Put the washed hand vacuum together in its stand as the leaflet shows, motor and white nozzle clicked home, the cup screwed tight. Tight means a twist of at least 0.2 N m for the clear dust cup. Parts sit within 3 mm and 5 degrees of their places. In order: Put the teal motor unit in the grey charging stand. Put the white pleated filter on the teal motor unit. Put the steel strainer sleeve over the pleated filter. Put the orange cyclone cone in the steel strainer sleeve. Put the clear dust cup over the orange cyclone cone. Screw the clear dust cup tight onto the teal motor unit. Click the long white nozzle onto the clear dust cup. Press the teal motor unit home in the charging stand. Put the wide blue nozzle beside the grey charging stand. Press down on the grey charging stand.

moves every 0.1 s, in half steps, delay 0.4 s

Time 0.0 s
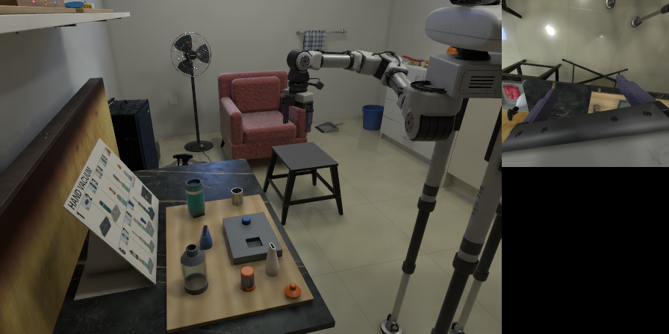C526 R544598527500600502554501416110e629550555

hold
R500492500502494499500
R497478499503486497500
R491466495504476494500
R485460491505468491500
R477464486505464491500
R468474481508464492496e447478488
R457484477508462494500e439478485
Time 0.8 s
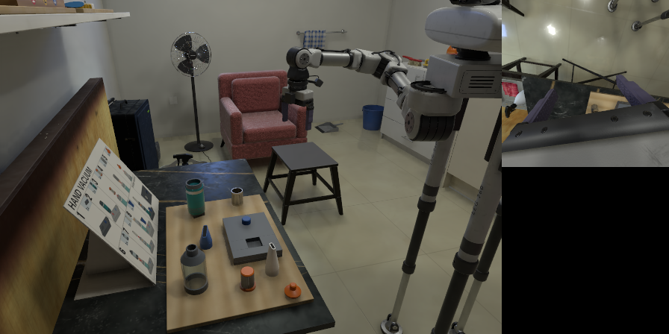C526 R544594527502600503562501422110e626549555

R450494474510462493500
R445500469510462493500
R443500468510462493496
R443500468509464496500
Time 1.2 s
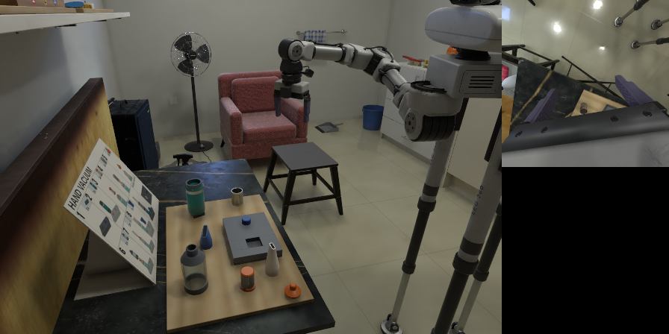C526 R537588523506599510581501441106e615544552

R443500468510464498500e436492473
R443500468510462498500e442488471
R441498469510462498496
R439498470511462500500
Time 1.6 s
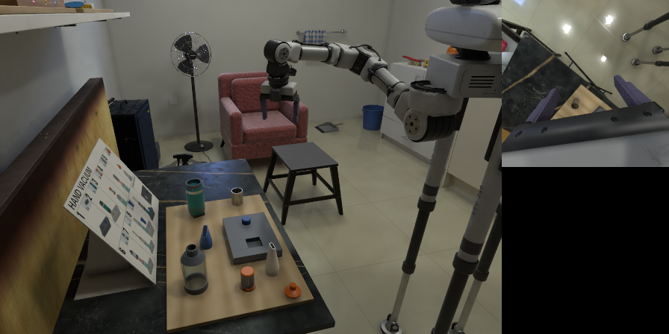C526 R526588516507598518594500465102e600543548

R439500470511462500500
R441500469512462502500
R440500467512462502496e455494467
R438500468512462502500
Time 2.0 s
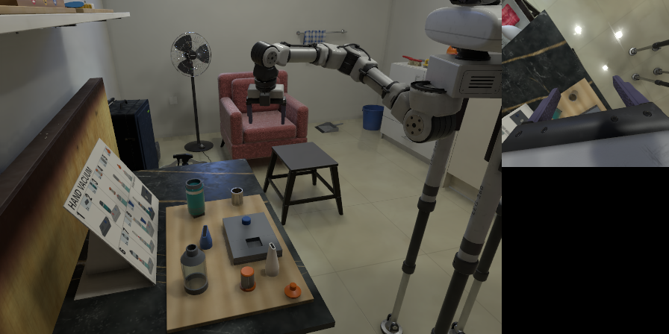C526 R513588509503596527600500492098e588542541

R438498468512462502500
R440500467511464504500
R440500467511464506496
R438500468511462506500e470496471
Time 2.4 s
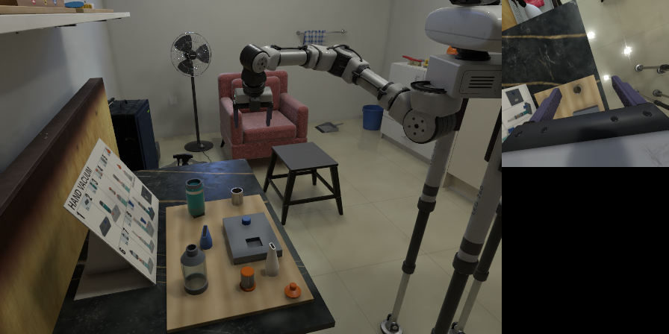C526 R501588502494594534598499519094e578542534

R437500466509462505500
R437498466509462505500
R437498466509462507496
R437500466508462509500
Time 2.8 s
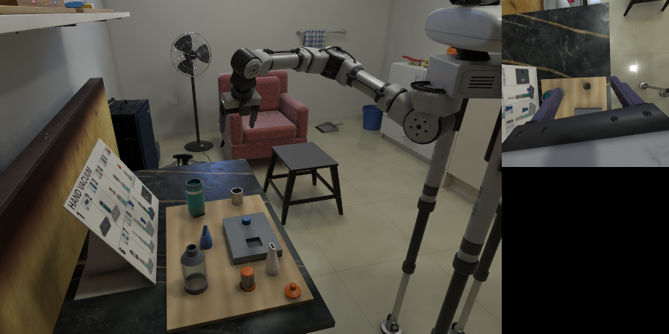C526 R488588495482591538590499544090e570542528

R439500465508462509500
R443504468508462509500e486508487
R448512470507462510500e491510495
R459524476506462508500e496518506
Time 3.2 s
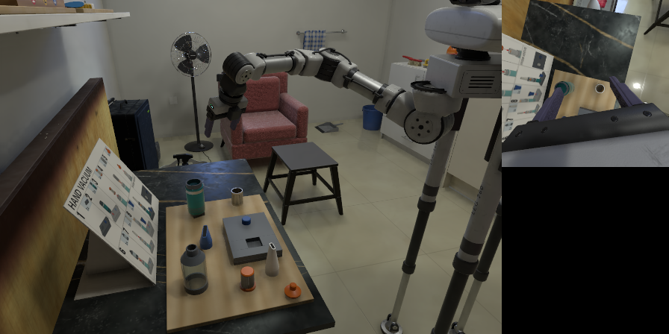C526 R475588488468587537574499567086e565544522

R468536481506462508497e503524516
R477546488505462511497
R485556491503462512500
R491562493503462512500
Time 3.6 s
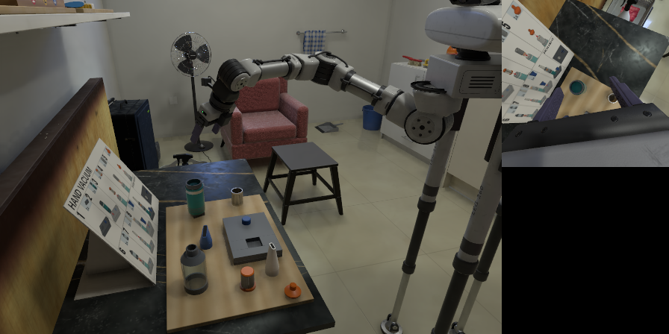C526 R465590481453583530553499585086e562546520

R491566495503462512500
R493566494502462510500e521542534
R493566494502462510500
R493564494500462511500
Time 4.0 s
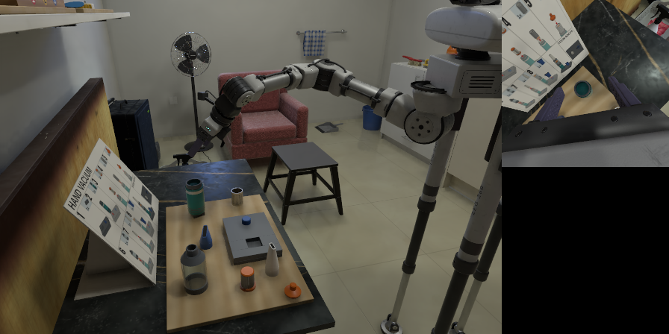C526 R461601479440578518528500596083e565554527

R495564493498464512500
R496558495498466512500
R498552494499470509500
R498538496499478507500
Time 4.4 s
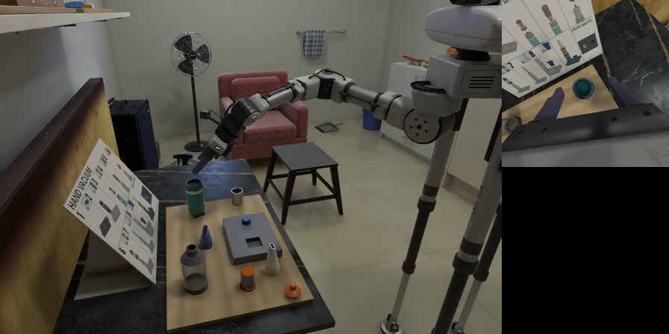C526 R460615477432573501501499600083e569563534

R498524496500486504500
R500514500499492503500
hold
hold
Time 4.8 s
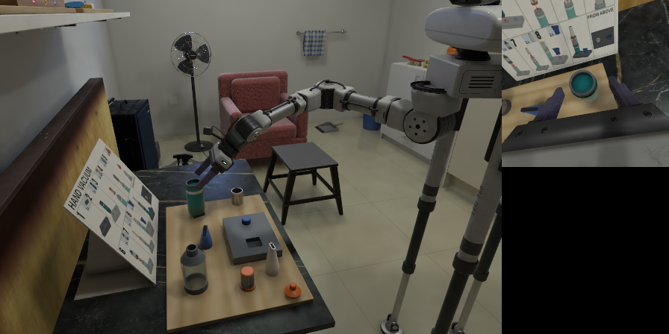C526 R459625476429568485480500598083e572573538

hold
hold
R489514496
R482530493
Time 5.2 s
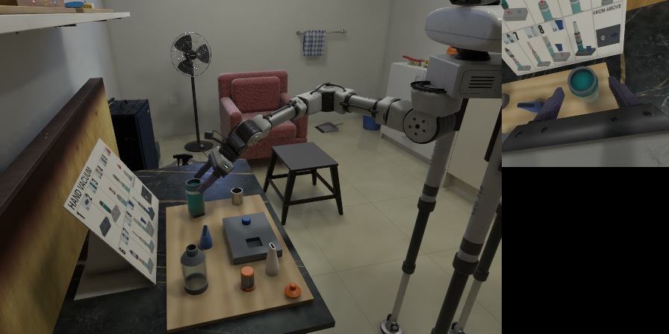C526 R459627476428567482476500597083e573574539

R476540491
R478540494
R482532495
R488524497
R493512499
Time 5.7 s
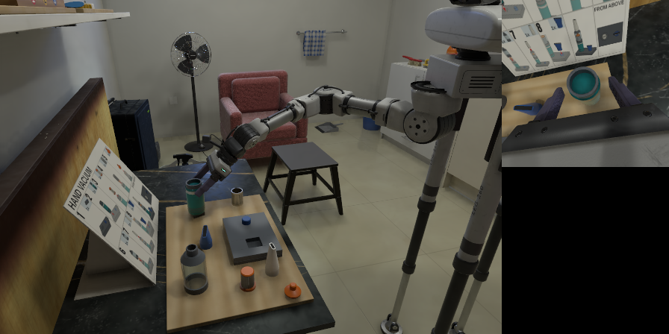C526 R456632475428568482476500597083e570577537

hold
R500500500
R500500500500500500461
hold
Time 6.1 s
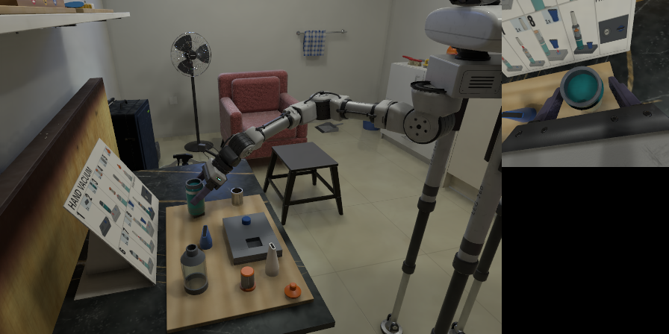C526 R453637474428568482476500597083e568581534

hold
hold
hold
hold
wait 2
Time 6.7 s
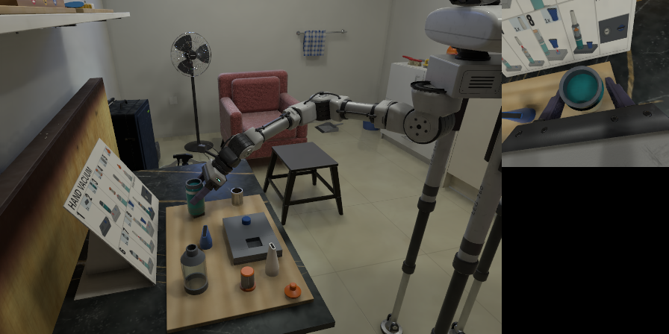C526 R453637474428568482476500597058e568581534

R506476493500502500500e501484502
R515454485500504500500e503468507
R537440460498508501500
R559446440500510500500
R572466424500512500500
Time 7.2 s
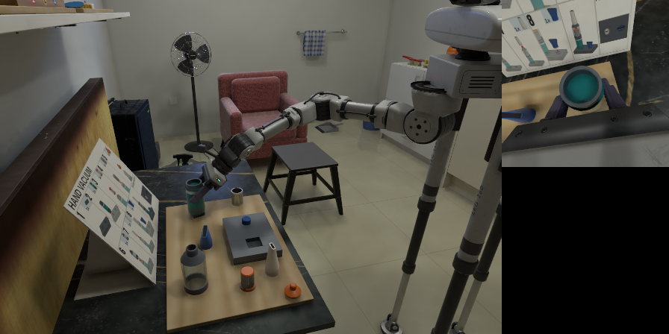C526 R453637473429568483477500597056e568580534

R574480420500514500500
R577488417500516500500
R578488419500516500500
R579488416500514500500
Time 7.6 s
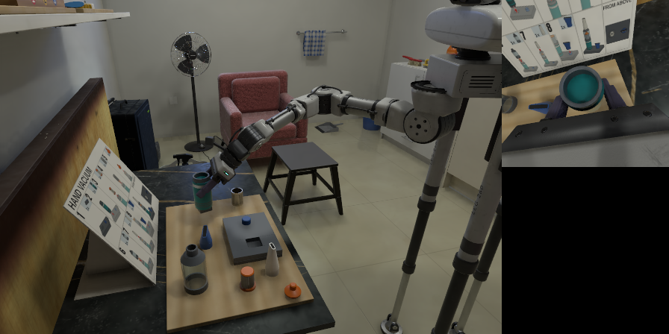C526 R464626463427567488483500599056e569575535

R579490416500514500500
R577490417500514500500
R575494422500514500500
R563504434500512500500
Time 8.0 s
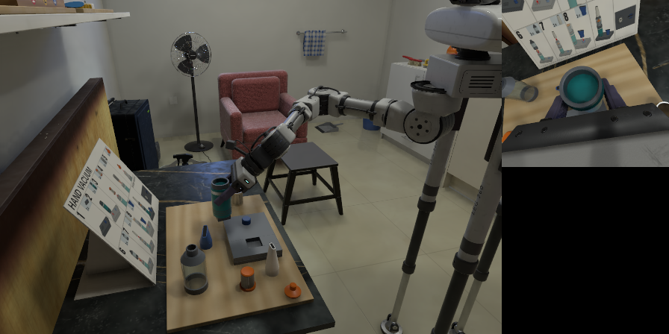C526 R481624447426567496494500600056e563575530

R548516449500510500500
R527524471
R510524489
R502514499
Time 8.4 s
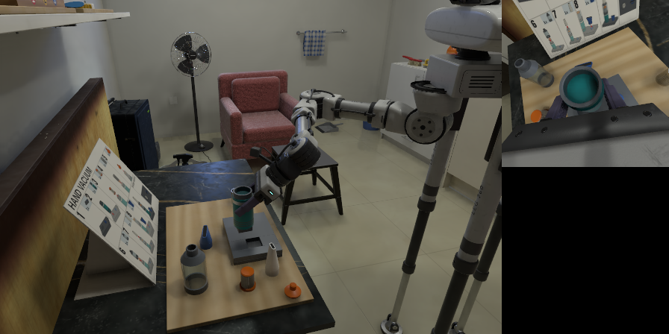C526 R496623432426567503504500600056e555576519

hold
hold
hold
hold
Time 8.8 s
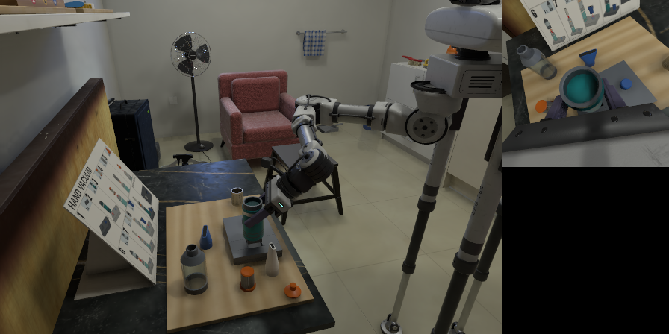C526 R499628428426567505507500600056e552579515

R501500502
R502504504
R502508504
R502510504
R502510504
R503510503
R503510501
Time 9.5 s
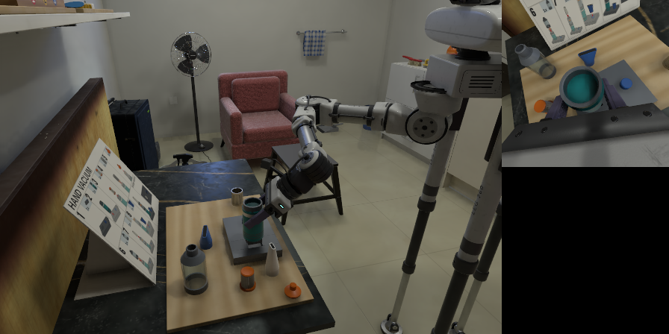C526 R499628429426567505506500600056e552579515

R500510500
R500510500
R500510500
R502510499
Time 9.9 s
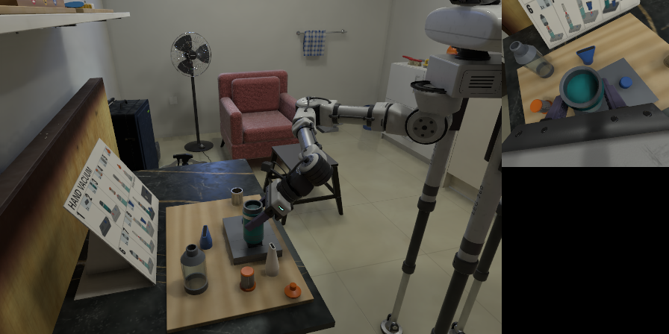C526 R500631429426567504506500600056e553581516

R500510500
R500510500
R500514500
R500520500500502500500
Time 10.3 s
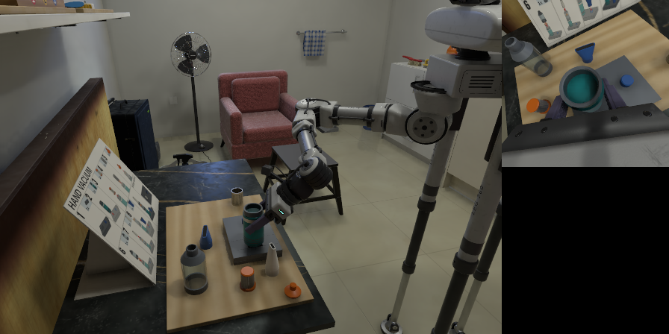C526 R500633429426567504506500600056e553582516

R500524500
R500530500
R498534501
R500502500501500497500
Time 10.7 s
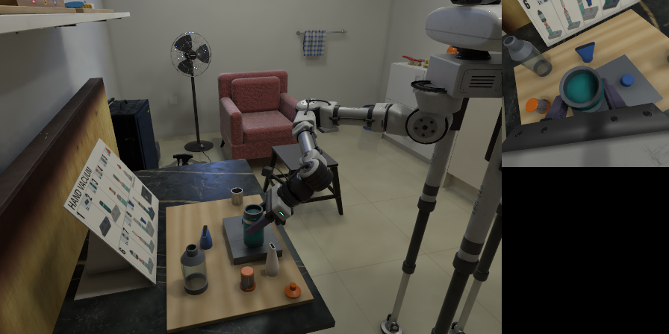C526 R500634429426567505507500600056e553582515

hold
hold
hold
hold
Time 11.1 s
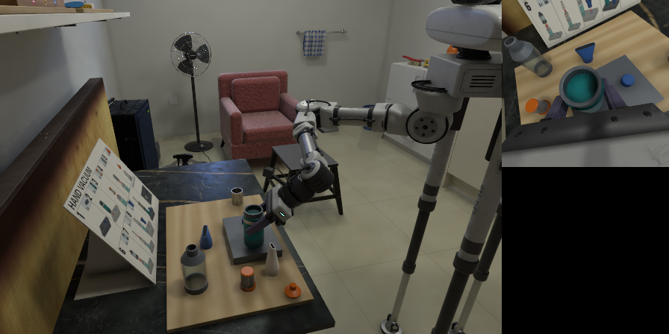C526 R500634429424565504507501600057e553583515

hold
R500498500
R500494500
R500494500501500497500
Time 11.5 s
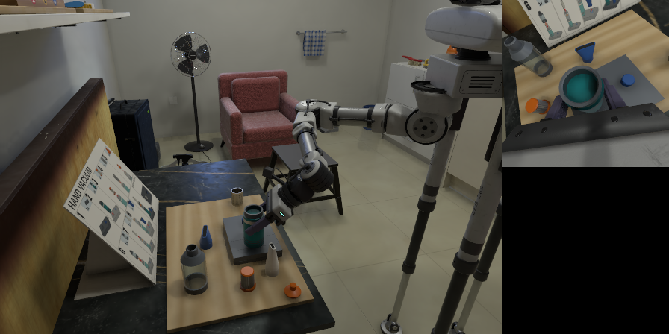C526 R500634429425566504506501600056e553583516

hold
hold
R502498499500500500500
hold
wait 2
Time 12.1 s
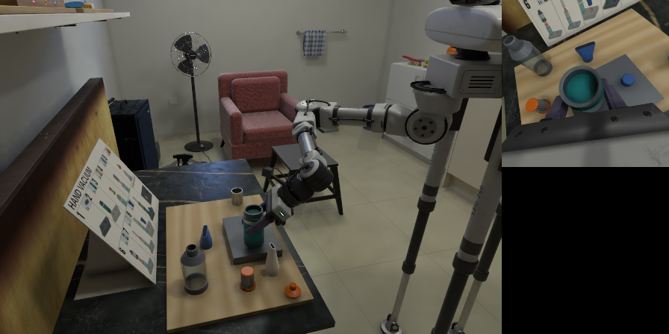C526 R500634429426567504506501600056e553583516

R500498500500500500518
hold
hold
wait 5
R522488499
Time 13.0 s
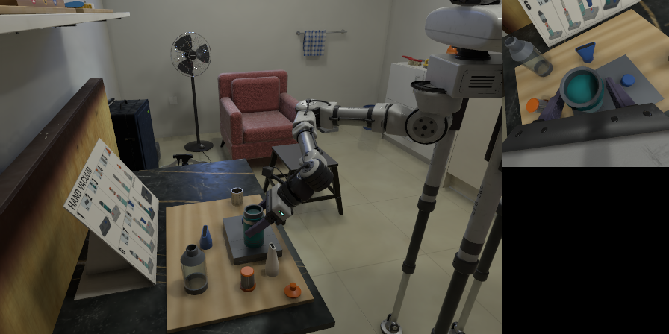C526 R500634429426567504506501600074e553583516

R544476496502502499500
R566464487501504497500
R578462475500506496500
R572472454499516494500e460478432
R551486432499526492500
R517496419500532489500
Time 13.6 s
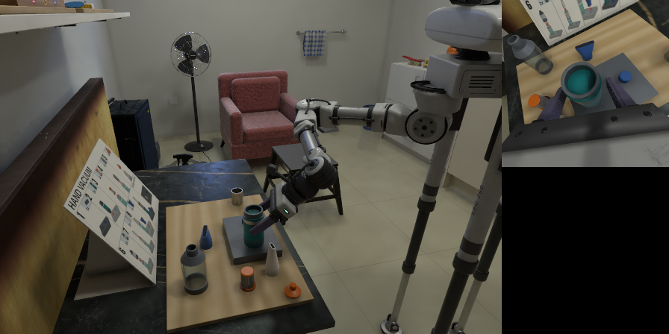C526 R506630429426567505507500600074e552581515

R487504419499534487493
R462506421499536492500
R449508422498536494478
R445510422497536499500
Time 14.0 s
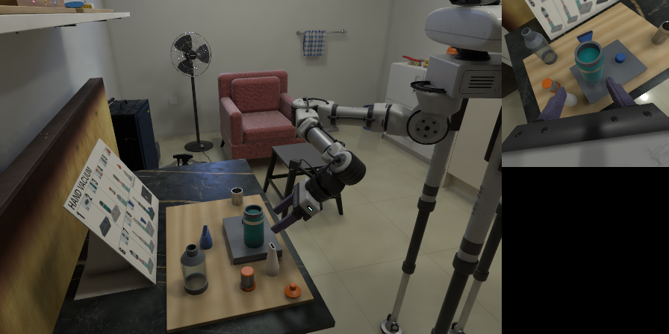C526 R518625421429570512517501599074e546579503

R445516428498534501494
R451530451498524501500
R461542480498514501500
R473540498
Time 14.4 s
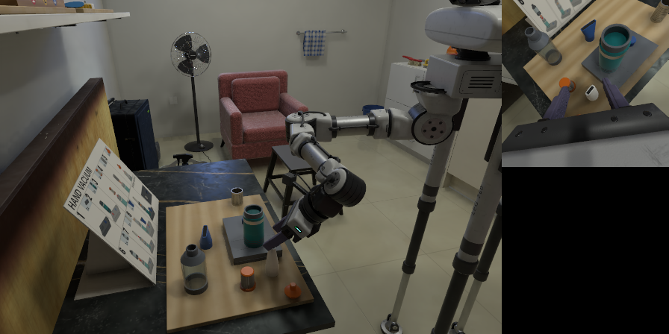C526 R511627402441575530545499589052e540584471

R486528504
R493514503
hold
hold
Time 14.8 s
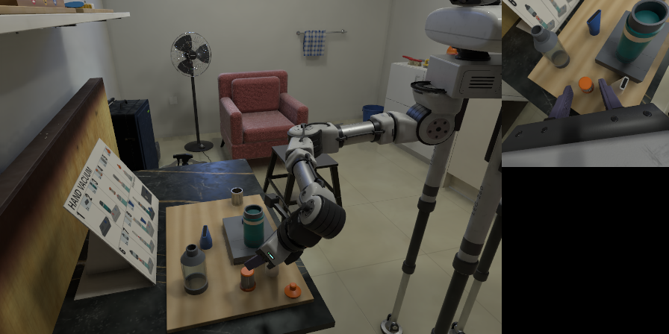C526 R502634393447575539559500581049e540588460

hold
hold
hold
Re496372480
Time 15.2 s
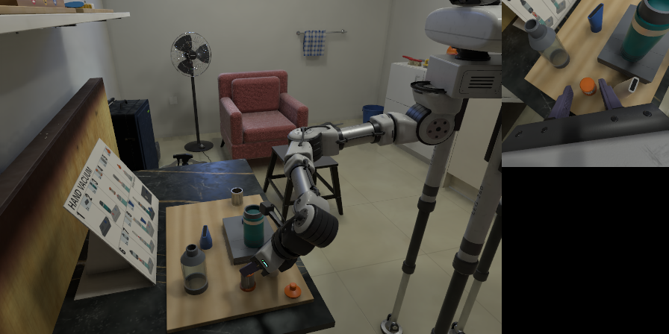C526 R501637394446575538558500581049e541589461

Re496372480
Re496372480
R500502500
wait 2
Re496372480
Re497344477
hold
R502502504
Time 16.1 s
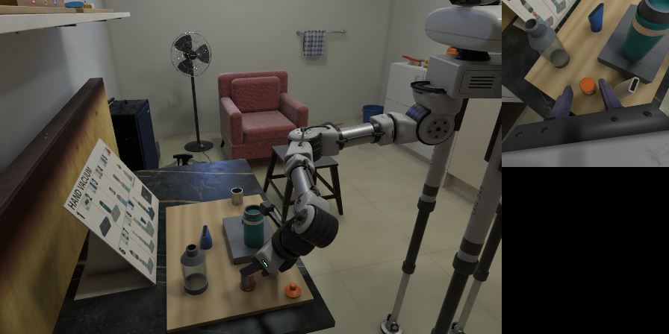C526 R501637394446575538558500581049e541589461

R496520506
R490534511502500499500
R488544512503500501500
R486544513
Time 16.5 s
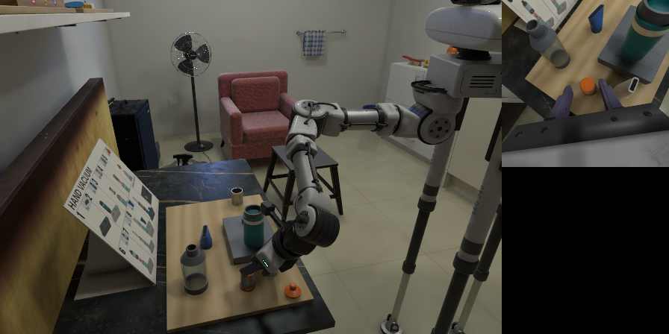C526 R501637394446575538558500582049e540569458

R487536510
R489526509
R495514504500498500500
hold
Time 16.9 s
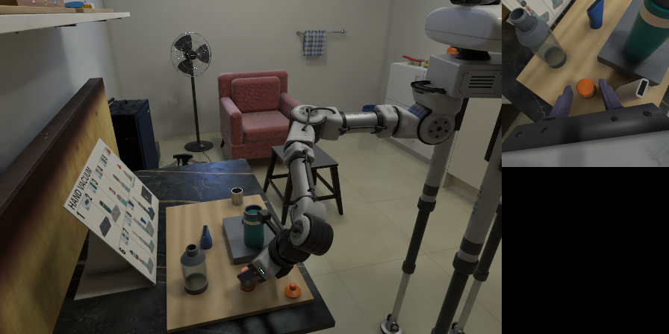C526 R499644396446574539558499582049e540572458

hold
R500500500500500500472
hold
hold
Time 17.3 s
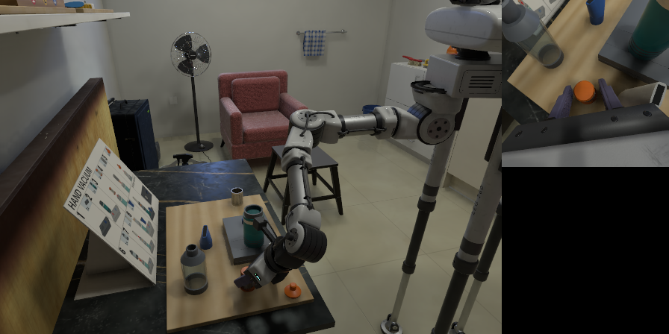C526 R497649397446574539557499582049e540576459

hold
hold
hold
hold
hold
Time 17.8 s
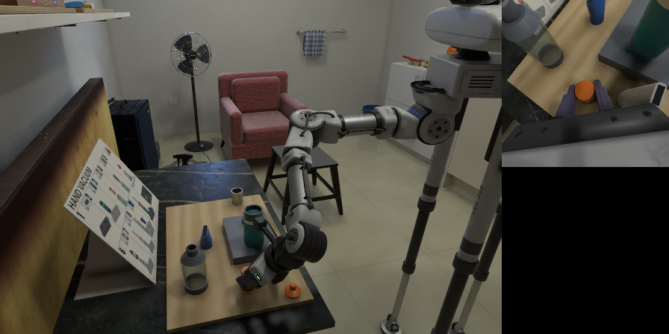C526 R497649397446574539557499582032e540576459

R499474498500494500500
R499446498500488500500e500458515
R499414498500484500500
R500398500500480500500
R500392511500474500500
R503396527500468500500e515428574
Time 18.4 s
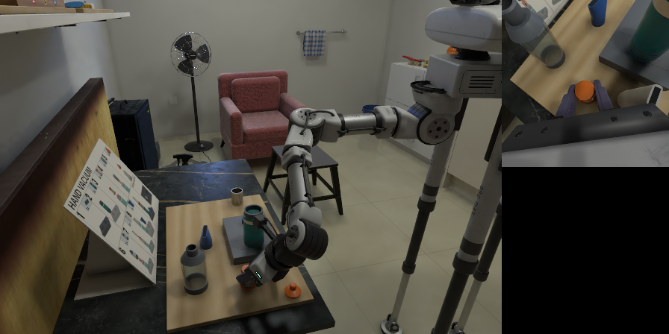C526 R497643397444574536554499584032e540572461

R508412549500464500500e522432597
R511428567500464500500e531442617
R511450582502462499500e541458630
R512462588502462499500e552468637
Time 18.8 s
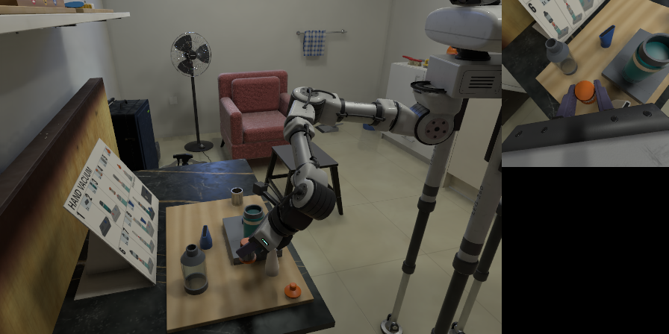C526 R497622399438574525537500593032e541558472

R515472590501462497500e563476632
R514478583499464498500
R511494561500468500500
R505510537500472500500
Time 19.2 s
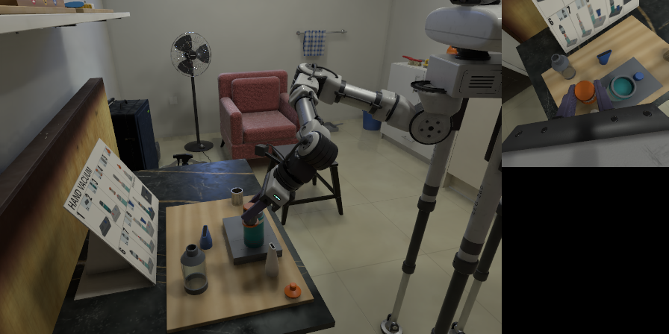C526 R499610415433574508511499599032e549548498

R502522514500484500500
R500524504500494500500
R500516500
R500506500
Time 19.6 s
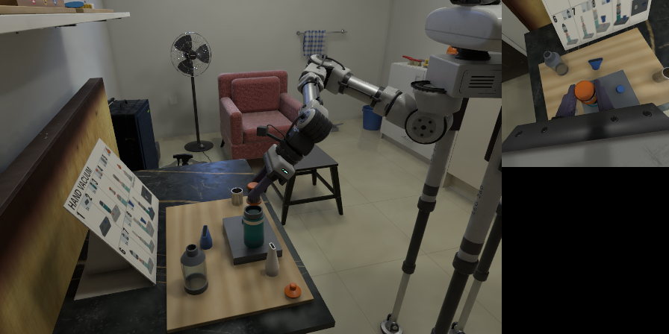C526 R501608428433574492487499599032e560548519

hold
hold
hold
hold
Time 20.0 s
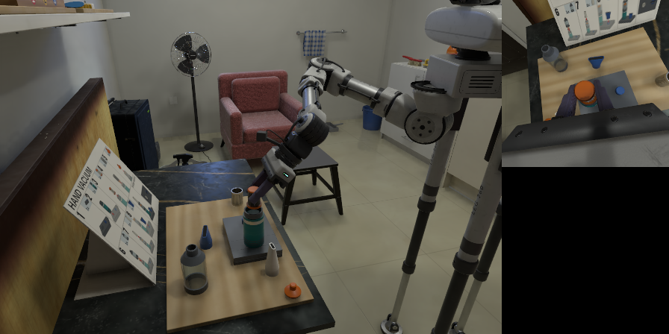C526 R501611429434574490484499599032e561550520

hold
R498498501
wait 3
R500502500
R500506500
R497512499499500498500
R497512499
R498512501
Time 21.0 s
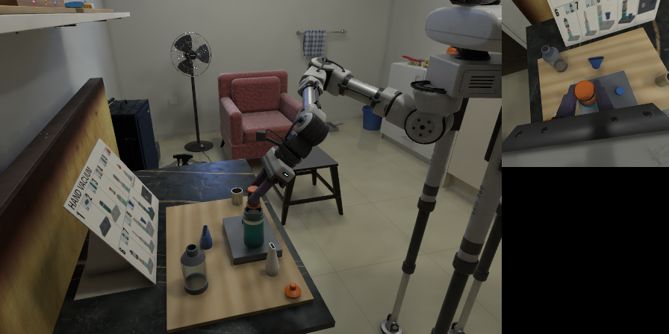C526 R501611429434574490484499599032e561550520

R498512501
R498512501
R500512500
R500512500
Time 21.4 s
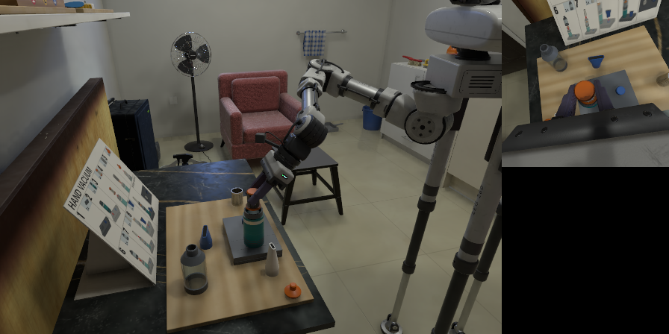C526 R501613429434575490484499599032e560551520

R500514500
R498514501
R500512500
R500512500
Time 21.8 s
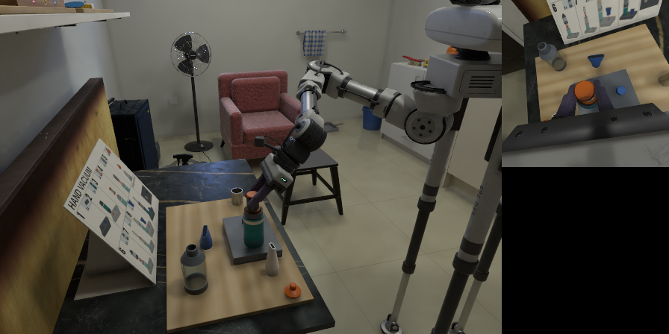C526 R501615429434575490484499599032e559553520

R500512500
R500516500
R500520500
R498502501
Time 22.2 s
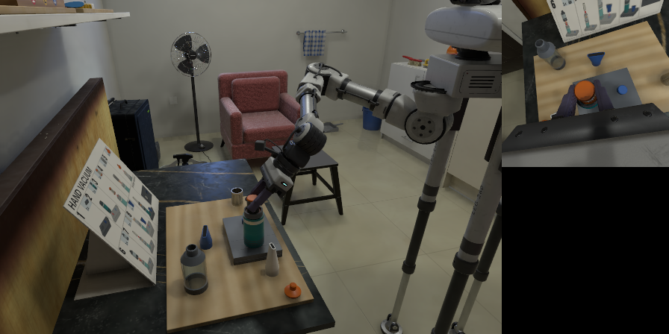C526 R501618429434575490484499599032e559554520

hold
hold
R500502500
hold
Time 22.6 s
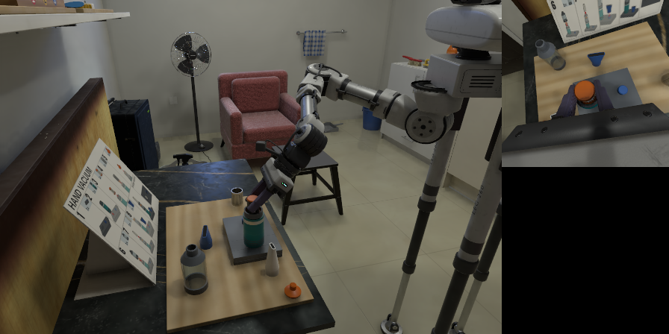C526 R501618429433574490484500599032e559554520

R500502500500500500500
R500502500500500500518
hold
hold
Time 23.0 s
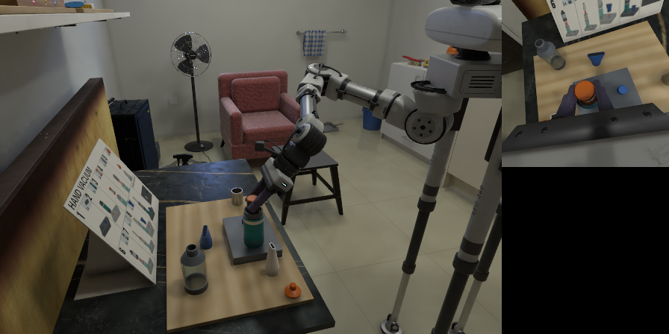C526 R501618429434575490484499599032e559554520

hold
hold
hold
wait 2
R521484504
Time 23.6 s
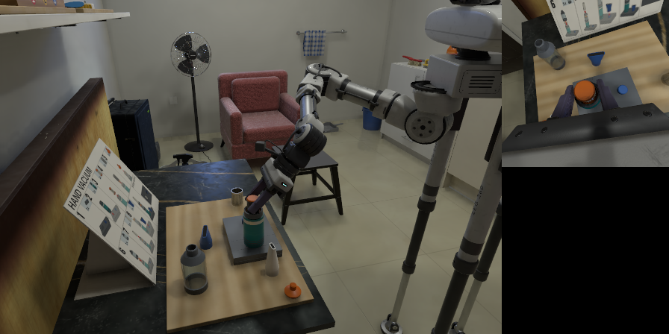C526 R501618429434575490484500599050e559554520

R545468509
R568454521
R572452536500500500504
R551474567
R518504592499502503507
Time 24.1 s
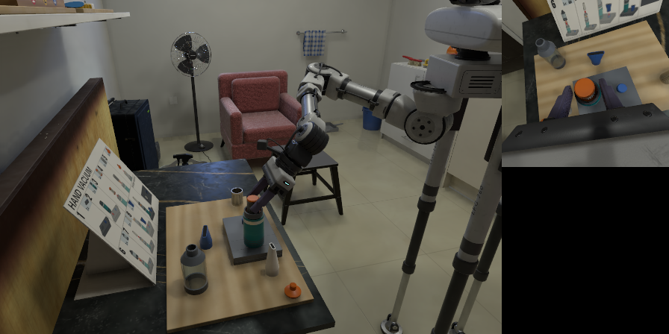C526 R505615430434574490484499599050e561552522

R488530603e582524574
R470544602500502504503e574530562
R460548600500502504500e569532553
R462548599500502504503
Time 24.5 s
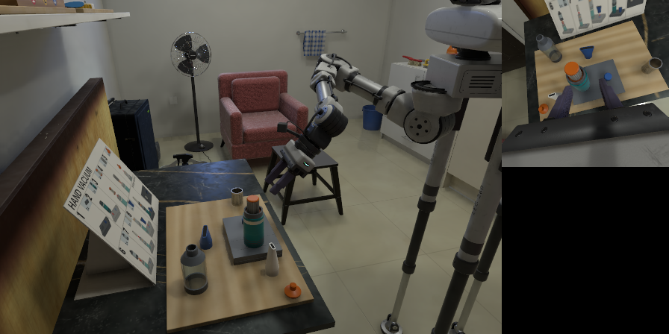C526 R515609442433574490485500599057e574549535

R462548599499502503500
R462548599499502503503
R459548598500502504500
R461548593500502504500
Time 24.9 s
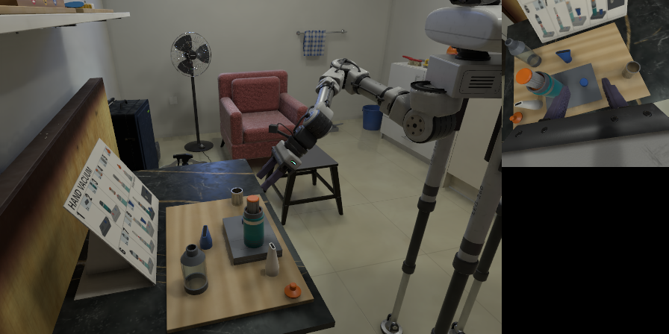C526 R507619463431572491486500599063e588556546

R464548579500502504500
R470544561
R476536536
R486526517500502500503
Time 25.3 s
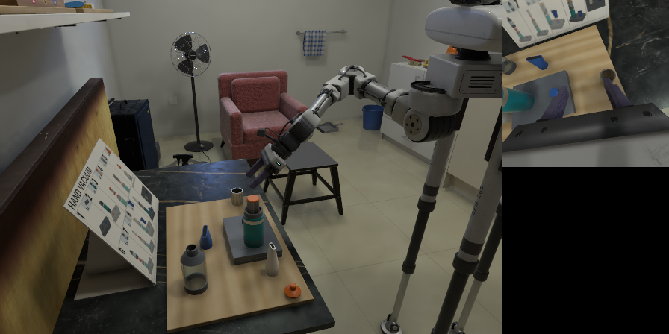C526 R500628480429570491487500599066e597561551

R493514503
hold
hold
R500500500
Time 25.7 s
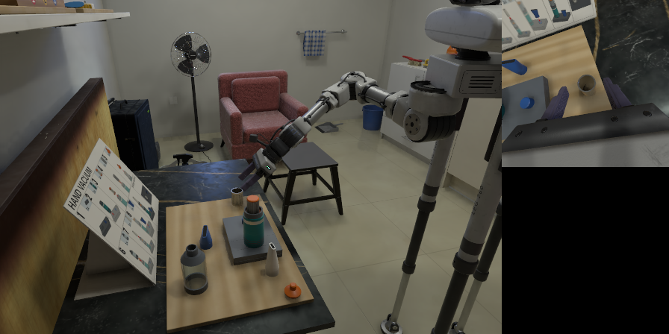C526 R493637491428569491488500599066e599568553

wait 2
R491516499
R483532496501500502500
R478540494
R479540496
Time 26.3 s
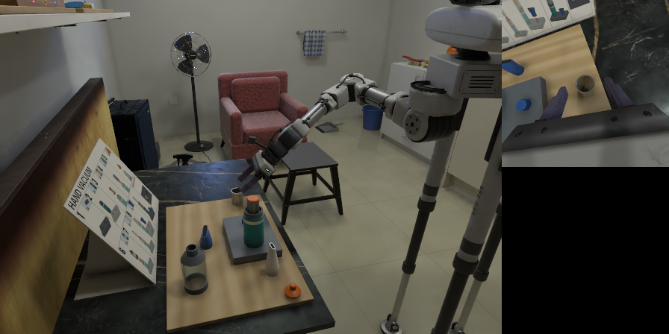C526 R493637491428569492489500599069e599568553

R482534499
R488526498
R493514499
R497504499
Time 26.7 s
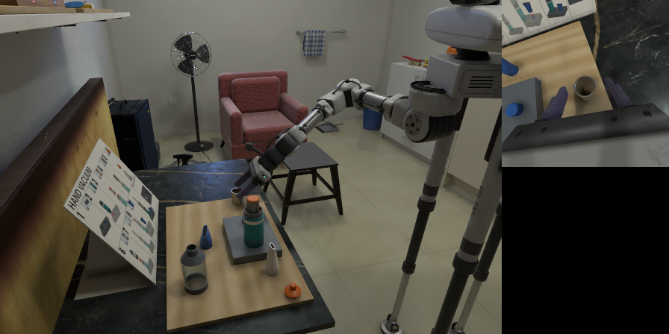C526 R489645491428569492489500599069e595575552

hold
R500500500500500500460
R500500500500500500460
R500500500500500500460
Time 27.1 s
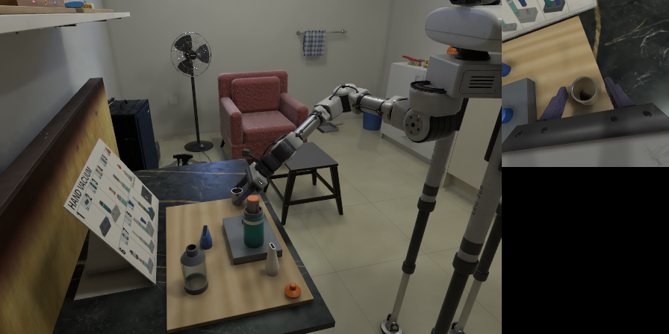C526 R487648490428569492489500599069e593578551

hold
hold
R500500500500500500472
hold
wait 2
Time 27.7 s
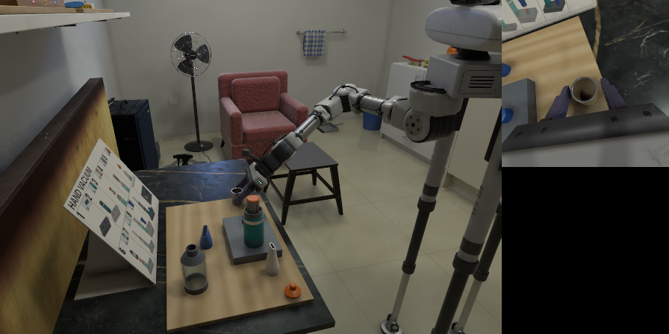C526 R487648490428569492489500599042e593578551

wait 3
R501476491
R504450479
R510430457
R513424434500498500500
R515426418
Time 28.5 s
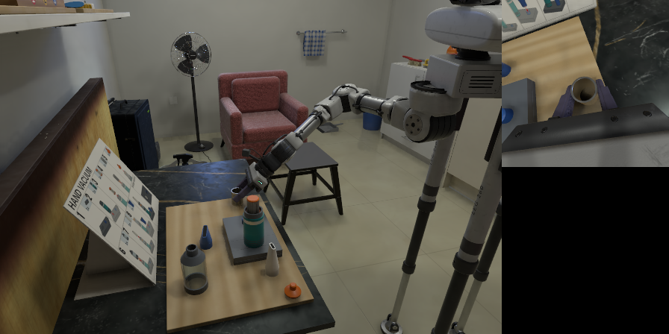C526 R487647490428569492489500599039e593577551

R515432413500498500500
R515434409
R517434408500498500500
R519434407
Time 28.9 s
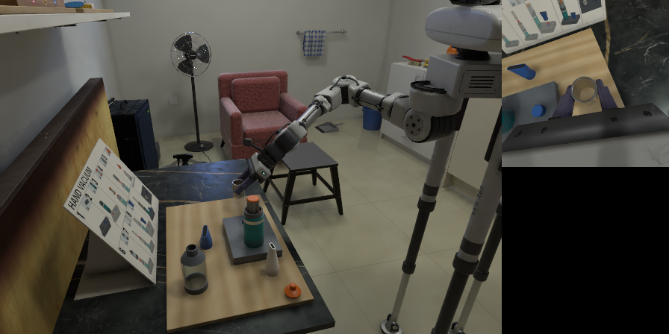C526 R490632478428569491488500599039e589567549

R517436408500498500500
R517436408
R517434408500498500500
R517436408
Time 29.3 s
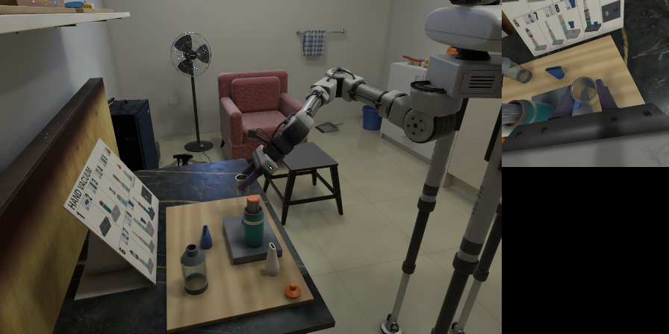C526 R494618459428568491487500599039e579560542

R516440410500498500500
R513460425
R512482442498498501500
R506504469
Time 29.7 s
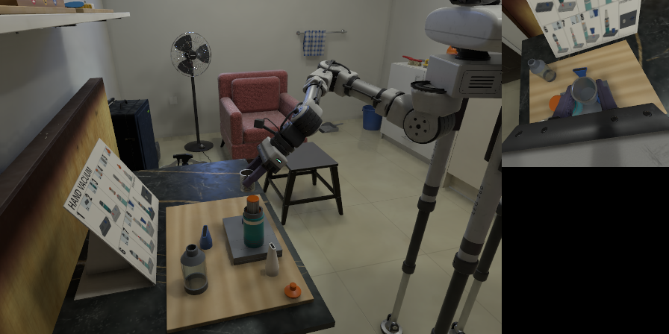C526 R498604440428569490486499599039e569552531

R502516488500498500500
R500516500
hold
hold
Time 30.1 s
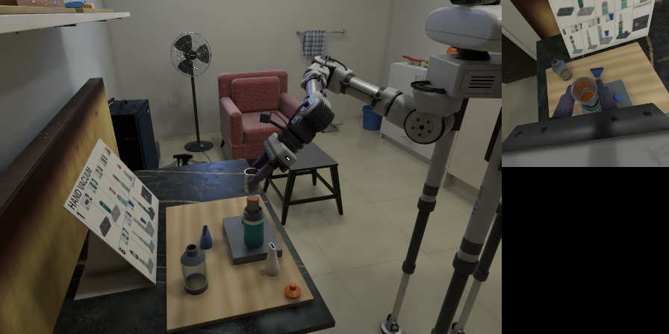C526 R501599428428568489485500599039e562549522

hold
hold
R498502501
R499506503
R499510503
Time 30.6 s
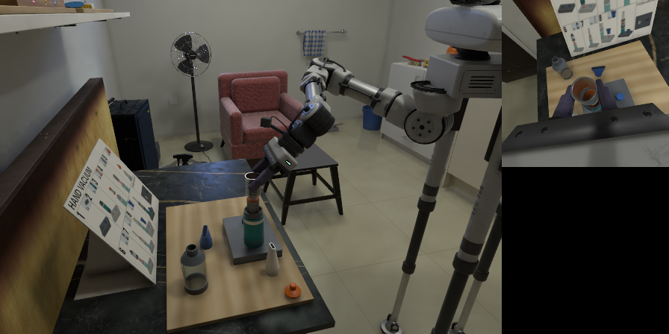C526 R501602428428568488484500599039e562550522

R500512504
R500512504
R500512504
R501512502
R500512500
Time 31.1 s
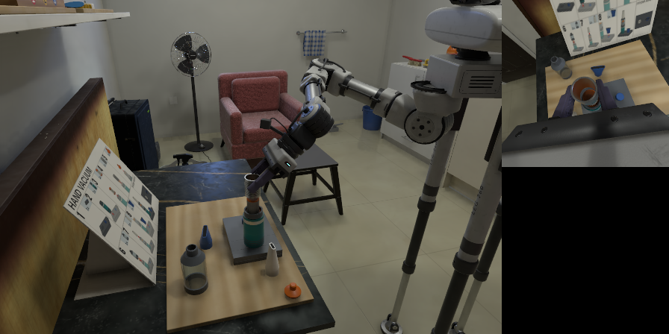C526 R500603428428568488484500599039e562551523

R499512498
R500512500
R502512499
R502512499
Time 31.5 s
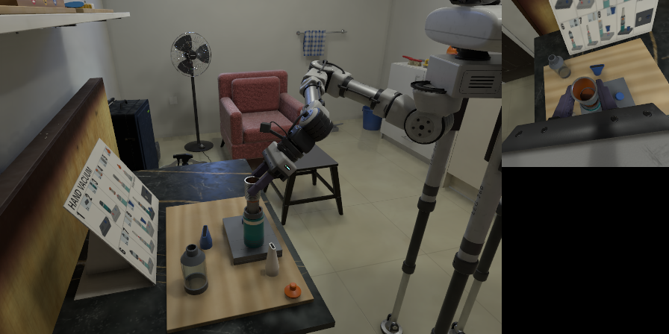C526 R501606429428568488484500599039e561552523

R500512500
R500512500
R500512500
R500512500
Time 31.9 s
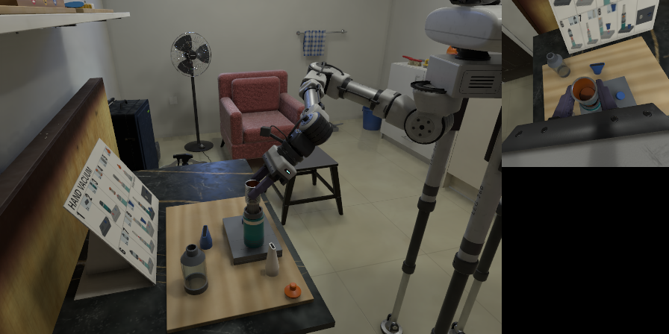C526 R501608429428568488484500599039e561554523

R500512500
R500512500e498502501
R500512500
R500512500
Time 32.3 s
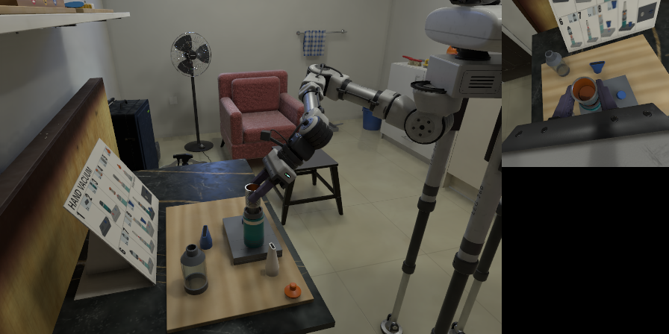C526 R501611429428569488484500599039e560555523

R500512500
R498512501
R501512502
R501512502
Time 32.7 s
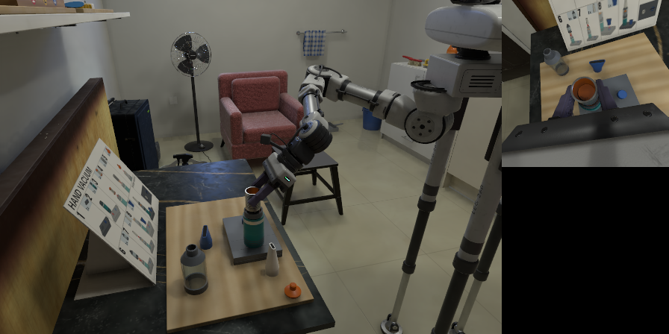C526 R501613429428568488484500599039e560556522

R498516501499500498500
R498512501
R500514500
R498518501
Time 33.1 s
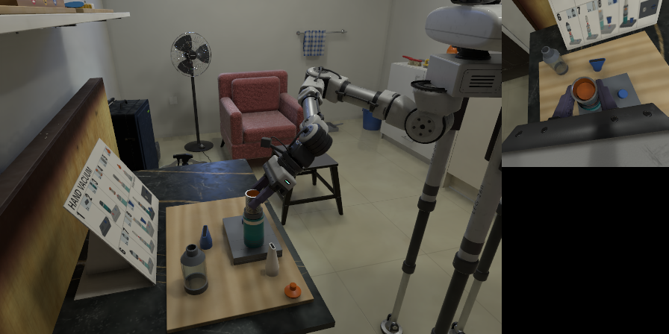C526 R501616429428568488484500599039e559558522

R498502501500500500500
hold
hold
hold
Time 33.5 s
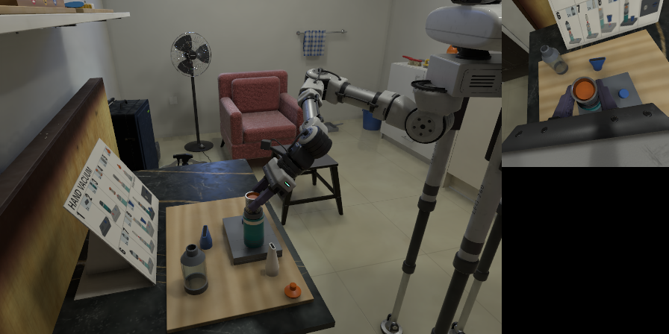C526 R501616429428568488484500599039e559559523

hold
hold
R500500500
hold
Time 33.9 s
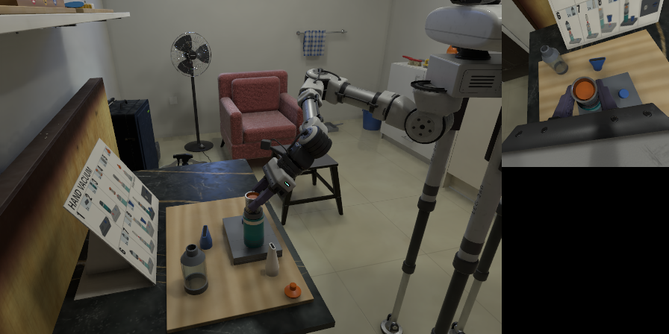C526 R501616429428568488484501599039e559559523

hold
hold
R500500500500500500519
hold
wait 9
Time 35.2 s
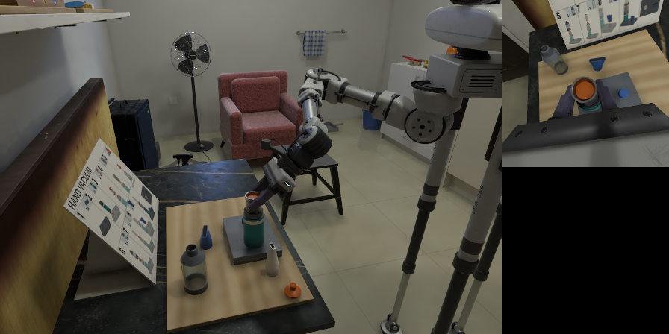C526 R501616429428568488484501599050e559559523

hold
R519490503
R544478505501500497500
R569468503
R585466494500498500496
R585484470500494500500
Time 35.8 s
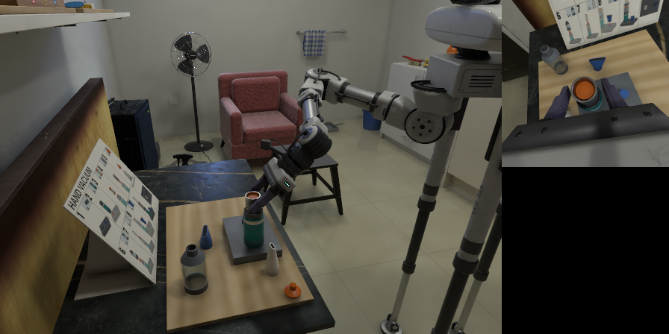C526 R502616429428568488484501599058e560558523

R576508443499492498493
R554534422501488497500
R533550414502488499497
R521558413502488499500
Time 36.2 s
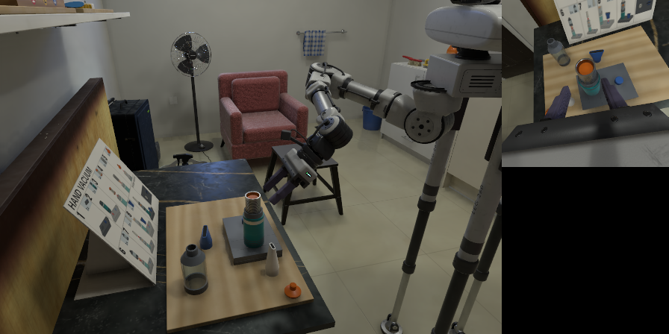C526 R518610428428568487482500598058e562554524

R519560411499486498497
R517560412499486498500
R515560418499488498500e464536415
R509556431502490499500
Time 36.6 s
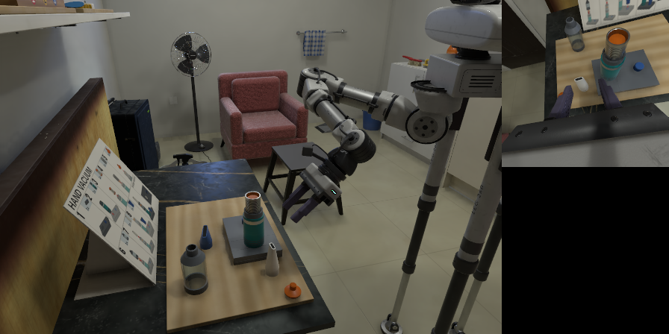C526 R527619411430569481474500597048e550558508

R501550447500492500500
R497536468
R496524485500498500497
R496512495500498500497
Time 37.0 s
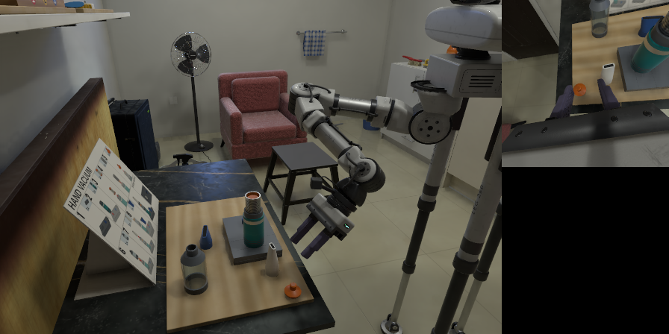C526 R530631394433570476466500594045e543566491

hold
hold
hold
hold
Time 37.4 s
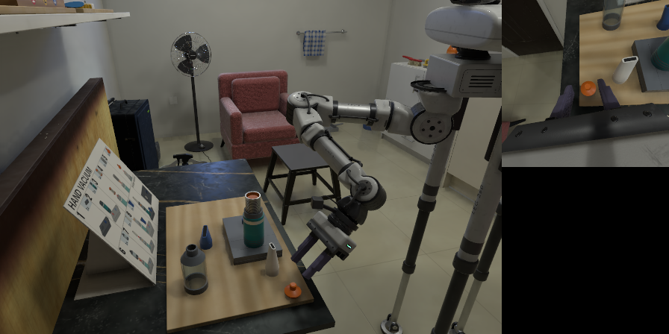C526 R529637389433570474464500593045e541570487

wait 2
R495516498
R487532495
R482542493
R482540493
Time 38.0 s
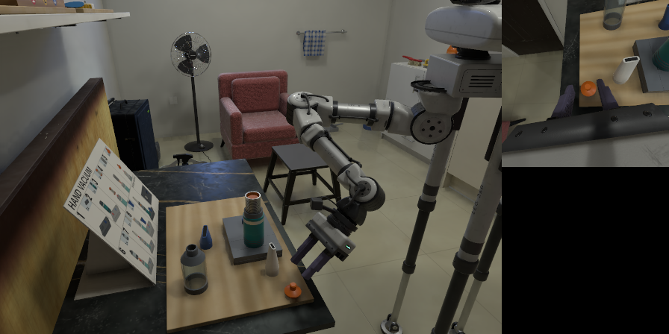C526 R529637390433570474464500593042e541570487

R485534496
R488524497
R495512498
hold
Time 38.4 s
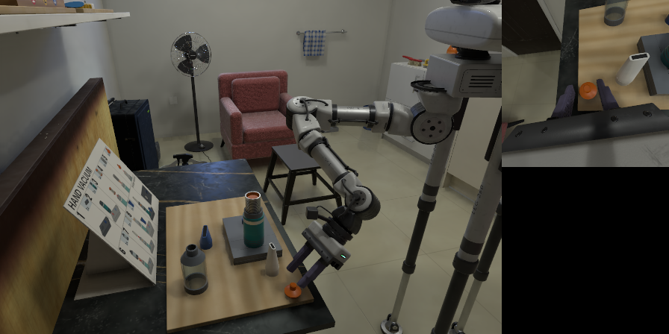C526 R526644388434570474464500593042e541575486

hold
R500500500498500501464
hold
hold
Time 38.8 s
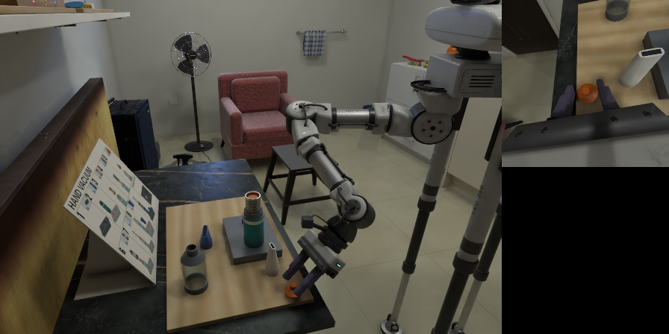C526 R524648388433570474464500593042e541577485

hold
hold
hold
hold
hold
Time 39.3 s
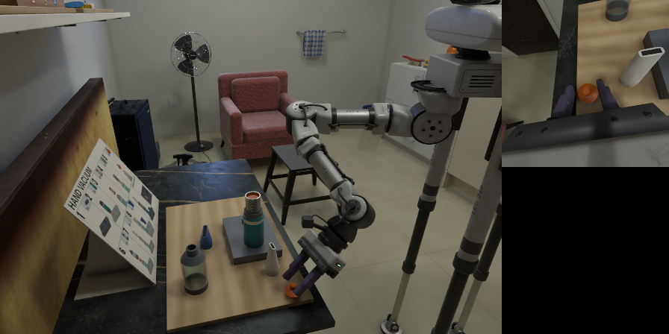C526 R524648388433569473464501593035e541577486

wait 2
R500474500
R500446500
R500416500
R500398500
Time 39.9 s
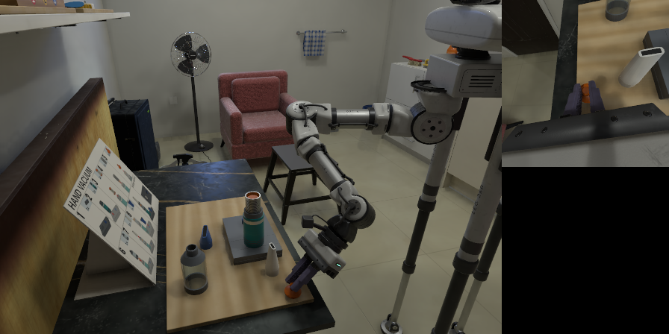C526 R524648388433569473464501593014e541577486

R497388503
R494388511500502500500e517428523
R485396530
R475406548499502498500
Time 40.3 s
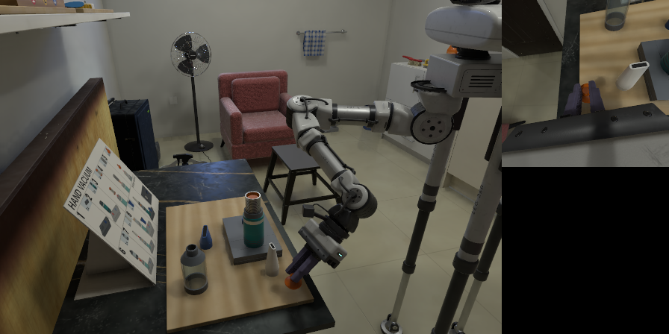C526 R524635388433569473463501593014e542568488

R465426570499504498500
R458442584500506500500
R453456592
R452462595500504500500
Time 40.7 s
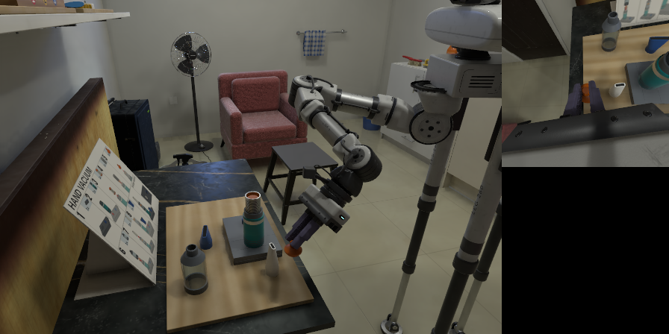C526 R522613392433570474464501593014e547555497

R450466596500506500500
R453468592500506500500
R461484578500504500500e547498554
R471500558500504500500
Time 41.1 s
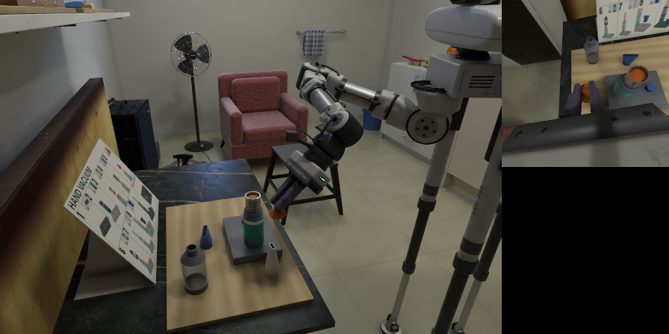C526 R513601409433570476467501594014e557551515

R483516531
R494522511
R499516503
hold
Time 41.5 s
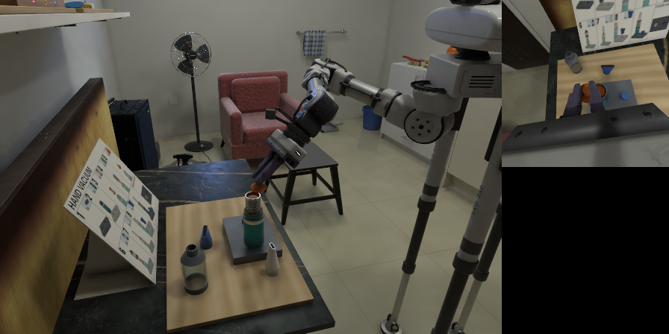C526 R504596427432570478470501596014e566551527

hold
hold
hold
R499504498
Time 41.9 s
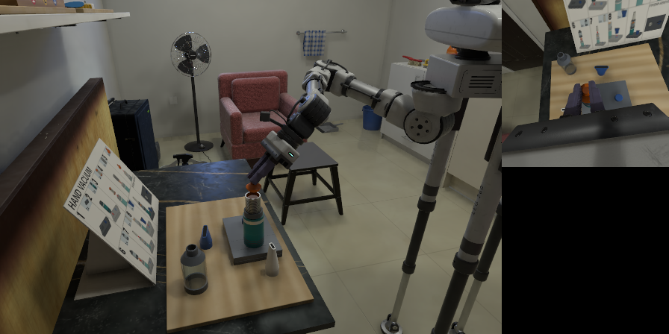C526 R502599429432570479471501596014e566553528

R499508498501500502500
R499510498
R499512498
R498512496
R498512496
R497510499
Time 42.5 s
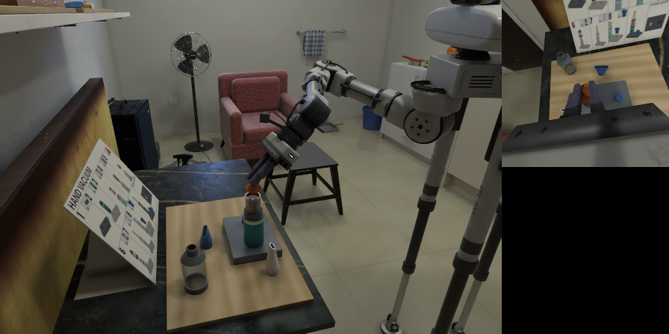C526 R502600429431570479471500596014e566553528

R498510501
R500512500
R502514499
R500512500
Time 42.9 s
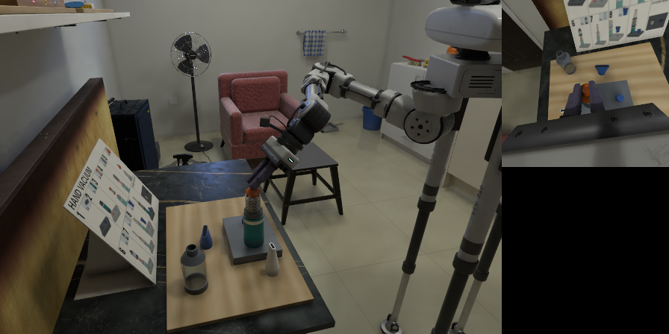C526 R502603428431570479471500596014e565555528

R500500500
hold
hold
hold
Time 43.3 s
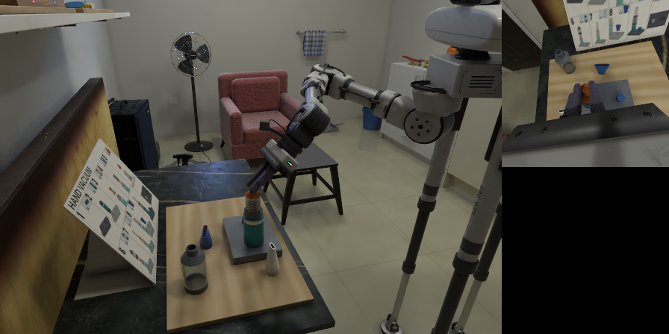C526 R502605429431569479471500596014e564556528

hold
hold
R500500500500500500519
hold
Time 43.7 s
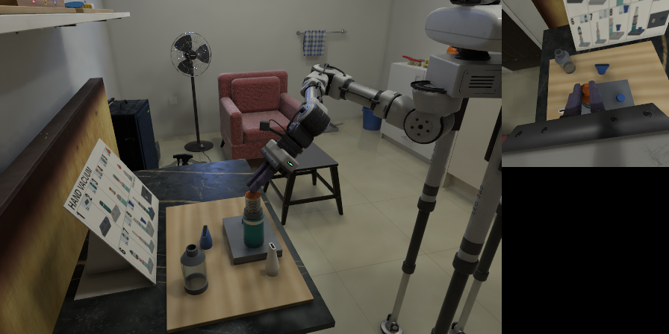C526 R502605429431569479471500596014e564556528

hold
hold
hold
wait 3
R501480493500502500505
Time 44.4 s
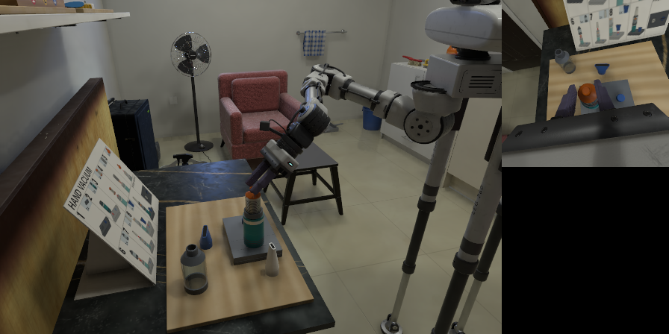C526 R502605428431569479471500596033e564556528

R496464480500506500518
R470480456502512499500
R440510437501518497529
R425532426501520497500
R421538427501520497513
R424540430501518497500
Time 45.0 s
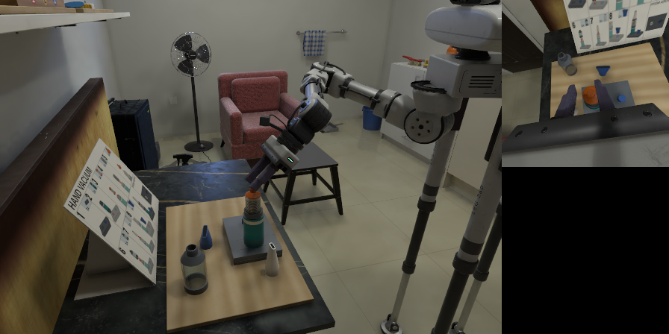C526 R499600424430570482475500597049e561553522

R425546432499518498509e453526396
R427558438500516500500
R434566448500514500500
R452574464500510500500
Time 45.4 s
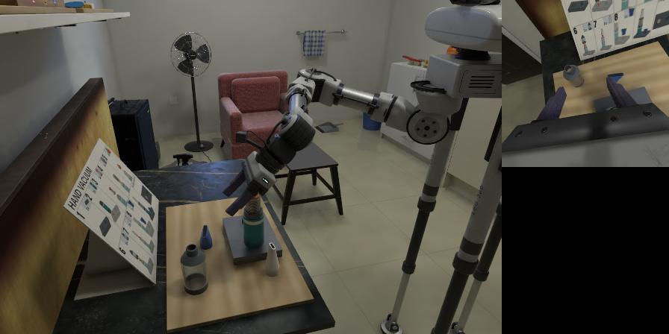C526 R484607409431572492489500599076e547557500

R467572479500506500500
R482556493
R491534499498500501503
R498516501
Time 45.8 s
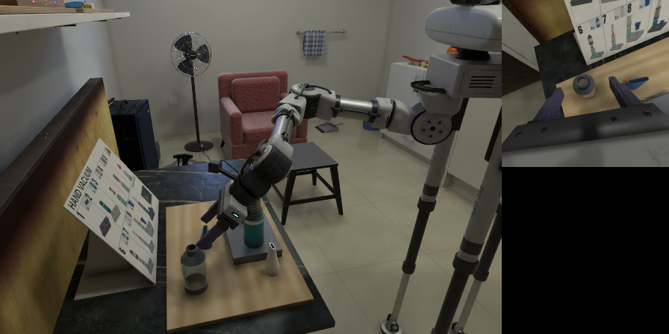C526 R471621397431573500499500600085e541566482

R500506500
hold
R500500500500500500503
hold
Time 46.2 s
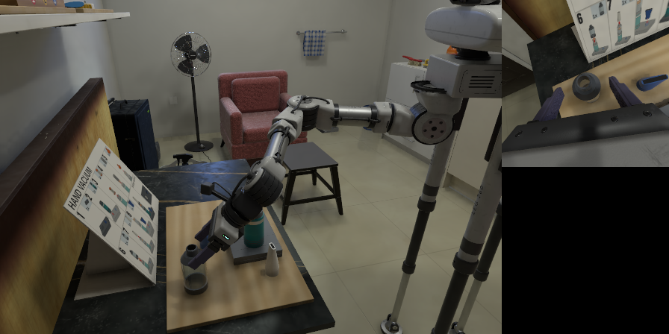C526 R469629396431573500500500600085e540571480

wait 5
R492518501
R485536500
R481548502
R483544501e496520486
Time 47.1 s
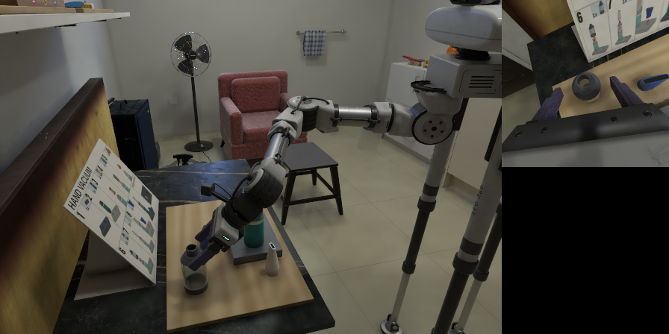C526 R469629396431572500500500600088e540571480

R485536500e497512488
R487526499500500500500
R492516501
hold
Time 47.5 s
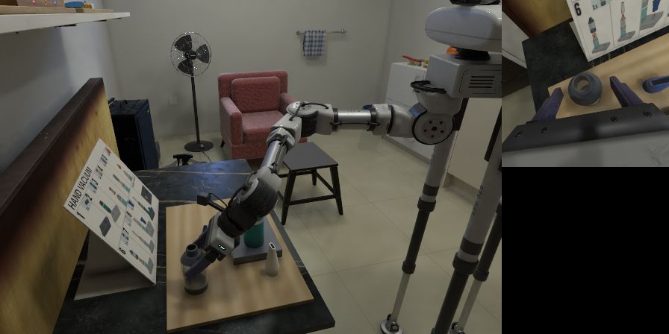C526 R465638396431573500500500600088e540576478

hold
R500498500500500500460
R500500500500500500460
R500500500500500500460
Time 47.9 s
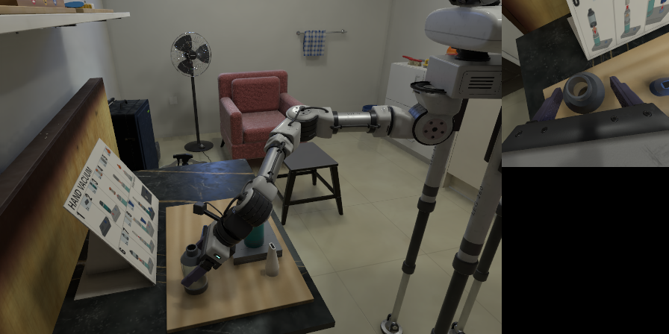C526 R463641396431573500500500600088e540577476

R500500500500500500461
hold
hold
hold
hold
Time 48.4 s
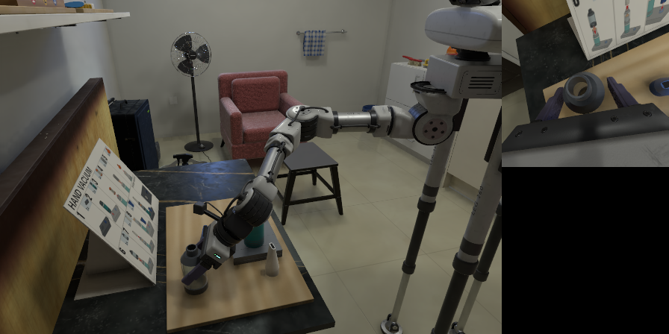C526 R463641396431573500500500600064e540577476

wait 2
R503476503
R509448505500498500500
R518422516500496500500
R529414527501494502500
R539408535501494502500
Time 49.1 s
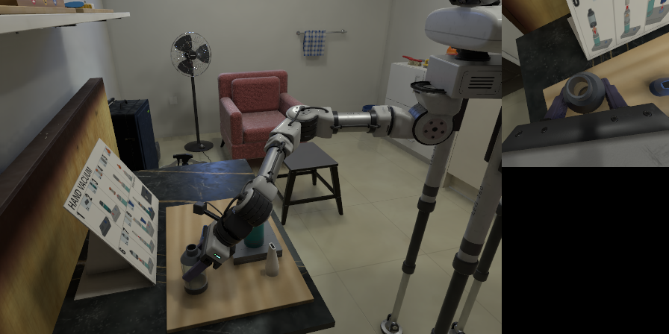C526 R463641396431573500500500600058e540576477

R543410540501492502500e522442567
R546410541501492502500e527440567
R546410541501492502500e531440561
R548412540500492500500e534446559
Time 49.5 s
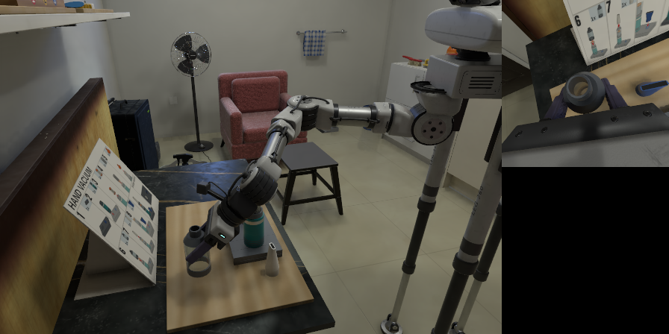C526 R467627400431572498498500600058e541570483

R548412540500492500500e538450558
R550412540500494500500e539454555
R552414539499496498500e541454550
R552416539501496497500e536474548
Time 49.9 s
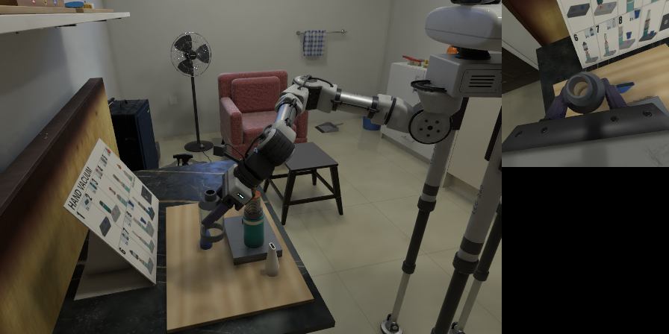C526 R477606409429571494491500600058e548555500

R555418542501496497500e531494547
R560434544500496496500
R561460546500498496500
R543512534500498496500
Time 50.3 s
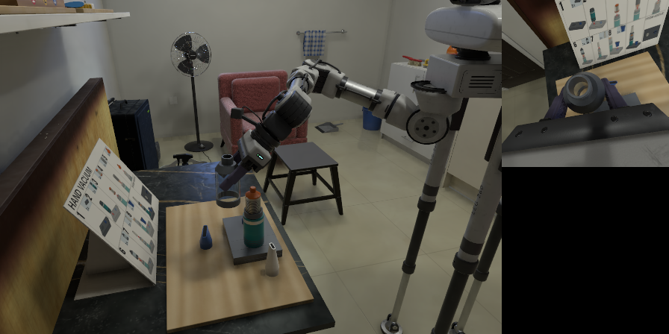C526 R487588418430571491487500599058e555547511

R522562517
R507590506
R501592502
R501584502e493534503
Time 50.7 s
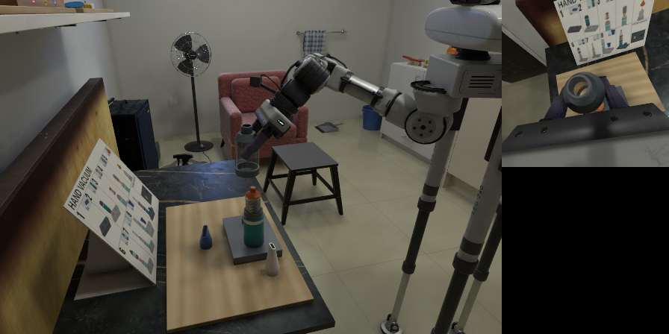C526 R499576427431572490485500599058e562547521

R500572500
R500552500
R500532500
R500514500
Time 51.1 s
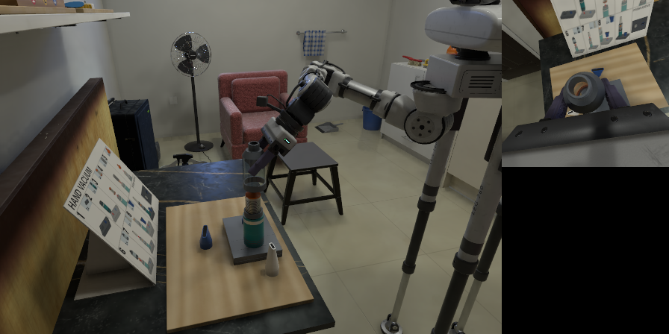C526 R501594428432573489484500599058e560555523

hold
hold
hold
hold
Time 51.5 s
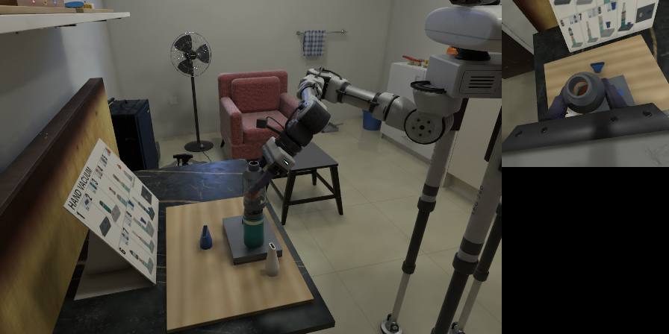C526 R501604428432573489484500599058e560559523

R500502500
R498506501
R496510502
R496512502
R496512502
R498512501
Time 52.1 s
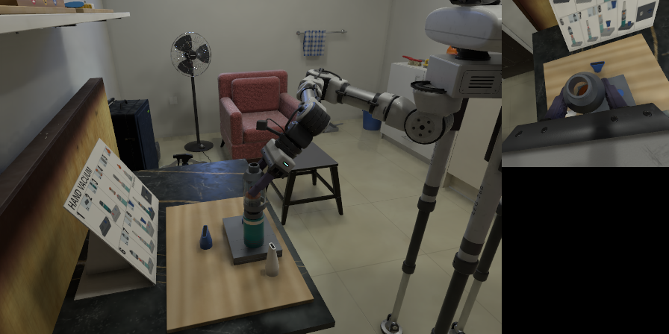C526 R501604428432573489484500599058e559559523

R498512501
R500512500
R500510500
R500510500
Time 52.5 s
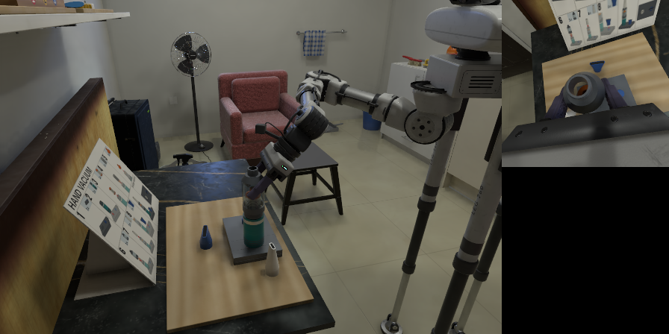C526 R500607429432573489484500599058e559561523

R500516500
R500500500
hold
hold
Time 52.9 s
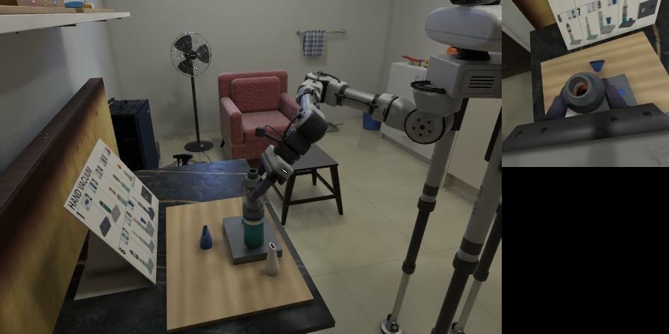C526 R500608429432573489484500599058e559561523

hold
hold
hold
R500502500500500500517
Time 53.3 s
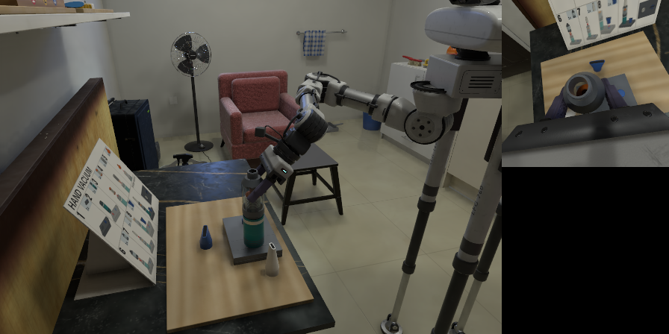C526 R500608429432573489484500599058e559561523

hold
hold
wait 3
R500500500501500497500
R501502502503500488500
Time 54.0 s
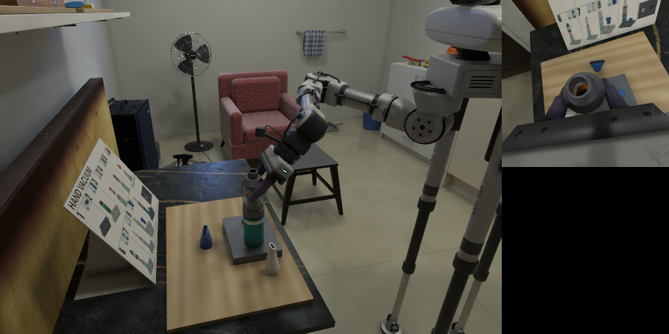C526 R500608429432573489484500599071e559562523

R503502501503500477500
R504504500504500470500
R504504500505500465500
R504504500504500463500
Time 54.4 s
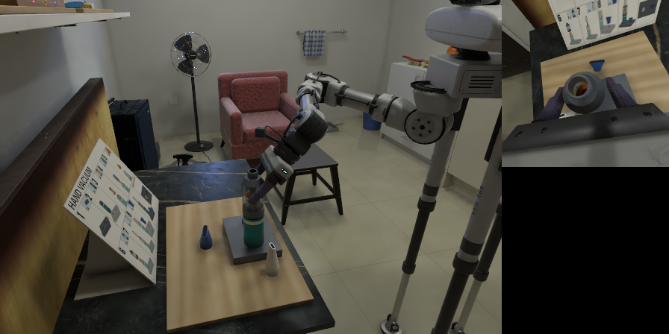C526 R500609429433574489484500599075e559561522

R506504499504500463500
R506504499506500463500
R506502499506500463500e479496467
R507502501504500463500
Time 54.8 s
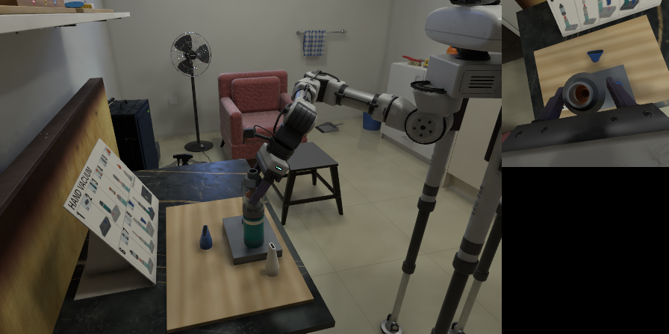C526 R501610429449585492484500599075e557560520

R507502501505502465500
R506502499504500470500
R504500500503500477500
R503500501502500484500
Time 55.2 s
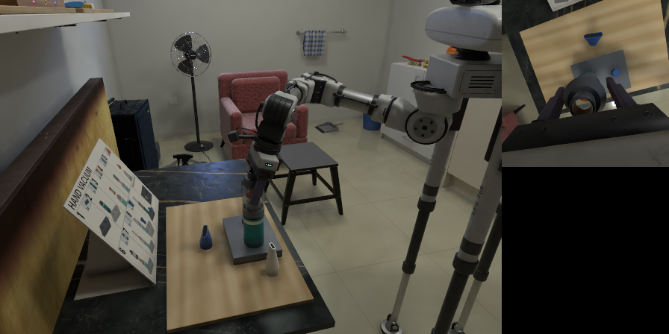C526 R502610429476597496484500599075e552560512

R503500501502500488500
hold
hold
hold
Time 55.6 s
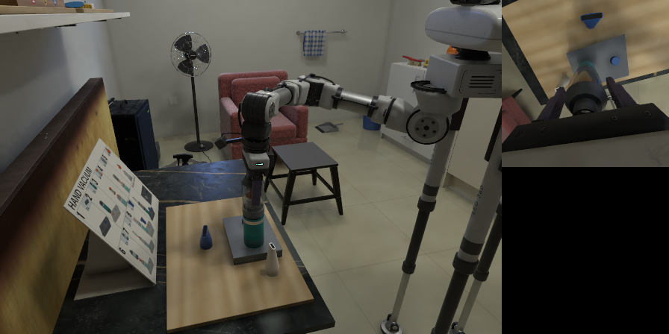C526 R503611429496600499484500599075e549561507

hold
hold
hold
R501500502503500501472
Re502490499
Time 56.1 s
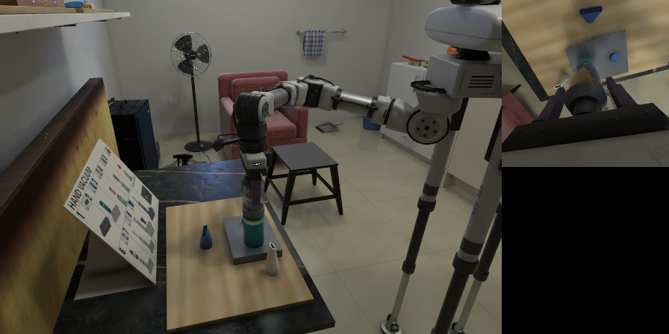C526 R503611429500600500484500599075e549561506

hold
hold
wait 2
R500500500500508500500
R500502500500546500500
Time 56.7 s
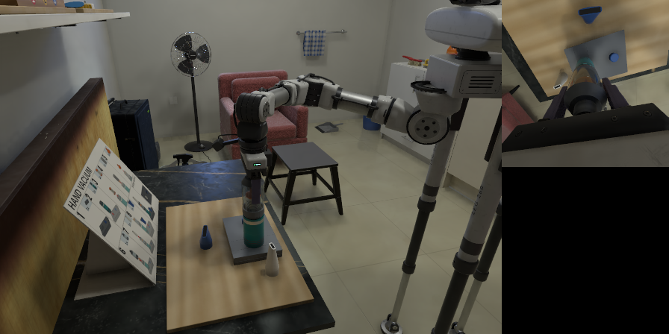C526 R504611429499600501484499599059e549560506

R500502500498588501500e502488499
R498502501498610501500
R498502501498614501500e504480500
R500502500498616501500
R500502500499616503500
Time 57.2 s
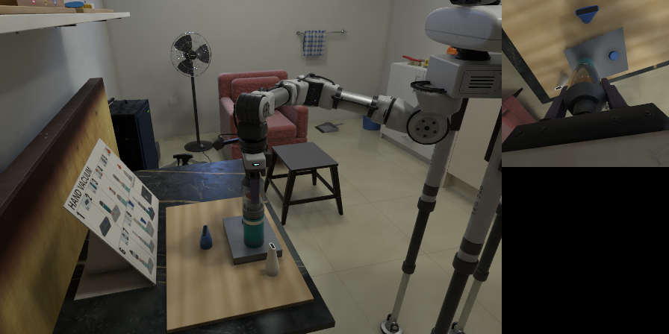C526 R504611429499600501506499600058e549559506

R499502498499616503500e504482498
R497502499501614502500
R497502499499614503500e506478498
R498502501499610503500
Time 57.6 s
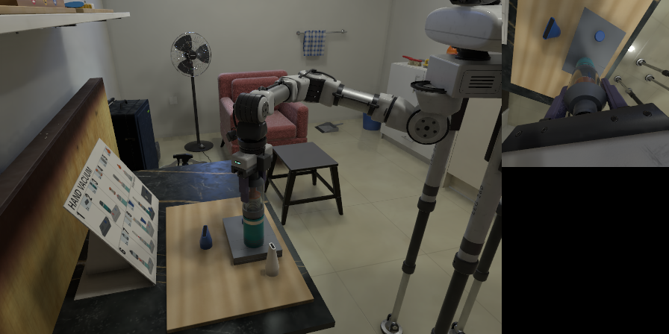C526 R504611430500600501577500564058e550556506

R498500501499584503500e504484500
R498500501501556502500
R498500501501542502500
R498500501501538502500e504488498
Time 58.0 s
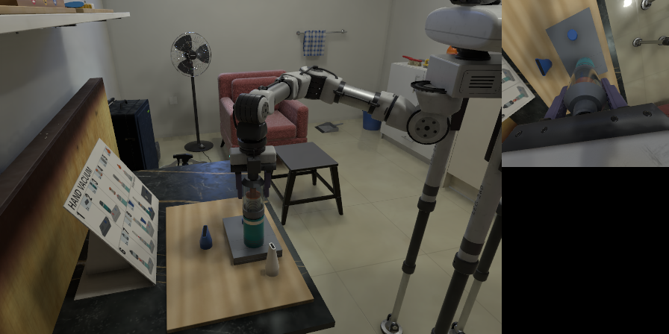C526 R504611429500600501600500497058e551553506

R498500501501538502500
R500500500500488500500
hold
hold
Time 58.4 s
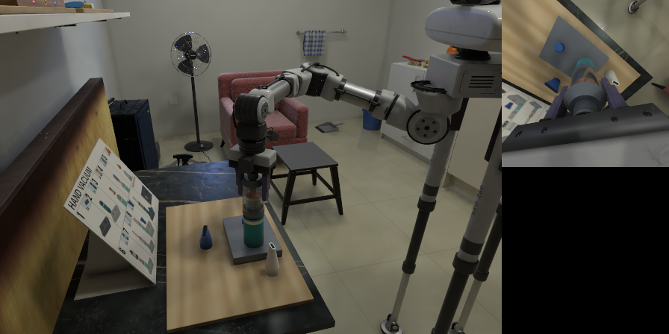C526 R504611429501600500585500448058e551550505

hold
hold
R500500500500512500500
R500500500500524500500
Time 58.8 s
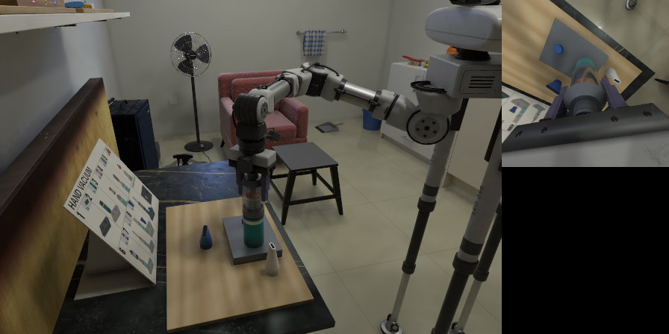C526 R504611429501600500586499449058e551551505

R500500500500530500500
R500500500500532500500
R500500500500532500500e504486498
R500500500500532500500
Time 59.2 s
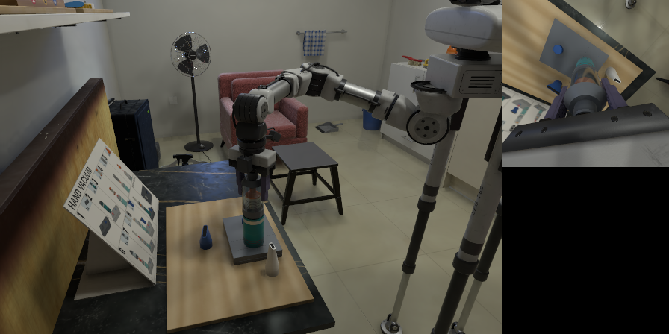C526 R503611429501600500582500442058e551551505

R500500500500530500500
R500500500500536500500
R500500500500560500500
R500500500500588500500
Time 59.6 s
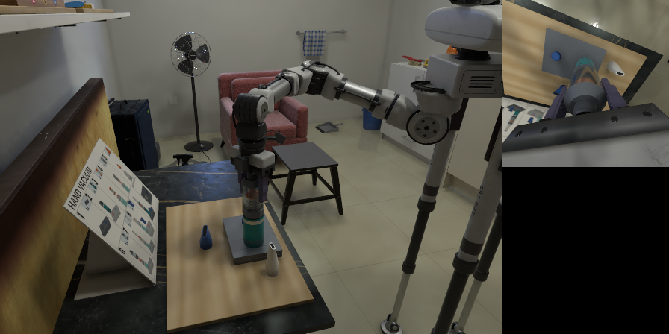C526 R504611429501600500567500425058e552549505

R502500499502602499500e500502500
R500500500502606499500
R500500500502606499500
R501500502500606500500e498504501
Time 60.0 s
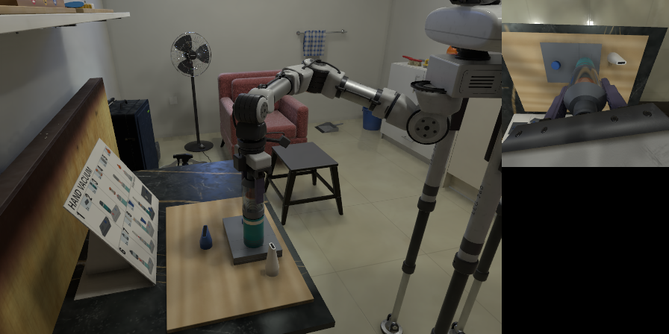C526 R503611429501600500530500405058e552548505

R501500502500606500500
R501500502502606499500
R500500500502606499500e501494497
R502500499502604499500e497504499
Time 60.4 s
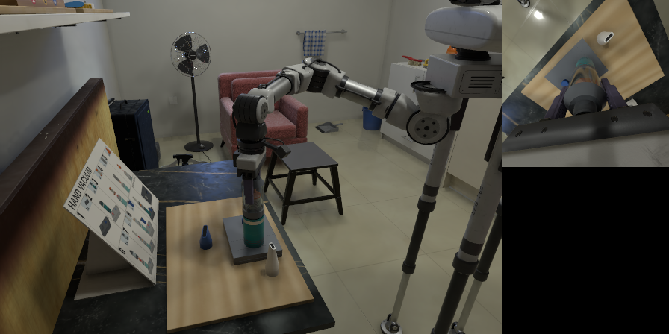C526 R504611429500600500456500410058e552548505

R500500500502604499500
R500500500501598497510
R500500500499564498500e505484496
R502500499500526500500
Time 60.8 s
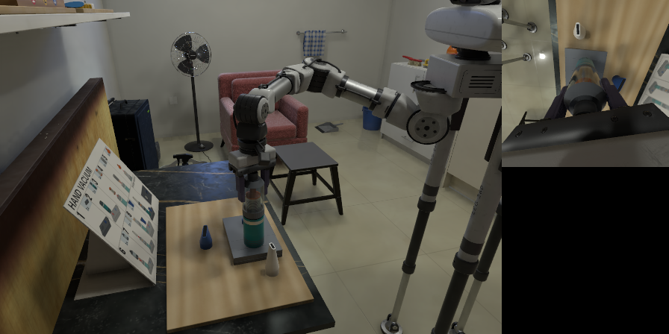C526 R503611429500600500406500465058e552548505

hold
hold
hold
R501500502500492500500
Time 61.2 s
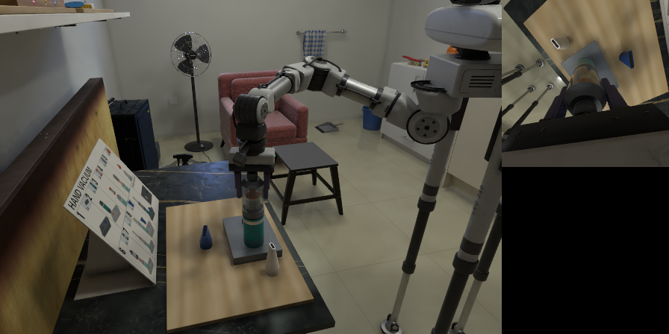C526 R504612429500600500401500512062e552546505

R500500500500454500500
R500500500500414500500
R500500500500392500500e493524503
R500500500500386500500
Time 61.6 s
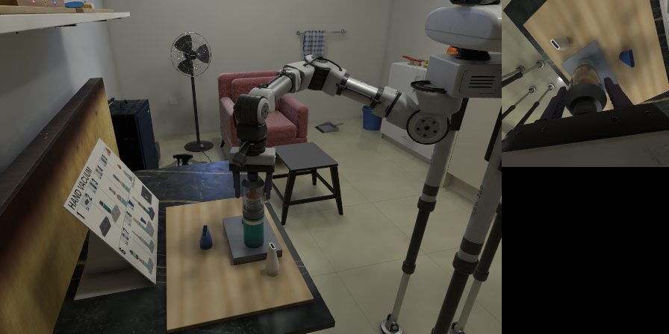C526 R504612429500600500401500510068e552546505

R500500500500386500500e494520502
R500502500500386500500
R500500500500386500500e496516502
R500500500500386500500
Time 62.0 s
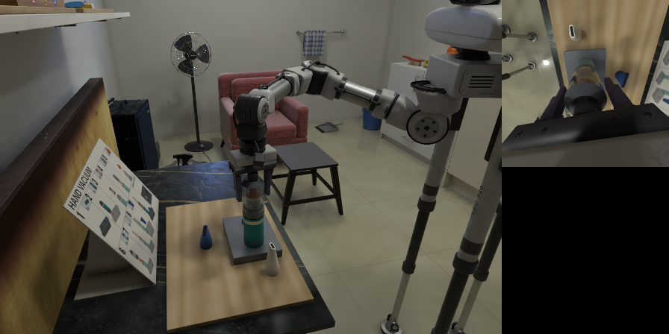C526 R504611429500600500417500444068e551551506

R500500500500386500500
R500502500500388500500e496518500
R500502500502388499500
R500500500500386500500e497510499
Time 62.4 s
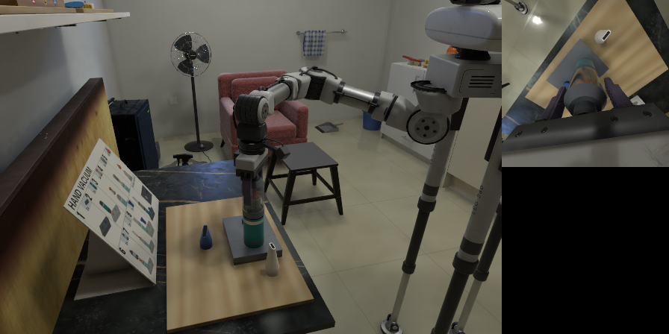C526 R504611429500600500485500401068e550555506

R500500500500386500500
R501500502500386500500
R500500500500386500500e498512501
R500500500500386500500
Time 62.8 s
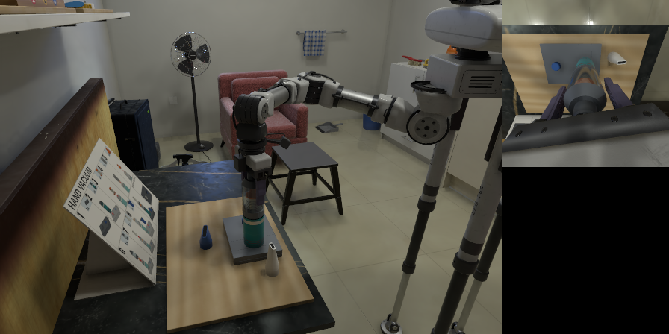C526 R504612429500600501553500415068e549558506

R500500500500388500500e497510499
R502502499500386500500
R500500500500386500500e497512497
R500500500500386500500e500506500
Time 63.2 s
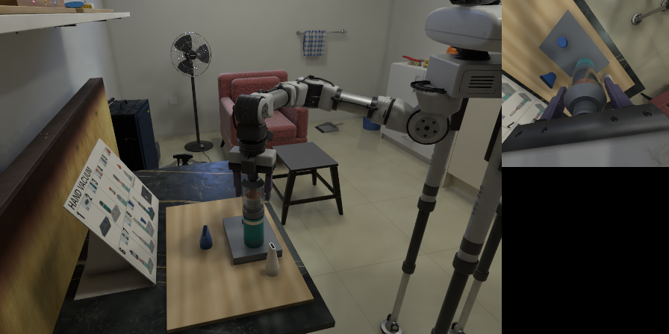C526 R503611429500600500600500491068e549562506

R500500500500388500500
R500500500500394500500
R500500500499432498500e497508497
R500500500500474500500
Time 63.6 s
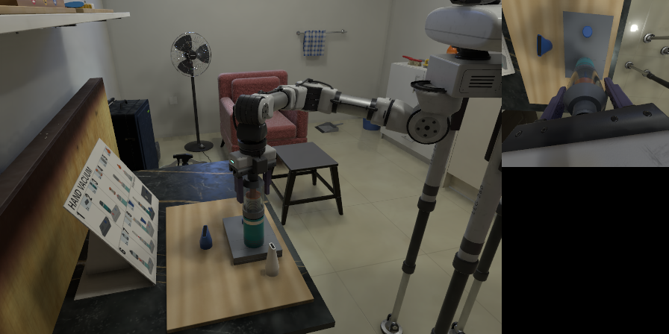C526 R504612429500600501574499567068e548564506

R500500500500496500500
R500502500500500500479
hold
hold
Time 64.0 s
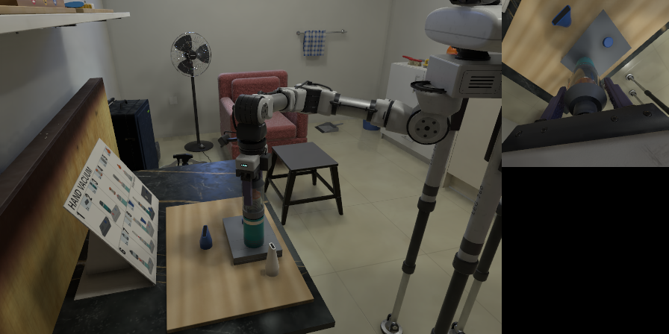C526 R504611429501600501533499595068e548566506

hold
hold
hold
R500500500500508500500
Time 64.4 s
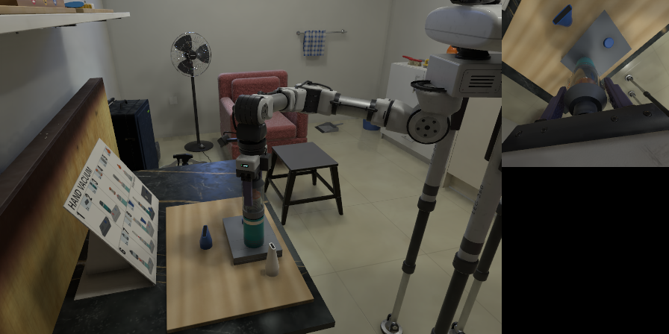C526 R504612429501600501533499595058e548566506

R500500500500546500500e503490503
R500500500500586500500
R500500500500608500500
R500500500500614500500e503488503
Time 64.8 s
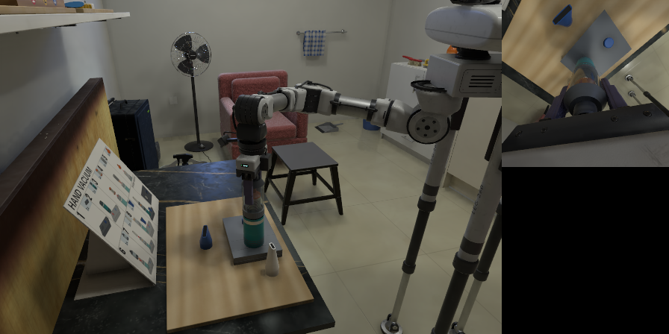C526 R504612429501600501534499594058e548566506

R500500500502614499500
R500500500502614499500
R500500500502614499500e502486499
R501500502502614499500
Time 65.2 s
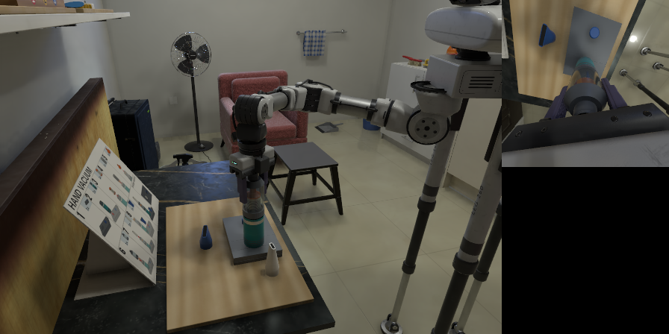C526 R504612429501600500587499550058e548564506

R501500502502614499500e502484499
R501500502502614499500
R501500502502614499500e504480498
R501500502502614499500
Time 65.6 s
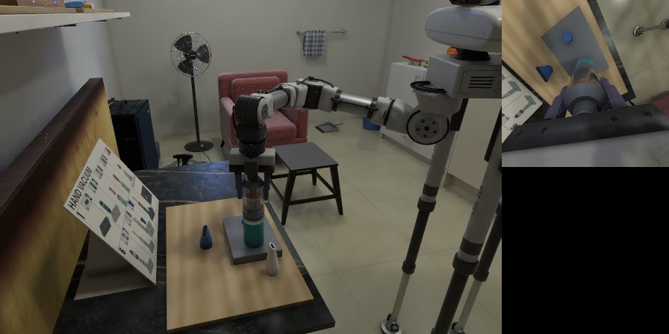C526 R503612429500600500596500471058e549562507

R503500501502614499500e502478495
R502500499501614497500
R502500499501612497500e502480495
R502500499501612497500
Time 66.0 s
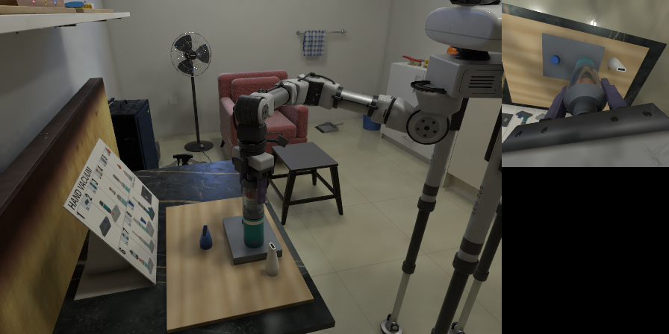C526 R503612429500600500544500410058e550559507

R502500499501614497500e502480495
R502500499501614497500
R502500499501614497500e504478494
R502500499499614498500
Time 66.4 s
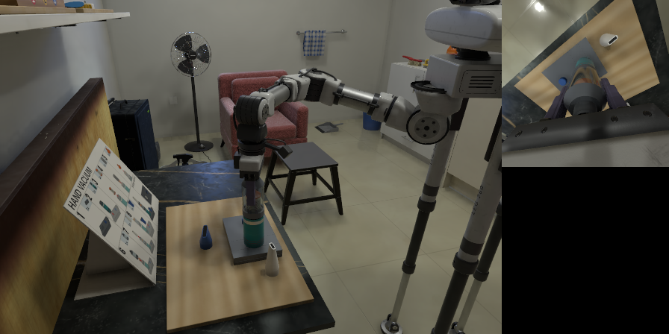C526 R503612429500600500474500403058e550556506

R500500500499614498500e507474495
R500500500499606498500
R500498500499568498500
R499498498499528498500
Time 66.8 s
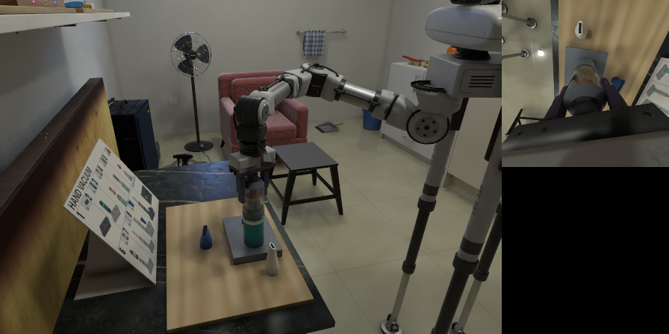C526 R504612429500600501407500462058e551551506

hold
hold
R502498499498498501510
hold
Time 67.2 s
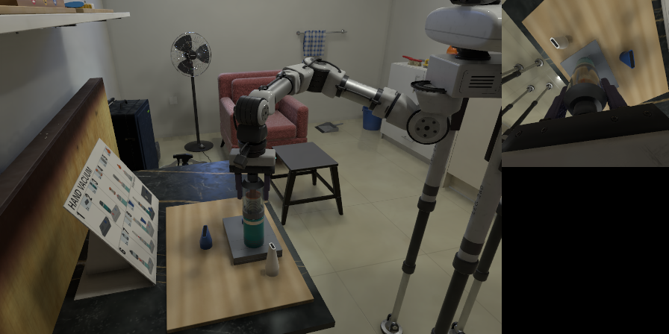C526 R503613429500600501401500512058e552547505

R500498500499500498500
hold
R500502500499494498500
R500502500498456501500
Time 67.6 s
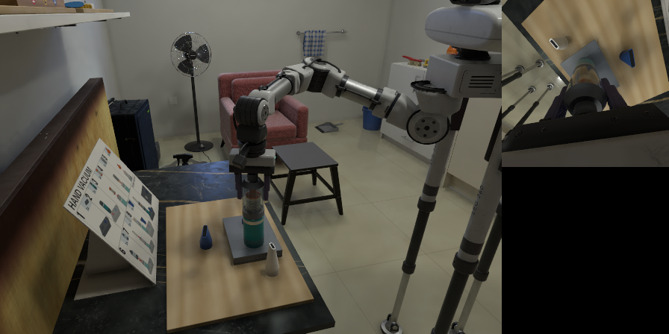C526 R504613429500600501401500512058e552547505

R500500500498414501500e498514505
R501500502500394500500
R500500500500390500500
R500502500500388500500e494522502
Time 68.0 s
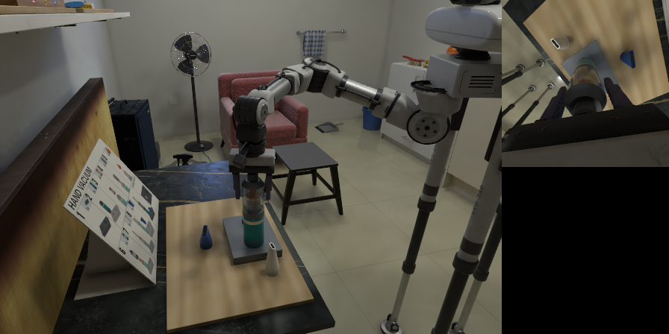C526 R504612429500600500400500500068e552549505

R500502500500388500500
R500500500500390500500e496516502
R502500499500390500500
R500500500500390500500e496516500
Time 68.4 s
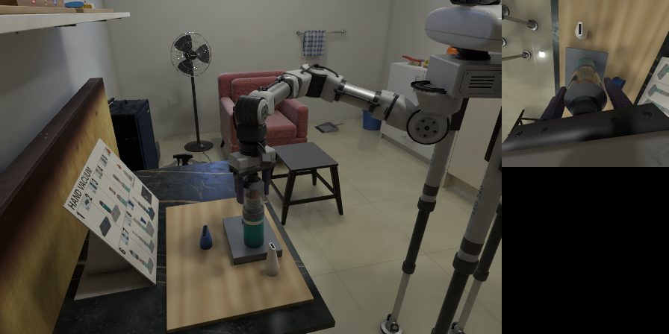C526 R504612429500600500429500430068e551553506

R500500500500388500500
R500500500500388500500e495516498
R500500500500390500500
R500500500500390500500e497512499
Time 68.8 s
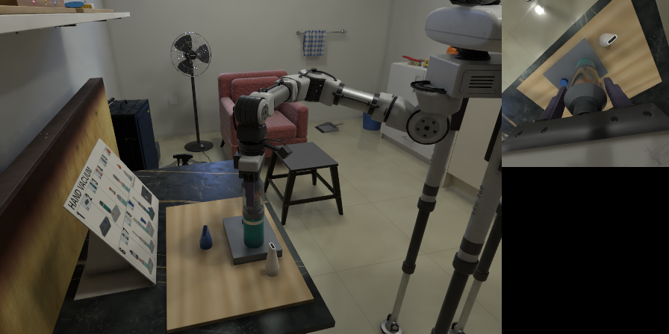C526 R504612429500600500501500400068e550557506

R500500500500390500500
R500500500500390500500e497510499
R500502500500388500500
R500500500500388500500e497510499
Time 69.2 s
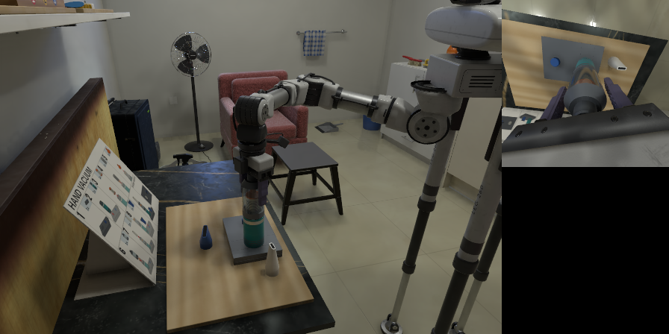C526 R504612429500600500572500431068e549561506

R500500500500390500500
R500500500500390500500e500506500
R500502500500390500500
R500500500500390500500e497510497
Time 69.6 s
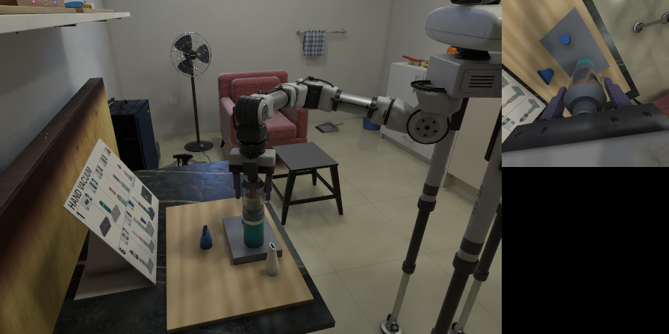C526 R504612429500600500600500504068e549563506

R500500500499388498500
R500500500500388500500e501504502
R500502500500390500500
R500498500500390500500e501506502
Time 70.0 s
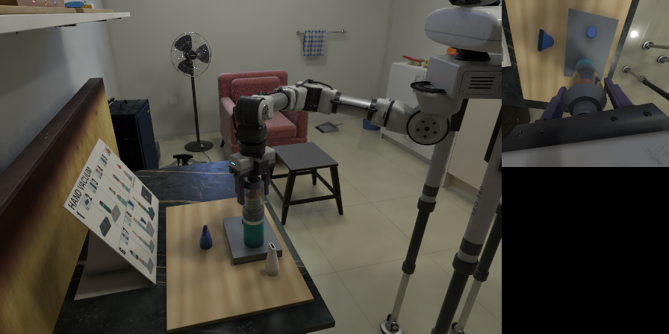C526 R504612429500600501567499574068e548566506

R500498500497388499500
R500500500499388498500e501504502
R500502500500396500500
R501500497500434500500
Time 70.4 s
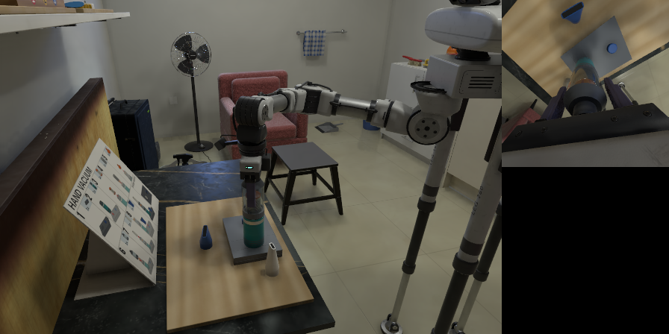C526 R504612429500600501494499600068e548567506

hold
R500500500500496500500
R500500500500500500479
hold
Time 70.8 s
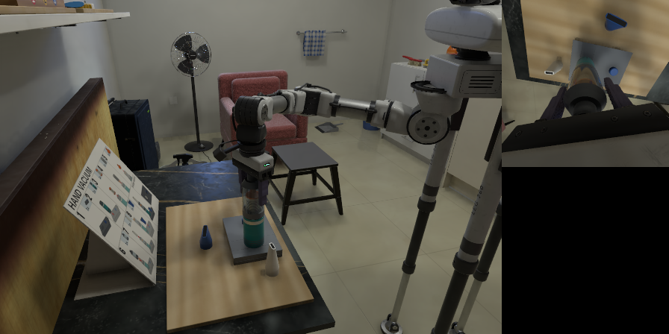C526 R504612429501600501432500574068e548569506

R500500500
hold
hold
hold
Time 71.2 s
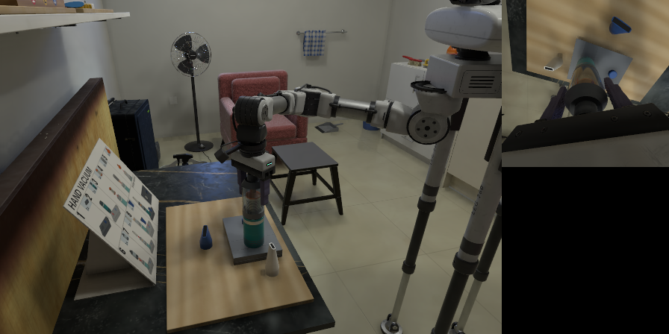C526 R504612429501600501431500572068e548569506

R500500500500506500500
R500500500500542500500
R500500500500580500500e501494502
R500500500500600500500
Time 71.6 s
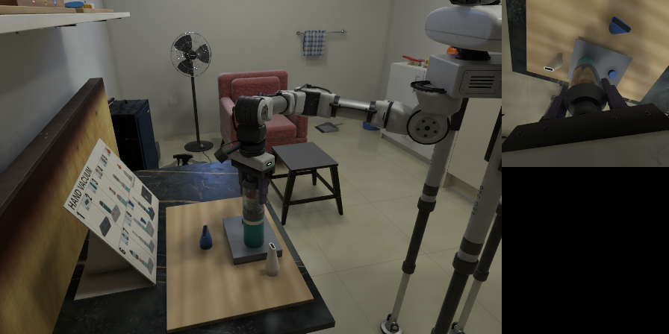C526 R504612429501600501431500573058e548569506

R500500500501604502500e504486505
R500500500501604502500
R500500500502604499500
R500500500502604499500e499492498
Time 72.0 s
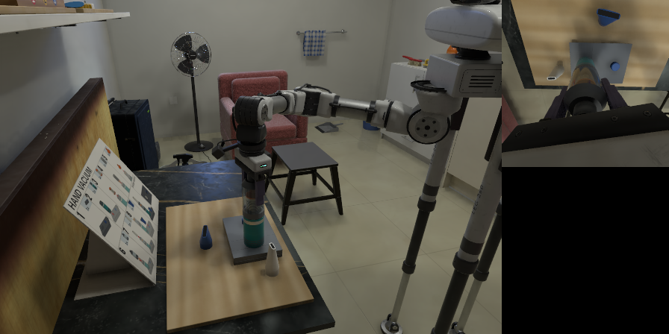C526 R504612429501600500472500596058e548568506

R501500502502606499500
R501500502502606499500e503486501
R501500502502604499500
R501500502502604499500e502486499
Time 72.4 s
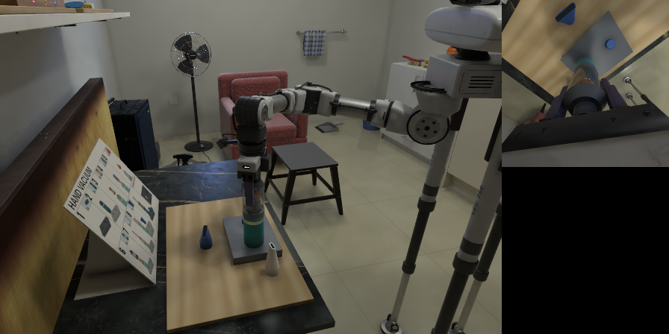C526 R504613429501600500545500590058e548567506

R501500502502602499500
R501500502504590498500e500484496
R500500500503576497500
R501500502501556497500
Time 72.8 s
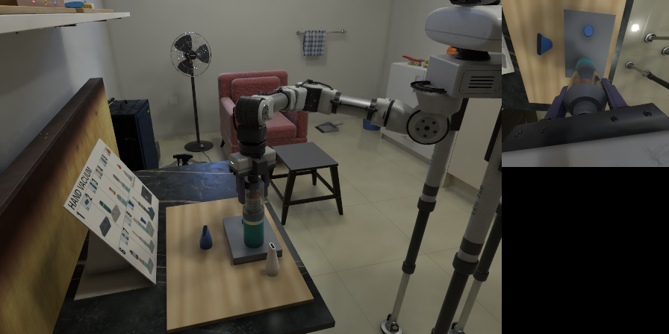C526 R504613429500600499594500535058e549565507

R503500501502542499500
R503500501501534497500
R500500500501532497500
R502500499501532497500e501488497
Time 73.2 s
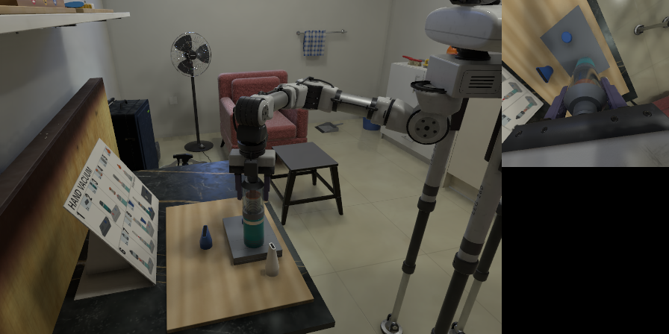C526 R503613429500600500598500480058e549563507

R503500501501534497500
R503500501501534497500
R503500501501534497500
R502500499501526497500
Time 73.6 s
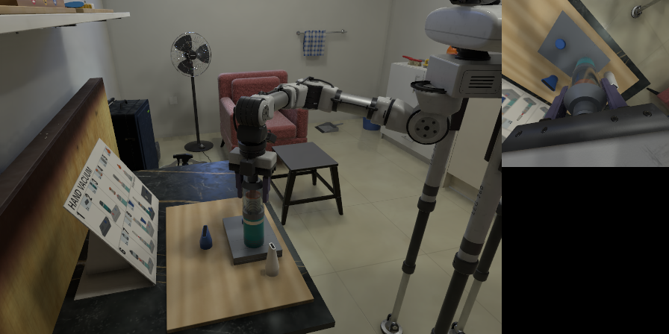C526 R503613429499600500590500457058e549562507

R502500499501518497500
R500500500500500500500
hold
hold
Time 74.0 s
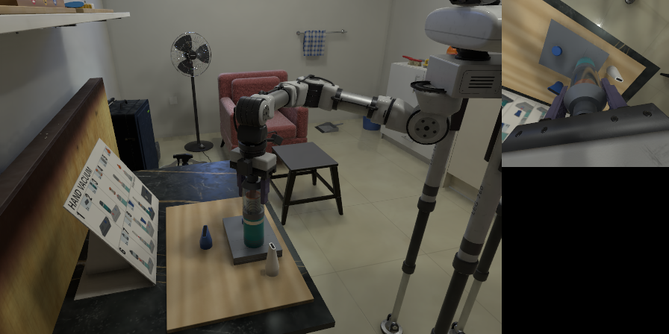C526 R503613429499600500579501439058e549561507

hold
hold
R500500500500500500519
hold
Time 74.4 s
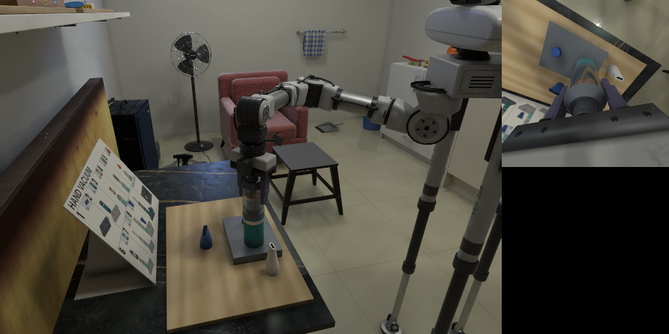C526 R503613429499600500579501439058e549561507

hold
hold
hold
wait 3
R501472502502490499500
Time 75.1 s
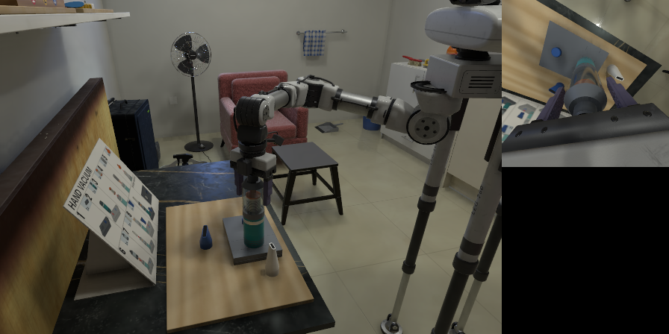C526 R503613429499600500579501439077e549561507

R501442502505482496500
R503412501507472495500e498452475
R502400499508466494500e500444470
R506404498511462495500e500448465
R507420497511462495497e498460464
R510442493511462495500e497470468
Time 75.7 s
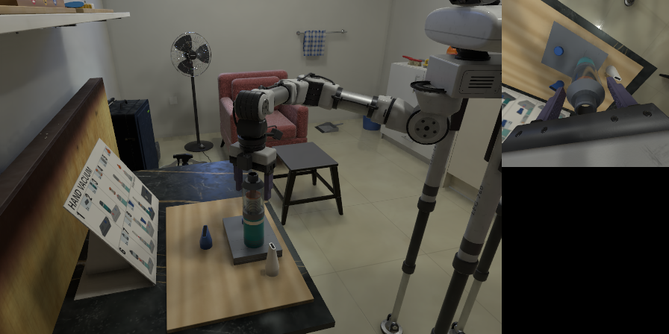C526 R504605430501600502584500446077e549556504

R512460493512462497494e500472474
R515480489512462497500
R516492487513462499500
R516500487513462499500
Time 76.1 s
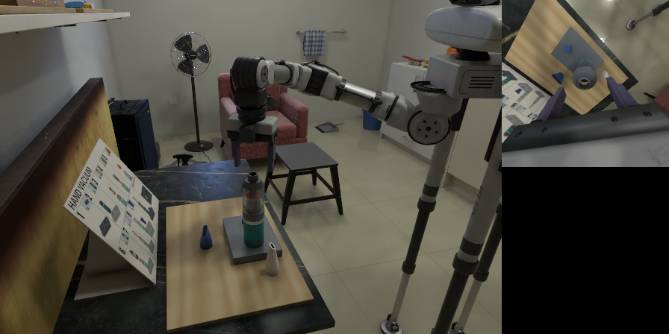C526 R505587429503599510596500470077e549547498

R516500487513462499495
R518500486512462502500
R517500484512462502500e501488487
R515498485512462502500
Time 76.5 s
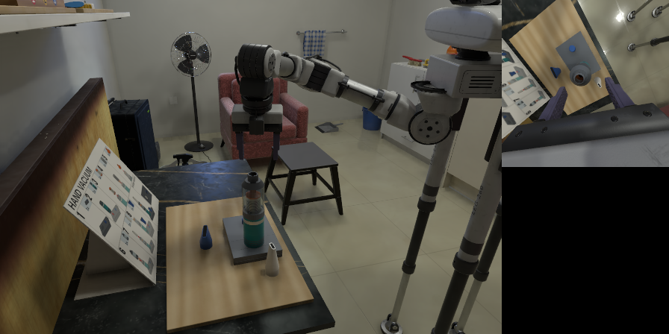C526 R508583427500598519600500498071e549545493

R515498485512462503495
R515500485511462504500
R515500485511462504497
R515498485511462506500
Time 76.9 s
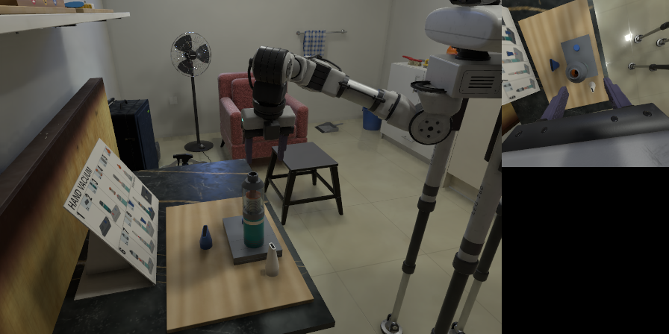C526 R511583424493596526597500525066e548543490

R514498483509462507500e505486496
R514500483509462507500
R513500484509462507495
R514498481508462508500
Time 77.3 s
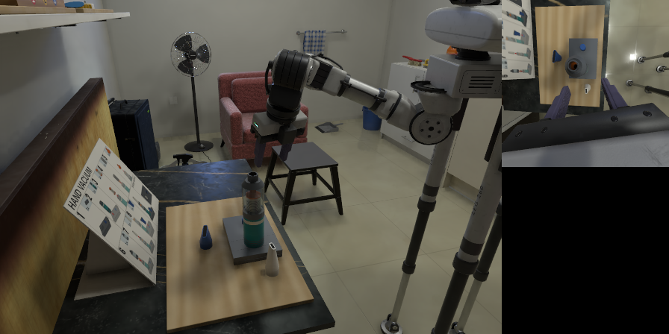C526 R514582421482594531586500551058e548542488

R514500481508462508500
R512506482507460510500e505494507
R510516483507460510497e505498511
R507530486507462510500e500508515
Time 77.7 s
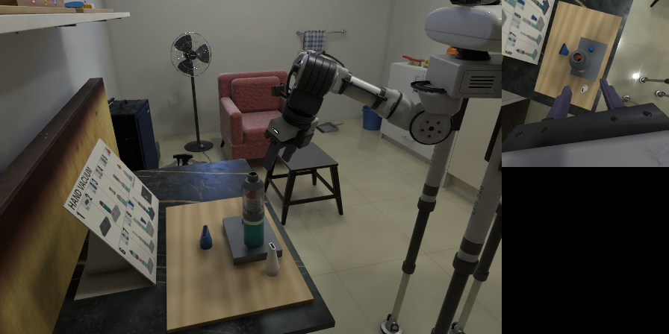C526 R517582417469590530569500573053e549540488

R503546488504462509500e497520519
R498564490502462510500e496528526
R495578493503462512500e495536528
R495588493503462512500e495540528
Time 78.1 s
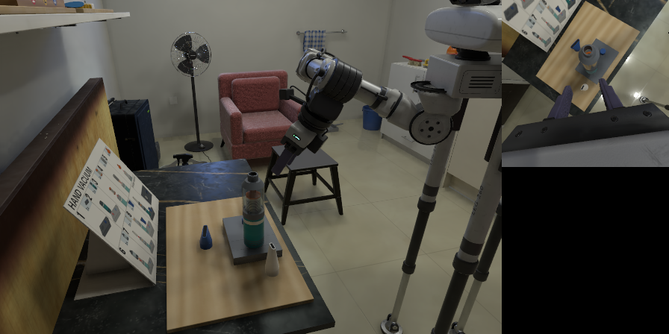C526 R520584414454586524545500589050e550540490

R495594493503462512500e496544530
R493596494500462511500e498546531
R493596494498462512500e500548535
R495596493498462512500e501550532
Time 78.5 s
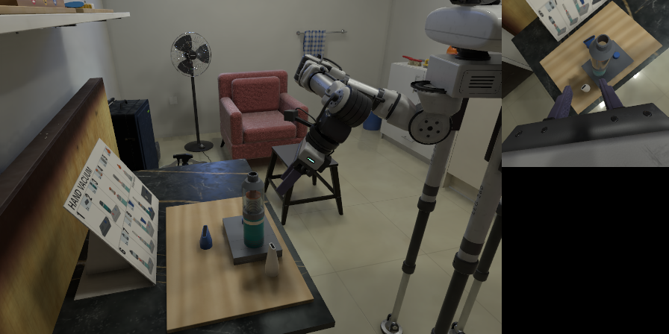C526 R520598411443581511519500598050e548547495

R495594493498462512500e503552532
R496584495498466510500e505548533
R498568496497472508500e506538530
R499548498498480505500
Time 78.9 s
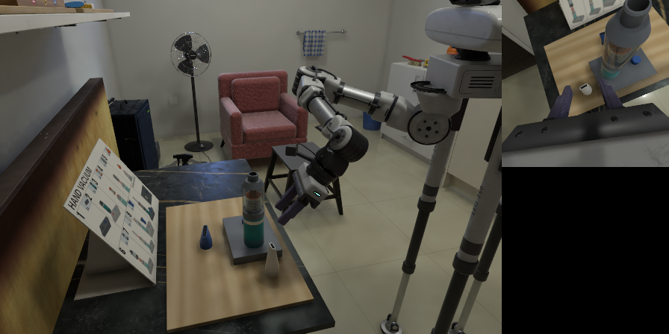C526 R519618410435576495492500600050e548557502

R499530498500486504500
R499514498
R500504500
hold
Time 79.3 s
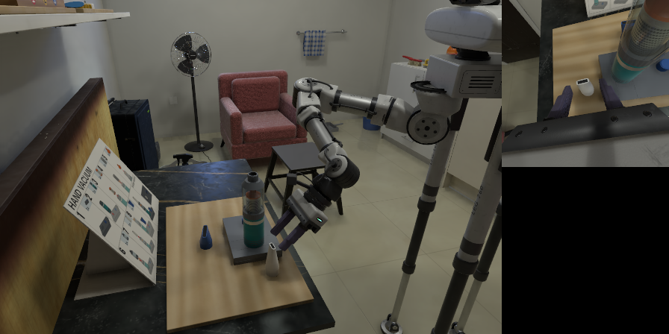C526 R518634409433572479470500595050e549565507

R498500501
hold
hold
hold
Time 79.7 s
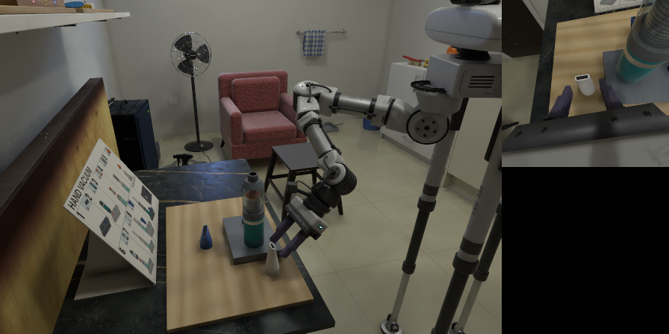C526 R518637408433571476465500594050e549566508

R491516495498500501500
R483532492
R478542490498500501500
R479540492499502503500
R484534494
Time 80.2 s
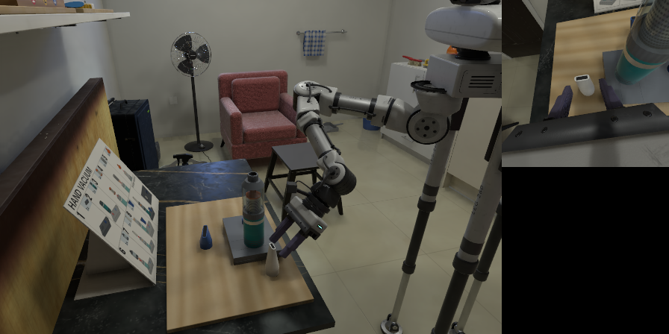C526 R518637408433570476466500594050e549567507

R487524495
R493514499
hold
hold
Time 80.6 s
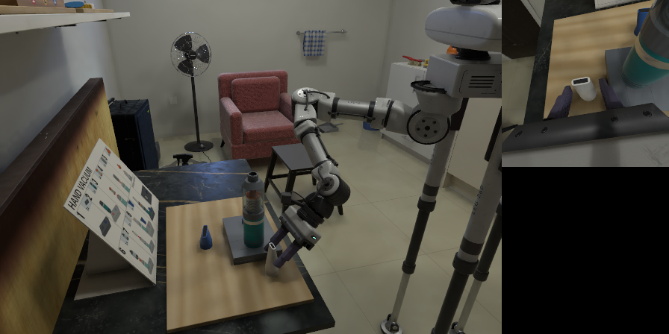C526 R513645406432569475466501594050e547573505

R500498500500500500472
hold
hold
hold
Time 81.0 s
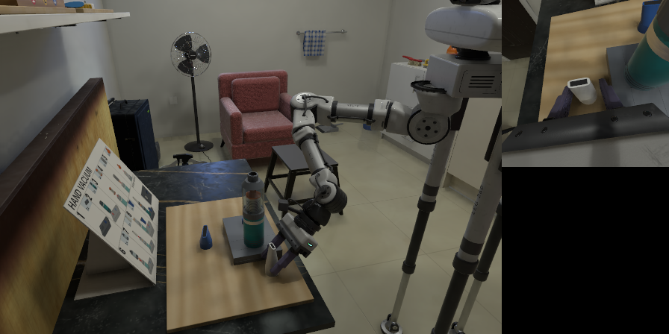C526 R512648406432569475466501594050e547575504

hold
hold
hold
hold
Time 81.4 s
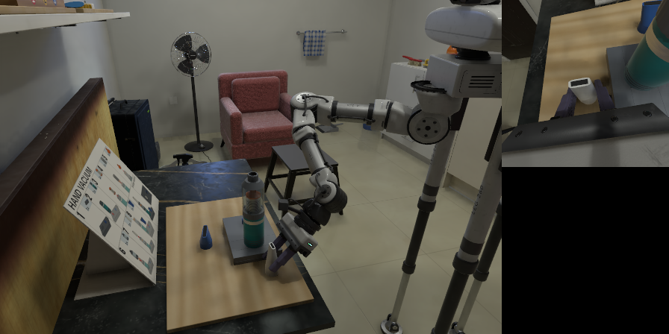C526 R512648406432569476466500594034e547575504

R500476500
R500448500
R500418500
R500400500
R500392500
R500390500
R500390500497500499500e525428513
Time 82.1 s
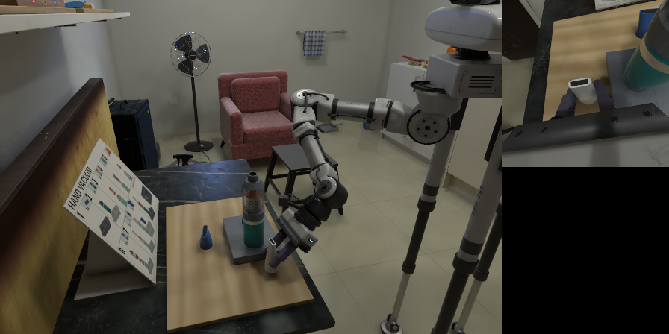C526 R512641406432569475466500594034e548568506

R498390501
R495392509e527460521
R490396522500502500500e523486529
R480404539500504500500e529486538
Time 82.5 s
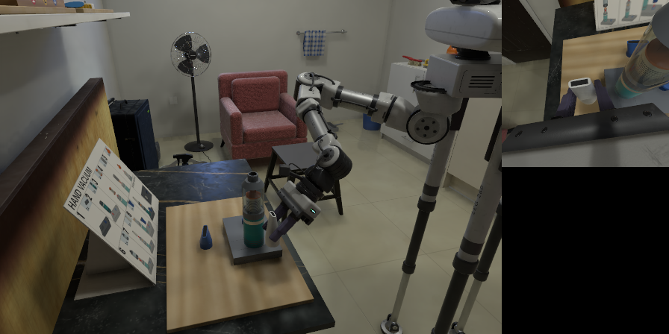C526 R512618406432569476466500594034e552553508

R472412556500506500500
R466424569500506500500
R464440574501508502500e530520550
R468466566501506502500e519534540
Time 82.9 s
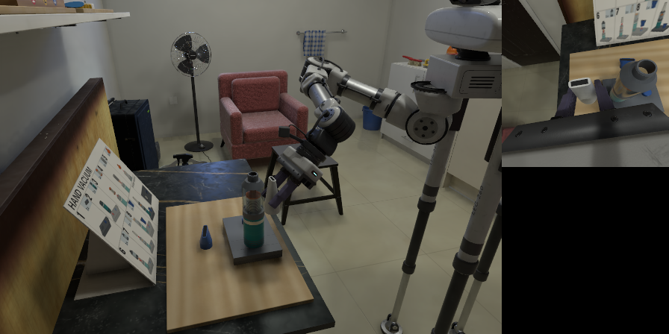C526 R511596409432570476467501594034e557547514

R474490550500506500500e514526529
R486508528
R495518509
hold
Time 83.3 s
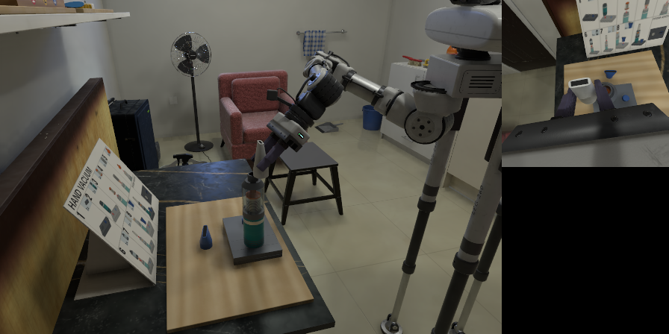C526 R504581423431569479471501596034e564549524

R499506498
hold
hold
hold
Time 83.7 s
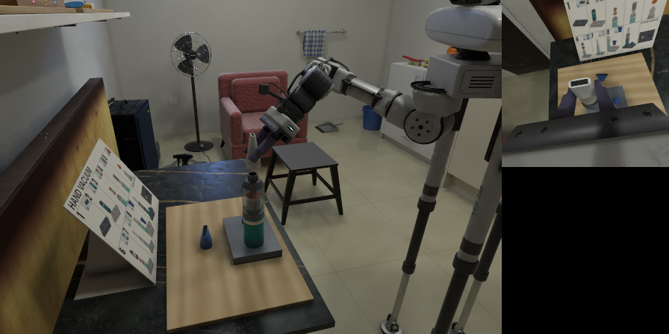C526 R501583428431569480473501596034e565551526

R500502500
R500508500
R500512500
R500512500
R498512501501502502500
R498512501
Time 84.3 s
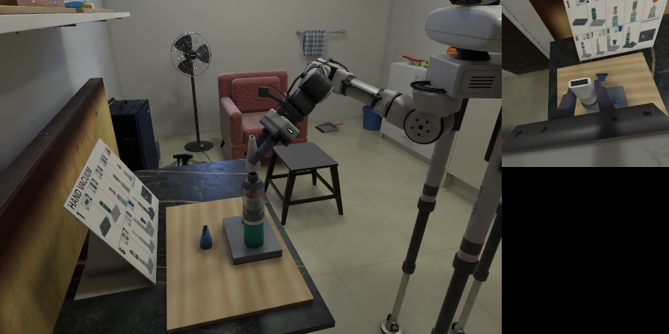C526 R501584428431569480473501596034e565551526

R500512500
R500512500
R500512500
R500512500
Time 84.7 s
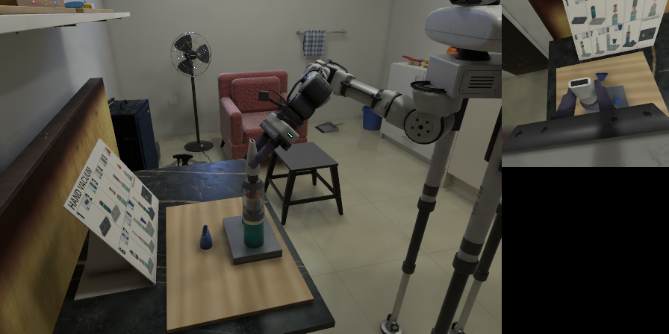C526 R501587428430569481474500597034e564552526

R500514500
R500516500
R500518500
R500516500
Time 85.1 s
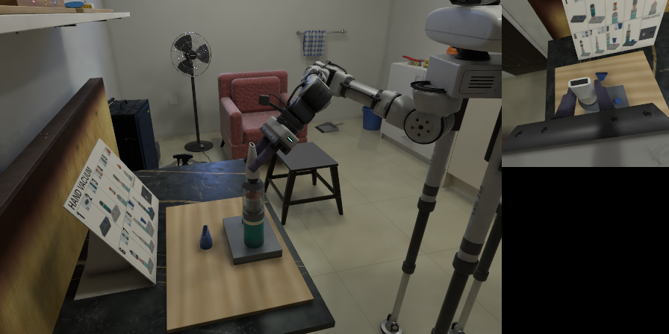C526 R501589428430569481474500597034e564553526

R500520500
R500524500
R500526500
R499524498
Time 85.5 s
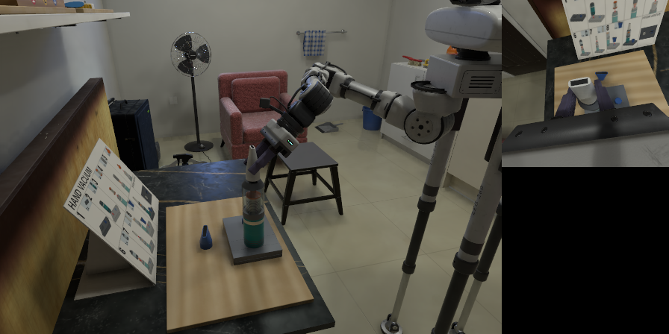C526 R501590428429568481474500597034e564554527

R497502499499500498500
hold
R497502499
hold
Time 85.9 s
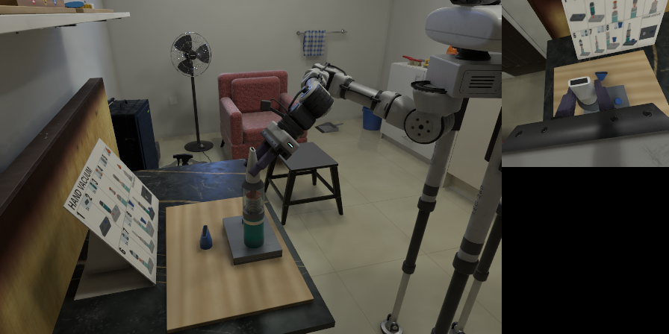C526 R501591428429567481474500597034e564555527

hold
hold
R500500500500500496500
R500498500
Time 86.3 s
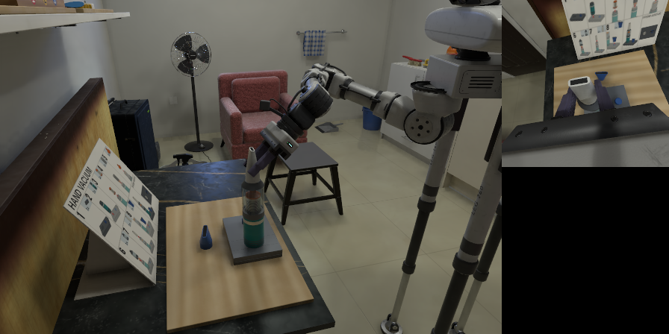C526 R501591428429568481474500597034e564555527

hold
hold
R502496499500500500518
hold
hold
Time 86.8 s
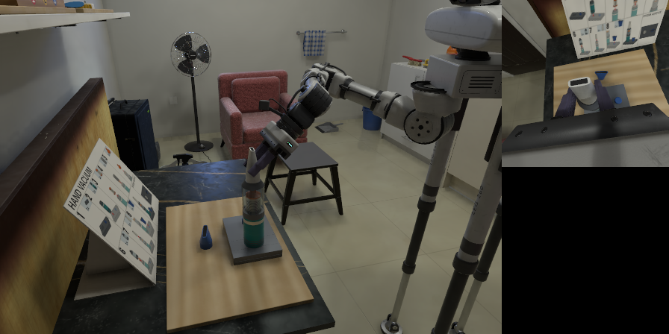C526 R501591428430569481474500597034e564555526

hold
hold
hold
R522508506499502507521
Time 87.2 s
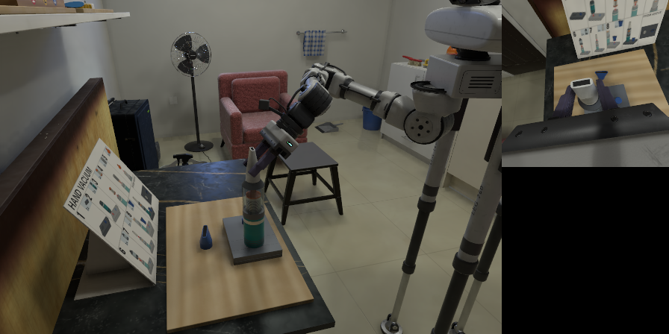C526 R501591428430569481474500597052e564554526

R542522512497506514530
R542554512497508519500
R527586508497508519503
R514606503496506517500
R507610501496506517500
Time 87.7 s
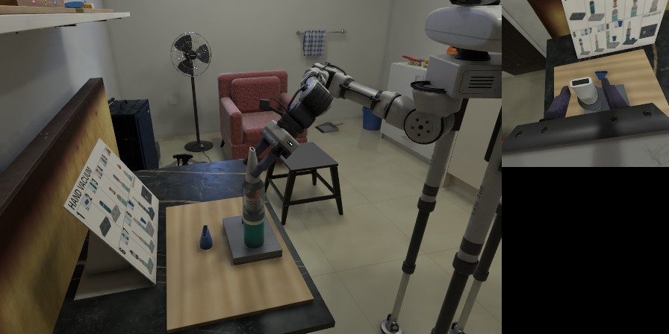C526 R504592429428567482475500597073e565556528

R500610500498506516500
R492604497499504513500
R474586496500504511500
R463564494499502507497
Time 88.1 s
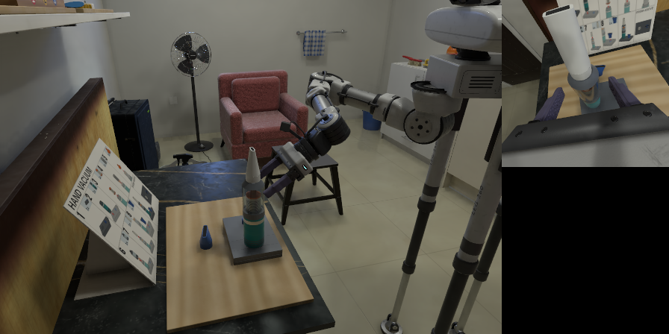C526 R509609430419556484480500598083e563568529

R463540496
R473520498
R486506497500500500500
hold
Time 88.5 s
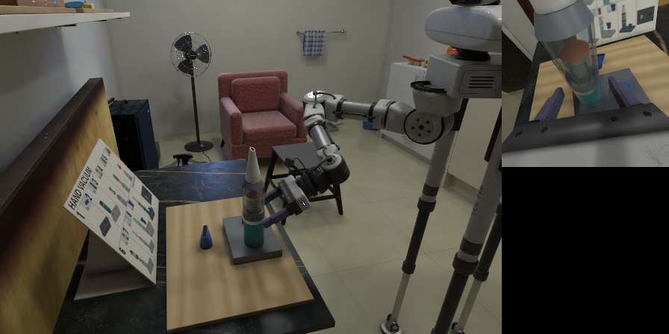C526 R506629429414548486484500599083e560582525

hold
hold
hold
R500498500
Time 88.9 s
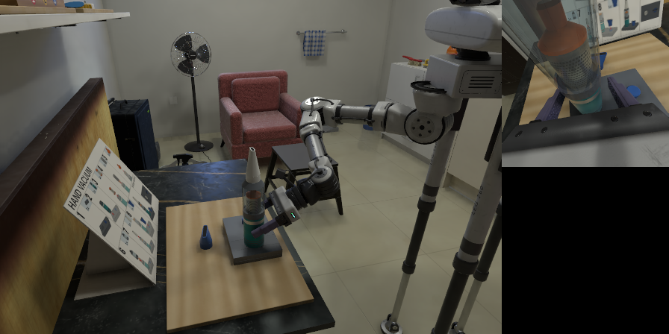C526 R501633429413548486484500599080e559583524

R502496499
R501496497500500500464
hold
hold
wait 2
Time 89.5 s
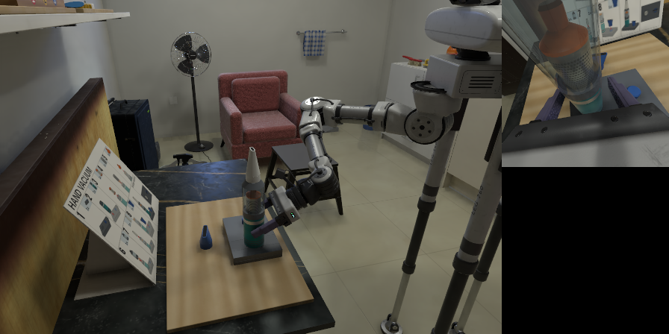C526 R501633429413548486484500599080e559583524

hold
R500502500
R500508500
R500512500
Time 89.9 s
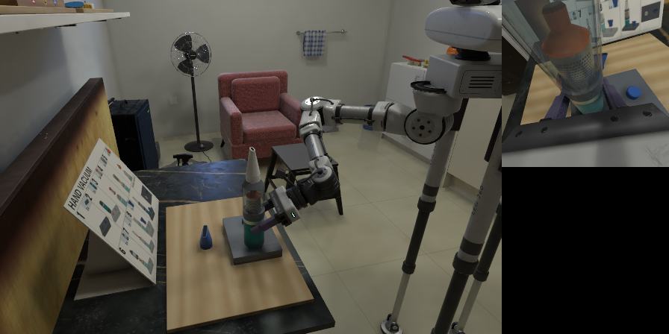C526 R501632428413548486484500599057e559583524

R500518500
R500522500
R500528500
R500532500
R498504501501500497500
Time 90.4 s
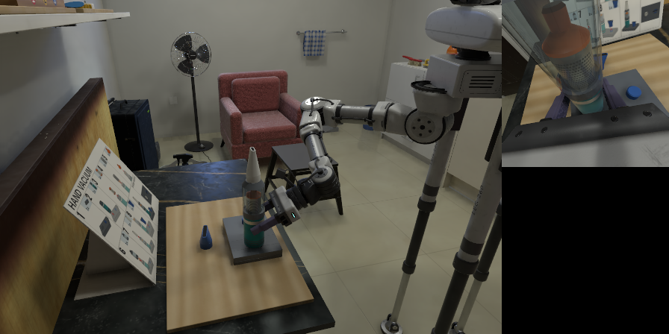C526 R501632428413547485484500599056e559583524

R500504500
hold
hold
hold
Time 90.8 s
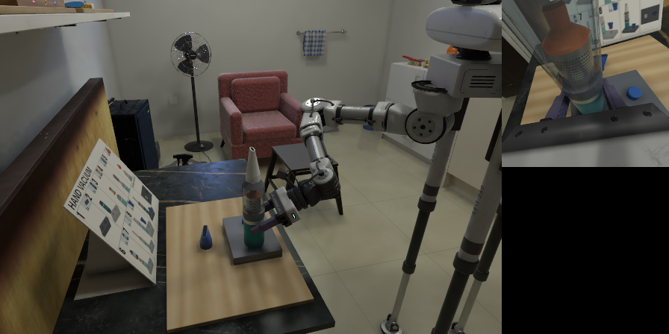C526 R501632428412545485484501599056e559584524

hold
R502500499502500495500
R502498499
R502496499
hold
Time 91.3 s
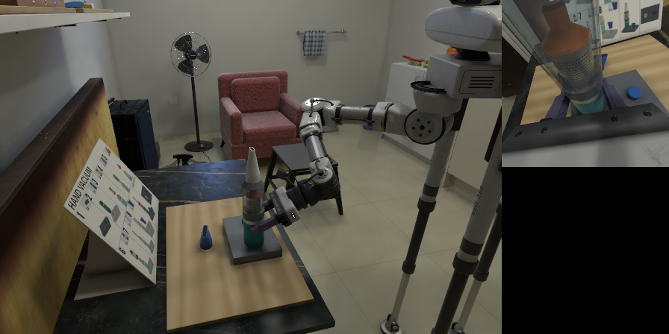C526 R501632428412546486484501599056e559584524

hold
R500500500500500500500
hold
hold
hold
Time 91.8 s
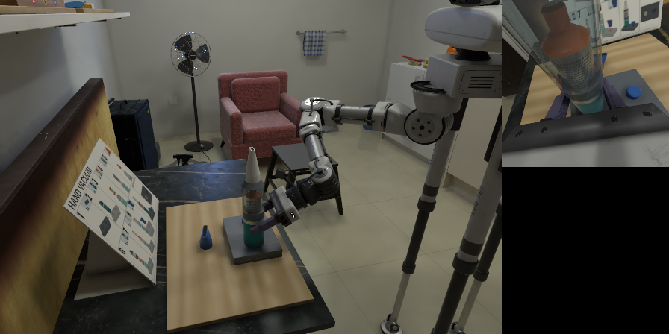C526 R501633428413548486485500599056e559583524

R500500500500500500524
hold
hold
hold
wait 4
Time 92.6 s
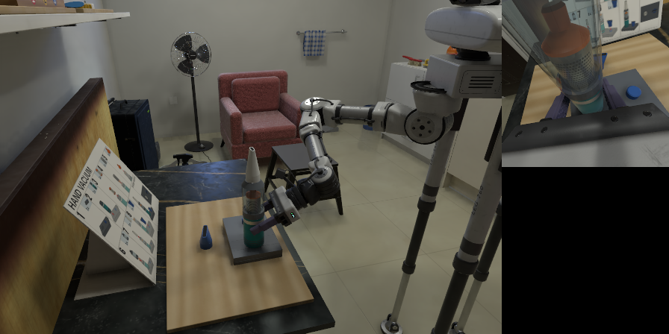C526 R501633428413548486485501599067e559583524

R524486505500498500500
R548476514501494497500
R561474530501484493500
R560486544502474488500
R546498552503468486500
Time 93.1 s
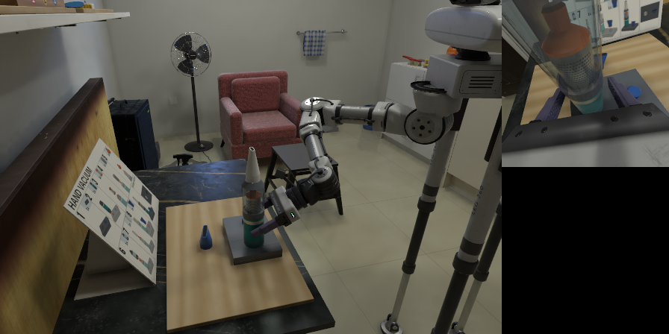C526 R501632428413548486484500599080e559583525

R530508555504464485500
R508514555506462484500
R491516554507462486500
R464518553505462487500
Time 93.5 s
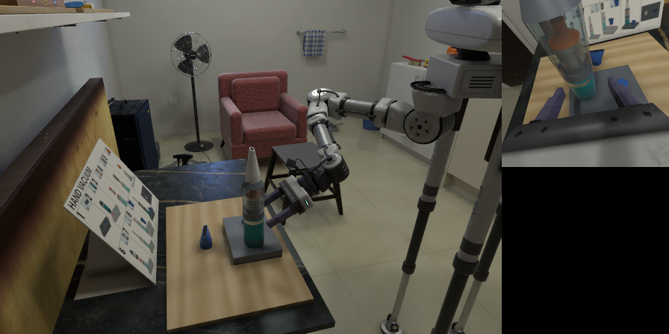C526 R513628436418552475471500596080e573573539

R440520548506464489497
R420518532507464491500
R412514512508462492493
R406506488507462495500
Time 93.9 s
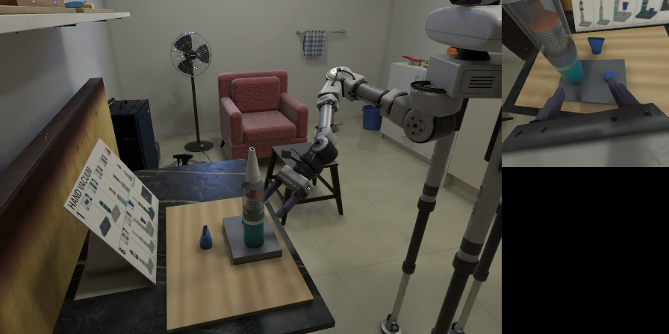C526 R514631446433562458447500585080e587554545

R403498472507462495487
R405498460507462495500e412484387
R409500454506462498497e422524416
R423512457506468498500e434550443
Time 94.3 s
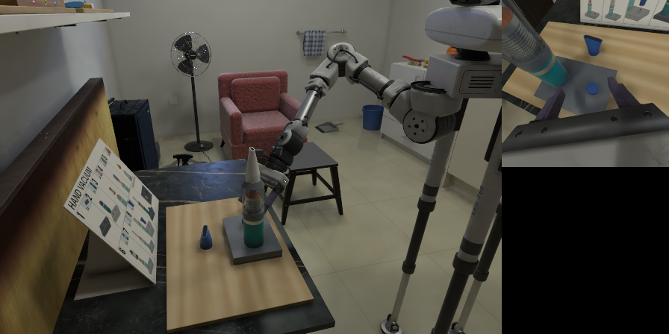C526 R497635451450568446426500568076e574535526

R438518461506474498500e448556459
R460520474504486498500e465548478
R479518483502494499500e482534493
R492510492
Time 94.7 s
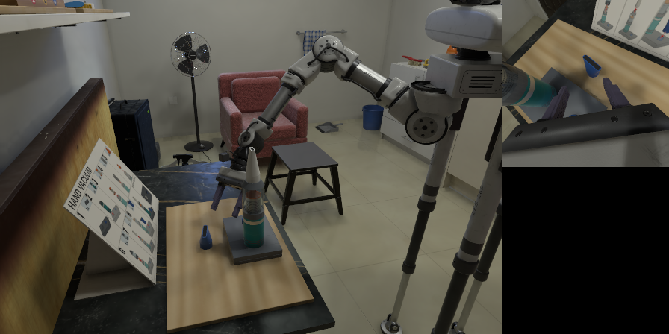C526 R478636443469571437411500545064e558537507

hold
R498500501e502506510
hold
hold
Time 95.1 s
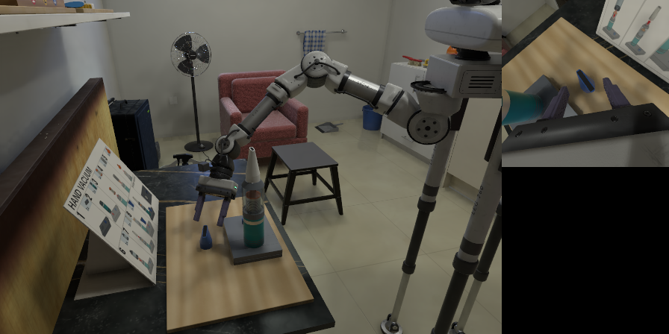C526 R470640437476573436407500536064e553545504

hold
R499522494e496522506
R496542486e489540505
R495554483e484552503
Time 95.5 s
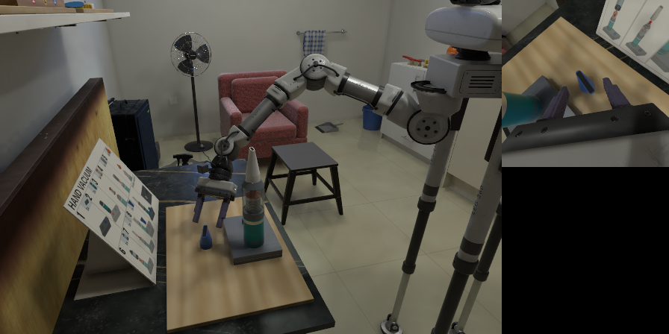C526 R470640437475573436407500536064e553546505

R494550481e484548498
R494542485e489544500
R494530487e492536501
R497516493e496520502
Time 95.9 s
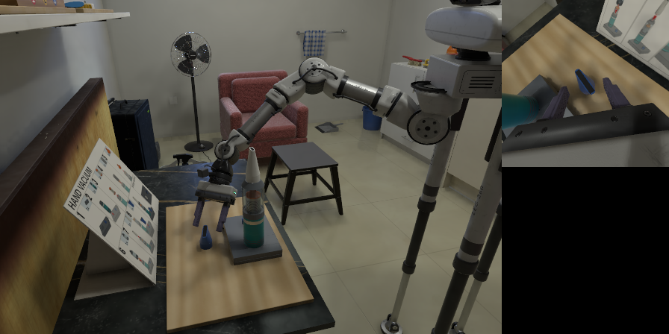C526 R470646436475573436407500536064e551552505

R499506498502502499500e498508501
Re501502502
R500500500500500500460
hold
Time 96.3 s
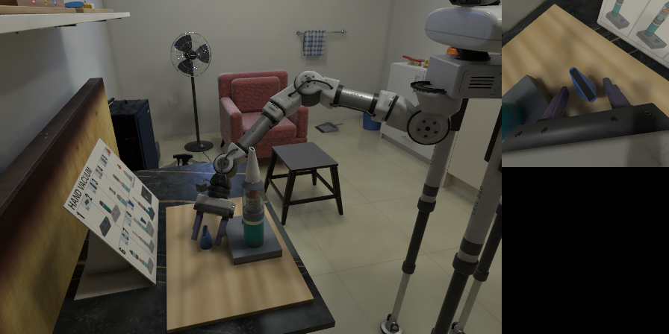C526 R469653432475573436407500536064e549560505

hold
hold
hold
hold
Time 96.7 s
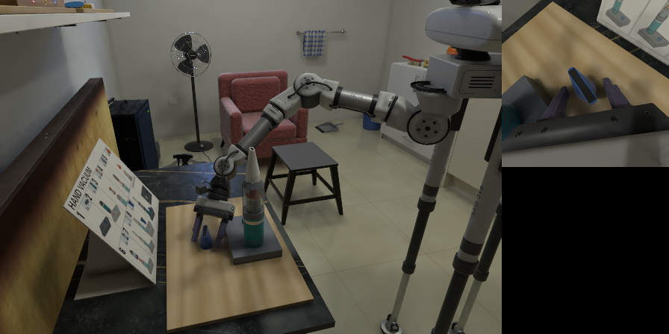C526 R469654432475573437407500537064e549560506

hold
hold
hold
hold
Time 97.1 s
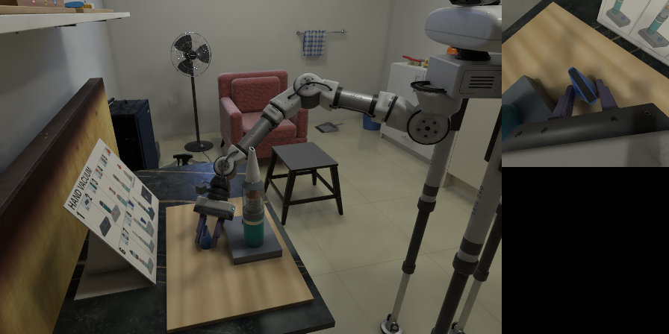C526 R469654432475573437407500536036e549560506

R503476501
R509452505500498500500
R529434518500496500500e529454533
R552432530500492500500e543456554
R570442542499488498500e555462568
R583460547499486498500e563476575
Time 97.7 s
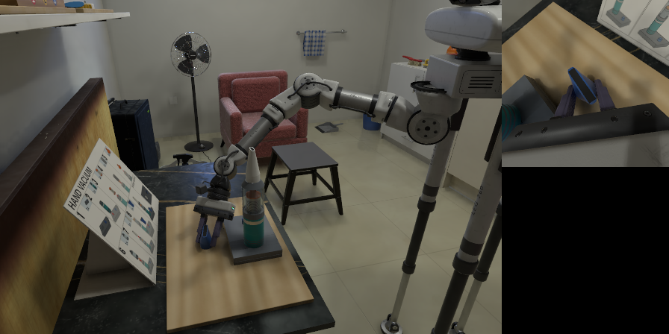C526 R469651432475573437407500536035e550557507

R589476551499484498500e565486575
R588486552499484498500
R572502541499488498500
R551516528500490500500
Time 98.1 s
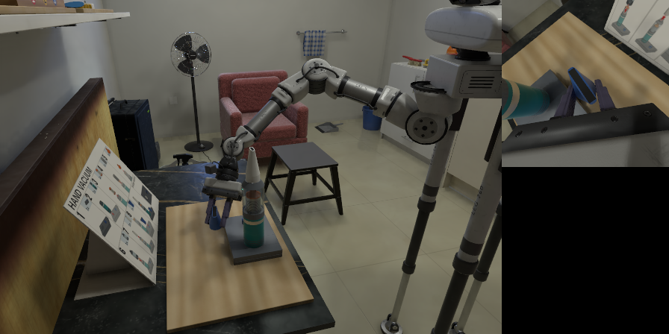C526 R480638439479573435405500531035e561548520

R528524514
R511522504
R501514502
R498506501
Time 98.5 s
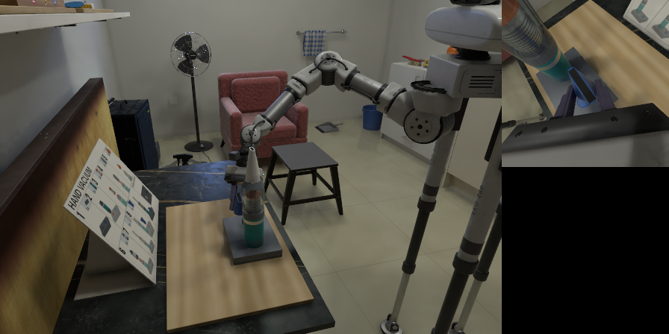C526 R496636449485573434402500522035e571547531

hold
hold
hold
R500502500
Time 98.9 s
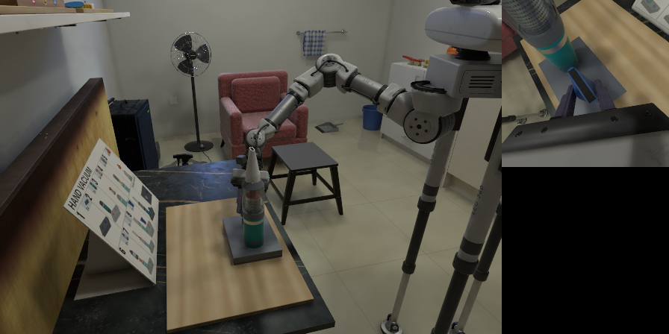C526 R498640450486573433402500520035e571549532

R500508500
R498512501
R498512501
R500510500
R500510500
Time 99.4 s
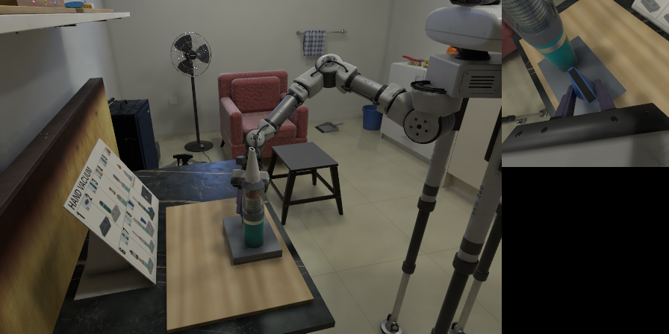C526 R498640450486573434402500520035e570550532

R500512500
R500512500
R500512500
R500512500
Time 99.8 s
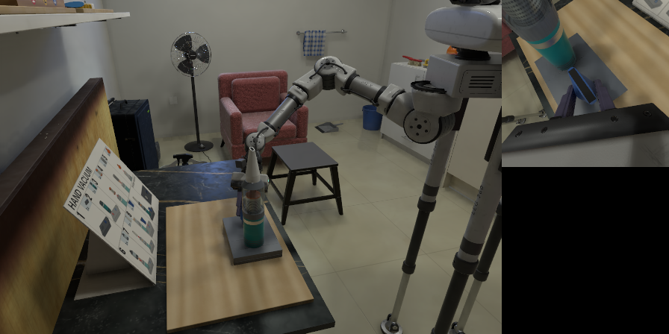C526 R498643450486573433402500520035e570552532

R500512500
R498512501
R498512501
R500512500
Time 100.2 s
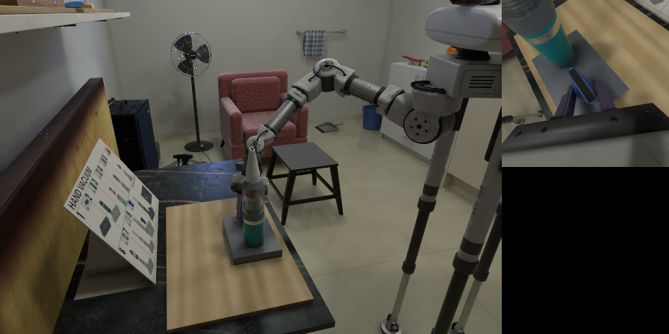C526 R498645450486573433402500520035e569553532

R501516502
R501520502
R500502500
hold
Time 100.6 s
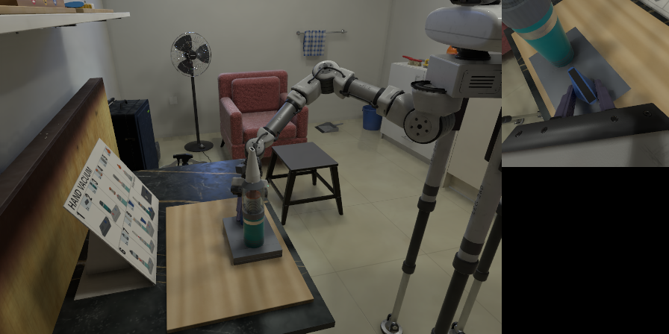C526 R498647450486573433402500520035e569555532

R500502500500500500500
hold
hold
hold
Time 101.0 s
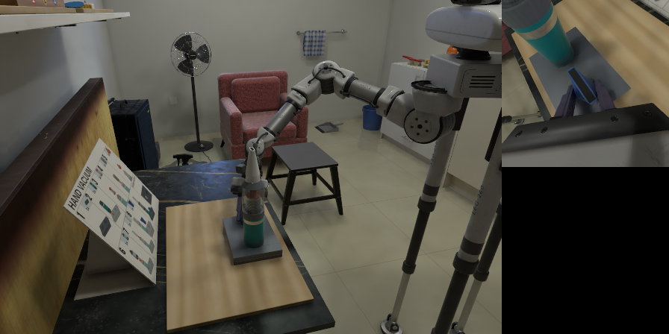C526 R498647450486573433402500520035e569555532

R500502500500500500519
hold
hold
hold
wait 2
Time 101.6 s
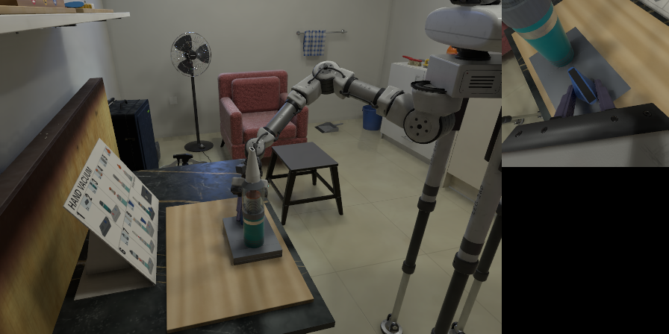C526 R498647450486573433402500520035e569555532

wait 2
R504482515
R508462534500500500509
R512438554
R513424562500500500532
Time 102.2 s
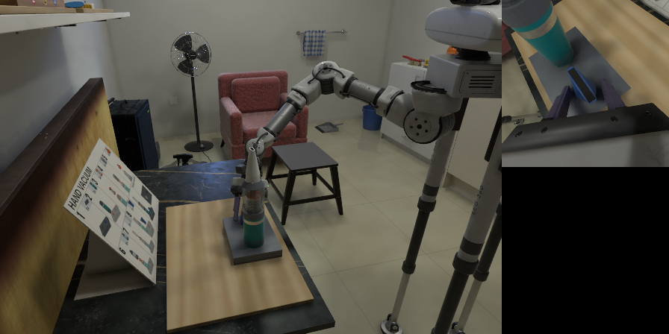C526 R498647450486573433402500520054e569555532

R514416564
R515416561499500498540e558476529
R514426553499500498528e555494531
R510440544500500500520e543502525
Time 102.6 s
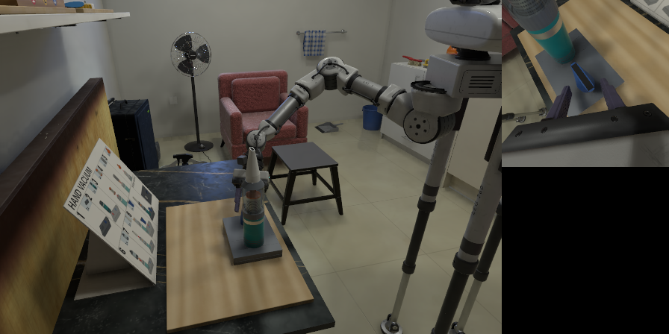C526 R499640457486573433402500520054e574551535

R506458528e529502516
R503474516e516506511
R501488508e508510508
Re503514507
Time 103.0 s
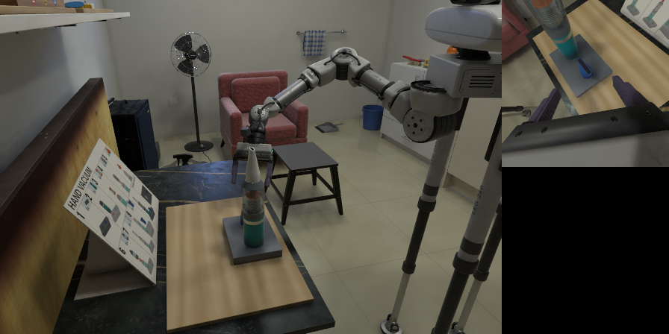C526 R502621470486573433402500520109e588545543

hold
hold
hold
hold
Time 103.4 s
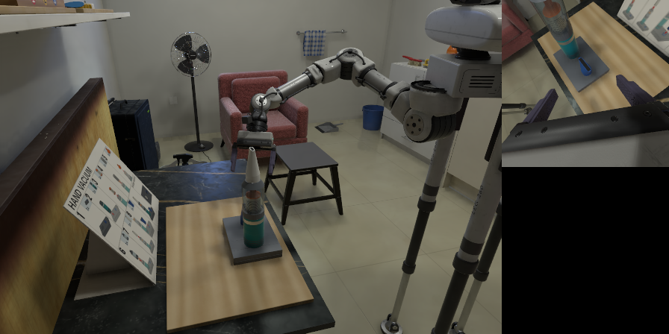C526 R502616474486573433402500520110e591547545

hold
hold
hold
hold
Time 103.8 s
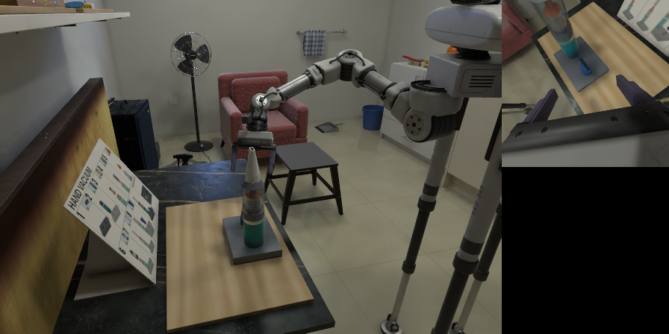C526 R502616474486573433402500520110e591547545

hold
hold
hold
hold
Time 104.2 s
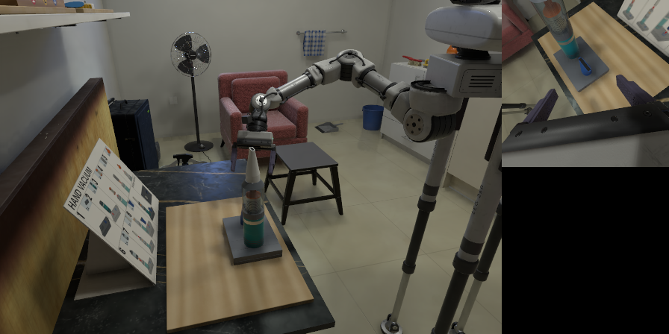C526 R502616474486573433402500520110e591547545

hold
hold
hold
hold
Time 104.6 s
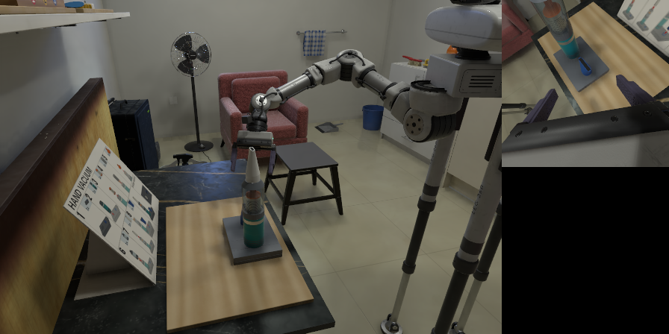C526 R502616474486573433402500520110e591547545

done
